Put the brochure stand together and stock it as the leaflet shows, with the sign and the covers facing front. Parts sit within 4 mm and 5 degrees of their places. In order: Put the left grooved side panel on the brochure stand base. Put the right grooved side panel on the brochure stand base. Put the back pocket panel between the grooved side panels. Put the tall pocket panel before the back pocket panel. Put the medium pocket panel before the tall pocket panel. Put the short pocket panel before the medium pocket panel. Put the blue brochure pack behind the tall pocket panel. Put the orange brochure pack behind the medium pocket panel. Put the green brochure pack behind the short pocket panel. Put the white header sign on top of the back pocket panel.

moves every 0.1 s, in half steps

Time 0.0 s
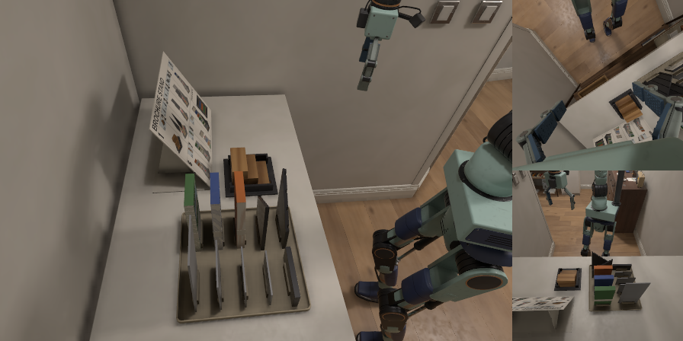C547 R575618445500600500475500403138e644535393

hold
B503500505
B510501518
B520503535
B528504550
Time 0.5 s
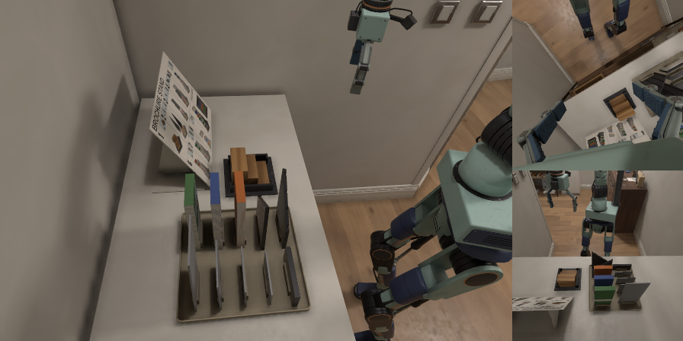C547 R565618439499600500482500402138e640535392

B534505560
B537505565
B537505564
B533505558
B527504548
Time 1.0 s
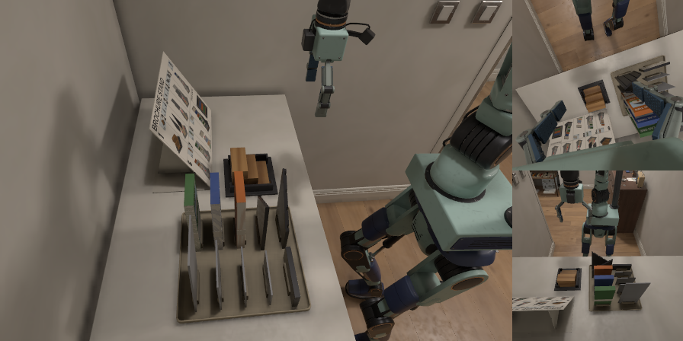C547 R536619415500600501505501400138e620535386

B518503533
B508501516
hold
hold
hold
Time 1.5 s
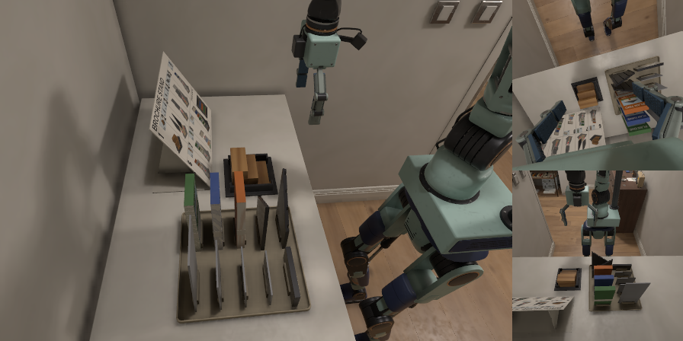C547 R532618410499600500510500400138e615535384

hold
hold
R500502500500502500500
R503508497499506497500
R507520492497512492500
R513530490496522488500e471508476
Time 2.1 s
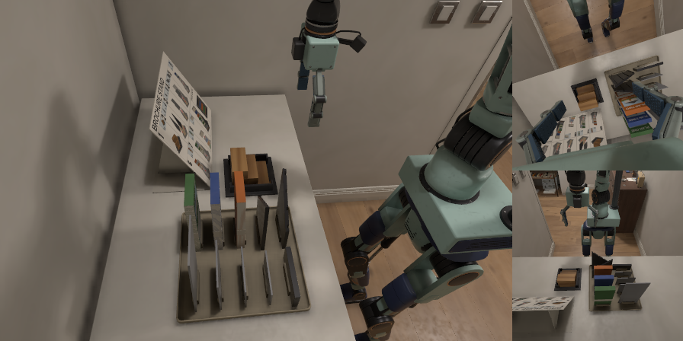C547 R533620409502600499505499400138e614536383

R517538485498530484500e461510463
R519544479498538482500e456514455
R521546478499546480500e452520447
R522544476501550481500e451526438
R523540475505554483500e452532430
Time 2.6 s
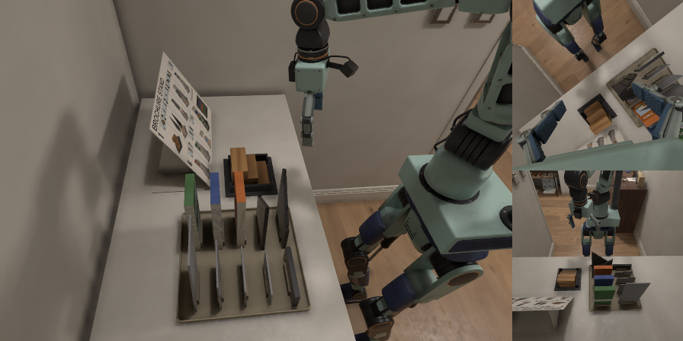C547 R538632404517598494467500406138e602540370

R519534473508560484500e454538422
R515528474510562487500e458546415
R506520474511560494500e467552414
R500512472513560499500e477556411
R496504473516556502500e485558412
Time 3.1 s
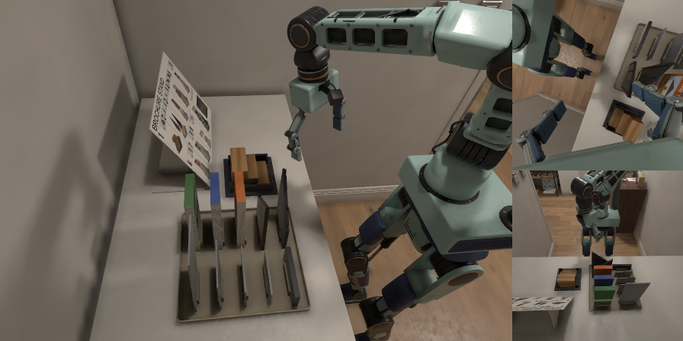C547 R541639397521597491421512440138e592553347

R489498472515552506500e492560415
R486494471513546511500e498560422
R483488472512538513500e506556431
R483486472509532514500e510550442
R484486474508526514500e510544452
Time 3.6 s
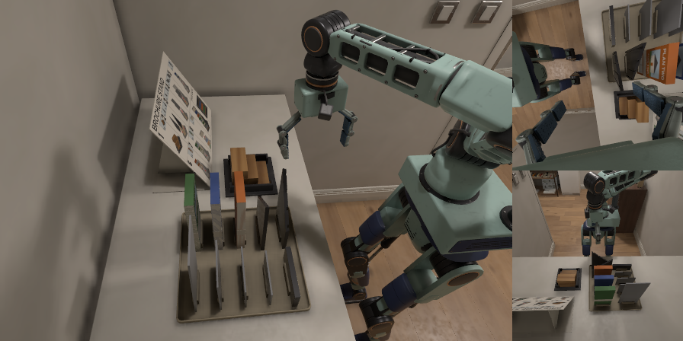C547 R537637389508600497402507479138e592569327

R487486478506520513500e510536463
R490490483505514510500e508526473
R494494489502508505500e503516486
hold
hold
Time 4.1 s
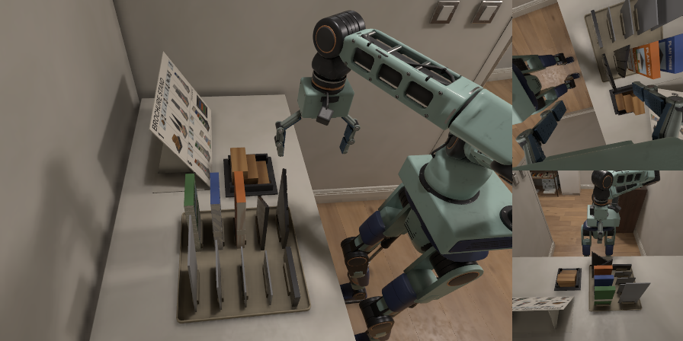C547 R535634385500600500400500491138e594575320

hold
hold
R494508500500500500460
R487520499500500500460
R475538499500500500460
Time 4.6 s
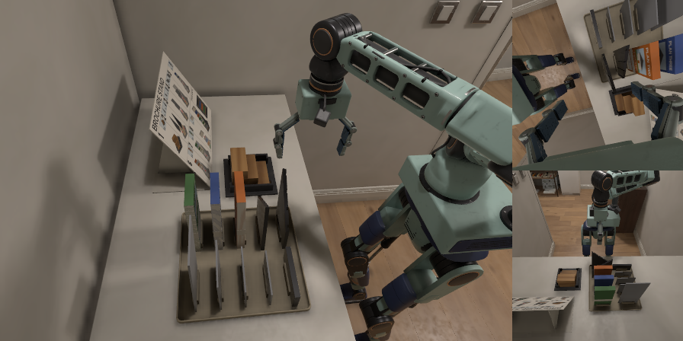C547 R533636385500600500400500491130e593576321

R464552499500500500460
R458560498500500500460
R460562499500500500460e468530500
R474556501499498502460e475530497
R487546499499498502460
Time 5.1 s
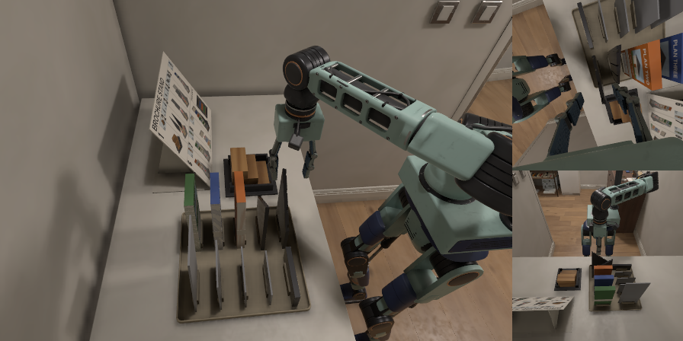C547 R524652384501600500401501490060e584583321

R496532499499500502472
R500520500
hold
R500502500
R500500500
hold
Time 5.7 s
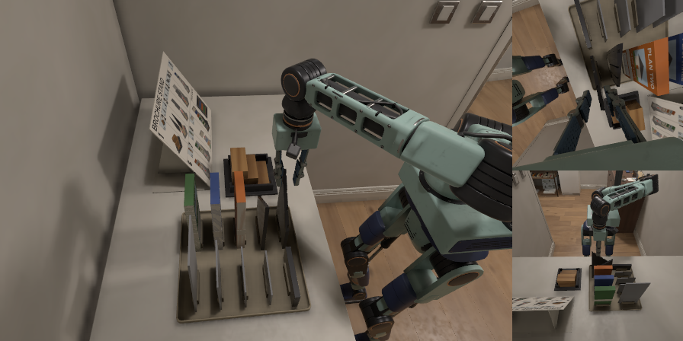C547 R523657384500600500401500490032e584584321

hold
R499510497502500501500
R497522497
R497534497
R498542499e492520493
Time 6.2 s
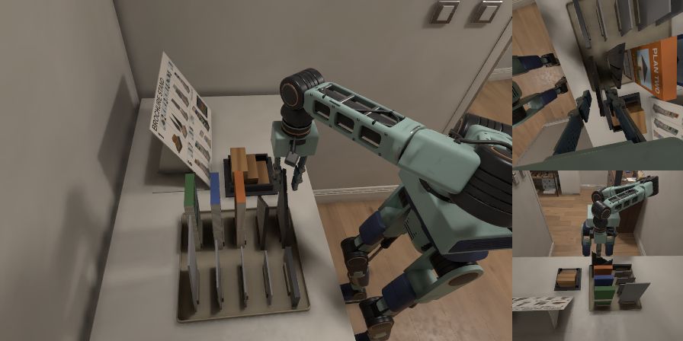C547 R523662384500600500401500490032e583586320

R500546500e492524493
R500544500e494520493
R502532501
R500518500
R500508500
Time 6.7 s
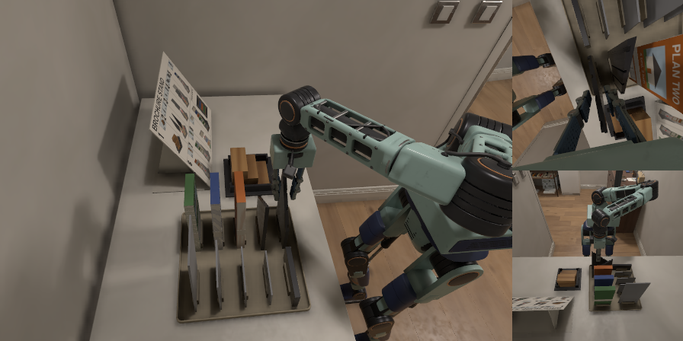C547 R523671384500600500401500490032e581591319

hold
R500500500
R500500500500500500468
hold
hold
hold
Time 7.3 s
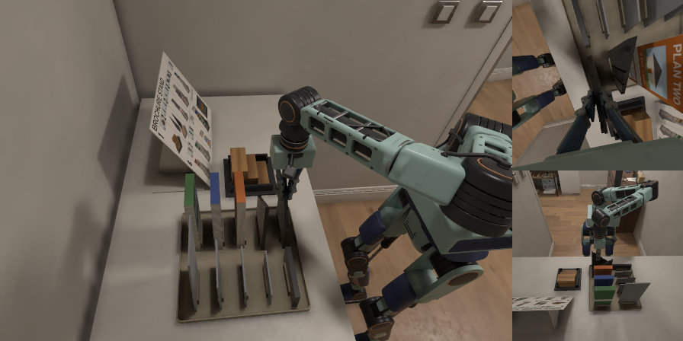C547 R523671384500600500401500490009e581591319

hold
hold
hold
hold
R500486500
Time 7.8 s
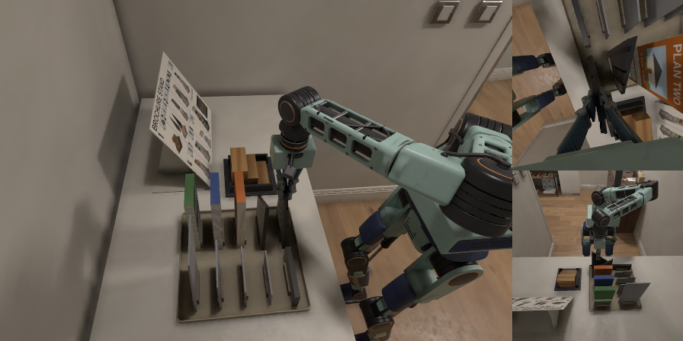C547 R523671384500600500401500490009e581591319

R500470500
R500448500499498502500e509480504
R499432502499496502500
R500422506500488500500
R499422513500478500500
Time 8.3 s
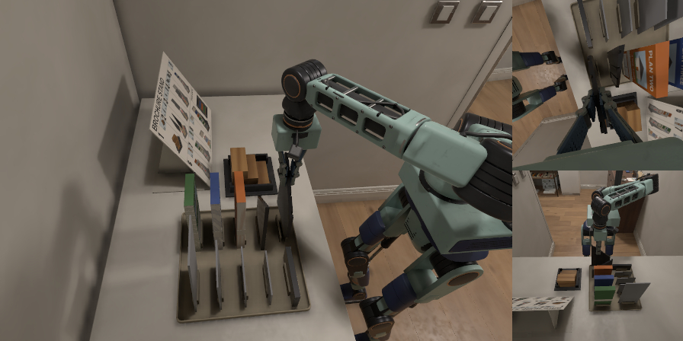C547 R523655385500600501401500483009e584584320

R497414518500470500500e505456526
R497408518500466500500e505456530
R496404520500466500500e508450535
R496408520500466500500e507450537
R494416521500464500500e504454538
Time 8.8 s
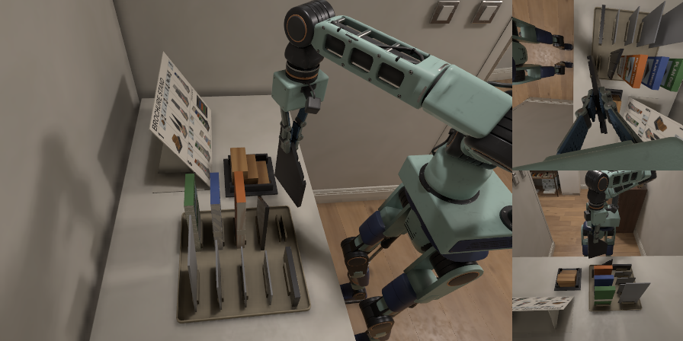C547 R522630390500600501412500453009e586571329

R487430521500464500500e501460541
R480448522499464502500e495468541
R474464522499464502500
R468480522500464500500
R463492522500464500500
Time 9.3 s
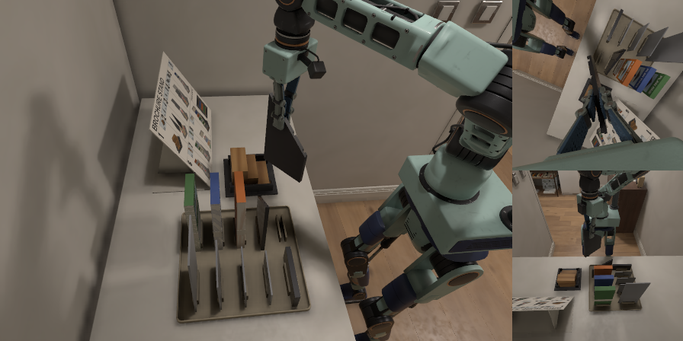C547 R516619396500600501433501425009e584563340

R461496521499466502500
R461496523499464502500
R461496523499464502500e469500535
R461496523499466502500
R463498522500466500500
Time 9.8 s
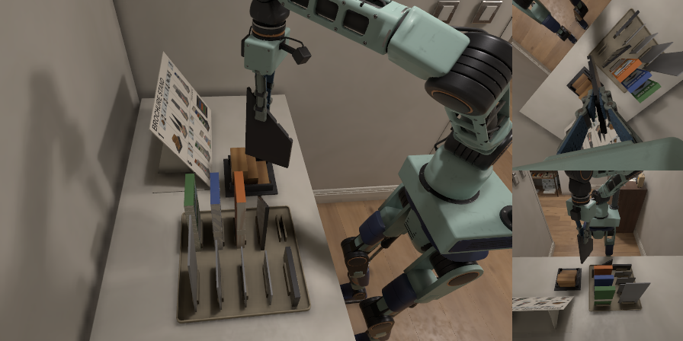C547 R505618403500600500462500408009e576562350

R465502523500464500500
R468516526499464502500
R474534528499464502500
R483554532501466503500e479516511
R489568532502468501500
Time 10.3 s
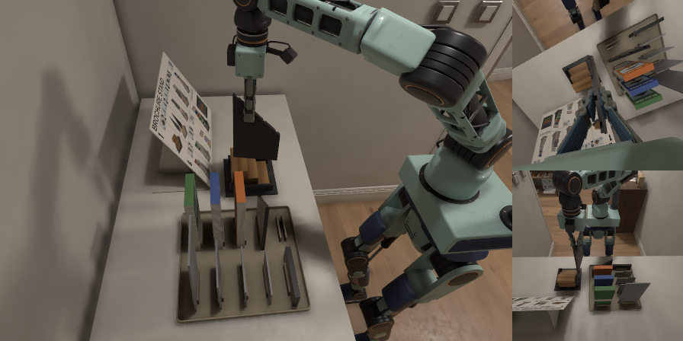C547 R498627411499600500495500400009e569565358

R493572529500472500500
R494566526500476500500
R499560514500486500500
R500554504502494501500e488516491
R500540500e491516490
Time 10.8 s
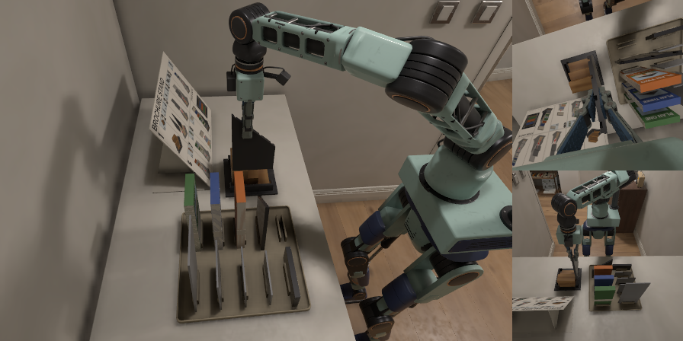C547 R497645415499600500510501401009e565569359

R500522500500500500500e495510496
R502508501
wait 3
R500500500
hold
hold
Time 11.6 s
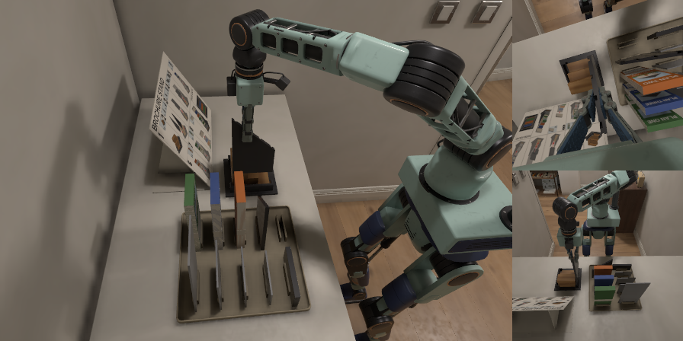C547 R497647415499600500510500401009e564570358

R500498500
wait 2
R500512504
R500528506
R500544506
R500550504502500501500
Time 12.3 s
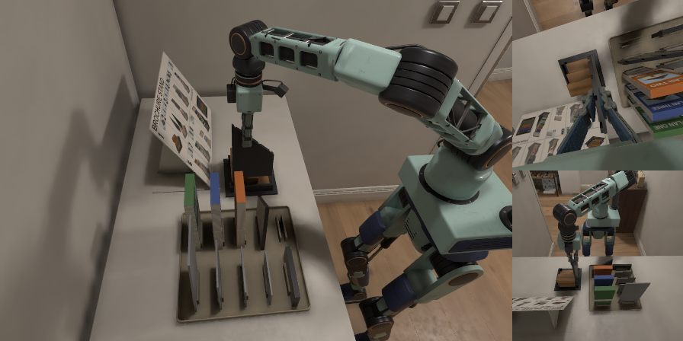C547 R497654416499600500510500401009e563572359

R501548503
R500540500e488520491
R500532500
R500528500
R501528503
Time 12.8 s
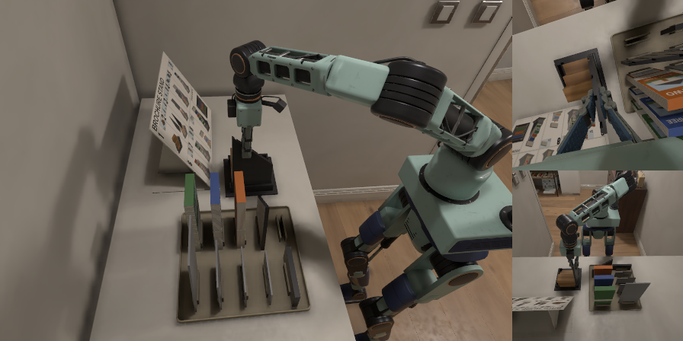C547 R497665416499600501510501401009e560576357

R500534500
R500526500
R500514500
R500504500
hold
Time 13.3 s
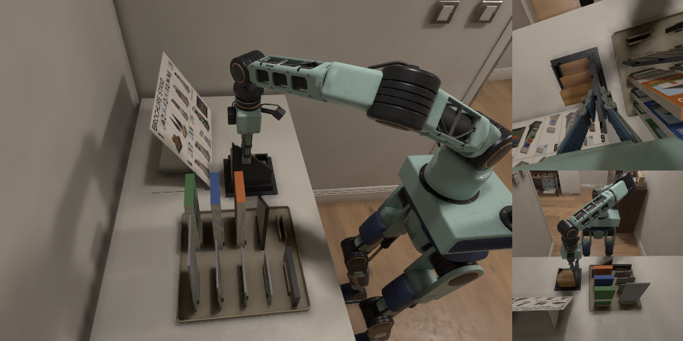C547 R496670416499600501510501401009e559578357

R500500500
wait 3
R502502501500500500510
R502502501500500500509
hold
hold
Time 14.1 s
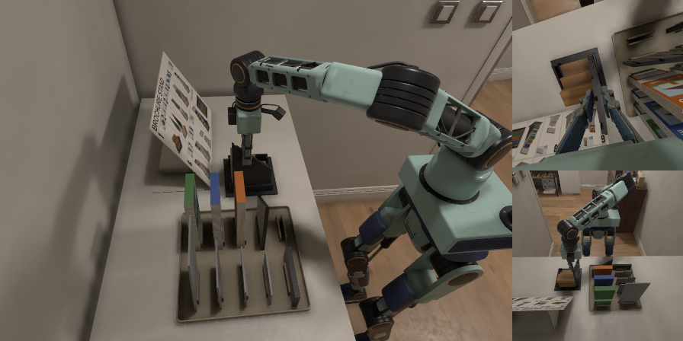C547 R497670417499600501510501401018e559578357

hold
hold
hold
R498484499
R498468499
R500448500e511484500
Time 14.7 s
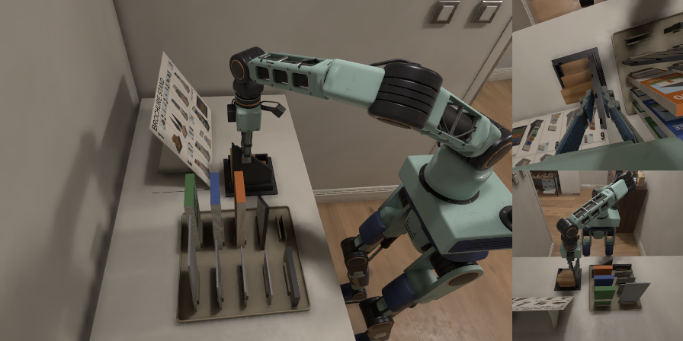C547 R496667416499600501510501401018e560577358

R501430498500502500500e515478500
R501416492500510500500e520474499
R503408486500520500500e520474497
R505404483500528500500e520474497
R505400476498534499514e520476497
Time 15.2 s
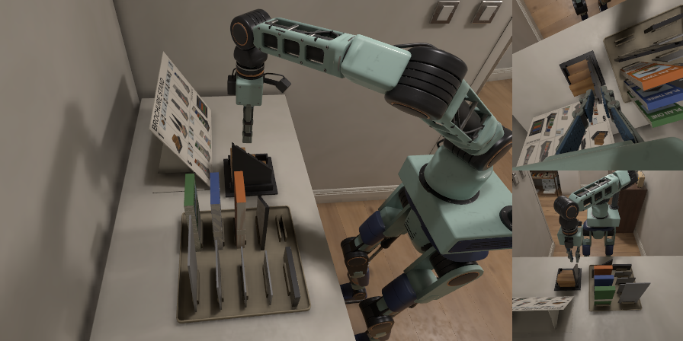C547 R497643414499600501496501400018e565570357

R505408472499538497500
R500418468499538497500
R496436462498538499500
R495454457500538500500
R491472451500538500500e502510479
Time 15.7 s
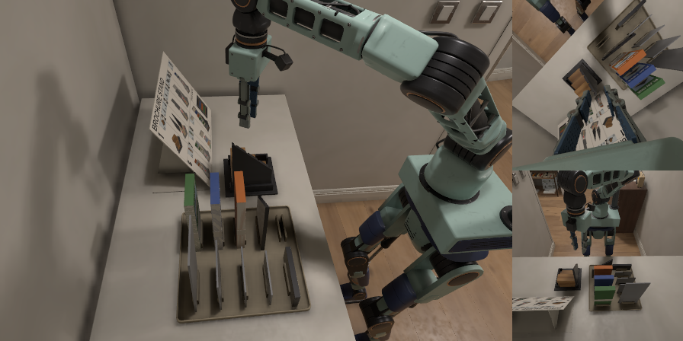C547 R497623405499600501461501408032e570566355

R486488443498538499500
R485502440498538499500
R485506440500538500500
R485506440500538500500
R483508440498536499500e497522475
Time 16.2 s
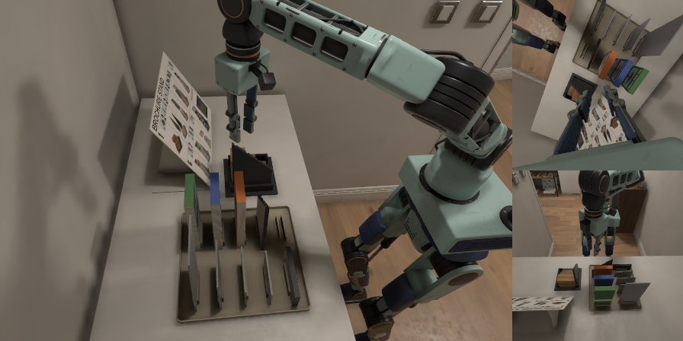C547 R493622388500600501431501428032e570570348

R489512442498538499500e500522472
R495520447500538500500e506520468
R509532456499538502500e515516461
R522544466497538501500e525516454
R539558477498538499500e531518448
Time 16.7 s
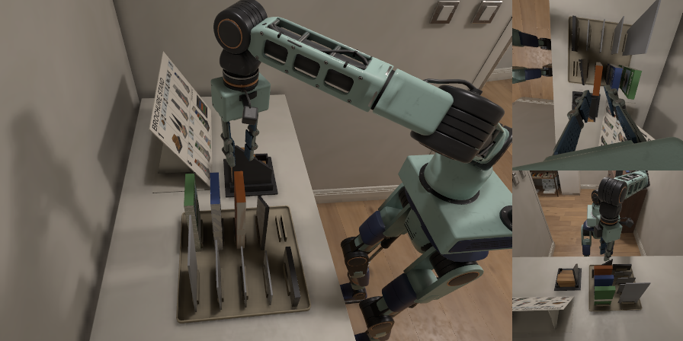C547 R494630375499600500410500457032e572576338

R549572485500536500500e535522443
R556578490500536500500e537524444
R557578492501534498500e535526449
R544570498501524498500e524526462
R524560499500514500500
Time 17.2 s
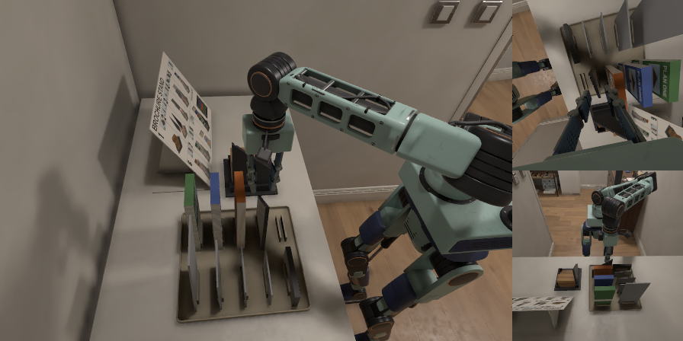C547 R507650372499600500401499486032e581582324

R511544500
R504526500501502498500
R502512501
R500504500
hold
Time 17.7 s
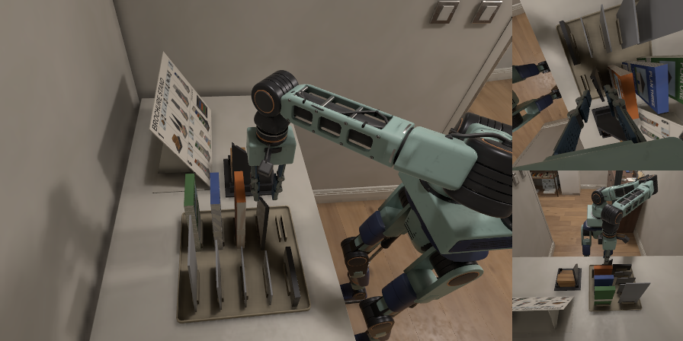C547 R509657372500600500401500490032e581584322

hold
hold
R500510500
R500522500
R500536500
R500544500e495524491
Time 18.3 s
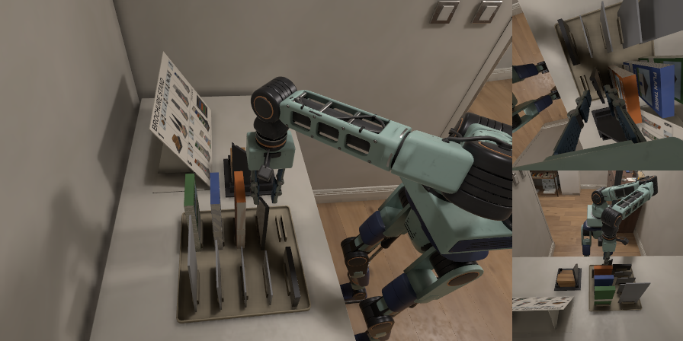C547 R509661372500600500401500490032e581586322

R500546500e493526491
R500544500e494522493
R500532500
R500518500
R500508500
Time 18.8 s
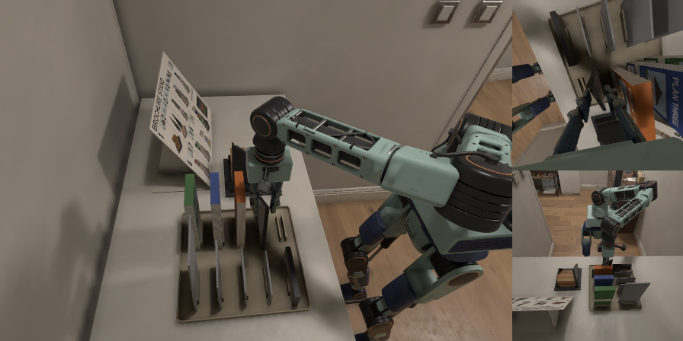C547 R509671372500600500401500489032e579591320

hold
hold
R500500500500500500468
hold
hold
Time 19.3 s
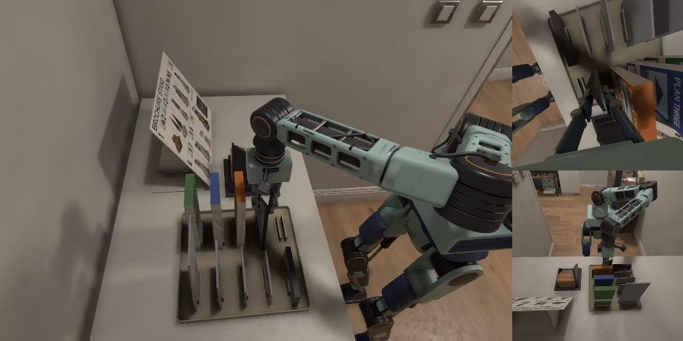C547 R509671372500600500401500490017e579591320

hold
hold
hold
hold
hold
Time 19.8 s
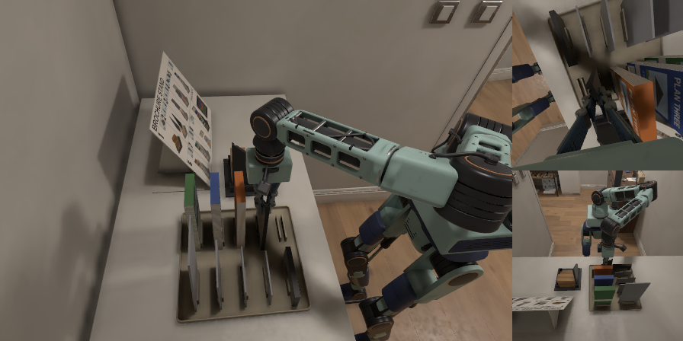C547 R509671372500600500401500490009e579591320

R500486500
R500468500
R500442500
R501422503500506500500e510472508
R508408514500518500500e509470510
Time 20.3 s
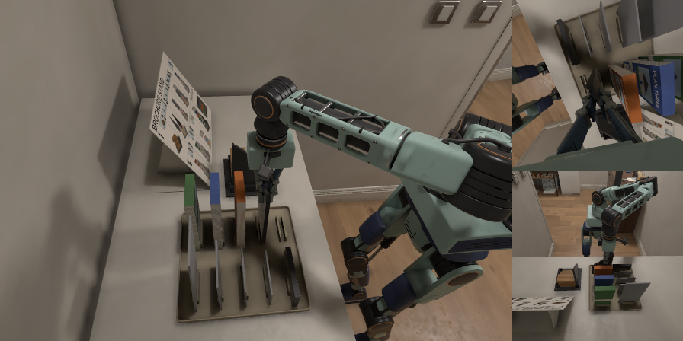C547 R509657373500600500400500493009e581586322

R512400524500530500500e508466514
R514396529500536500500e505464519
R514398531500538500500e502468522
R510406534500538500500e494472526
R505414543500536500500e489470534
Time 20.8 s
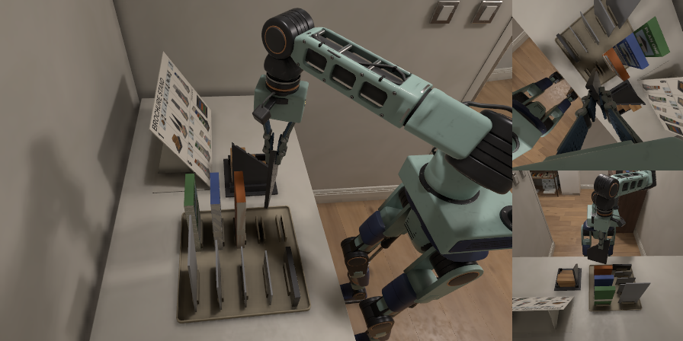C547 R513630381500600500404500527009e581577327

R498426555500536500500e487456549
R491436565500538500500e482458557
R485446576499538502500e477460568
R477458586499536502500e467474573
R472466594500536500500e460480579
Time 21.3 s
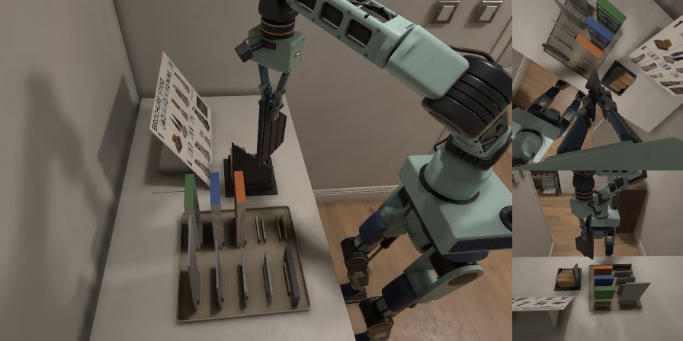C547 R509615402501600500419501559009e575568344

R468474597502538501500e458486585
R466478598501538503500e458496585
R468484597501536503500e463498589
R469500591501536503500e465506583
R472518581501538503500
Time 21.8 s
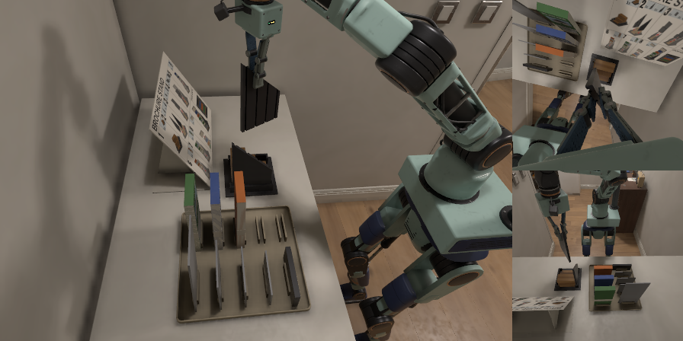C547 R501612428500600500446500584009e563567369

R474538571502538501500
R476556561502536501500
R481574553502536501500
R484584545499536502500
R486582540500534500500e471544514
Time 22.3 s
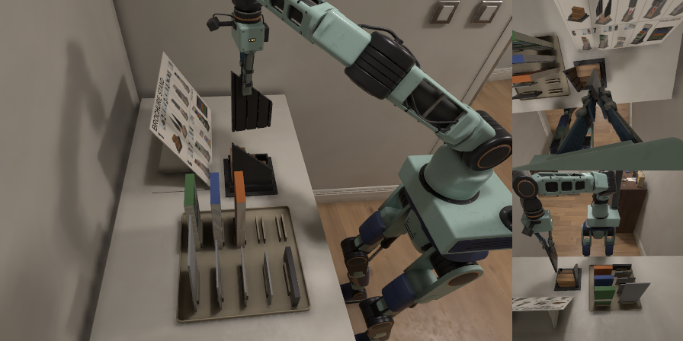C547 R495630443500600499478501597009e555576380

R489572534502528501500e473542509
R492566520502518501500
R496560509502508501500
R499542504
R500526500
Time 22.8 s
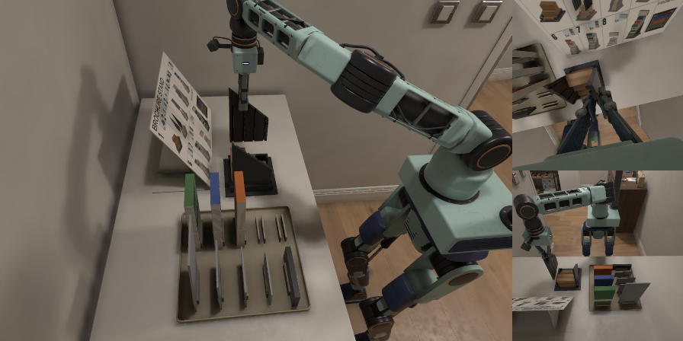C547 R494646448499600500489500599009e550584380

hold
hold
hold
R502498501500502500500
hold
hold
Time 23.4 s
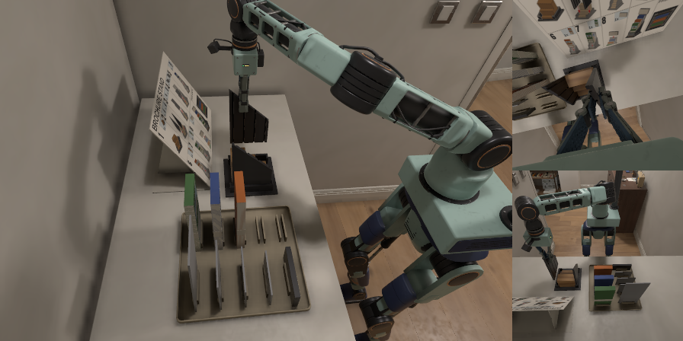C547 R494647448499600500490499599009e550585380

hold
R501514496
R502530494498500499500
R500544494
R499550497e489526489
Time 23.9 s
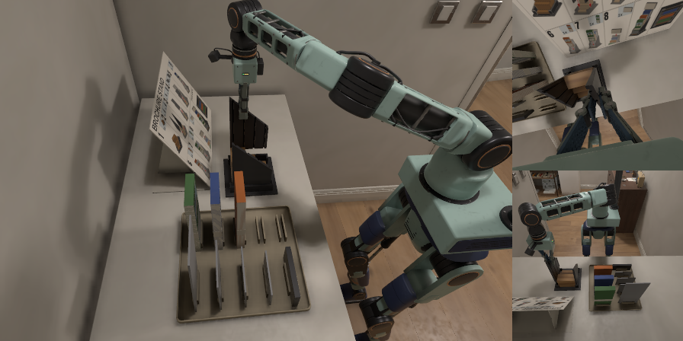C547 R494654447500600499490500599009e549586378

R501550498500502500500
R501540498
R501530498
R501526498
R501530498
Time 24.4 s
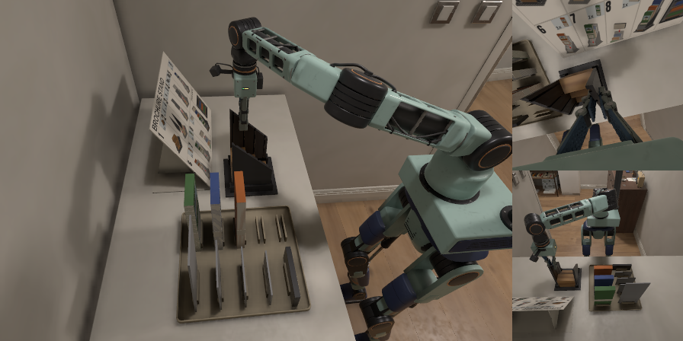C547 R494665446499600499490501600009e547591376

R500536500
R500528500
R503520499
hold
hold
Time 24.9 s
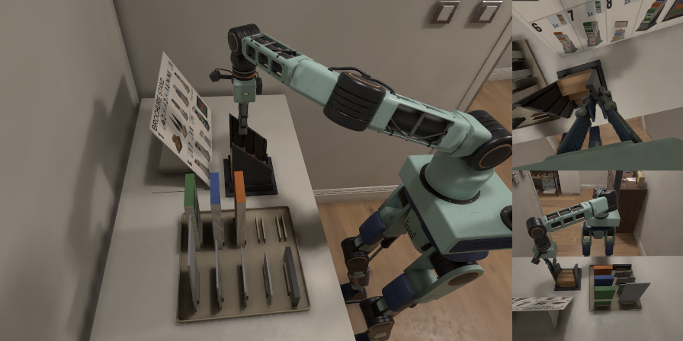C547 R494667446499600500490500600009e547593376

R503512499500500500500
R503504499
R502500501500498500500
R502500501500496500500
R502504501
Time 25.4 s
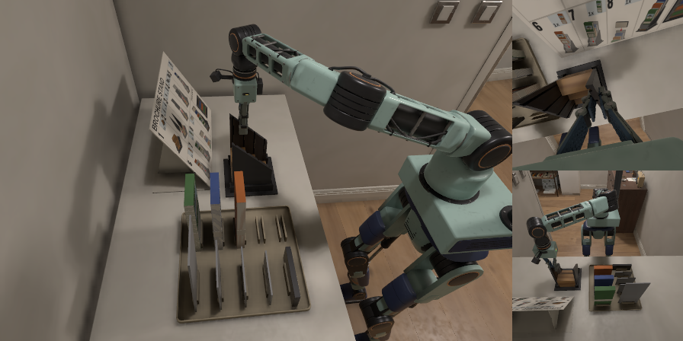C547 R494668446499600500489500599009e547592376

R500508500
R500512500501500498500
R500510500e498512495
hold
hold
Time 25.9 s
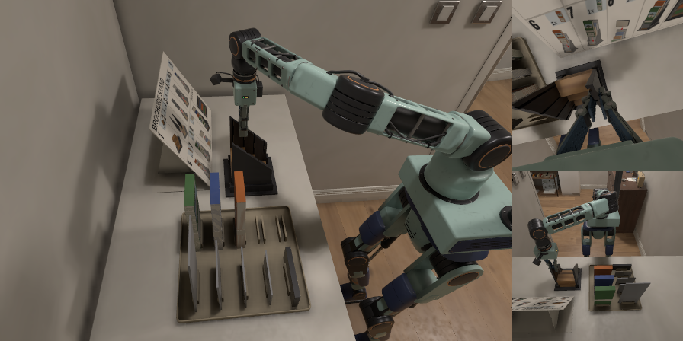C547 R494670446499600500489500599009e546594375

R500500500
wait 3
R500502500500500500510
R500502500500500500509
R500502500
hold
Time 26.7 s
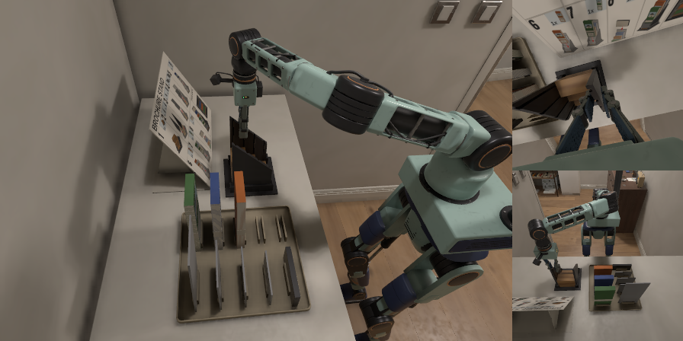C547 R494670446499600500489500599018e546594375

hold
hold
hold
R500486500
R500470500
R500448500
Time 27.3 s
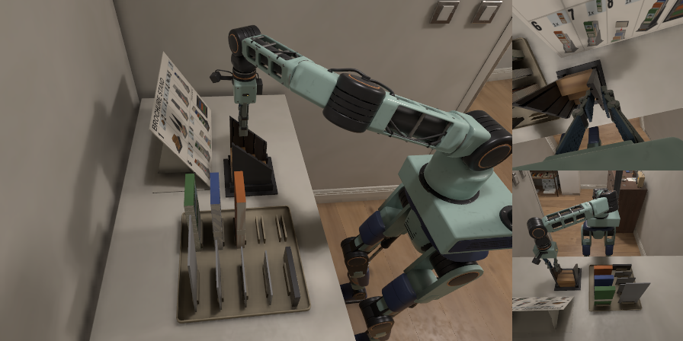C547 R494667446499600500489500599018e547592375

R501434498
R498430488500500504500e514470492
R495432474498500510500e520466478
R488436448496500520500e534454453
R484442427496500526540e546446432
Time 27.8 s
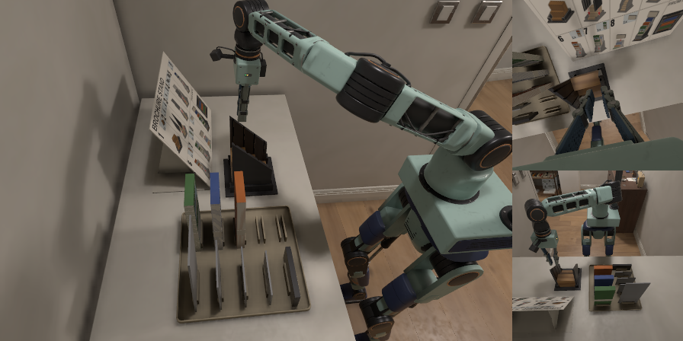C547 R492649440490600499489500599018e552582370

R483452412499500525540e550454423
R481462402498500521540e550466423
R478476397499500514540e544482427
R479486395499500508540e539492434
R480490393498500506540e538498437
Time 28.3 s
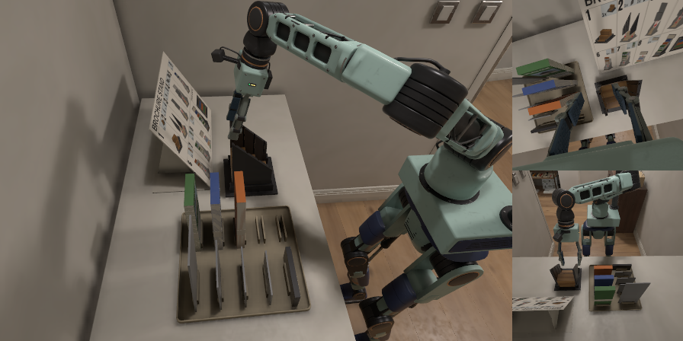C547 R487640413473596498490499599073e565574350

R480490398498500506540e536502441
R480492393500500506540e538504442
R479492395499500508534e538506446
R479492395497500512500e542506448
R478492397497500514500e544508449
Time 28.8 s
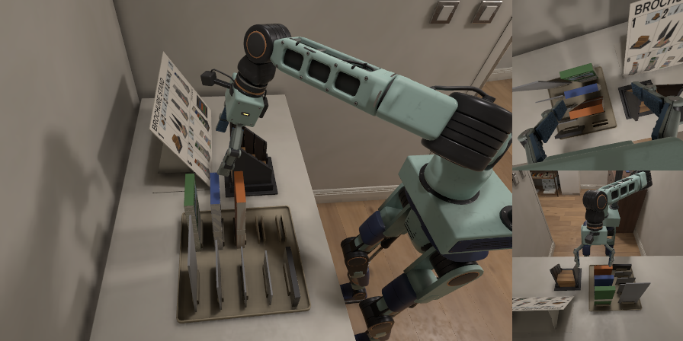C547 R481637384465594497490499599136e576576334

R477492394497500518500e548508448
R477494394498498521500e555510448
R476494396499498525500e557514447
R474494397497500529500e562518447
R474496397496500533500e561522449
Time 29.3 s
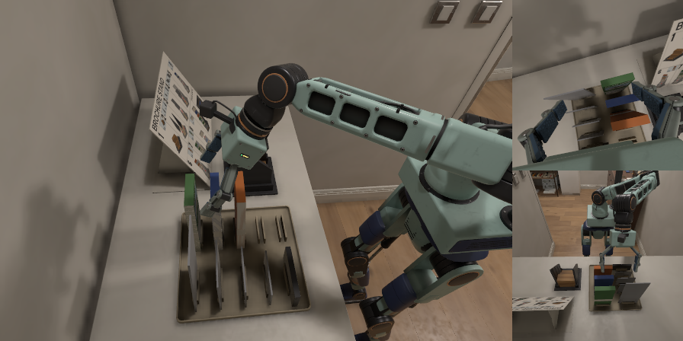C547 R474635356446584495490499599136e590579319

R476496402496500533500e557528454
R481496417496500526500e549526463
R483502433498500523500e537526472
R487514456498500516500e523522479
R493526474499500508500e512520485
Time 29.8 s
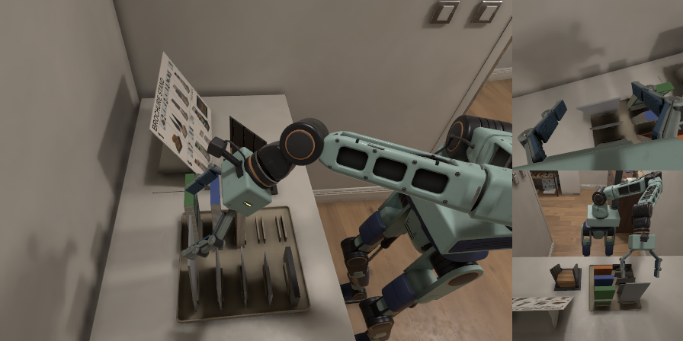C547 R469636335429570493490499600136e602587310

R497526490e506514491
R501524496499498502500
R500512500
hold
hold
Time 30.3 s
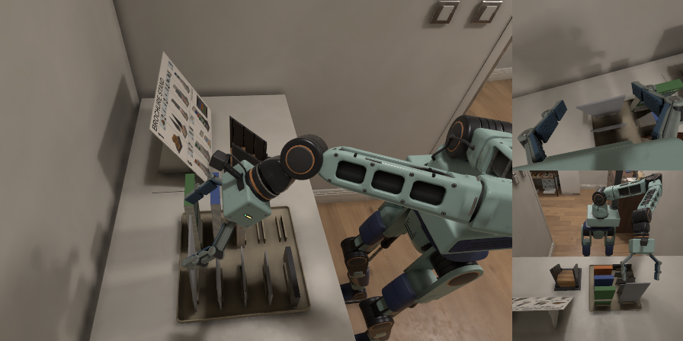C547 R469641334427568493490500599136e602589309

hold
hold
R500510500
R500520500
R500534500
R500542500e497522492
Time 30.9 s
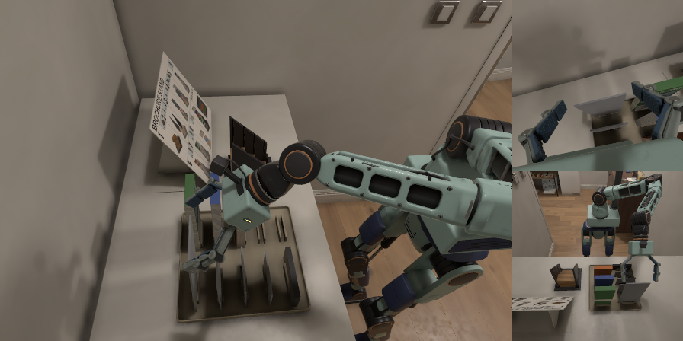C547 R469645334427568493490500599136e602590308

R502544501e497524490
R503540499e497520492
R501530498
R500520500
R500508500
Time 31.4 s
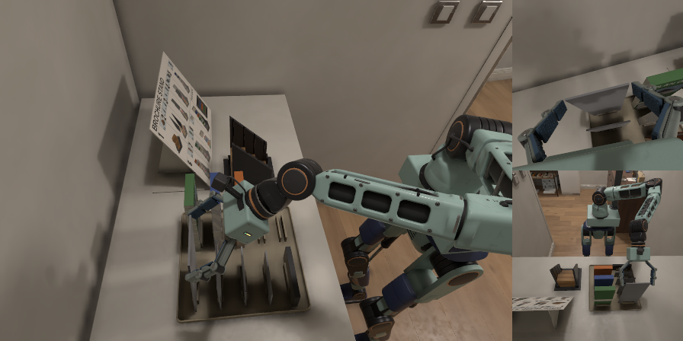C547 R469654333427568493490500599136e601595307

hold
hold
R500500500500500500460
R500500500500500500460
R500500500500500500460
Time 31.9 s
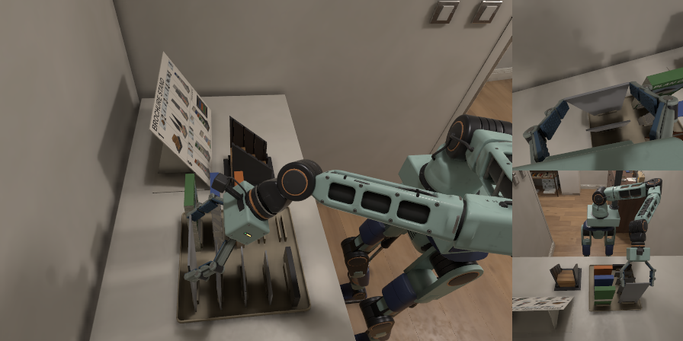C547 R469655333427568493490500599123e601595307

R500500500500500500460
R500500500500500500460
R500500500500500500490
R500500500500500500490
R500500500500500500490
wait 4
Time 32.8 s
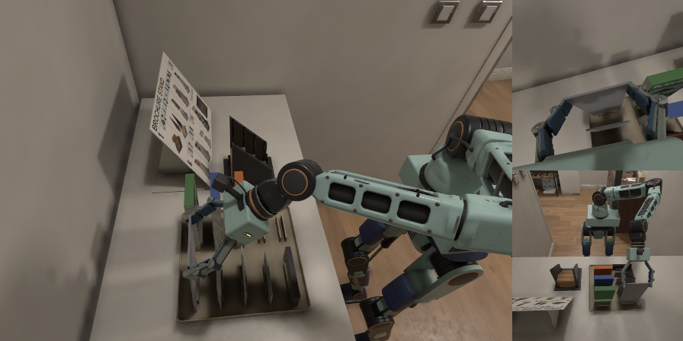C547 R469654333427568493490500599116e601595307

R500486500
R500468500
R500442500e505474509
R500422500e506470511
R501404498e508464514
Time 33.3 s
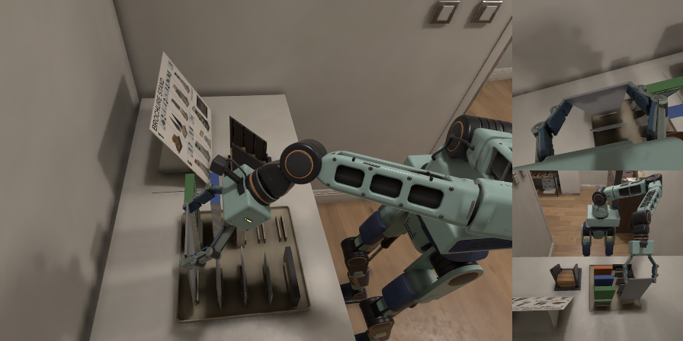C547 R469641333428569493490500599116e602589308

R500390500e506460517
R498388499e503460520
R497390501e500462522
R501388509e498462523
R503390520e494460526
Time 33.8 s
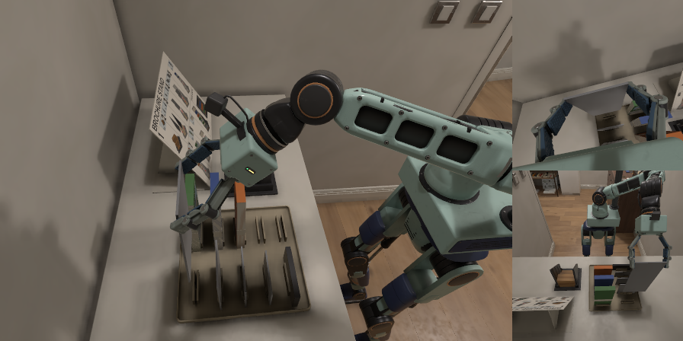C547 R469610335428569493490499599116e603579314

R508400540e492456531
R511414560498500499500e492454538
R516434579e493454540
R518452595e495456541
R522468603497500501500e495458541
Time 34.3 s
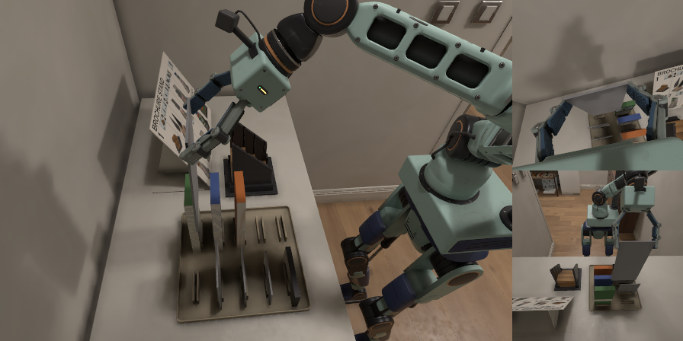C547 R474591355428569492490500599116e601567324

R523476606496500499500e491460544
R520482607e486464546
R520486609e485466550
R520486609498500499500e484466552
R520488609e480468557
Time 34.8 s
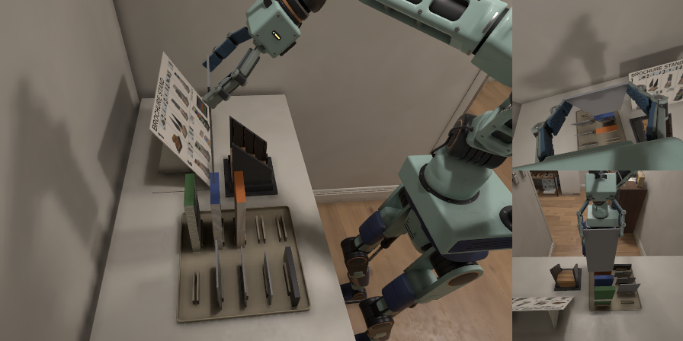C547 R479587385429569490489503599116e598556337

R517490610498502499500e478470560
R518492608499502497500e477474564
R518492608499500497500e474476567
R519494611498500499500e473480569
R517504610e473484569
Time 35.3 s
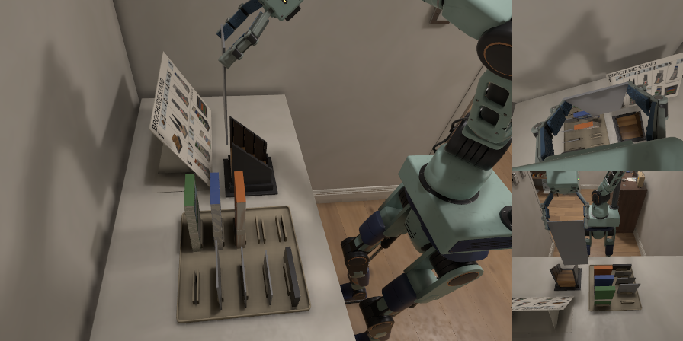C547 R484585415430570489489505599116e591549355

R518516602498502499500e475490563
R516526584e476496551
R513536565e479502537
R508546540e484504519
R503550519e487504506
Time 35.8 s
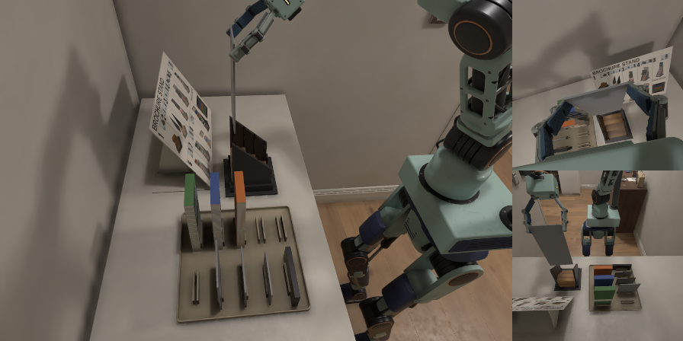C547 R488595433430570489490506599116e586548368

R502540505e492504499
R502526501e494504498
R501512498
hold
hold
hold
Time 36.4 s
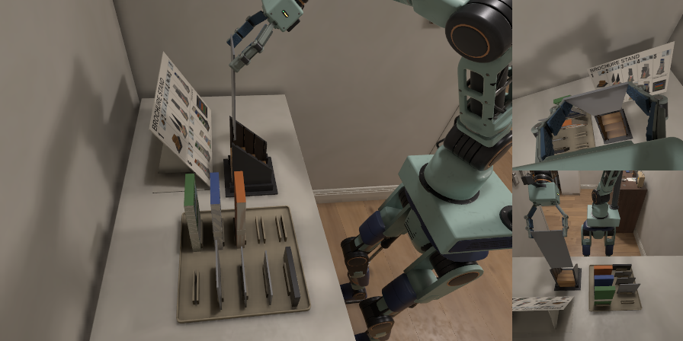C547 R488600433430571489490505599116e585549367

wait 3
R502502501
R502506501
R502510501
R500512500
R500510500
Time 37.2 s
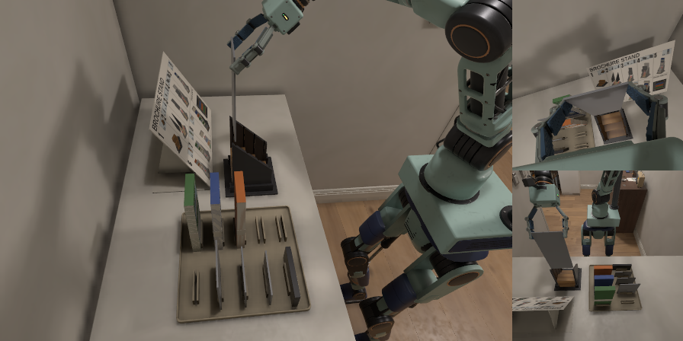C547 R488602433430571489490505599116e584549367

R502508501
R502506501
R501504503
R500502500502500501500
R500502494504500500500
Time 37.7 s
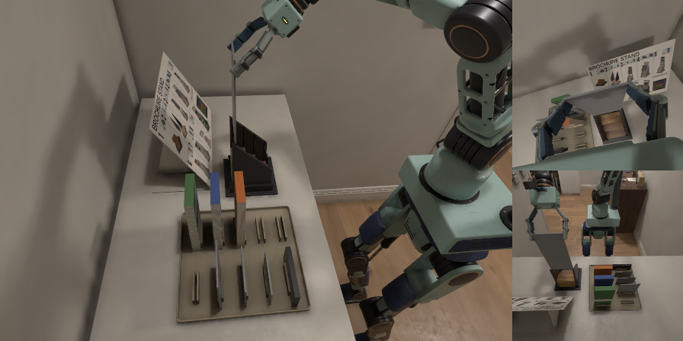C547 R488604434430571490490505599116e584549367

R502504490506500500500
R502506490
R502504490504500501500
R503502493504500500500
R503504493504500500500
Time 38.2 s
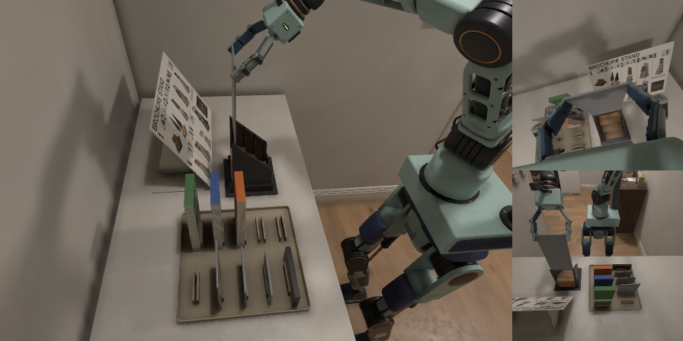C547 R488605431430571493490500600116e586549363

R500508494
hold
R500502500
hold
hold
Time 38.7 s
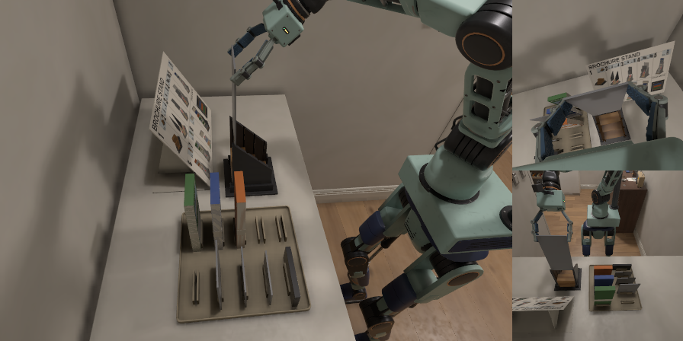C547 R488606430430571494490499600116e587549362

hold
R500512500
R500528500
R502542501e488508497
R502550501e484510498
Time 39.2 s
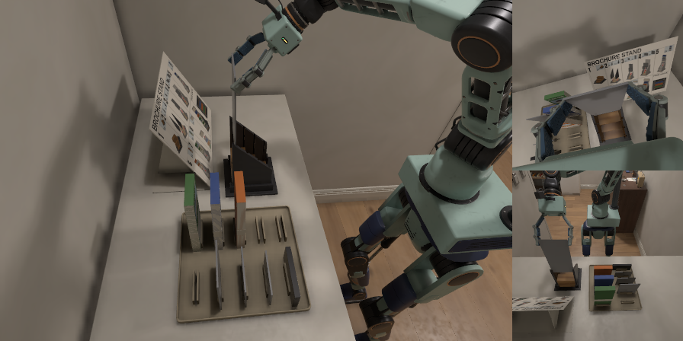C547 R488613431429571494490499600116e585550362

R500554500e483510500
R500556500e483512500
R501556498e482512502
R502554501e482512502
R502546501
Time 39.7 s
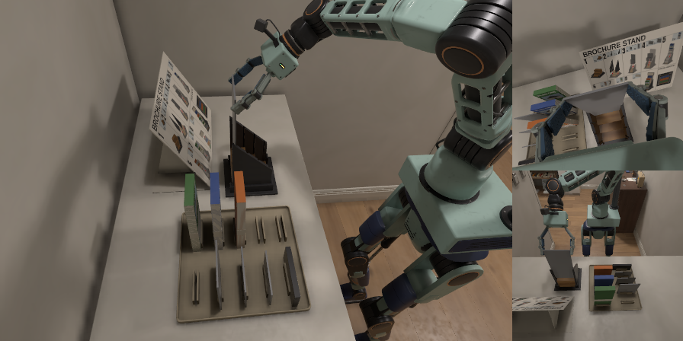C547 R488628431429571494490499599116e580553362

R500536500
R501524498
R502514501
R502504501
hold
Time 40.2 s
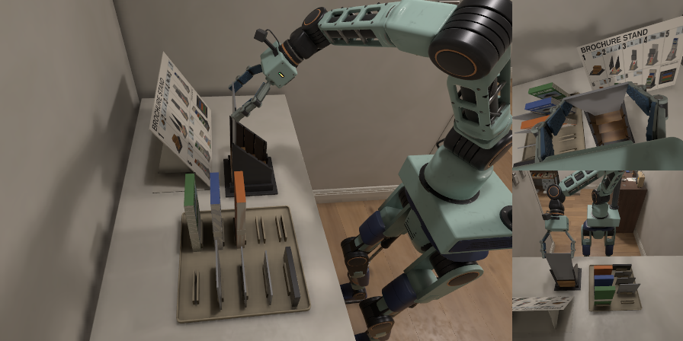C547 R488633431429570493490499600116e578555363

hold
R500502500501500498515
hold
R498500499500500500500
hold
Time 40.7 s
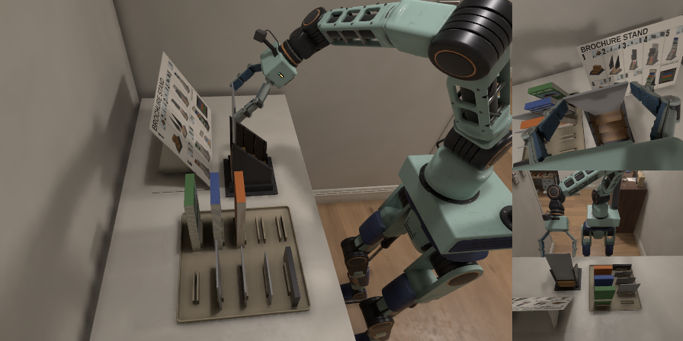C547 R488633430430571493490499600132e578555363

hold
hold
R500486500
R500470500
R501448498e517490496
R501436498e522488494
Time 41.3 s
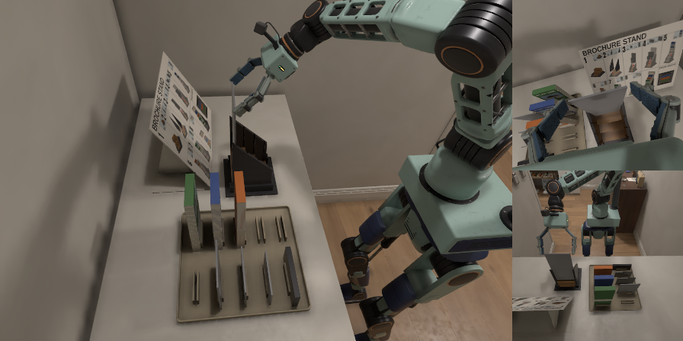C547 R488627430430571494490499600132e581553362

R499446487e523488490
R496462471500500500504e523492481
R491478441e527496463
R488488416e533502449
R489496401e537508439
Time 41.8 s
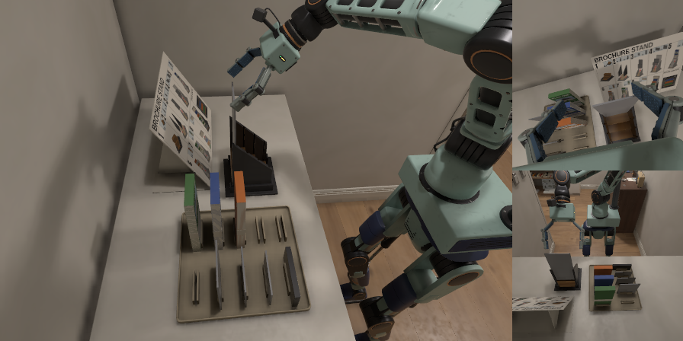C547 R487617418430571494490499600136e588551354

R492502396e538512437
R493510392499498497500e538516437
R495520393e534520440
R496530395e534524440
R498536396500500500500
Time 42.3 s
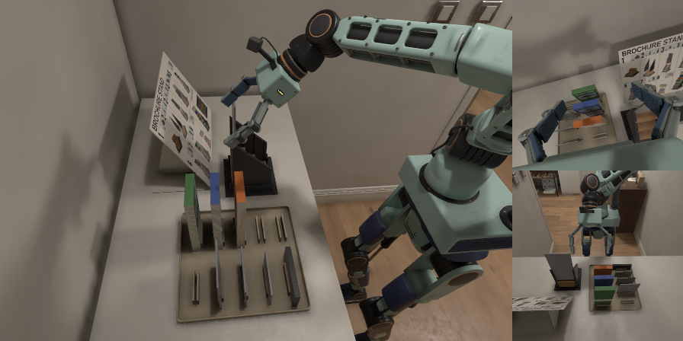C547 R485621389430571493490500599135e598557336

R499544399
R498546402
R497550404e524536451
R497552404e521540452
R494556405e519540456
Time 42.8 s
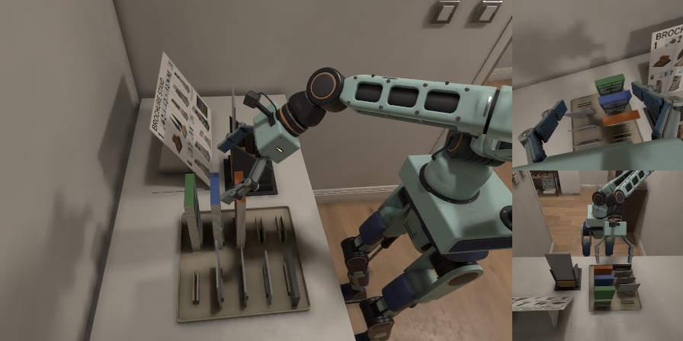C547 R484634362431572493490500600136e606566322

R493556409e515540461
R494562412e512544464
R494568416e508546464
R495578431e500548468
R496584449501500498500e491548473
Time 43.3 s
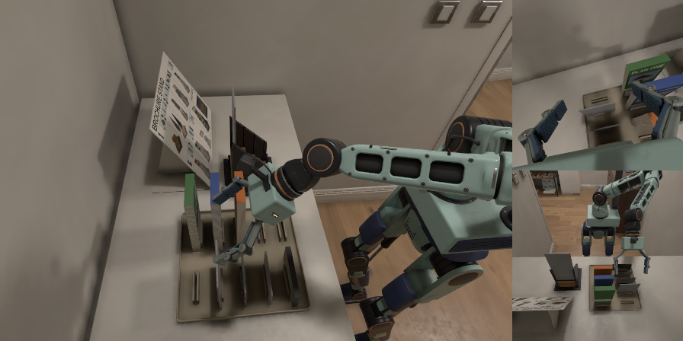C547 R482652339431572493490500599136e609578312

R498578471e487546478
R501564487e487538484
R501546498e489528489
R500528500
R500512500
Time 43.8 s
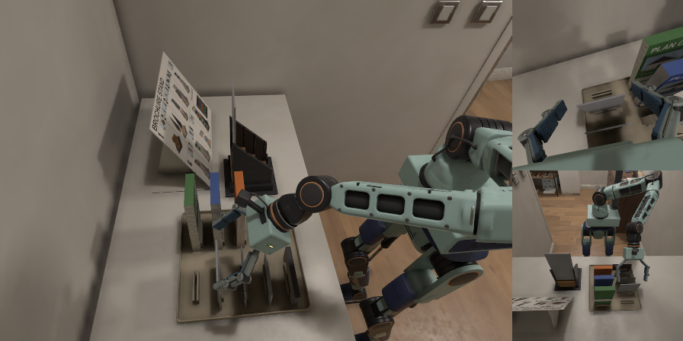C547 R481668335431572493490499599136e606587308

hold
hold
hold
hold
R500510500
R500520500
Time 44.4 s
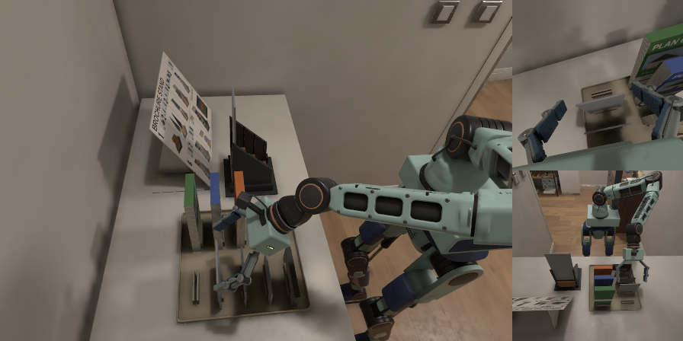C547 R482670335431572493490499599135e606588308

R500532500
R502542501
R502544501e492538488
R500540500
R500530500
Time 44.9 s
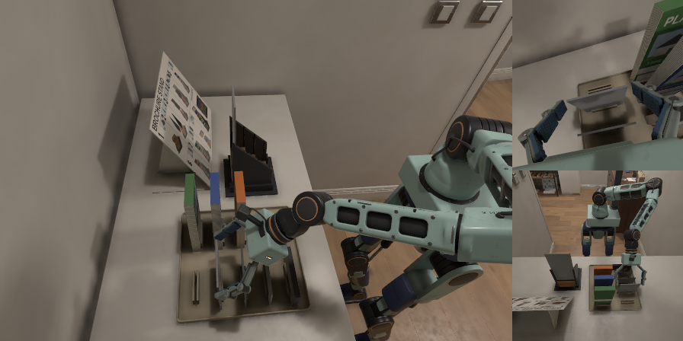C547 R482680335431572493490499599136e604596305

R500518500
R500508500
R500502500498498499500
hold
R500500500500500500460
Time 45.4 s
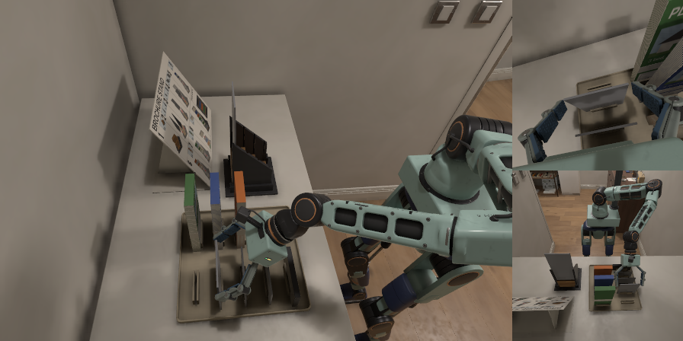C547 R482682335431572492489500599135e603597305

R500500500500500500460
R500500500500500500460
R499500502500500500460
R500500500500500500460
R500500500500500500490
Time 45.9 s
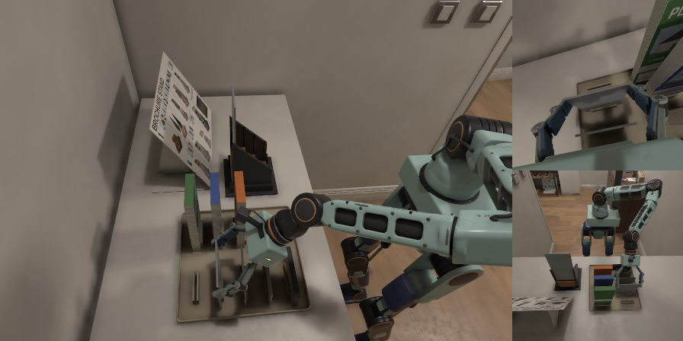C547 R482682335431572492489500599116e603597305

R500500500500500500490
R500500500500500500490
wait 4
R500488500
R500472500
R500448500e513462510
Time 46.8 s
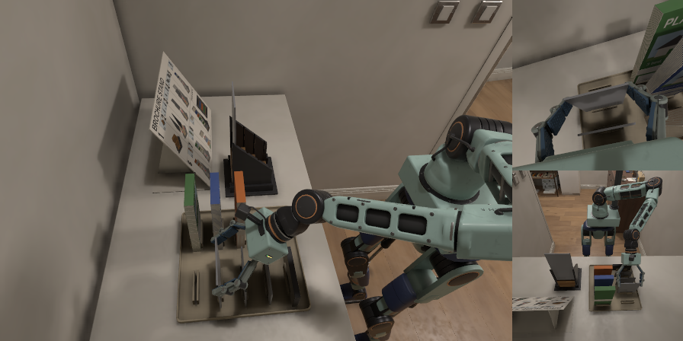C547 R482678335431572492489500599116e603595306

R500428500e518452514
R501410498e522436521
R501398498e524432527
R500396500e527440525
R500396500e525452523
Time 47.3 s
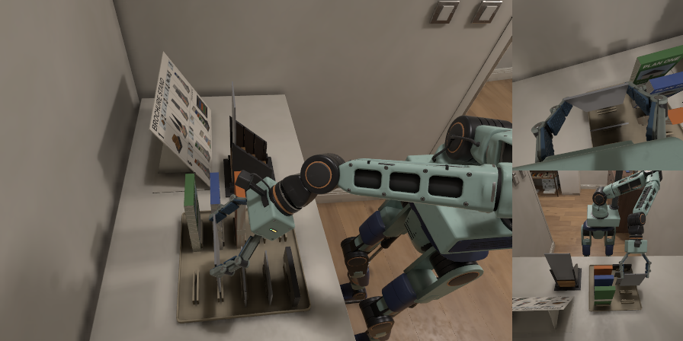C547 R482652335431572492489500599116e609579312

R499394504e524458520
R502396512e520462521
R509402525e519462523
R518412541e520462525
R523426561e518458531
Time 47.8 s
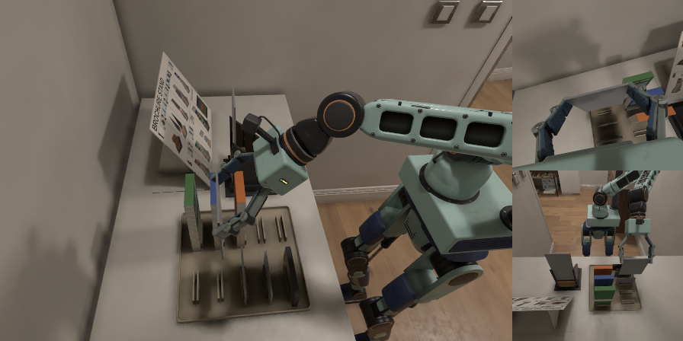C547 R485625342431572493489500599116e615568318

R530442576497500501500e517456534
R535464587
R539480593
R537490596
R538496599
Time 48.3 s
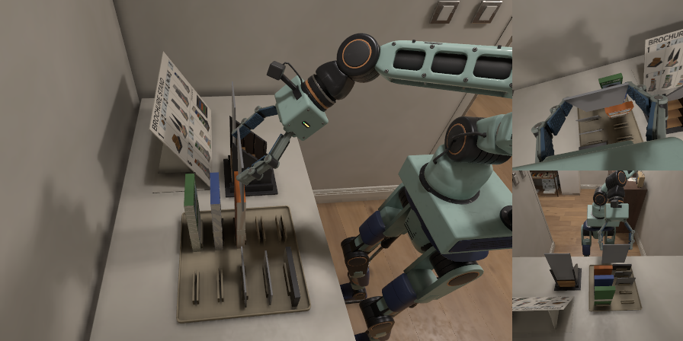C547 R495618367431572491489501599116e619556329

R536500600
R531502600498502499500
R520508602
R507514604
R494518603
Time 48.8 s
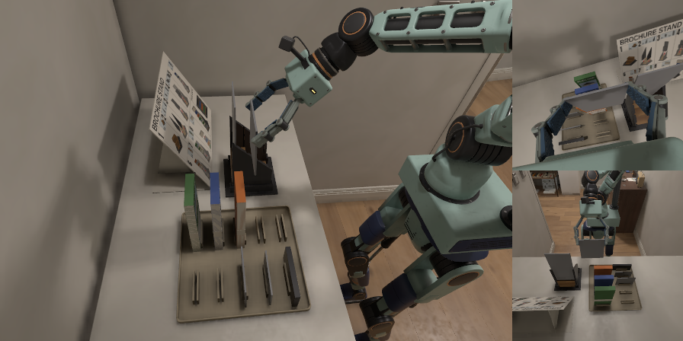C547 R501620395431572491489502599116e615546345

R488522603497502501500e451476580
R486522602
R486520600
R488516596497500501500
R491516589e436512548
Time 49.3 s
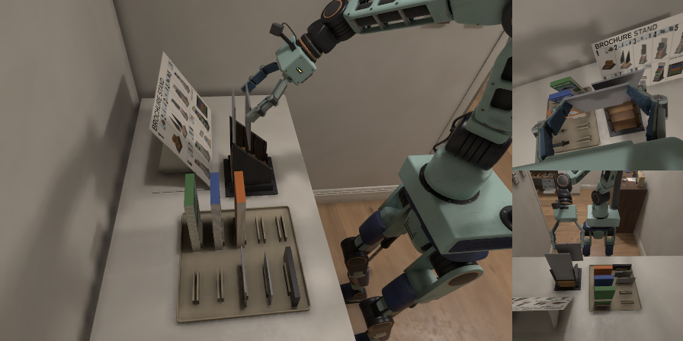C547 R497625422430571489489505599116e601541367

R494516575e441518530
R496518554500502500500e453516522
R498528532e462514515
R499540514e470514510
R499536504500500500500e479512505
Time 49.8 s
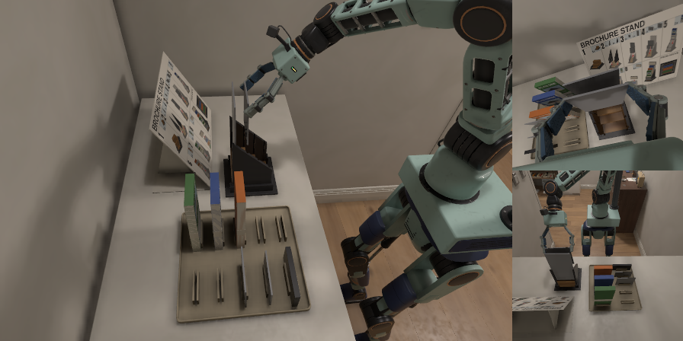C547 R496633433430571489490506599116e588546373

R502522501
R503510499
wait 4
R500500500
hold
hold
R500502500
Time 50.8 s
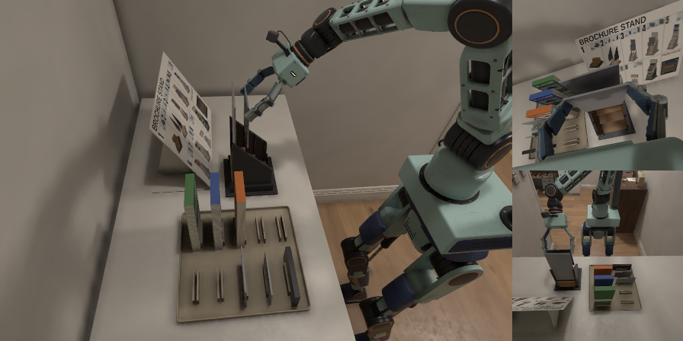C547 R497635433430571489490506599116e586547373

R499506502
R499510502499500502500
R500512500
R502512501
R500510500
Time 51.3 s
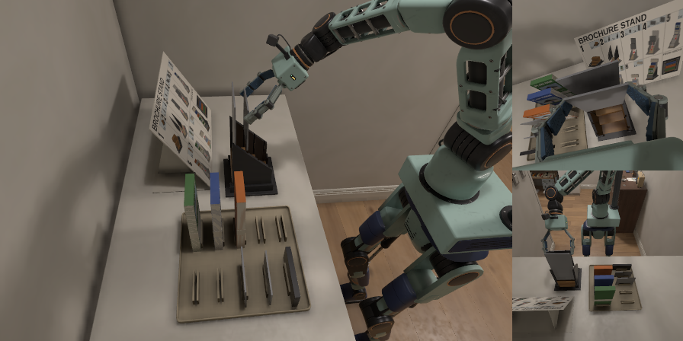C547 R496638433430570488489506599116e585548374

R499506502
R501504503
R501504503503500499500
R501506498506500500500
R500506494508500501500
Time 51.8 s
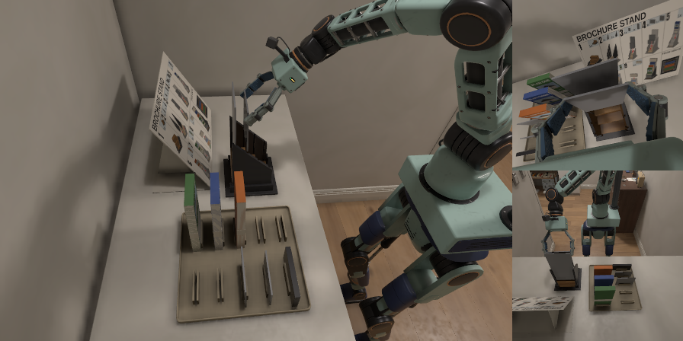C547 R496640433430571490489504599116e584548374

R501506492508500501500
R503506493
R501508496
R501506498
hold
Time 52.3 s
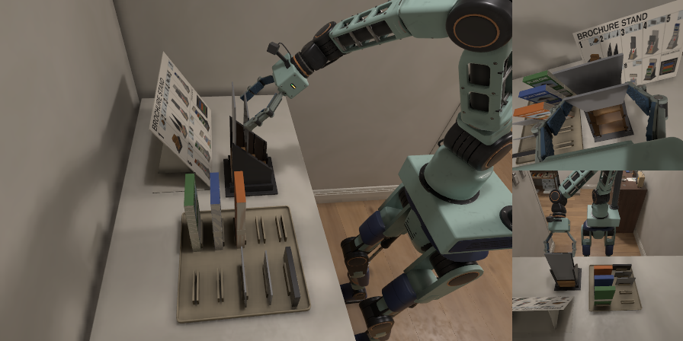C547 R497641431429570492489500599116e585548372

hold
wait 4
R502500501
hold
hold
R502510501501500498500
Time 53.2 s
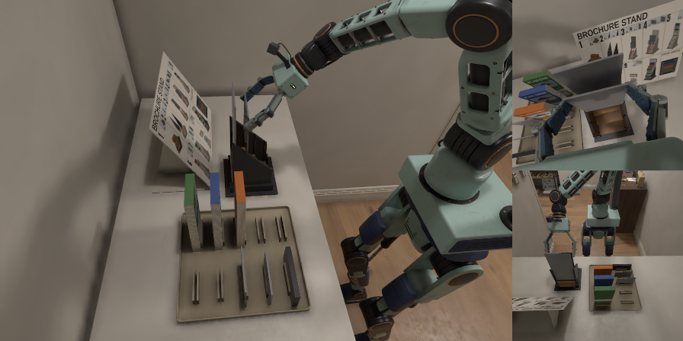C547 R497642431429570492489500599116e585548372

R502524501
R502540501e471518497
R502550501e465524497
R502554501e463526501
R502552501
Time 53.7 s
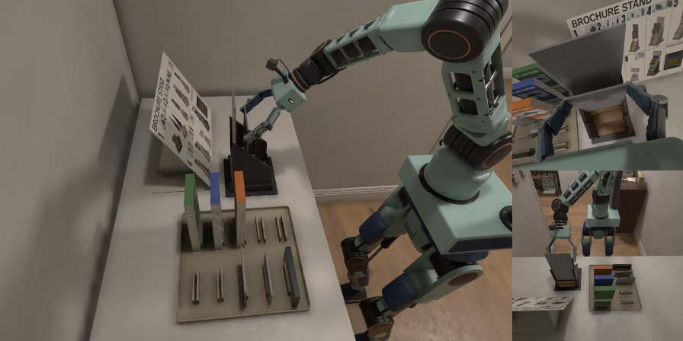C547 R497654432429570492489500599116e578553372

R503542499
R503532499
R503522499
R502514501
hold
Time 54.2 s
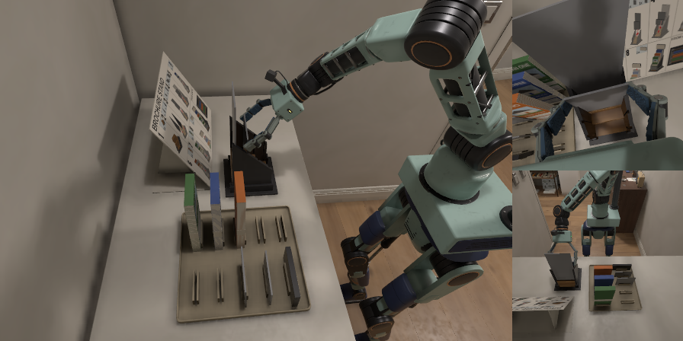C547 R496660431429570492489500599116e573556373

hold
R500500500500500500500
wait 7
R500500500500500500516
hold
hold
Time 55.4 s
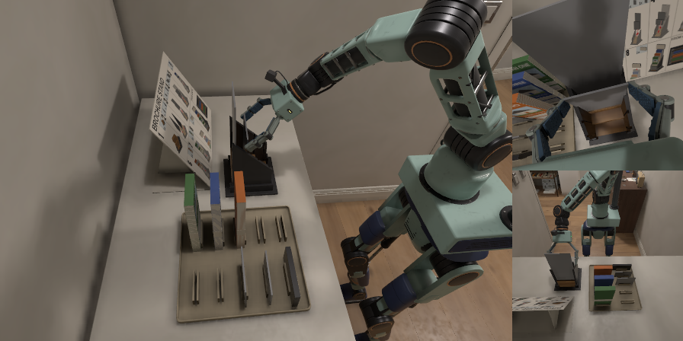C547 R497660431429570492489500599130e573557373

hold
hold
hold
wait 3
R498500499
hold
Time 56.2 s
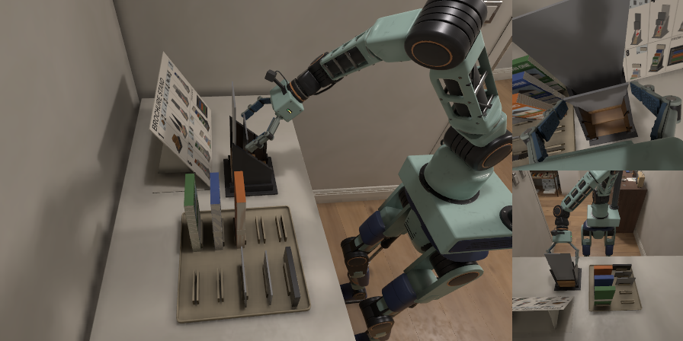C547 R496660431429570492489500599132e573557373

hold
R500498500
R502488501
R502474501
R502454501
R501438498501498498460
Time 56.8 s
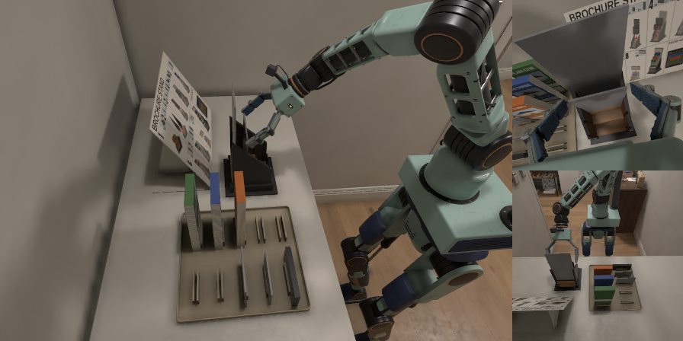C547 R497655432429570493489500599132e577553373

R505434487503494497460e550468492
R512436475506488496460e555468487
R519436458509480493460e565466487
R526430446513472490460e576466487
R529430438513470488460e576470487
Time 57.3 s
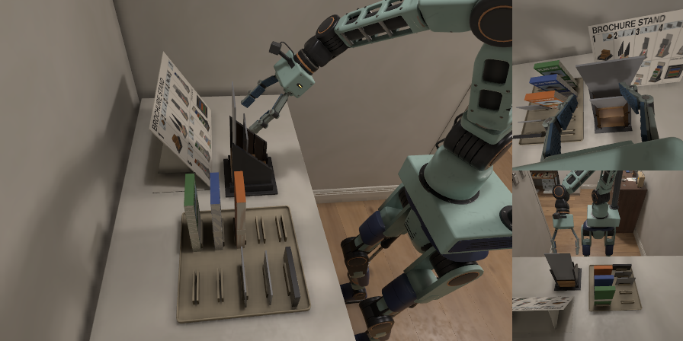C547 R501636423435575488475494597088e594543370

R528432436513468488460e568476486
R522442433513468488460e553486480
R519454430513468488467e536496473
R513470423513468488500
R507482417513468488500
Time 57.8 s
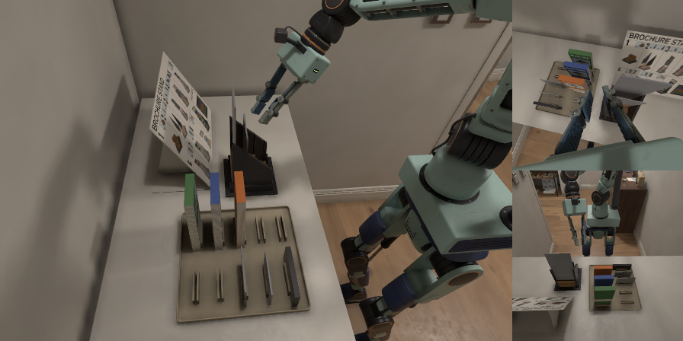C547 R506622404448583482447486584026e608540363

R498498411513468488500
R494512407513468488500
R488526405513468488500
R486534404513468488500
R484536405513468488500
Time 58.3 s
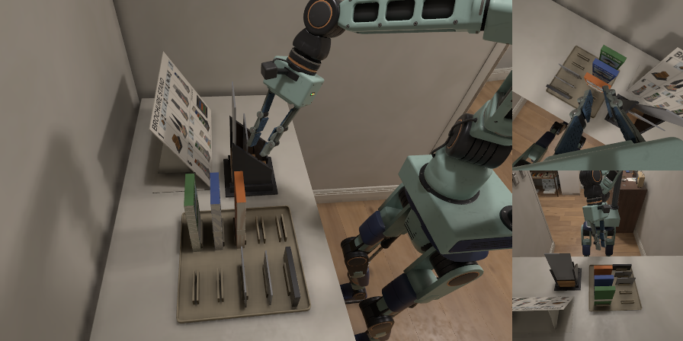C547 R504626379464591480423483562026e606545353

R484538405513468488500e469532453
R486542411513470490500e469536453
R486550415513468490500
R488556427513468490500
R490562434513470488500
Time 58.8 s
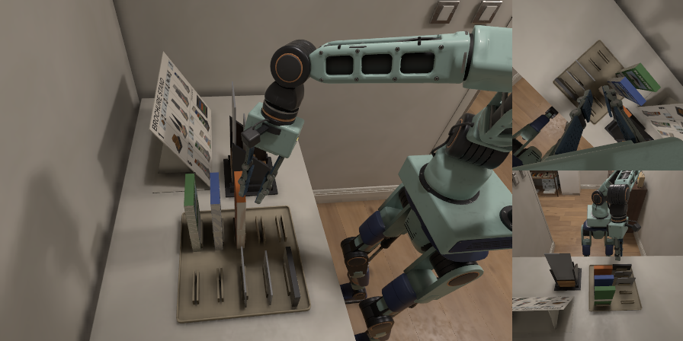C547 R500639355480597485407486534026e597554341

R490570442513470490500
R492578450513468490500
R493584457513470490500e463554464
R494586461513470490500e463560464
R495582464513472490500
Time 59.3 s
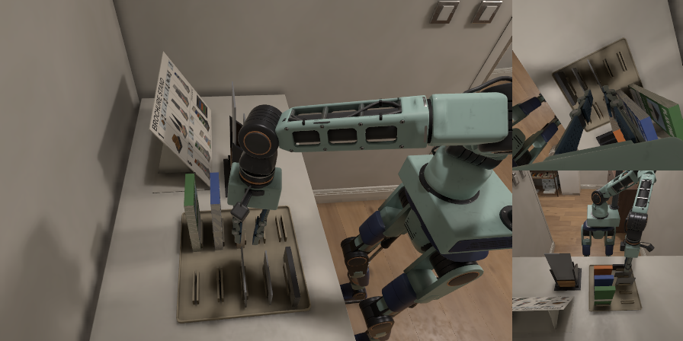C547 R498660342494600494400495504026e586569331

R495572470510476491500
R497564480506482496500
R498556488504490500500
R500540496
R499524497500498500500
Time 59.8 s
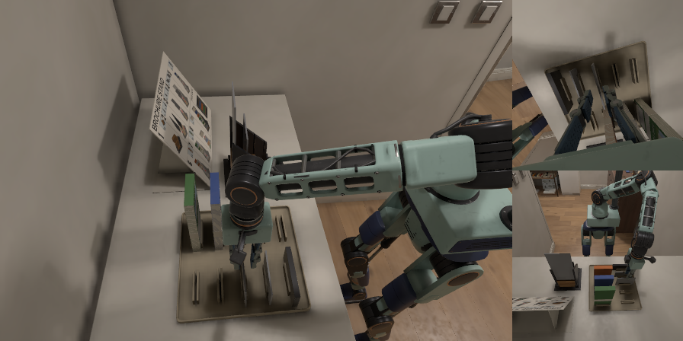C547 R497677337500600500401500490026e580579327

R500510500
hold
R500500500
hold
hold
R500508500
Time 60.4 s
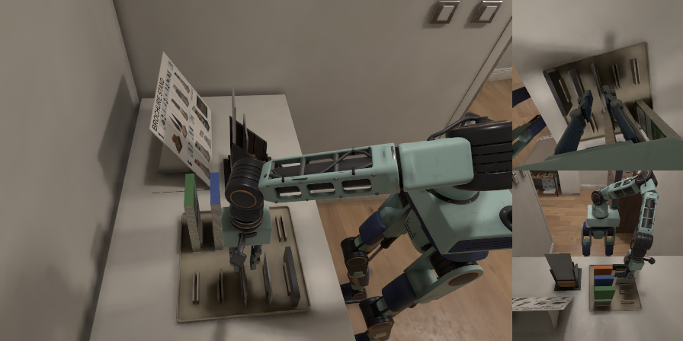C547 R497678337500600500401500489026e580579327

R500518500
R500528500
R500532500
R500526500
R500516500
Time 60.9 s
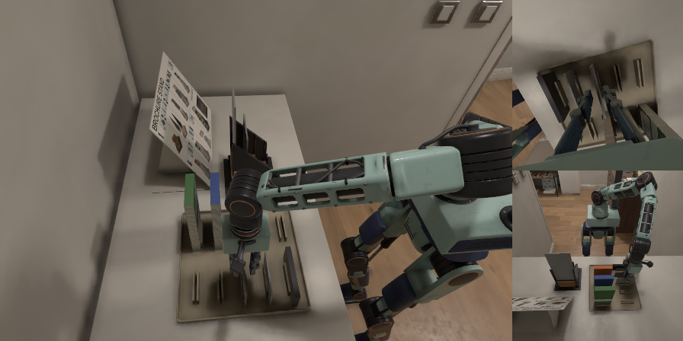C547 R497685337500600500401500489026e578582327

R500508500
hold
hold
R500498500500500500474
hold
hold
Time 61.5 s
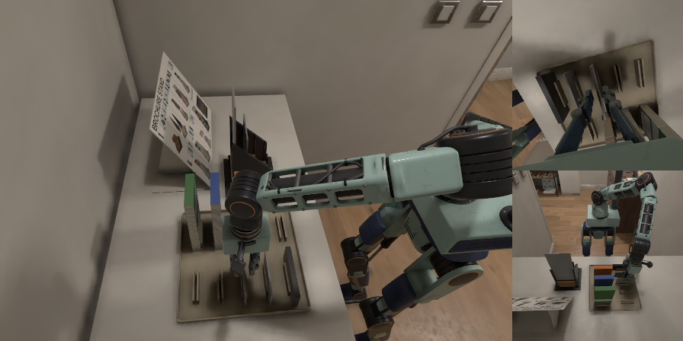C547 R497686337500600500401500489018e578583327

hold
hold
hold
hold
hold
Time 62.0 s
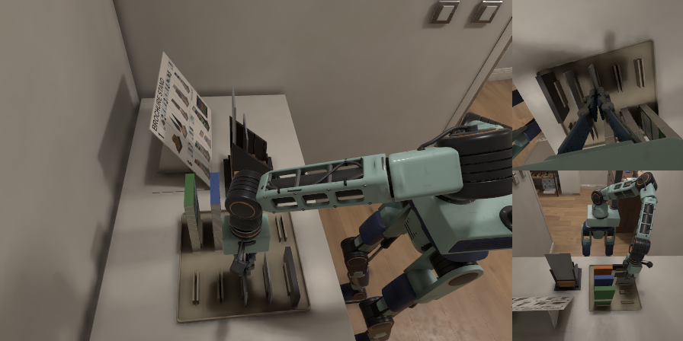C547 R497686337500600500401500489002e578583327

R500486500
R500470500e509490499
R502448501e514480501
R505430504e519470507
R515418517
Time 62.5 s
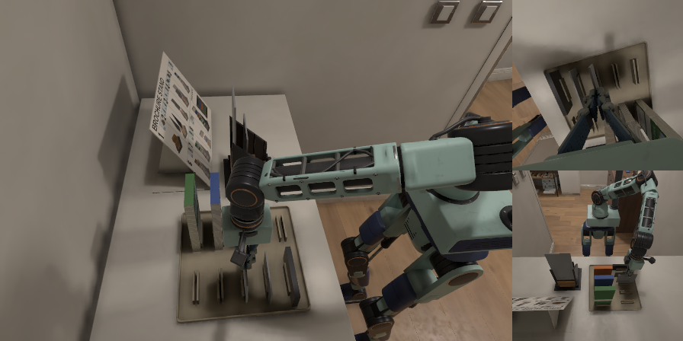C547 R497675337499600500401499489002e581578327

R526420532
R539428550503502499500
R550436563
R549444573503500499500
R538448584504500500500e528458526
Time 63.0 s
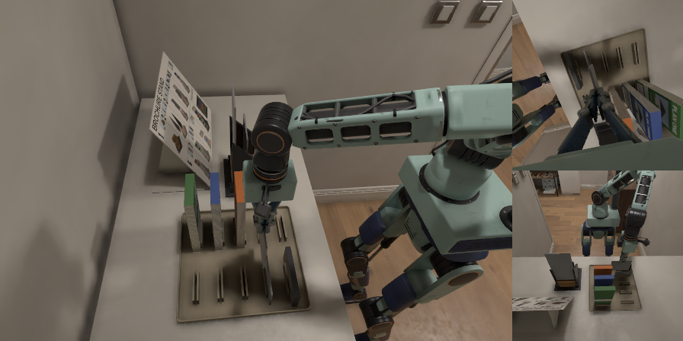C547 R508656351499600501401499490002e592562334

R522454592e511472528
R508460595
R496468602
R489470605503500499500
R485472604
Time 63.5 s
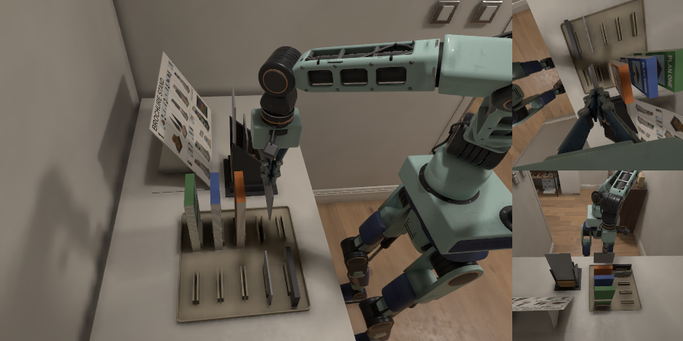C547 R510645378499600503400499490002e590556344

R485474604e464500537
R483474603502500501500
R485474604
R488480603504500501500
R489488605
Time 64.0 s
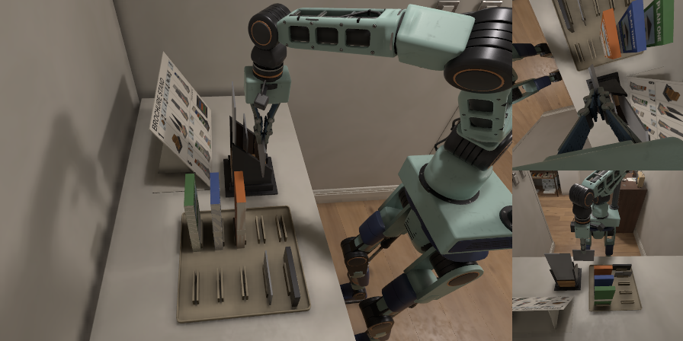C547 R506639407500600504400500490002e580556357

R490496601
R493504594504498501500e463516539
R496508576
R496514554
R498526533
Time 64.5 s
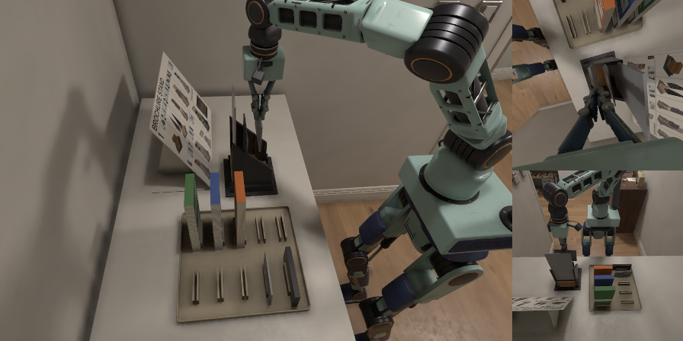C547 R505640429499600506401500489002e571560368

R498538516
R500534504
R500524500
R501512498
hold
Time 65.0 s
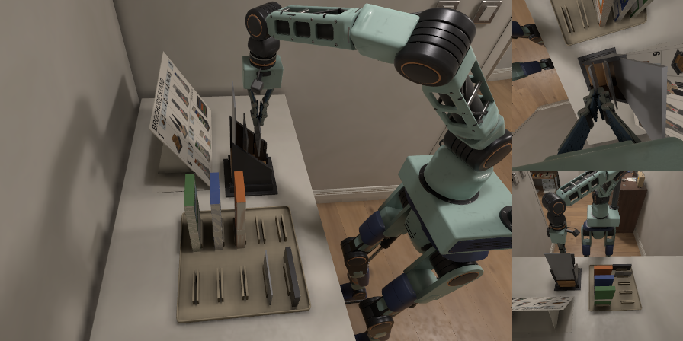C547 R505647431499600506401500489002e569562368

hold
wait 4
R500502500
R500506500
R499510502
R499512502
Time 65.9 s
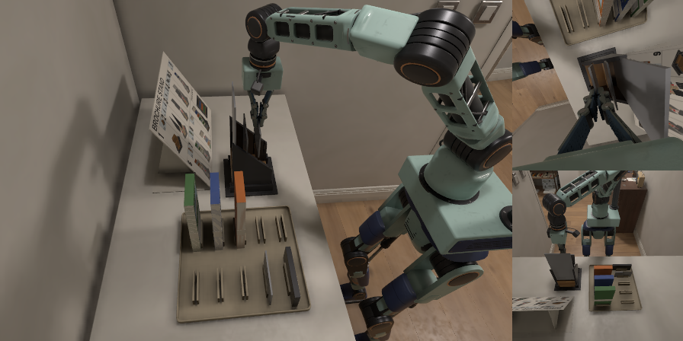C547 R505649431499600506401499489002e568562368

R500510500
R501508498
R501506498
R500504496
R499504497498500499500
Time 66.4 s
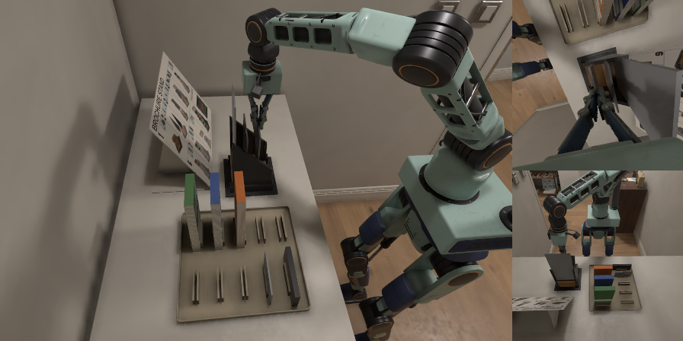C547 R505651431499600506401499489002e568562368

R499506502496500499500
R500508506492500499500
R501508509492500499500
R502506507494500500500
R499506502
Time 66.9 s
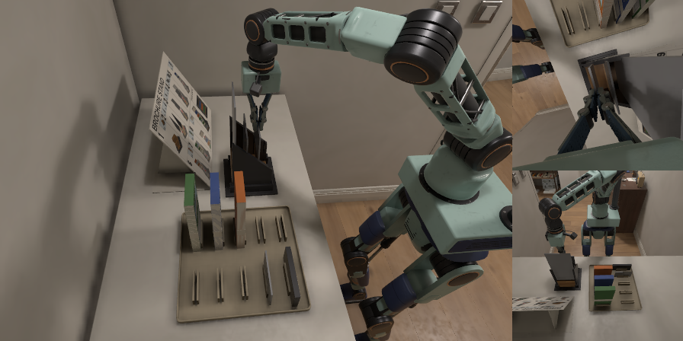C547 R505653432500600500401500490002e566563372

R500506500
hold
hold
hold
R501512503
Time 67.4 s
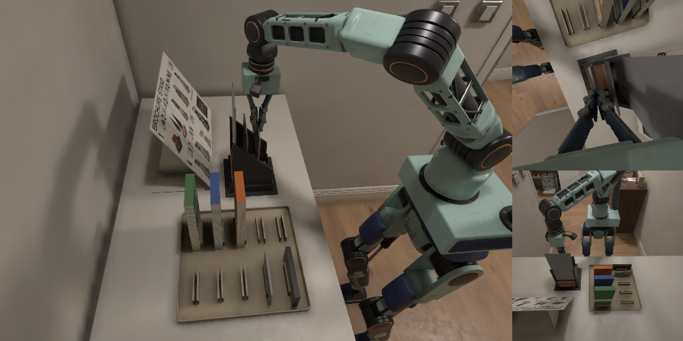C547 R504654432500600500401500489002e566564372

R499526502
R500540500
R501550498e483520493
R501554498
R500552500
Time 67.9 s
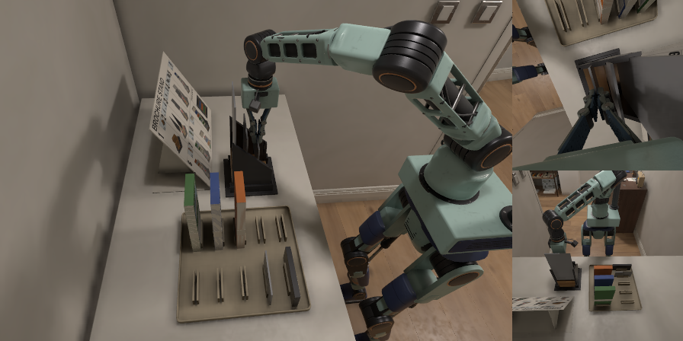C547 R504666432500600500401500489002e562568372

R502544501
R500534500
R500522500
R502514501
hold
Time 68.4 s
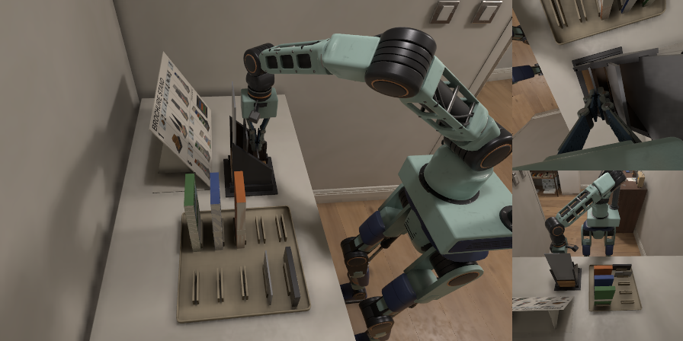C547 R504673432500600500401500489002e560571372

hold
R500500500
hold
hold
hold
R500500500500500500510
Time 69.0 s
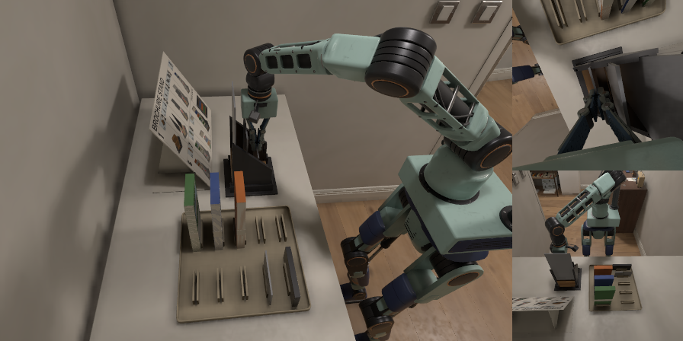C547 R504673432500600500401500489002e560571372

R500500500500500500506
hold
hold
hold
hold
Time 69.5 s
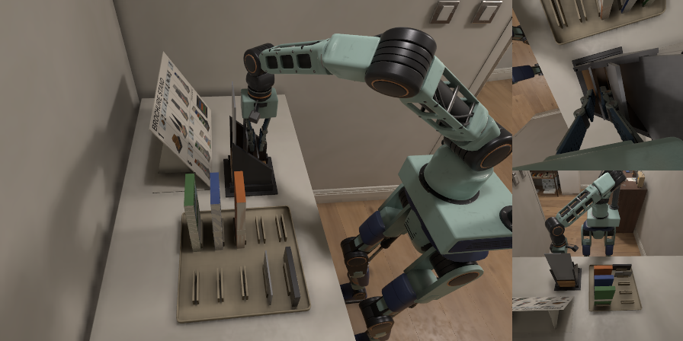C547 R504673432500600500401500489012e560571372

hold
hold
hold
R500488500
R500472500
R500446500
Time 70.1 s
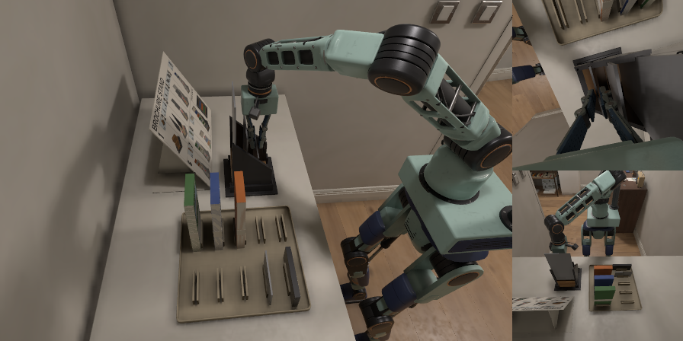C547 R504669432500600500401500490012e561569372

R501424498
R505418493
R508426484500500500514
R515446467e530474478
R522464449e535476465
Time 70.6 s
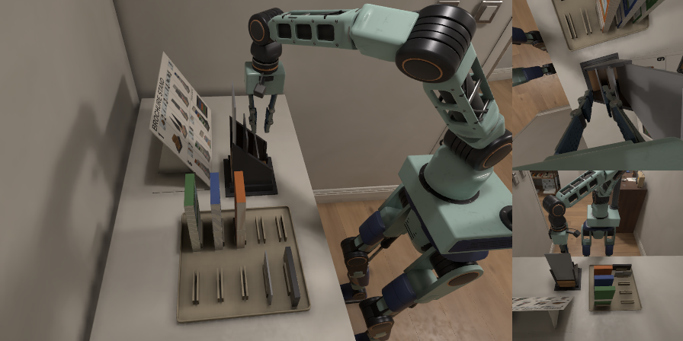C547 R507650427499600501401499490026e569561369

R529484426e545474456
R531500409e550476449
R522514401
R510522399499500497500
R504528398
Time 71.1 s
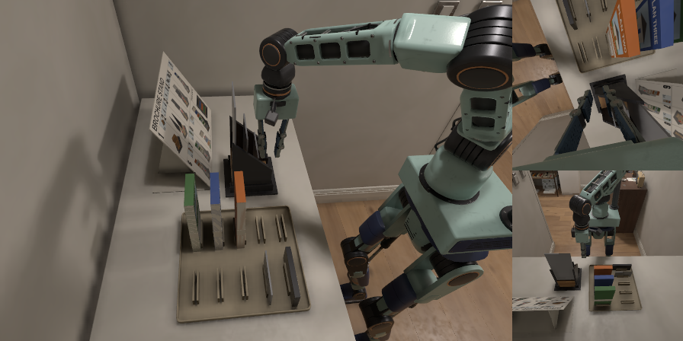C547 R512652402499600500401499490026e581555356

R499530399
R499530399e519512452
R499532399
R499532399
R498530400
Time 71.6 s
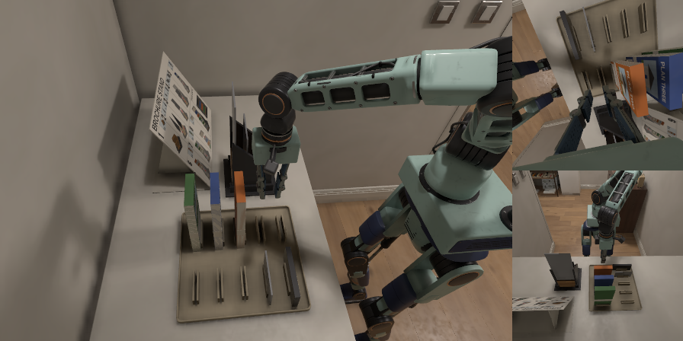C547 R512661374500600500401500490026e587558343

R499530399
R498532400e515526456
R499538403e511530455
R502546408e508530458
R503552422
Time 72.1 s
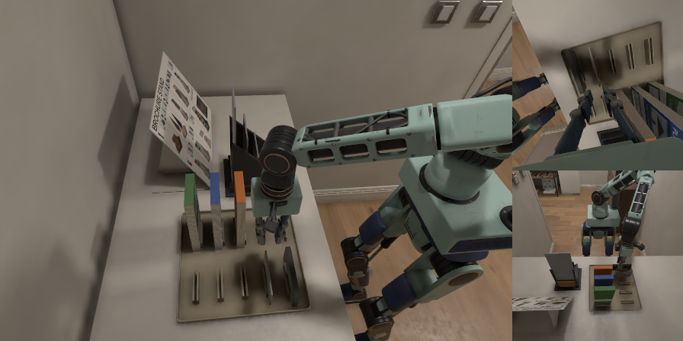C547 R512672347500600500401500489026e590565331

R503558432
R502556456
R503550475
R502538490
R501524498
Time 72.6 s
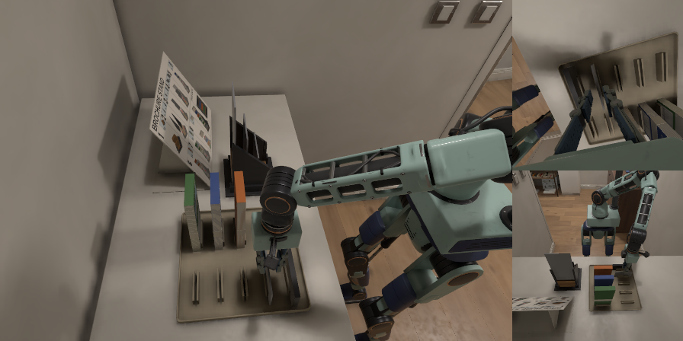C547 R512685338500600500401500489026e589573326

R500512500
hold
hold
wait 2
R500508500
R500518500
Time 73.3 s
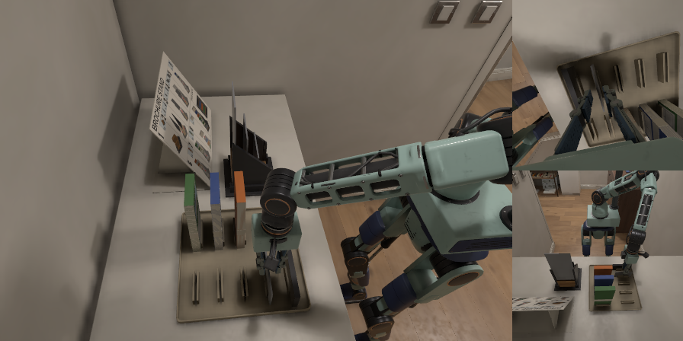C547 R512686338500600500401500489026e588573325

R499528502
R497532501
R498526499500502500500
R501516498
hold
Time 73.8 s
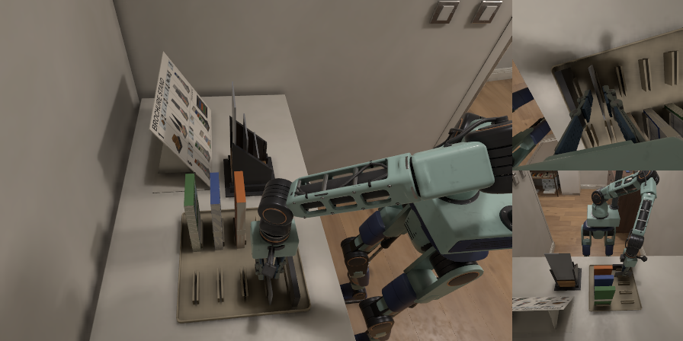C547 R512693338500600500400500490026e585577325

hold
hold
R500500500502500501474
hold
hold
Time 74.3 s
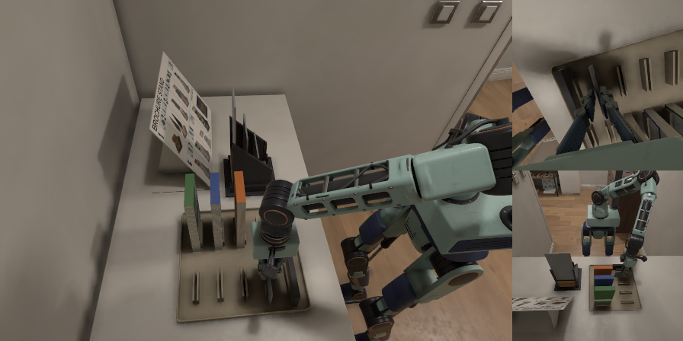C547 R512693338500600500400500490007e586577324

hold
hold
hold
hold
hold
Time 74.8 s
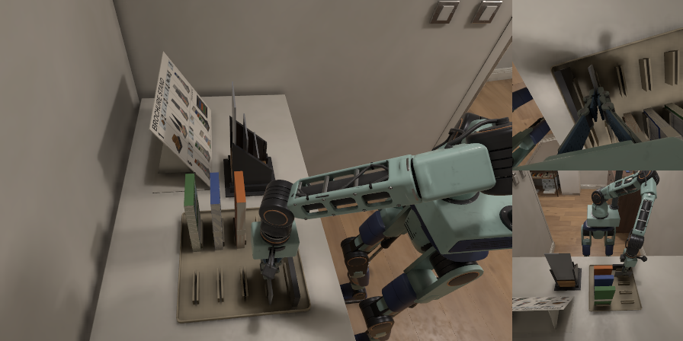C547 R512693338500600501400500490002e586577324

R500486500e504498500
R500468500e510488502
R499446502e517476507
R499428508e523466513
R501422524e520462521
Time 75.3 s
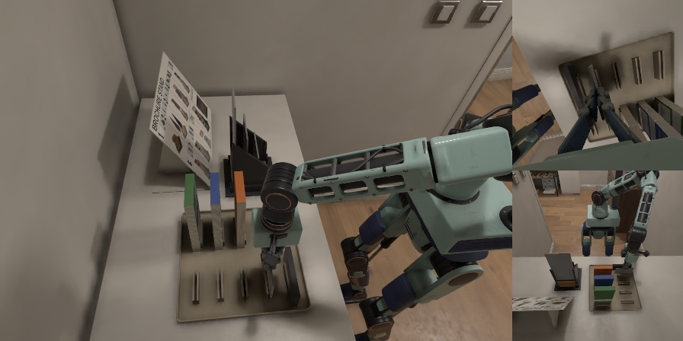C547 R512680340499600500400499490002e589572326

R502424544e515460527
R501432567e506462533
R502440587503500499500
R502450598
R502456600
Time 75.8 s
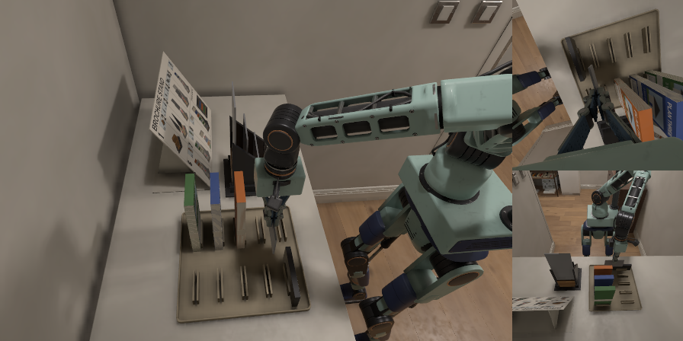C547 R513663361499600501400499490002e592561335

R500464603503500499500
R501472608e483484538
R501480608e479490537
R499484607502500501500e474492539
R500484610e472492543
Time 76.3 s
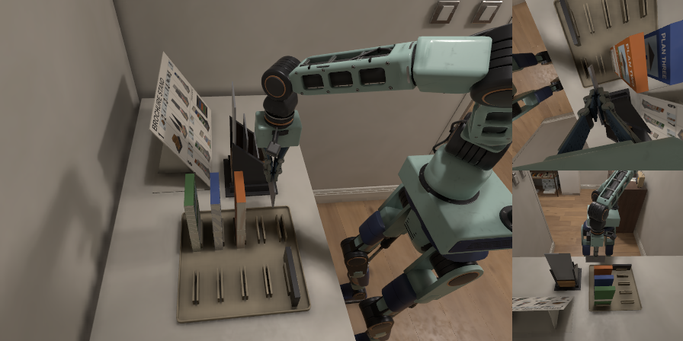C547 R513657391499600502400500490002e586557347

R501484608e470496544
R501486608
R499486607
R499488607504500501500
R499492601
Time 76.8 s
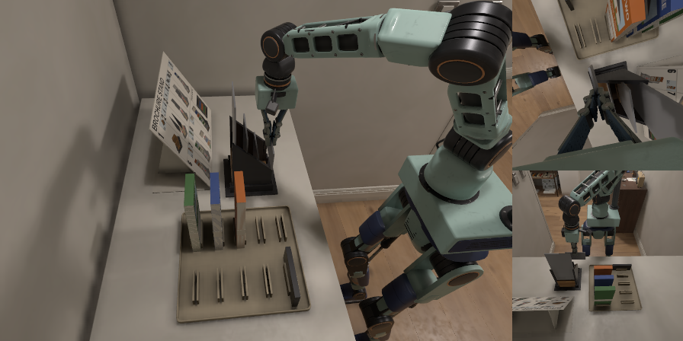C547 R513653420499600503400500490002e577556361

R499504584504500500500
R497516563506500500500e471518519
R495532539
R500542517504500501500
R500538506
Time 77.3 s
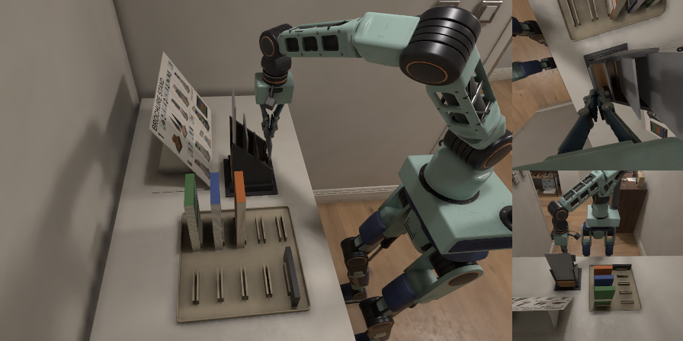C547 R513660433499600506401500490002e570561367

R500524500
R500512500
hold
hold
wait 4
R500502500
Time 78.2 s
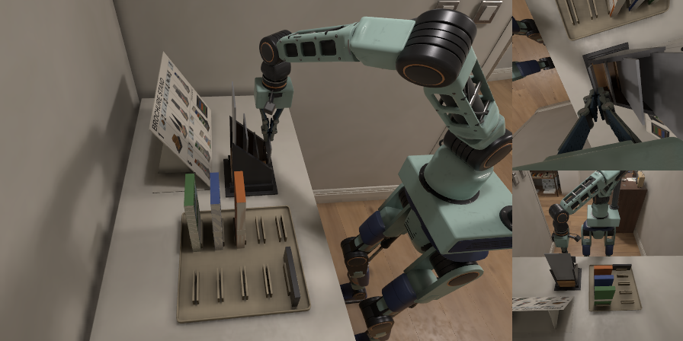C547 R513663433499600507401500490002e569562367

R500506500
R500510500
R500512500
R500512500
R500510500
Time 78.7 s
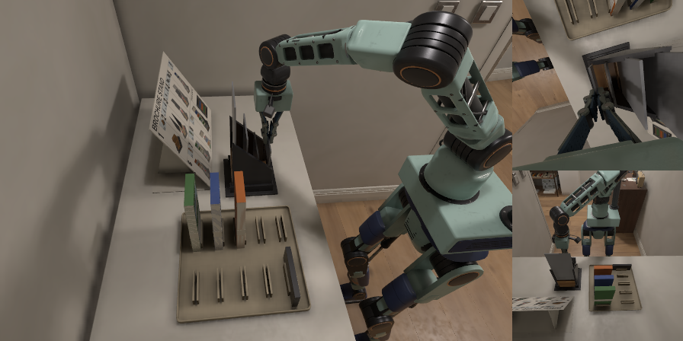C547 R513666433499600507401500490002e568562367

R499506497
R500504496
R500504496498500499500
R500504500496500499500
R500506504494500500500
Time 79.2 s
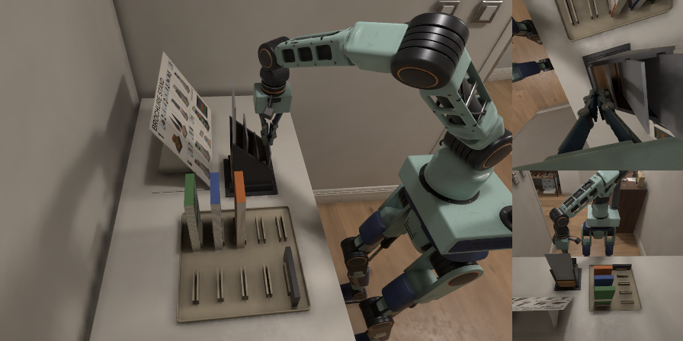C547 R513667432500600505401500490002e567563368

R500508506492500499500
R500508504494500500500
R500508504
R499506502
R500502500
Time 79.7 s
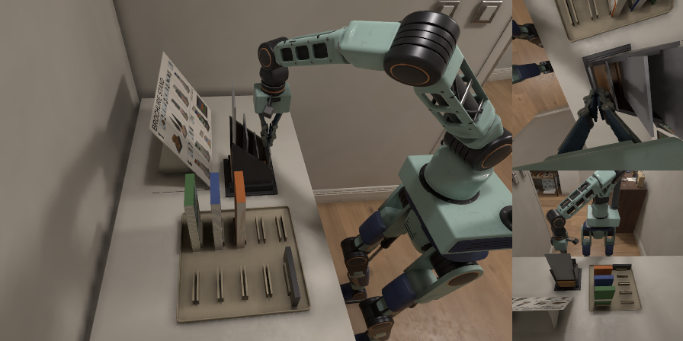C547 R513669433500600501401500490002e565564371

hold
hold
R500514500498500499500
R500528500
R500542500
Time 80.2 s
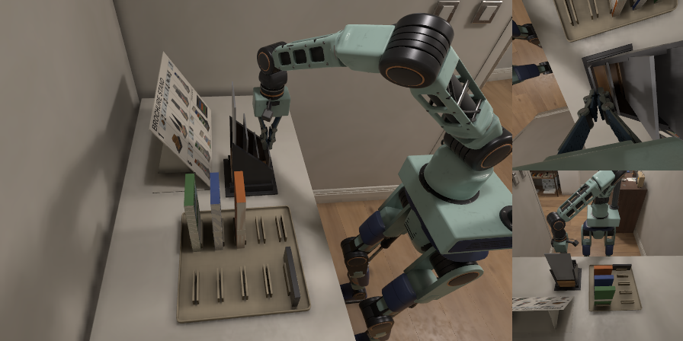C547 R513673433500600500401500490002e564565372

R502550501e481524499
R500556500
R500554500
R500546500
R500536500
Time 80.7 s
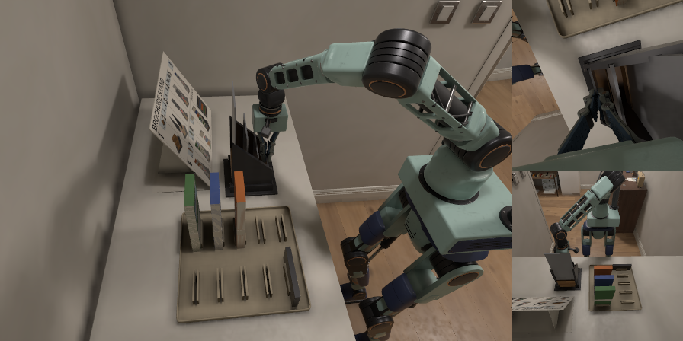C547 R513687433500600500401500490002e559572373

R500522500
R500514500
hold
hold
R502504501500500500510
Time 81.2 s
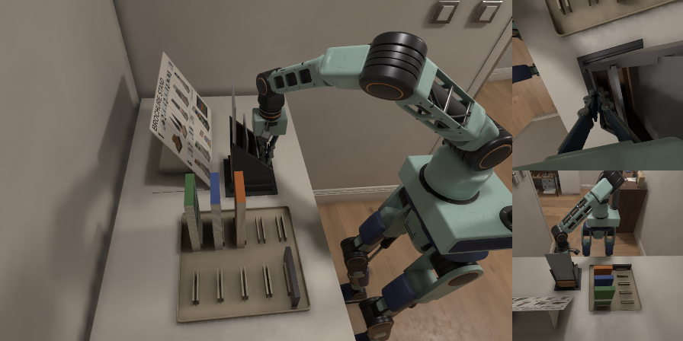C547 R513689433500600501401500490003e558573373

R502504501500500500506
R500500500
hold
hold
hold
R500488500
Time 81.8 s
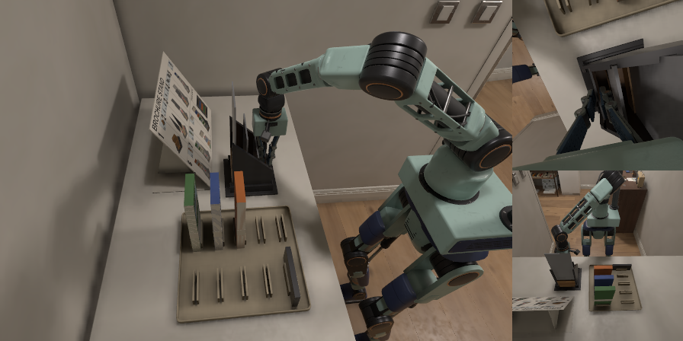C547 R513689433500600501401500490012e558573373

R501470498
R501444496500502500500
R501422492497504501500e529466488
R502408484495510502500
R503402471494516504500
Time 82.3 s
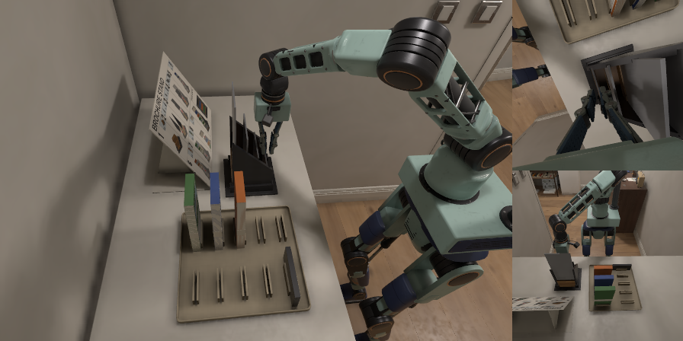C547 R513673431499600499400498494012e565565371

R506402462493522506500
R508406454491526507500
R506412451489530506500e557460480
R505418448489530506540e556464479
R501436442486530508540e555470481
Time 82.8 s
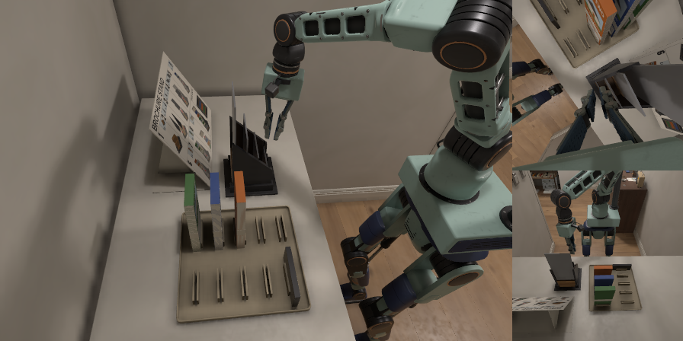C547 R515648419490599493402492519015e581552365

R497456437486532508540e549476480
R491482434488534508540e540484475
R488502433488532508540
R484514431488532508540
R483516433488534508540
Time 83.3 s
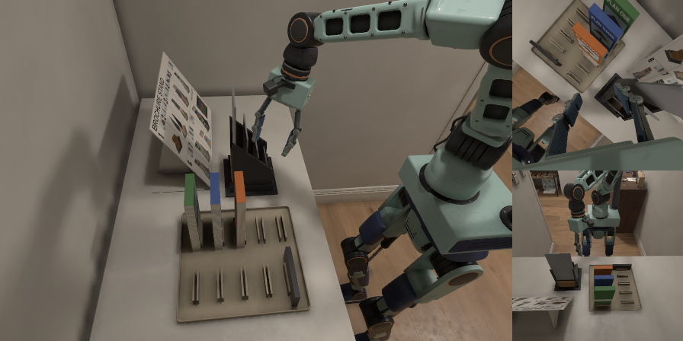C547 R512643401478597486414488549081e592548358

R479514438487534510536
R475510443487532510500
R469506453487532510500
R463500464488532508500
R458494471490532509500e498514473
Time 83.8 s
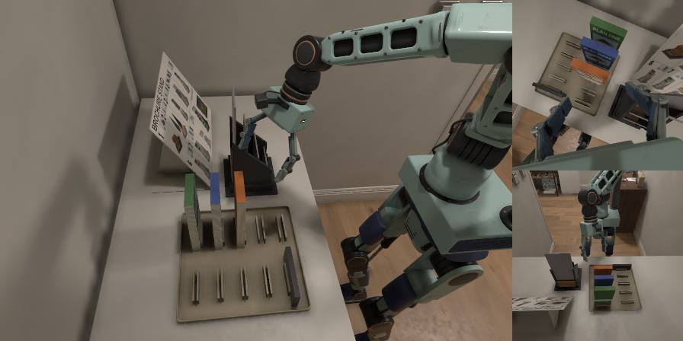C547 R504645387465592484435488575117e596548352

R455492474489532511500e498516473
R454492475489532511500
R453490477487532510500
R453490477487532510500
R454492475489532511500
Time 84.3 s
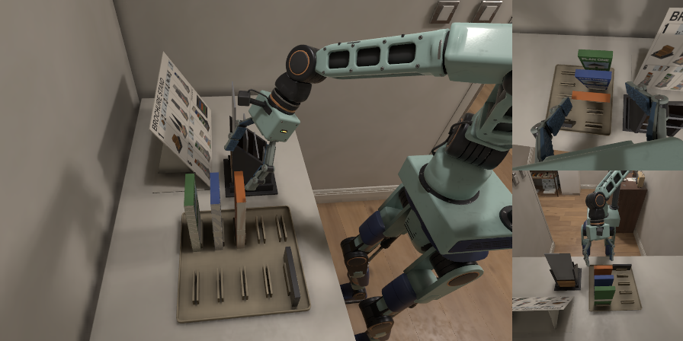C547 R492643380453587487462493592117e595553345

R456492476489530511500
R459492479490528509500
R465494484493524508500
R475498488493518506500
R484510492496512505500e491516484
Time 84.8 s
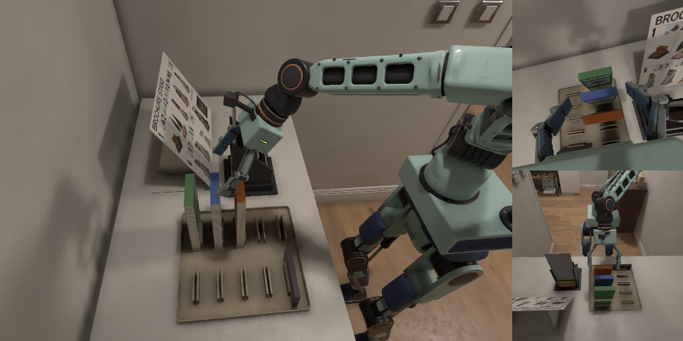C547 R481641375444583493486499599117e594557339

R489524496499508504500
R494528498499504502500
R499522502
R502512501
hold
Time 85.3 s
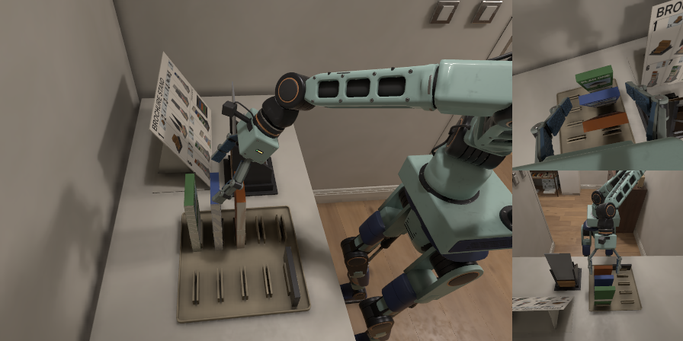C547 R480647375442582494490500600117e592560337

hold
hold
hold
R500508500
R500518500
R500532500
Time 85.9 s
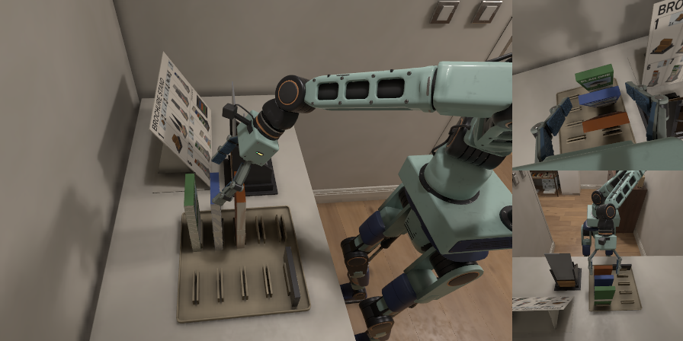C547 R480649374442582494490500599117e591560337

R500540500
R500540500
R501536498
R501528498
R500518500e491510494
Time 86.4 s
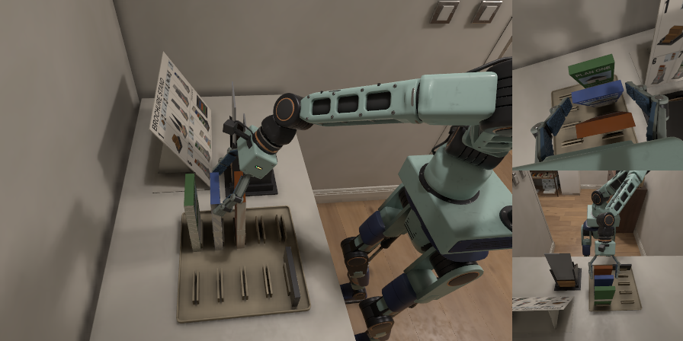C547 R480659374442582494490500599117e587563337

Re496508494
hold
hold
R500500500500500500460
R500500500500500500460
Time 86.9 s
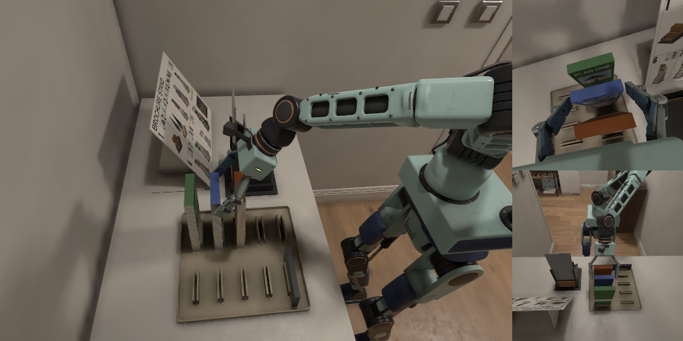C547 R480660374442582494490500599112e587564336

R500500500500500500460
R500500500500500500460
R501500498500500500490
R501500498500500500490
R501500498498500499490
hold
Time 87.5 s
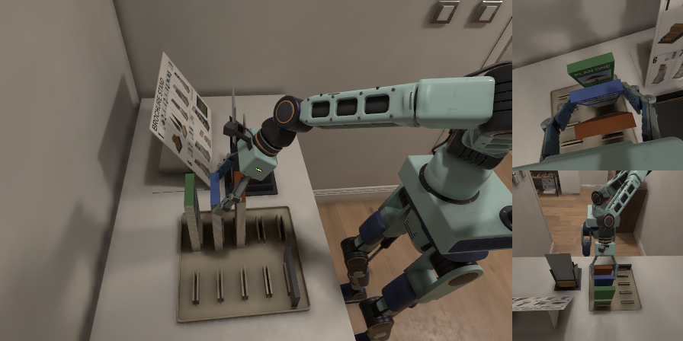C547 R480660374442582494490500600099e587563336

hold
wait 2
R500488500
R500470500
R499442502500500500500
R500420504e528478505
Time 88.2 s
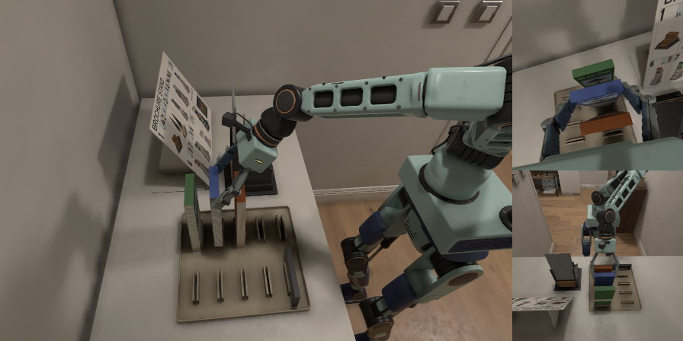C547 R480651374443582494490500599099e590561337

R498402510e528478507
R495394519e523478513
R492396531e513478520
R491396539e504478527
R488396547e498480532
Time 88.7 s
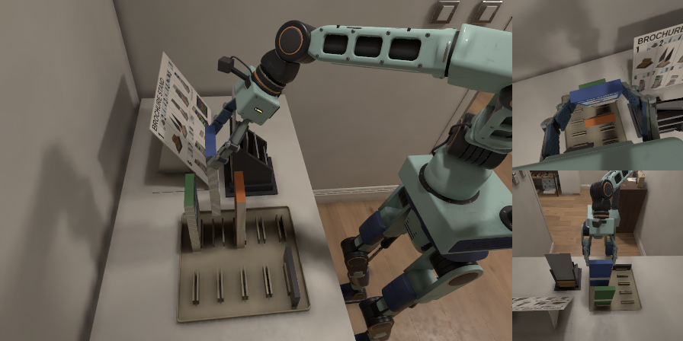C547 R479623382444582494490500599099e594556341

R489400549e492484536
R488402551e490484537
R491400550e486484540
R491400550e484486541
R493402551e482488545
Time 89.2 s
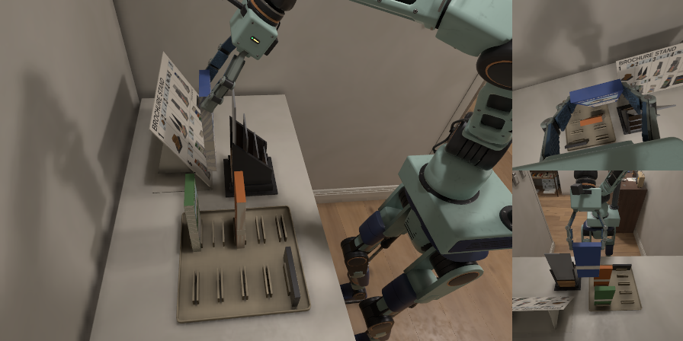C547 R476596395444582494490500600099e590552352

R498404555e483490549
R505410558e484490552
R519418566e493486551
R533430573
R548446579
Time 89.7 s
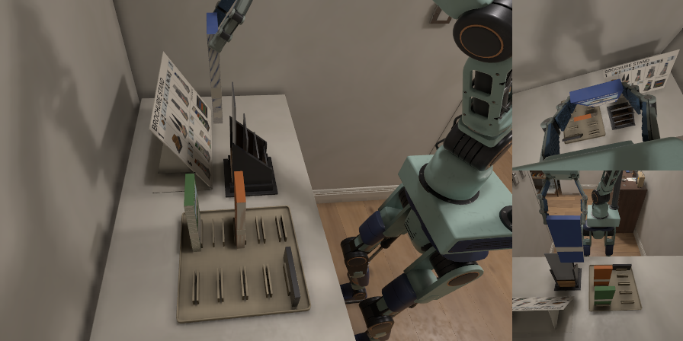C547 R482575413443582494490500600099e587548366

R557464578
R556488571
R549510560
R536538544500500500500e516492502
R526560532
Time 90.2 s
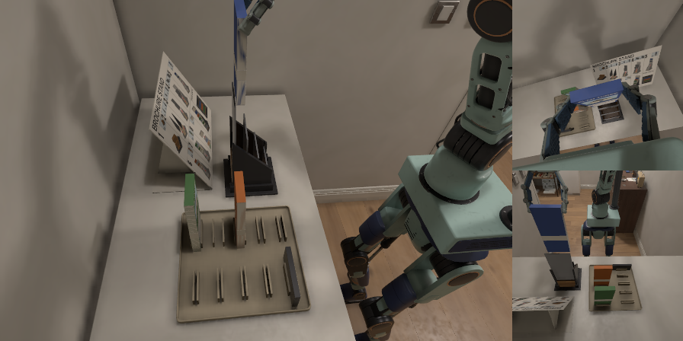C547 R495578430442581494490500599099e593544372

R516582515
R507590505
R502582501
R502566501e492506488
R503546499
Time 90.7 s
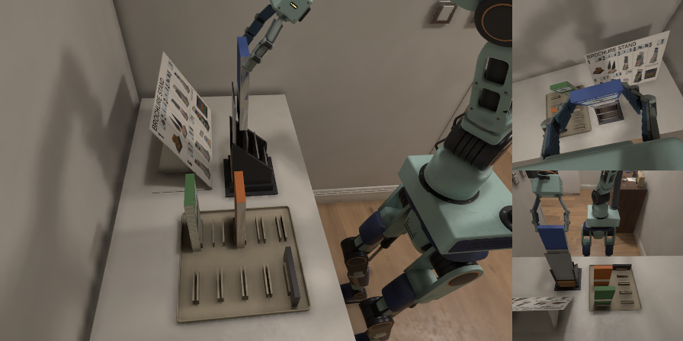C547 R496599432442581494490500599099e594544369

R503526499
R503510499
hold
hold
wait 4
R494502500
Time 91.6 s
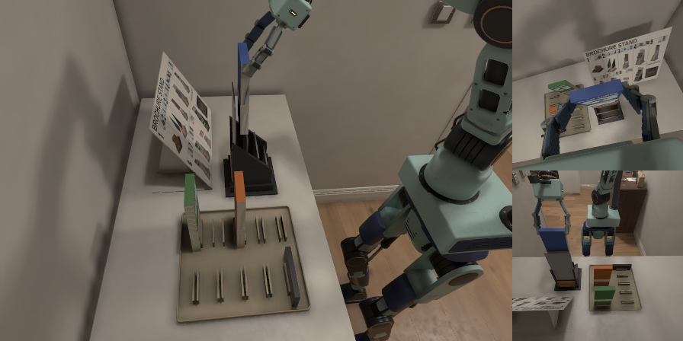C547 R496601431443582494490500599099e594544369

R487506499
R490516498
R496524499
R500536500
R502550501
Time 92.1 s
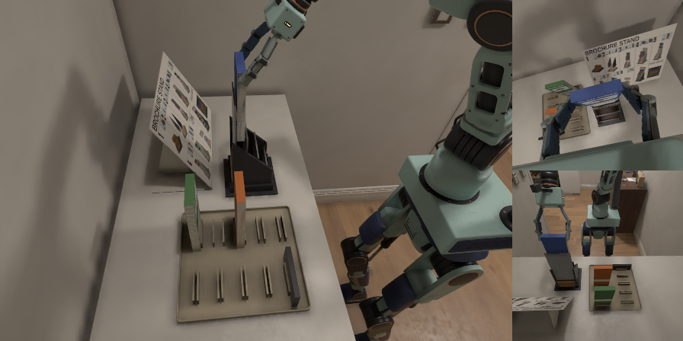C547 R494609431442582494490500599099e591545369

R502564501
R501572498
R500576500e476514495
R502574501
R502566501
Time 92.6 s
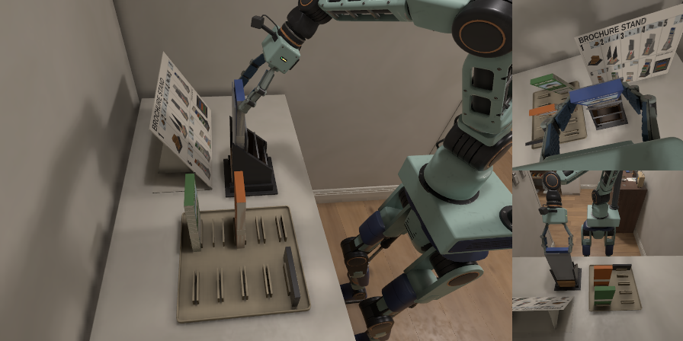C547 R494629431442581494490500599099e587548368

R502554501
R502538501
R503526499
R503516499
R500510500
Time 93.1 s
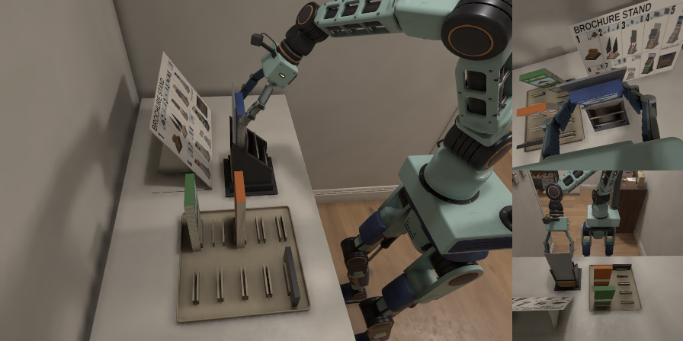C547 R494638431443582494490500599099e583550369

R500504500
hold
hold
hold
R500502500500500500515
hold
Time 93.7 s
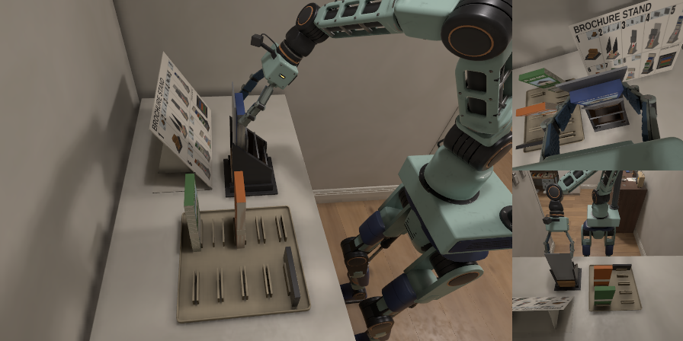C547 R494638431442582494490499599100e583550369

hold
hold
hold
hold
R500486500
R500470500
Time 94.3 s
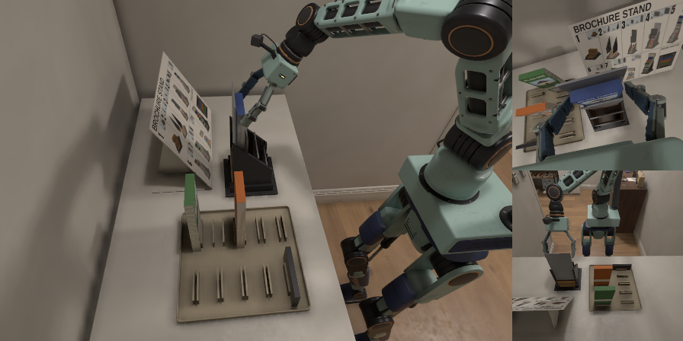C547 R494637431442582494490500599114e584549369

R500452500e514494492
R501442496500500500504
R506450485
R512464470
R520484443
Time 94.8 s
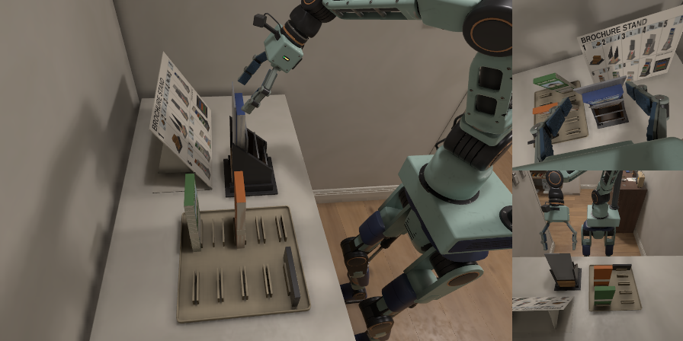C547 R495625428442582495490500600118e591546366

R525500420e558484461
R527512403e560490451
R527518399e558498445
R521524397
R512528397
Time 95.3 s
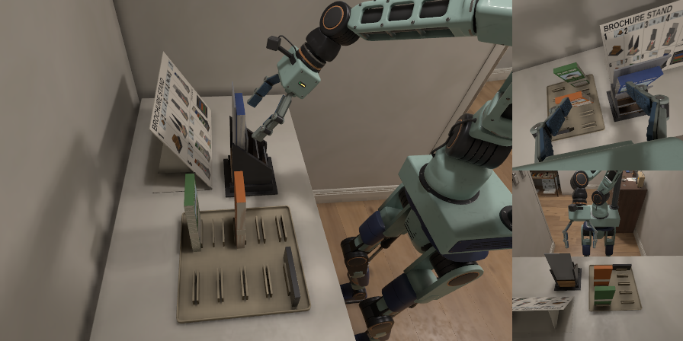C547 R502628403442581495490499600118e607544353

R496536402
R481542407
R471546420
R470544434
R477544454
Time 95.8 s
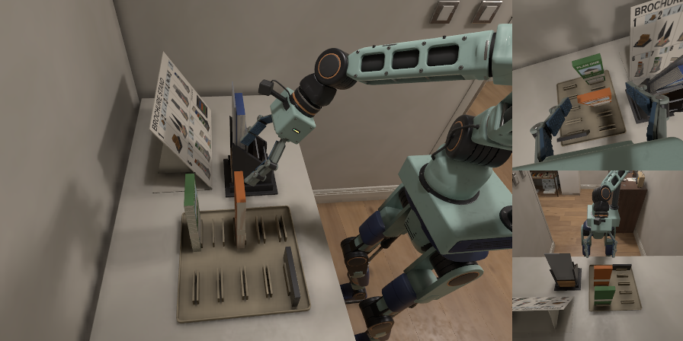C547 R497639379442582495490499600118e608550341

R486544475
R495536490
R501522498
R502510501
Re496504494
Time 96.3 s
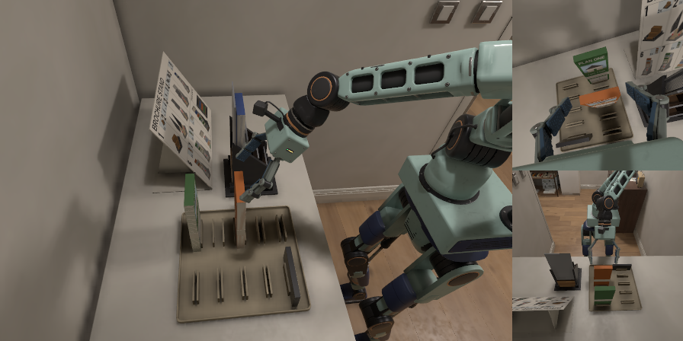C547 R495647376442581494490500599118e604552340

hold
hold
hold
R500508500
R498518499
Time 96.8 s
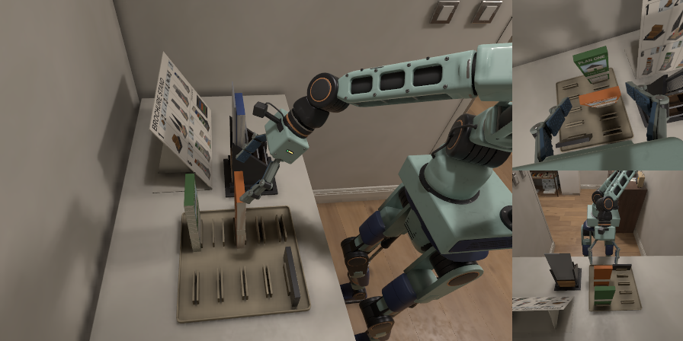C547 R495648376442581494490500599118e604553339

R500532500
R500540500
R500540500
R500536500
R502528501
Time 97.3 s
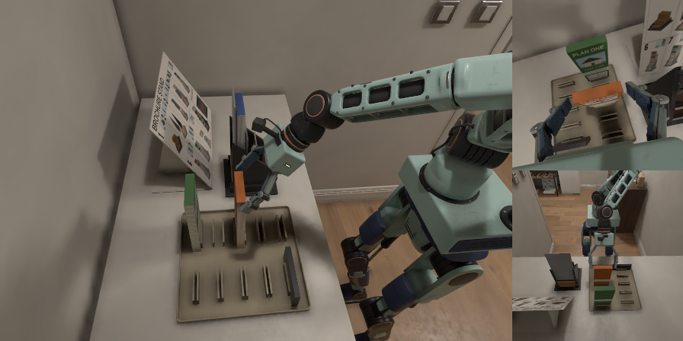C547 R495658376442581494490500599118e598555339

R500516500
R500508500
R500502500
hold
R500500500500500500460
R500500500500500500460
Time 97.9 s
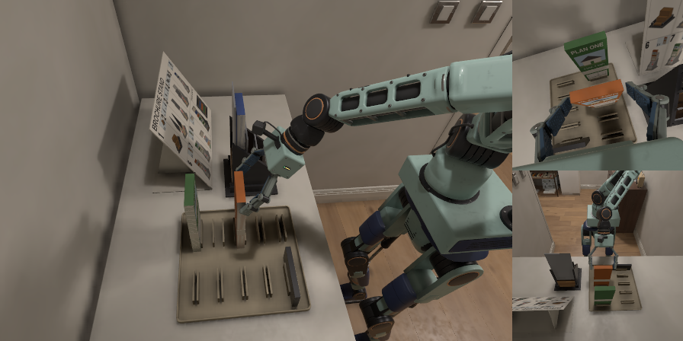C547 R495660376442581494490500599118e597556339

R500500500500500500460
R500500500500500500460
R500500500500500500460
R500500500500500500490
R500500500500500500490
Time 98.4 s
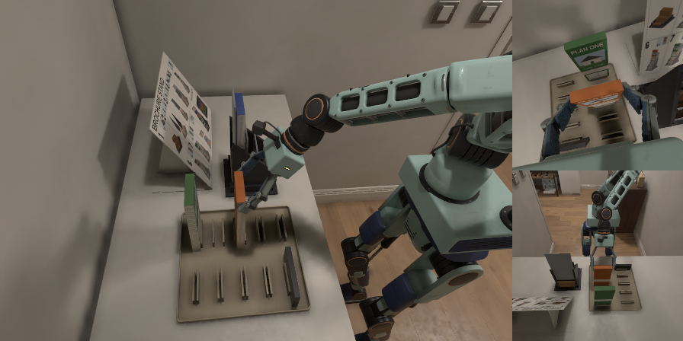C547 R495660376442581494490500599099e597555339

R500500500500500500490
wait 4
R500486500
R500470500
R500452500500498500500e523488507
R500440500500494500500e526484510
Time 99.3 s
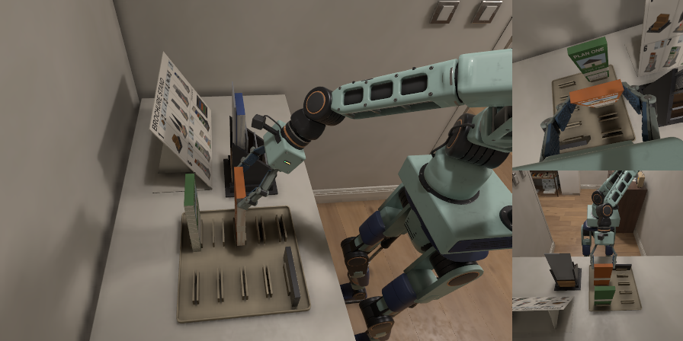C547 R495654376443582494489500599099e600554340

R501428498500482500500e524474527
R502416501499472502500e522466543
R509408514497470501500e524464553
R519410527497474501500e527464556
R533420547499482502500e533466554
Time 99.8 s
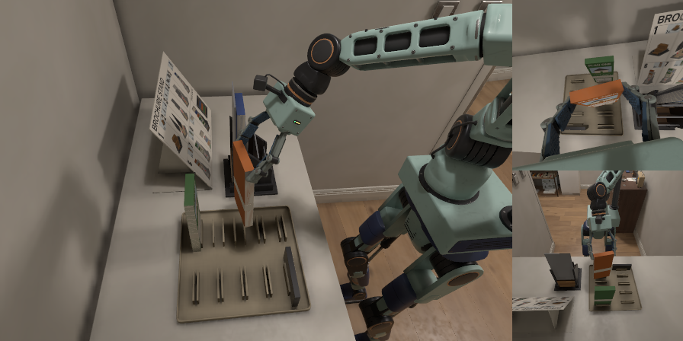C547 R498632379446582482468500595099e607546350

R543434564499490502500e537470549
R549442577499498502500e534476539
R548448581499504502500e528486522
R535450580499516502500
R521450583500524500500
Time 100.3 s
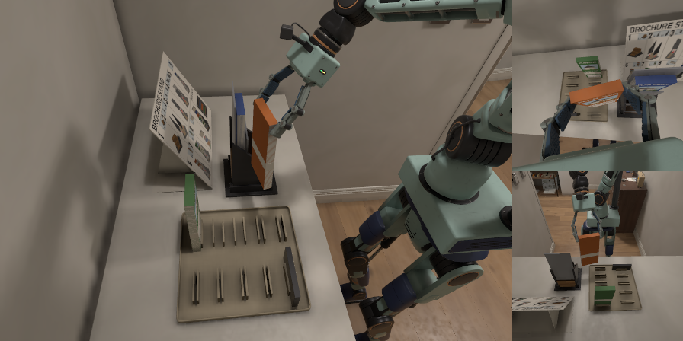C547 R510616399445582482469500595099e615541357

R505456592500526500500
R489464599500524500500
R478476599501516503500
R476486589501512503500
R478494573501508503500
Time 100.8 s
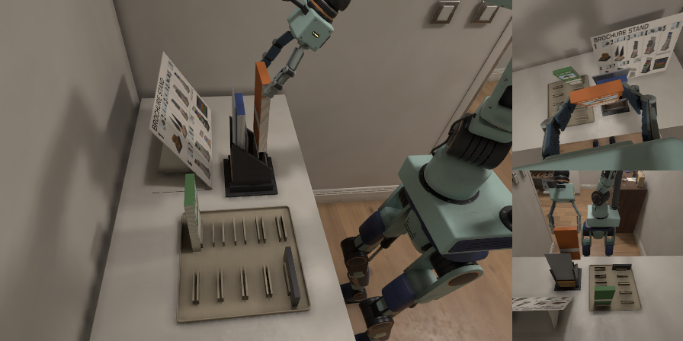C547 R507608424443582492487500599099e608539368

R483502554501506503500
R488518530
R495534513
R499534504
R500522500
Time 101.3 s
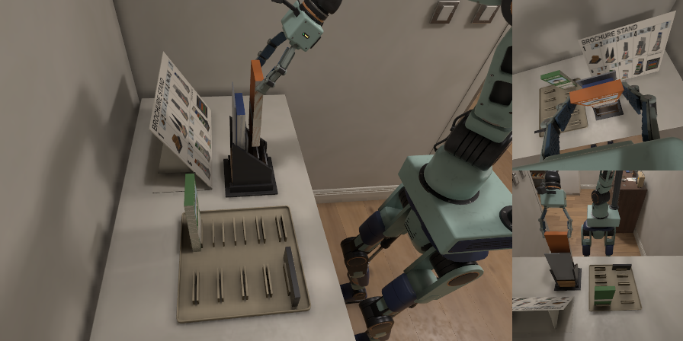C547 R504614432442581494490500599099e603540373

R503510499
hold
hold
hold
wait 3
R494506500
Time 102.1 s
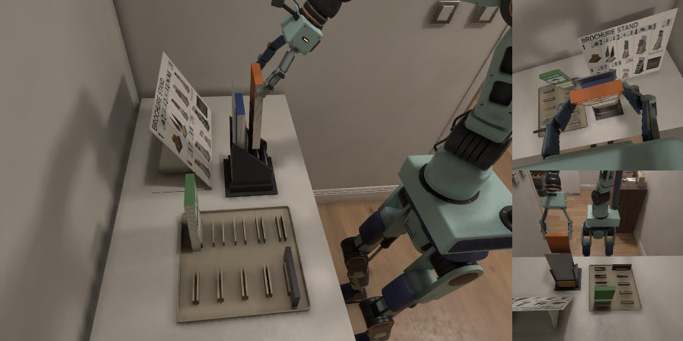C547 R505616432442582494490500599099e603540373

R487514499500502500500
R487522499
R494528498
R500534500
R502540501
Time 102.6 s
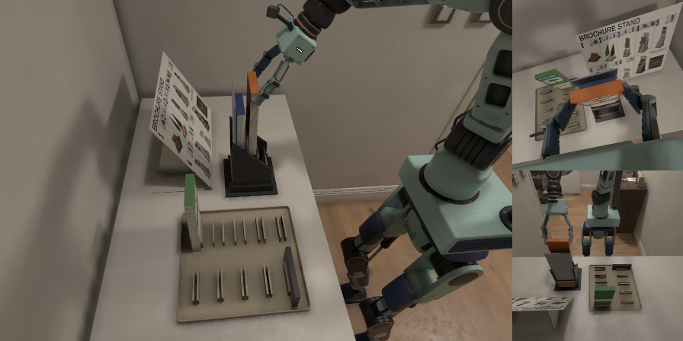C547 R502623432442581495490500600099e599541373

R502544501
R504546501
R504544500
R504544500
R504540500
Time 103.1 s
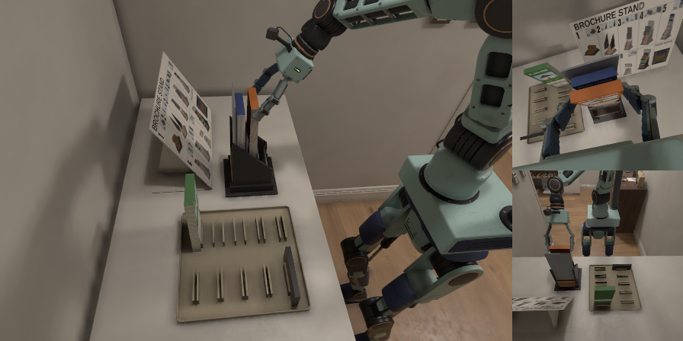C547 R503635432442581494490500600099e594543374

R502536501
R500532500
R498530499
R496526499
R497520501
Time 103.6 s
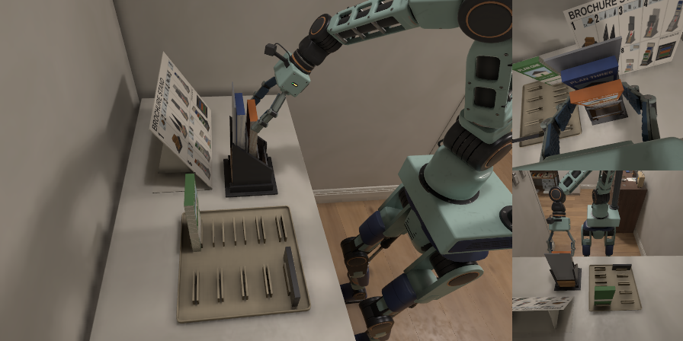C547 R502645432442581495490500600099e589545375

R500514500
R502508501
R503504499
hold
hold
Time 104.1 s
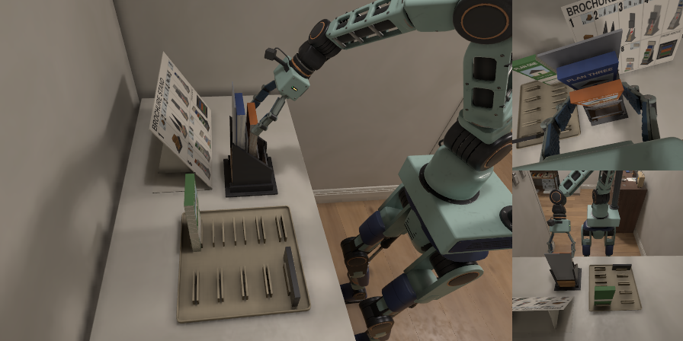C547 R502647432442581495490500600099e588546375

hold
R500498500500500500500
hold
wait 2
R500500500500500500515
hold
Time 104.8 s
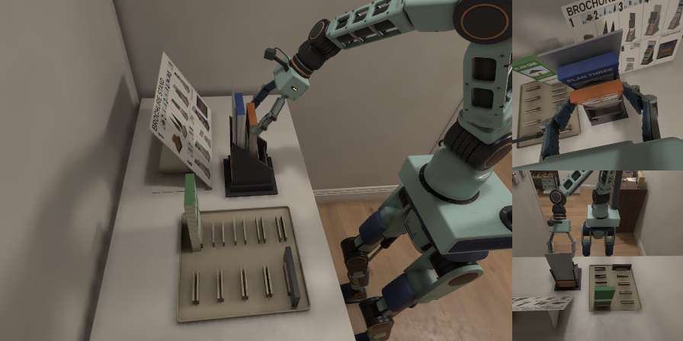C547 R502647432442581495490500600105e588546375

hold
hold
hold
hold
R500486500
R498470499
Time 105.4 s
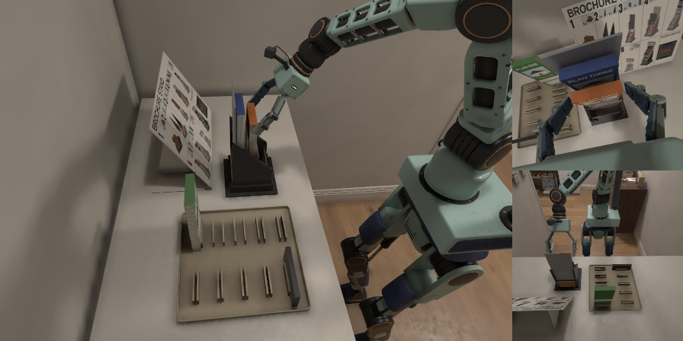C547 R502645432442581495490500600114e589545375

R500448500
R497430497501498498504
R489420485
R477420472e525492480
R461428450e512500468
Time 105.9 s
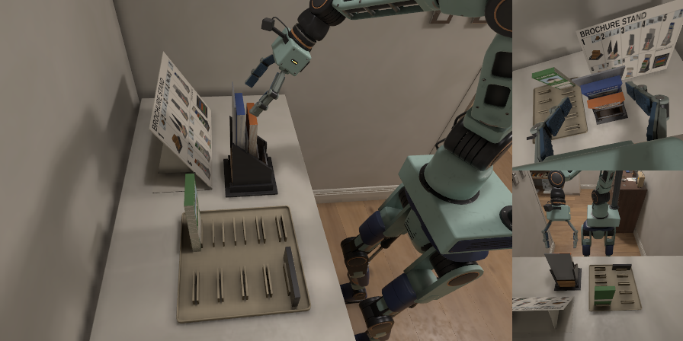C547 R499625428443582495490499599118e597542372

R447440432
R441462421
R442484413
R445508410
R449526407
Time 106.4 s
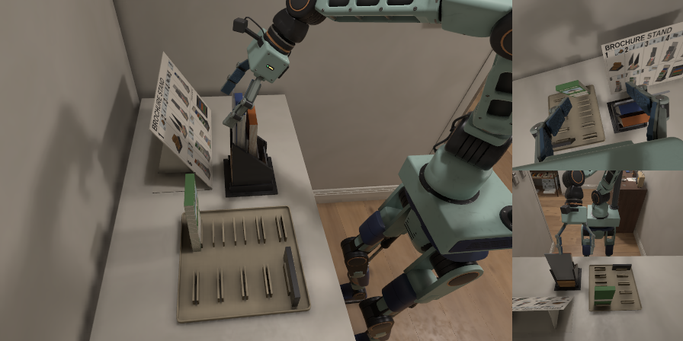C547 R483620405443582495490499599118e595545361

R450536407
R452542408e476532452
R453548413e473536453
R452552419e471538459
R457554429e471538465
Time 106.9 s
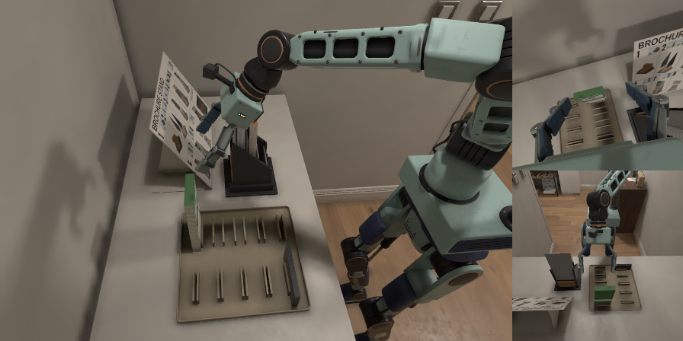C547 R470633381443582495490499599118e588555348

R462556438499500502500e473536470
R474556457e476528478
R485554477
R495542491
R499526497
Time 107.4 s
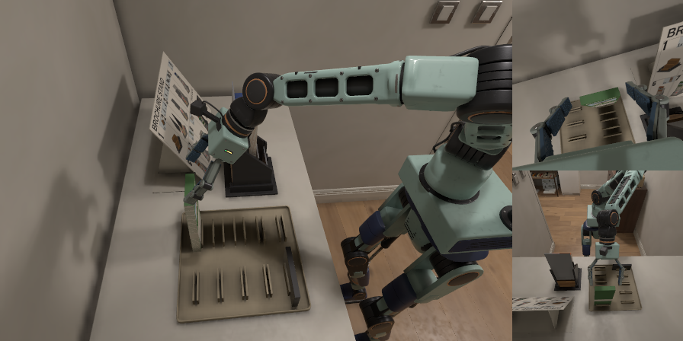C547 R465646373443582495490500600118e582562343

R500510500
hold
hold
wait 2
Re498510488
Re495528470
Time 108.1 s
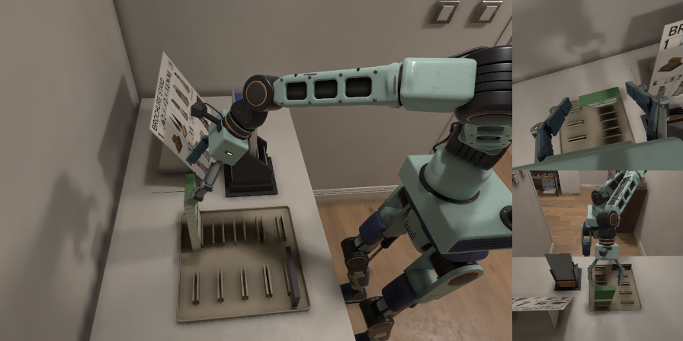C547 R465647373442582495490500599118e581563342

R500502500e493542457
Re490550453
R500500500e488556454
Re486560458
Re485562462
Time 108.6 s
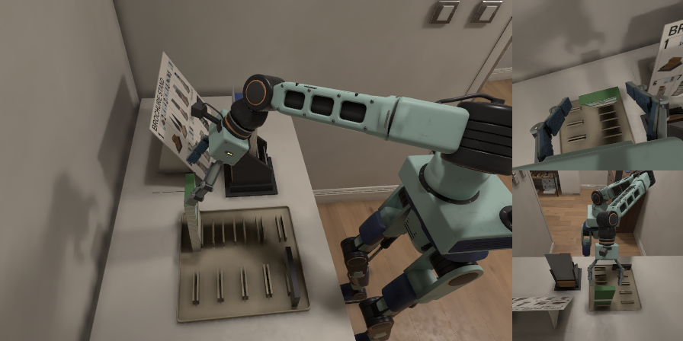C547 R465647373443582494490500599118e579577330

Re486556469
R498500499
hold
hold
hold
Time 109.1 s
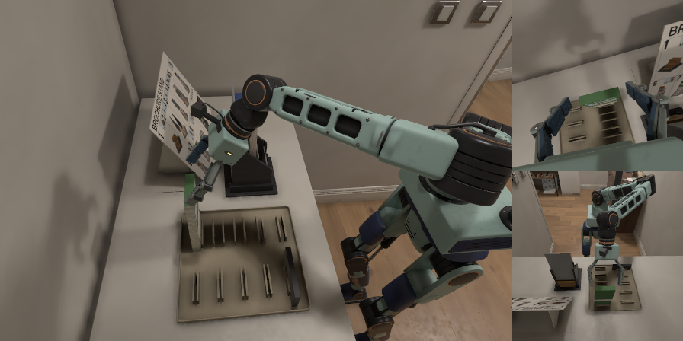C547 R465647373443582494490500599118e577584326

hold
R500508500
R500518500
R500532500e495514496
R502540501e494520493
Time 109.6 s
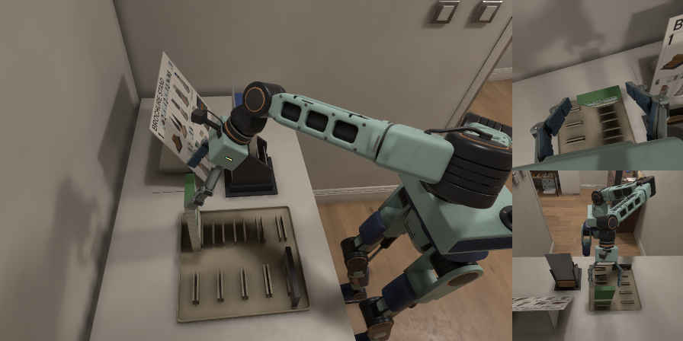C547 R465652373443582494490500599118e576585326

R502542501e493518495
R500536500498500499500e493514497
R500526500
R500516500
R500508500
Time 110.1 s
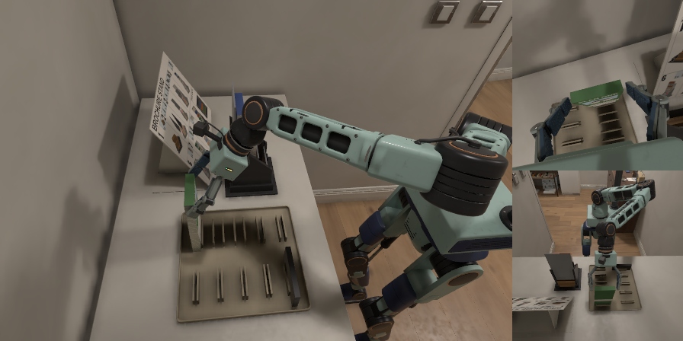C547 R465659373443582494490500599118e575589325

hold
hold
R500500500500500500460
R500500500500500500460
R500500500500500500460
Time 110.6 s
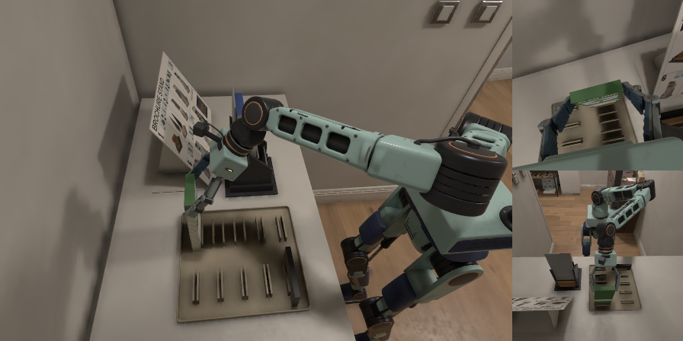C547 R465659373443582494490500599100e575589325

R500500500500500500460
R502500501500500500490
R500500500500500500490
R500500500500502500490
hold
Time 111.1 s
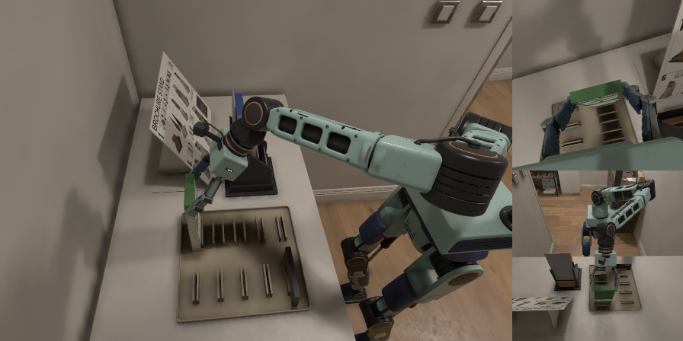C547 R465659373443582494490500600099e575589325

hold
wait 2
R500488500
R500470500
R502442501e509478506
R506420502e515470506
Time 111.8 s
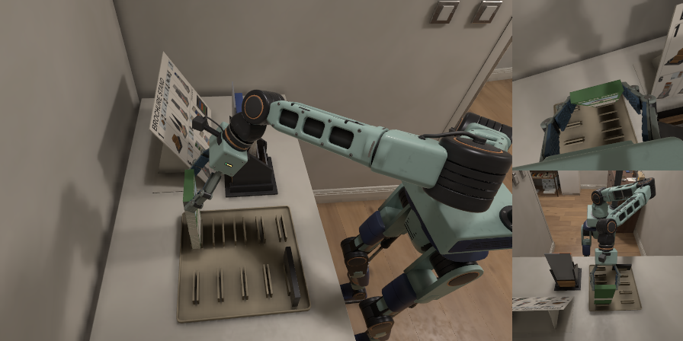C547 R465653373443582494491501600099e576586326

R522408511e523460507
R538406519499498502500e532452506
R557416529
R572430537
R584450544e549456502
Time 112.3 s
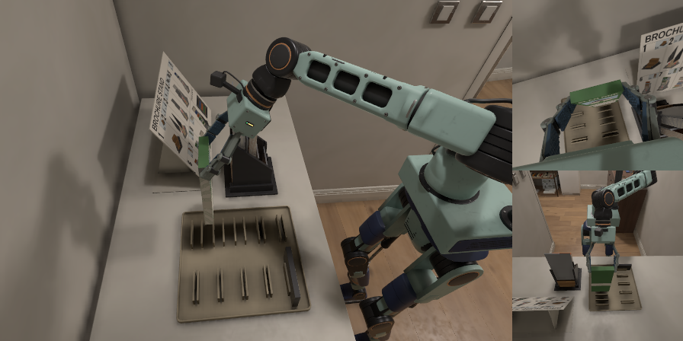C547 R477631379443582494490501599099e585573328

R591462547e549464500
R595470548
R595474548
R594474552
R590474555e533474509
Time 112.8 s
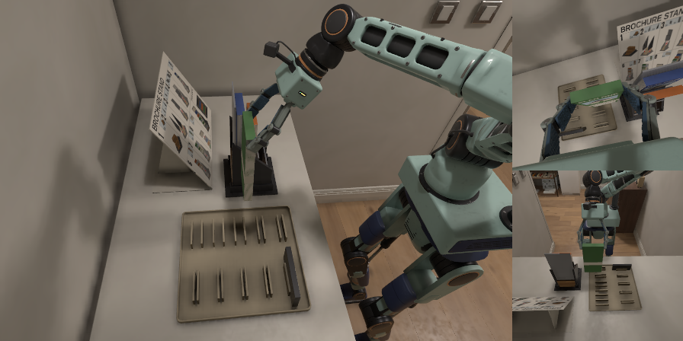C547 R502622392442581494490501599099e599563329

R577474567
R558476581
R535480597
R511482603
R495486601
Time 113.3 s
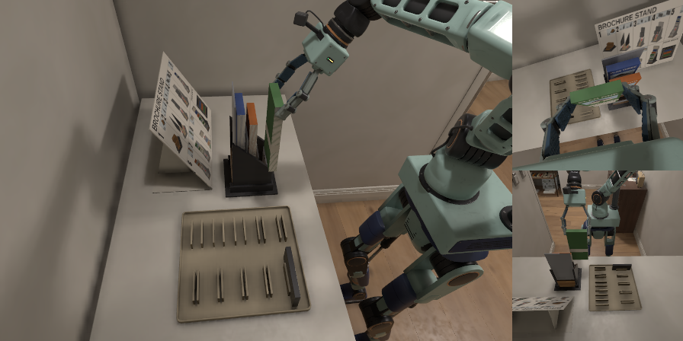C547 R516616415443582493489501599099e597553342

R489490593
R489494573
R491502555
R495522530
R497536514e483506506
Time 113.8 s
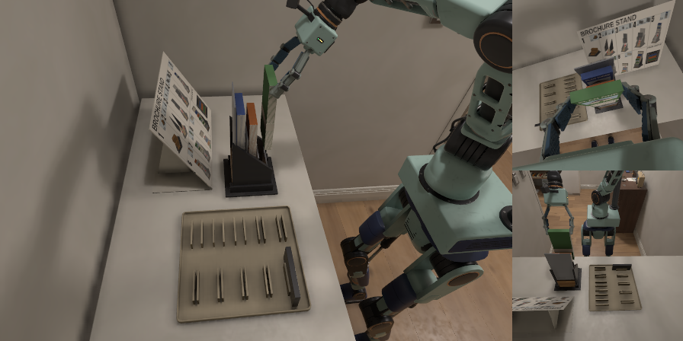C547 R513617433443582493490501599099e591548359

R500534504502502501500e486508499
R502524501
R503510499
R500502500
hold
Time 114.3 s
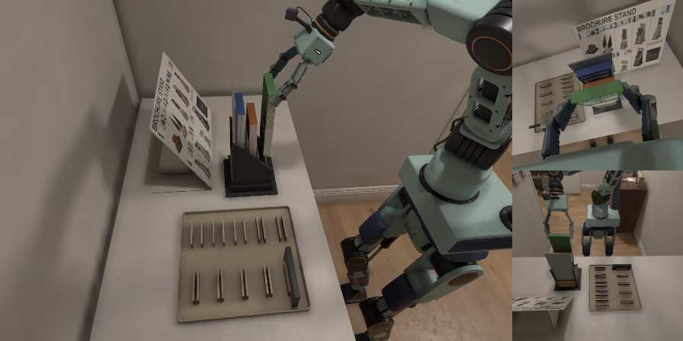C547 R513623433443582494490500600099e589550359

hold
hold
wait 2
R494506498
R488518497500498500500
R490530498
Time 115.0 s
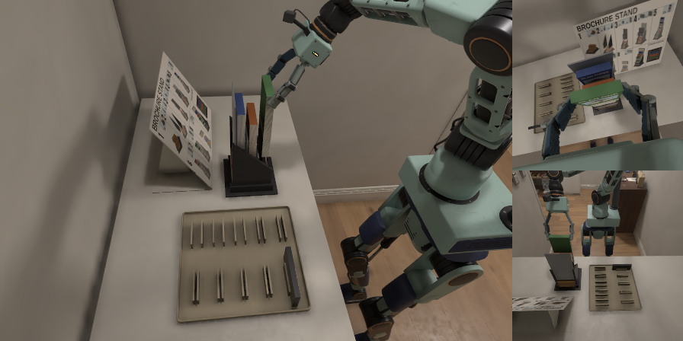C547 R512625433443582494490500599099e588550359

R494540500
R498548499
R500550500
R502546501
R504542500e480512501
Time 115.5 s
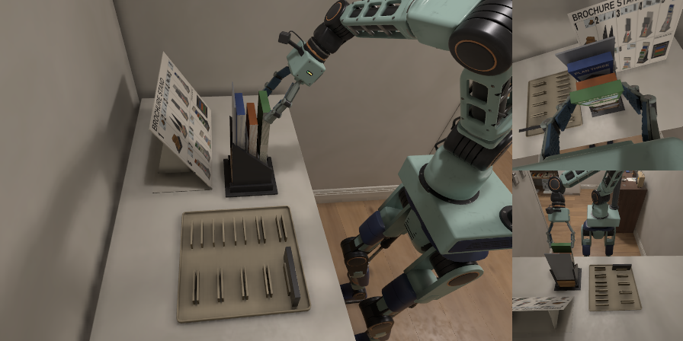C547 R511638433443582494489500599099e584551361

R504538500e481512499
R504534500
R504532501
R502532501
R500532500
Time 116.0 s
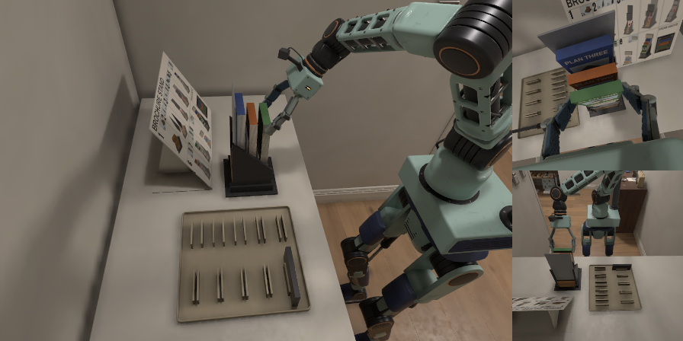C547 R511648433443582494489500599099e580554363

R498532499
R498526499
R498520499
R500514500
R502508501
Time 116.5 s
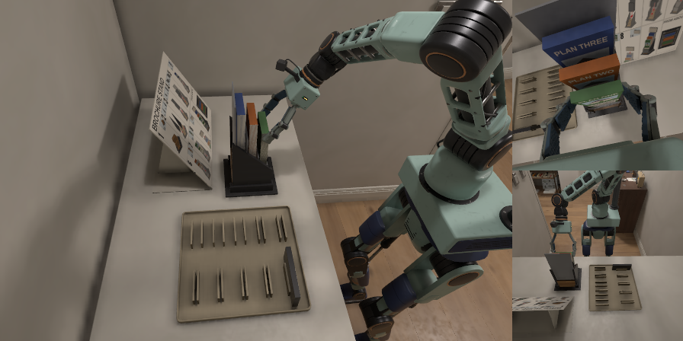C547 R510655433443582494489500599099e576556364

hold
R501502498
R501502498501500498500
hold
hold
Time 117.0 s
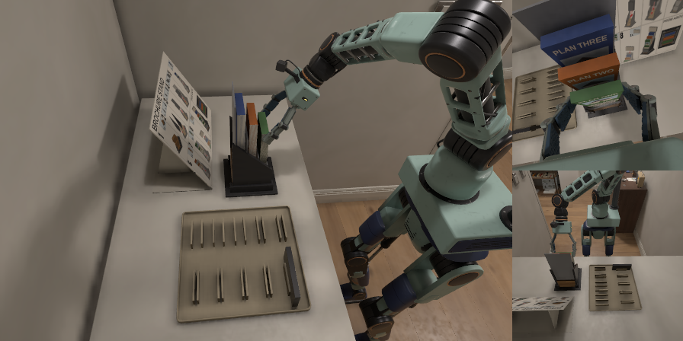C547 R511655433443582494490500599099e576556364

R500498500500500500500
hold
hold
hold
hold
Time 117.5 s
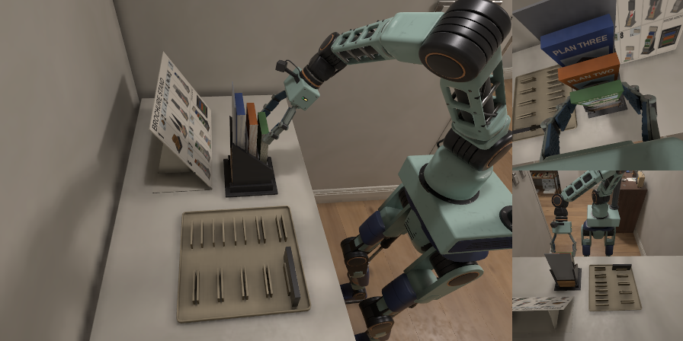C547 R511655433443582494490500599099e576556364

R500500500500500500515
hold
hold
hold
hold
hold
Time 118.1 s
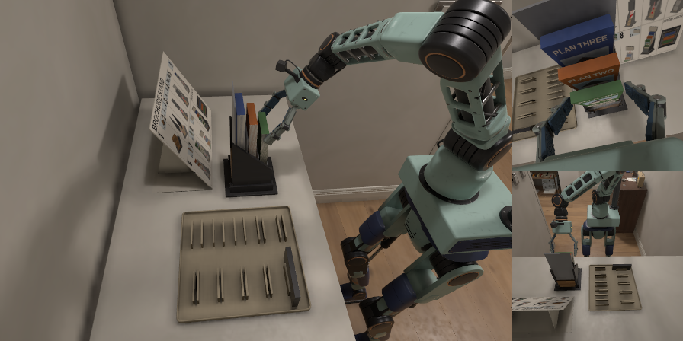C547 R511655433443582494490500599114e576556364

R500488500
R500472500
R501450498
R503436497501498498460e531482486
R511436489503492497460e534482483
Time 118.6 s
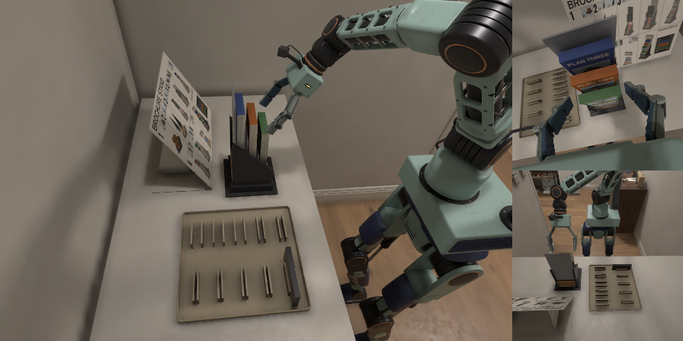C547 R511644432444582494489500599111e581553362

R521442478506484496460e541480484
R532440468509476495460e549480480
R543438457510470491460e553482474
R544442449510466491460e551486469
R538452442510464491471
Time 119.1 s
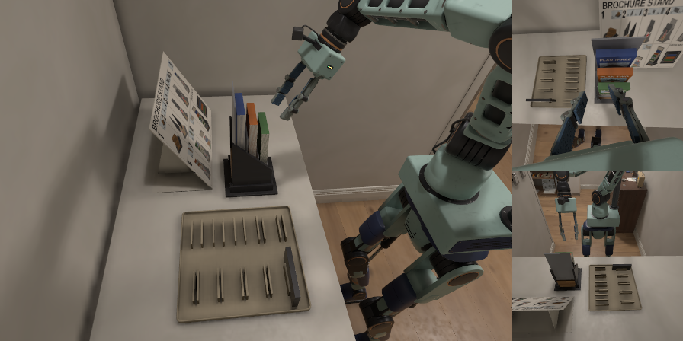C547 R521628421451586488464492593043e595548355

R526472433511464489500
R517490423511464489500
R507512412511464489500
R498528407510466491500
R493538403510466491500
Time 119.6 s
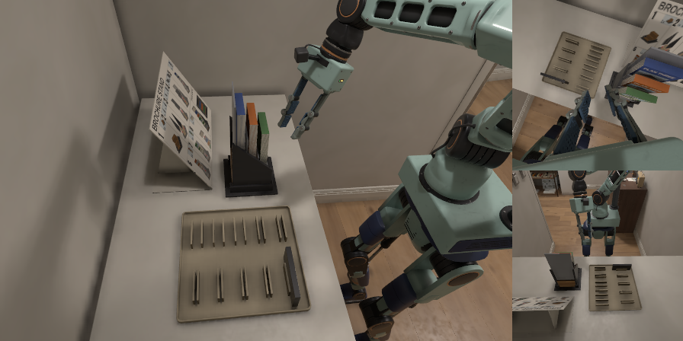C547 R524629398464592484435488575036e603551343

R491540402510464491500
R492542405510464491500
R494544407510466491500
R497548409512466492500e509526461
R500554414512466492500e506528462
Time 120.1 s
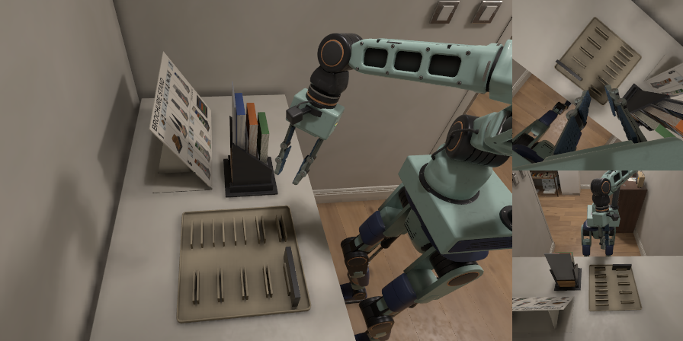C547 R522642373478596485413487548036e606557332

R504560420510466491500e502528467
R505564427510466491500
R508570430512466492500
R511576433512466492500
R513580439512466492500
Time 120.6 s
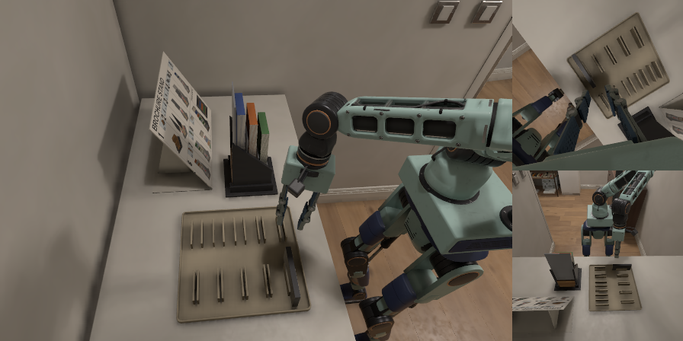C547 R524661353490599491402492517036e606565323

R515582441513468490500e495544464
R516582444512468492500e495548464
R513578449509470493500e495546468
R511568466507480494500e492538476
R505558481503488497500e490532483
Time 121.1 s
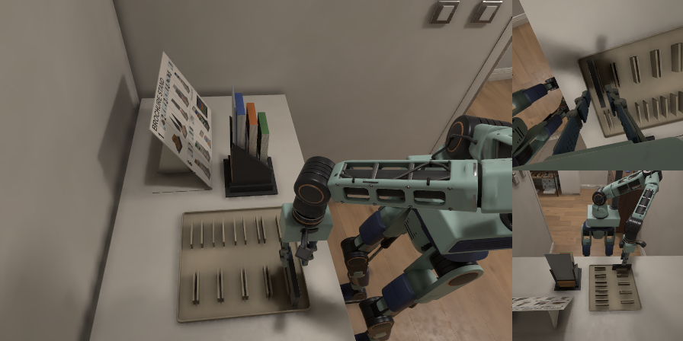C547 R527682340499600500400499491036e605577314

R502540490
R501526496500498500500
R502512501
hold
hold
hold
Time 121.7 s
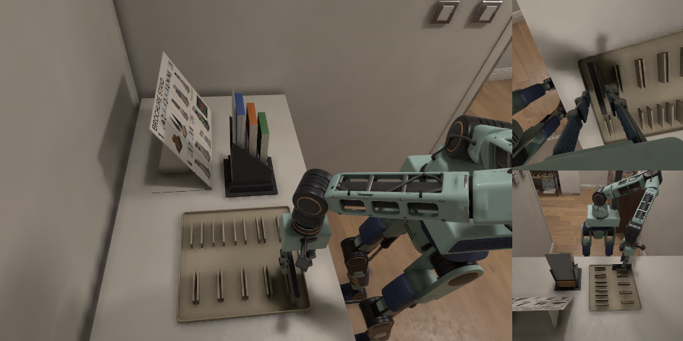C547 R527687340499600500401499490036e603580313

hold
R500508500
R500518500
R500530500
R498534499
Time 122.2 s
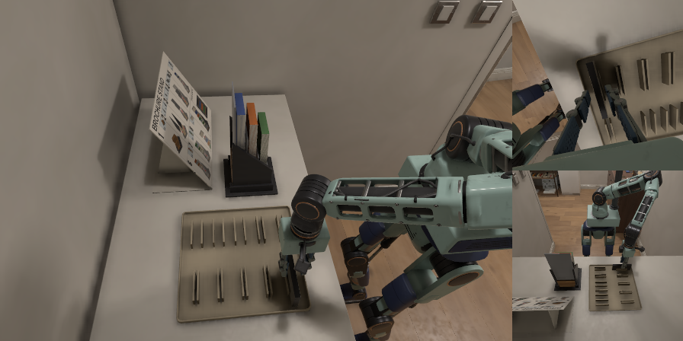C547 R527692339500600500401500490036e602582312

R498528499
R500518500
R500508500
hold
R500500500
R500500500500500500464
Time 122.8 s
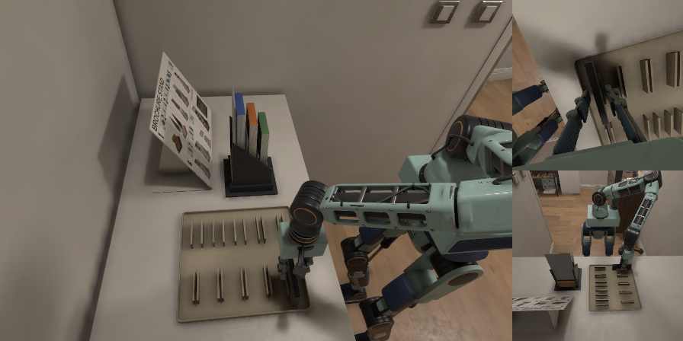C547 R527695339499600500401499490036e600584312

hold
hold
hold
hold
hold
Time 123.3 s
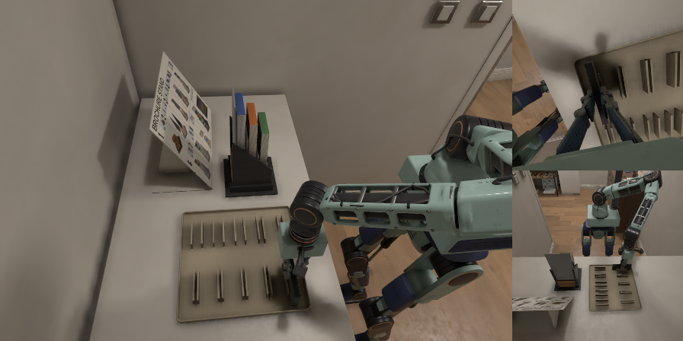C547 R527695339500600500401500490013e600584312

hold
hold
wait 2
R500486500
R500470500
R500450500e517480505
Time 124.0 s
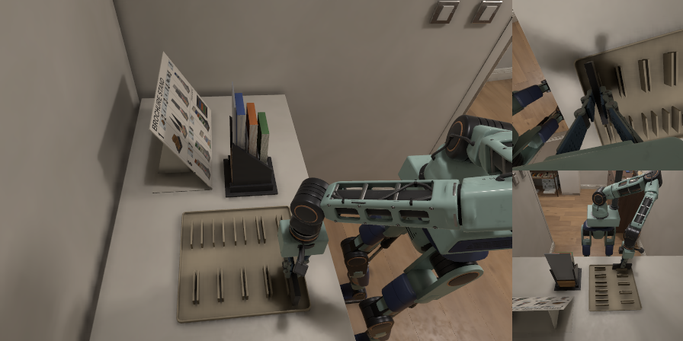C547 R527692339499600500401499490013e601582312

R499432504500502500500e520474508
R495418517500502504500e525462514
R489410534501502509500e527456519
R485414550503502514500
R480420561503500519500
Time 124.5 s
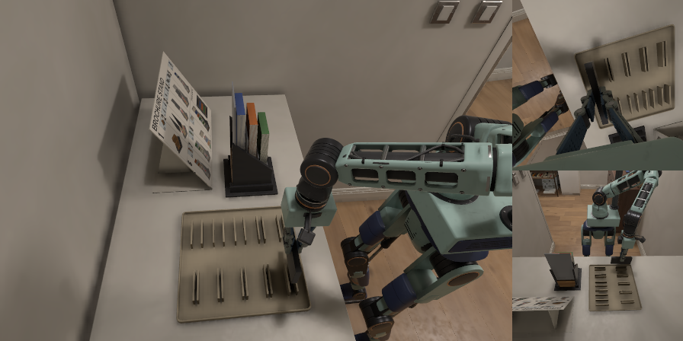C547 R525670346492600501401492491013e608572317

R478422567503500520500
R477422568503500519500e520464525
R477424568504500517500e515470523
R478426567502500516500e509470525
R477426570501500513500
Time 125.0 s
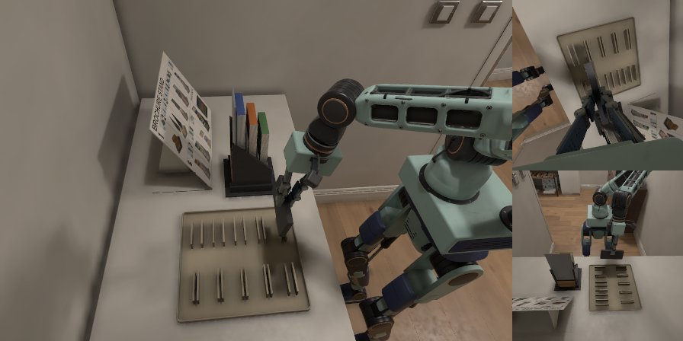C547 R519649365475597503404475491013e613561324

R478428573502500512500
R478430573502498507500
R478430573502498505500
R477432575
R476434577501500503500
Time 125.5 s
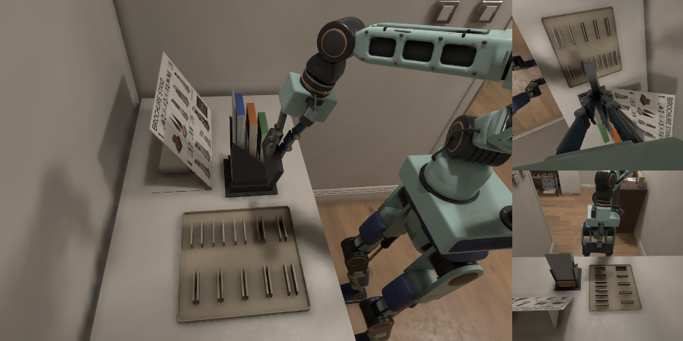C547 R513629385469595503405469489013e609553336

R476438578e462482547
R473442580499498502500e459484550
R468444582
R467446584501500503500
R465450583
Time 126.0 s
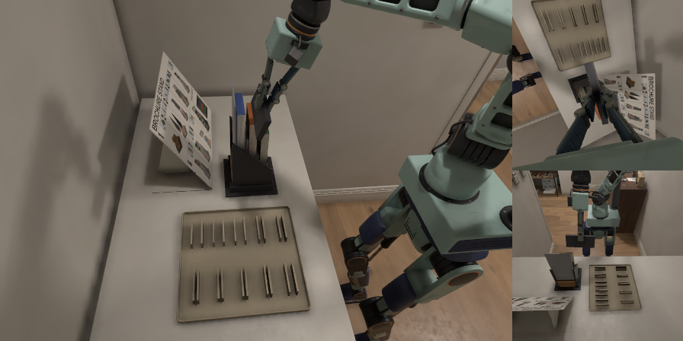C547 R506613408468595503406468489013e597548351

R465454583500500504500
R466460575
R472466566500500504500e459508544
R478478550
R483492532501500503500
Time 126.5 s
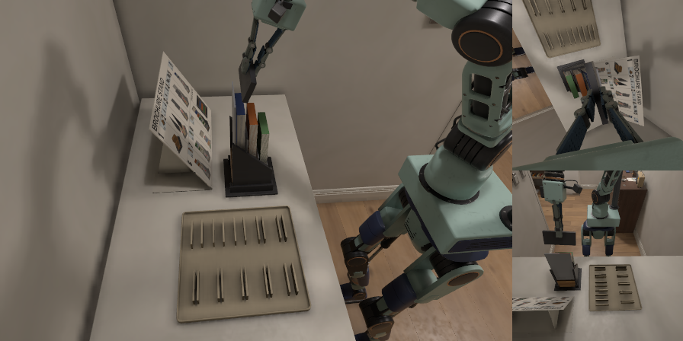C547 R498603427466594503406467488013e585550365

R490514520
R494532509
R499532504
R500522500
R501510498
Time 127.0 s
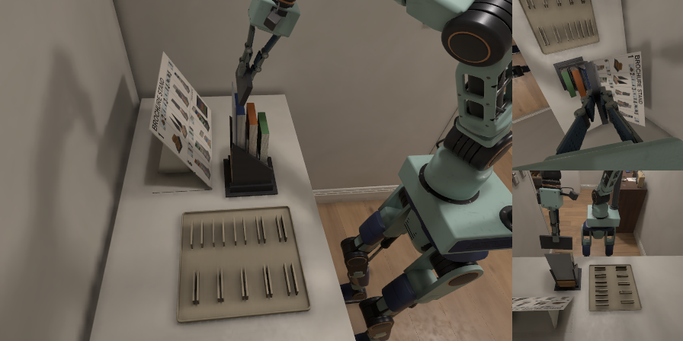C547 R496609430465594503407466488013e583551366

hold
hold
hold
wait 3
R498502499
R496504500
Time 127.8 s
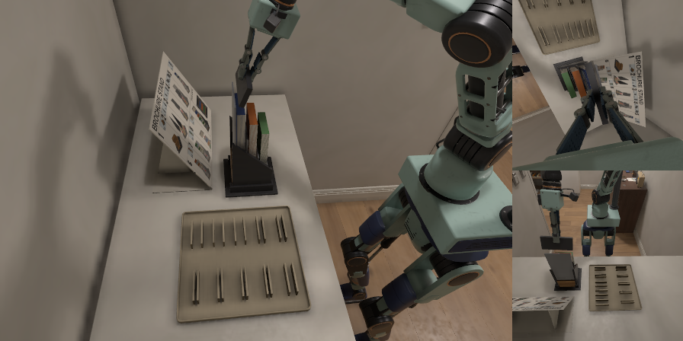C547 R496610430465594503407466488013e583551366

R494508500
R492508499
R492508499
R494508500
R494506500
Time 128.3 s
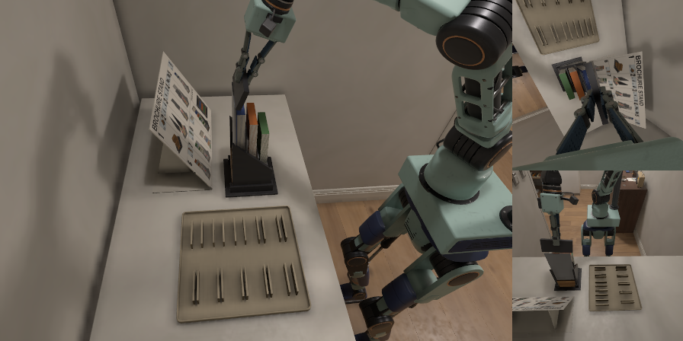C547 R494612430465594503407466488013e581552366

R492504499499498502500
R492502499
R492500499
R490500498501502496500
R490500498502502494500
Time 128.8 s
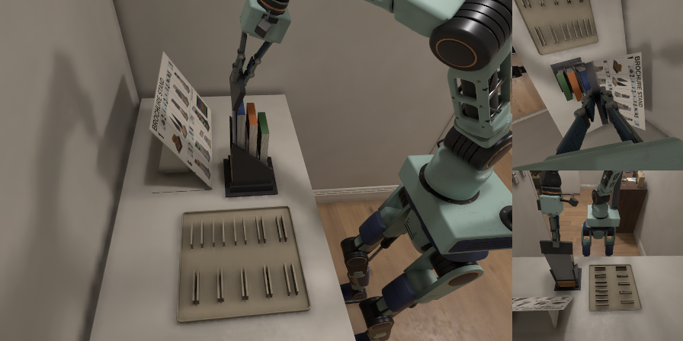C547 R492612429467594503406467488013e579553367

R490498498502500490500
R490498498502500484500
R487498499502502479500
R488500502502502477500
R490500503502502477500
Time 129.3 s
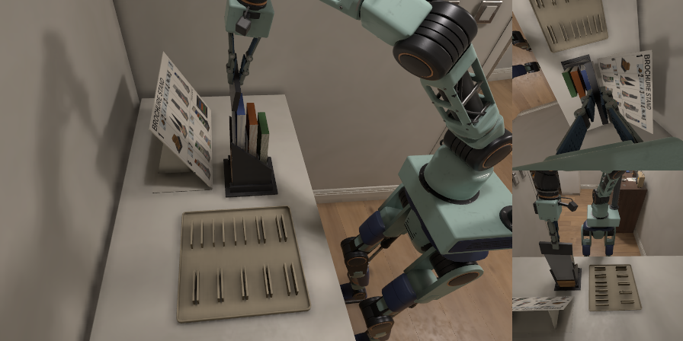C547 R489612429484599506402485489013e569560371

R492502503502502477500
R491502505502502479500
R493502506499500487500
R498502506497500492500
R499504504495500496500
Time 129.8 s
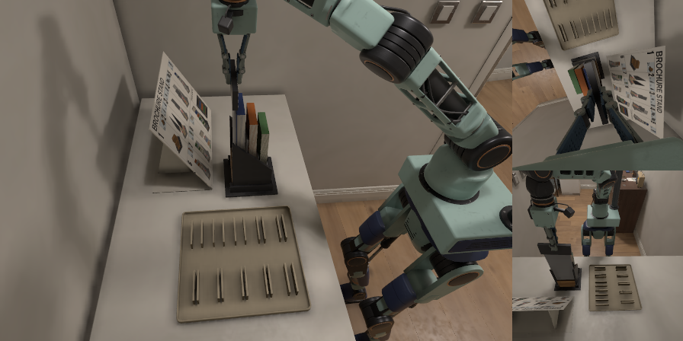C547 R488613430499600506401500490013e560569381

R499506504494500500500
R499508504494500500500
R502508501494500500500
R501510498
R501510498
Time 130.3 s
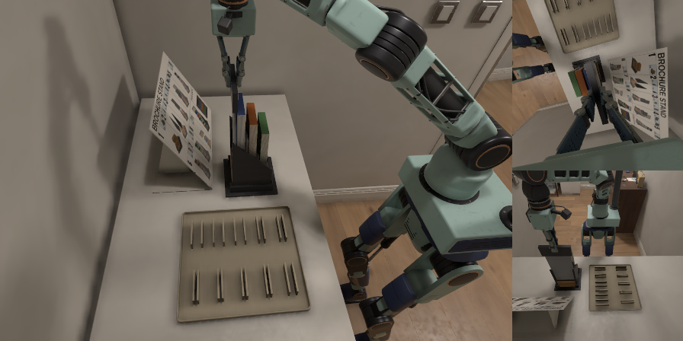C547 R488615430499600501401499490013e559570384

R500510500500500500500
R500512500
R500512500
R500508500
hold
R500502500
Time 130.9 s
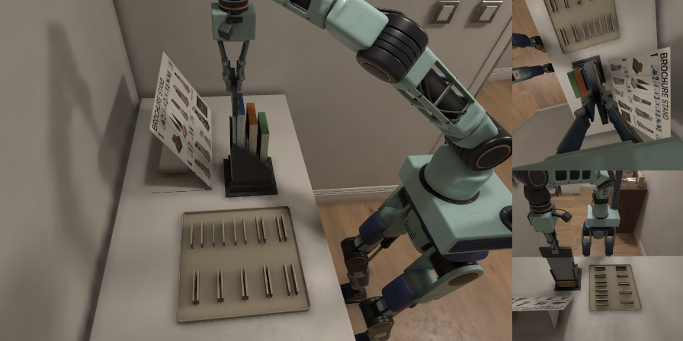C547 R488618430499600500401499490013e559570383

hold
R500502500500500500510
hold
hold
hold
hold
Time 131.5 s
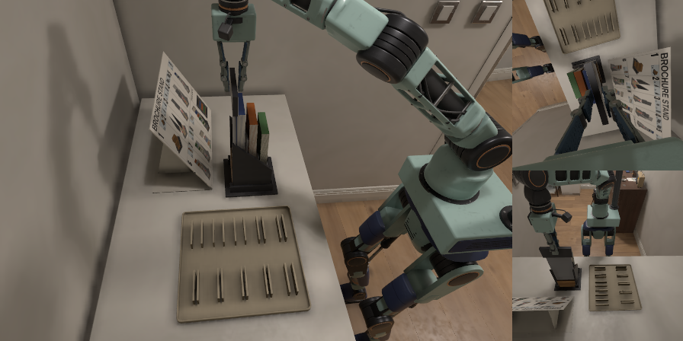C547 R488618430499600500401499490023e559570383

hold
R500488500
R500474500
R502458501e498502523
R506446502500500500540e498500527
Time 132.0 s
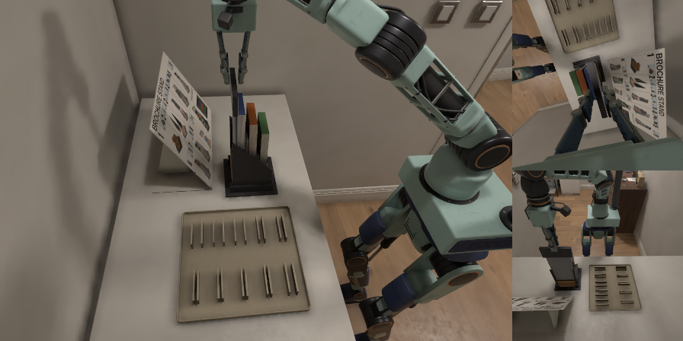C547 R488611431499600501401499490023e559570385

R520450504500500500540
R537458504498500499540
R554460504498500499540
R566460507500500500540
R563464503500500500540
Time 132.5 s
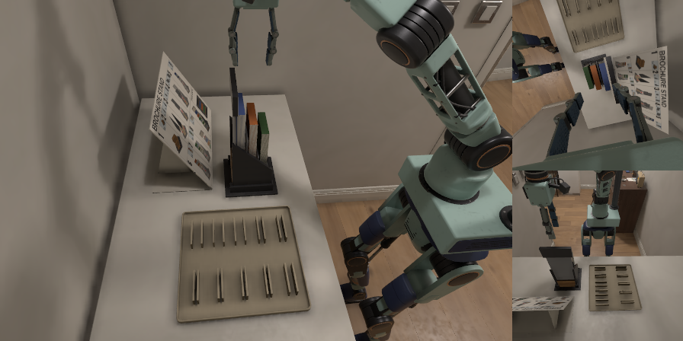C547 R501599432499600500401499490077e566562383

R551470503501500498540
R533482504501500498540
R520490504501500498540
R510496502
hold
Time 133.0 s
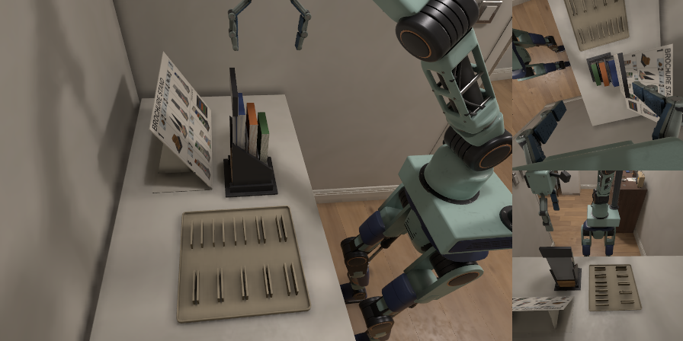C547 R508595432499600501401499490138e572557380

hold
hold
hold
hold
hold
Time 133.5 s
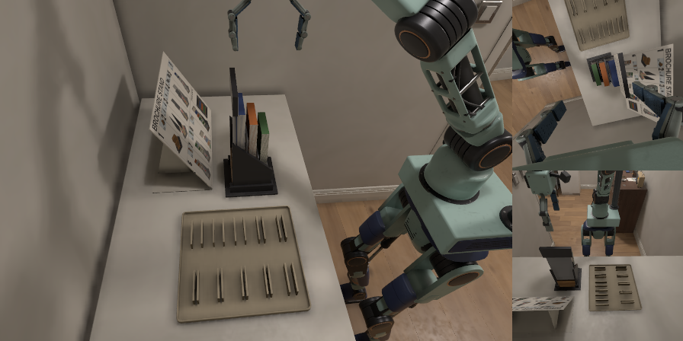C547 R508596432500600501401500490138e571557380

hold
hold
hold
hold
hold
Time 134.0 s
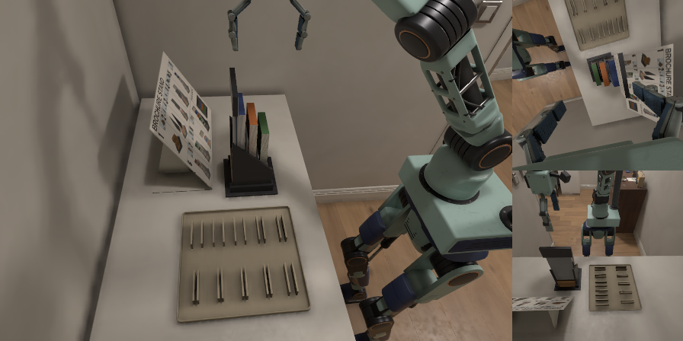C547 R508596432500600501401500490138e571557380

done
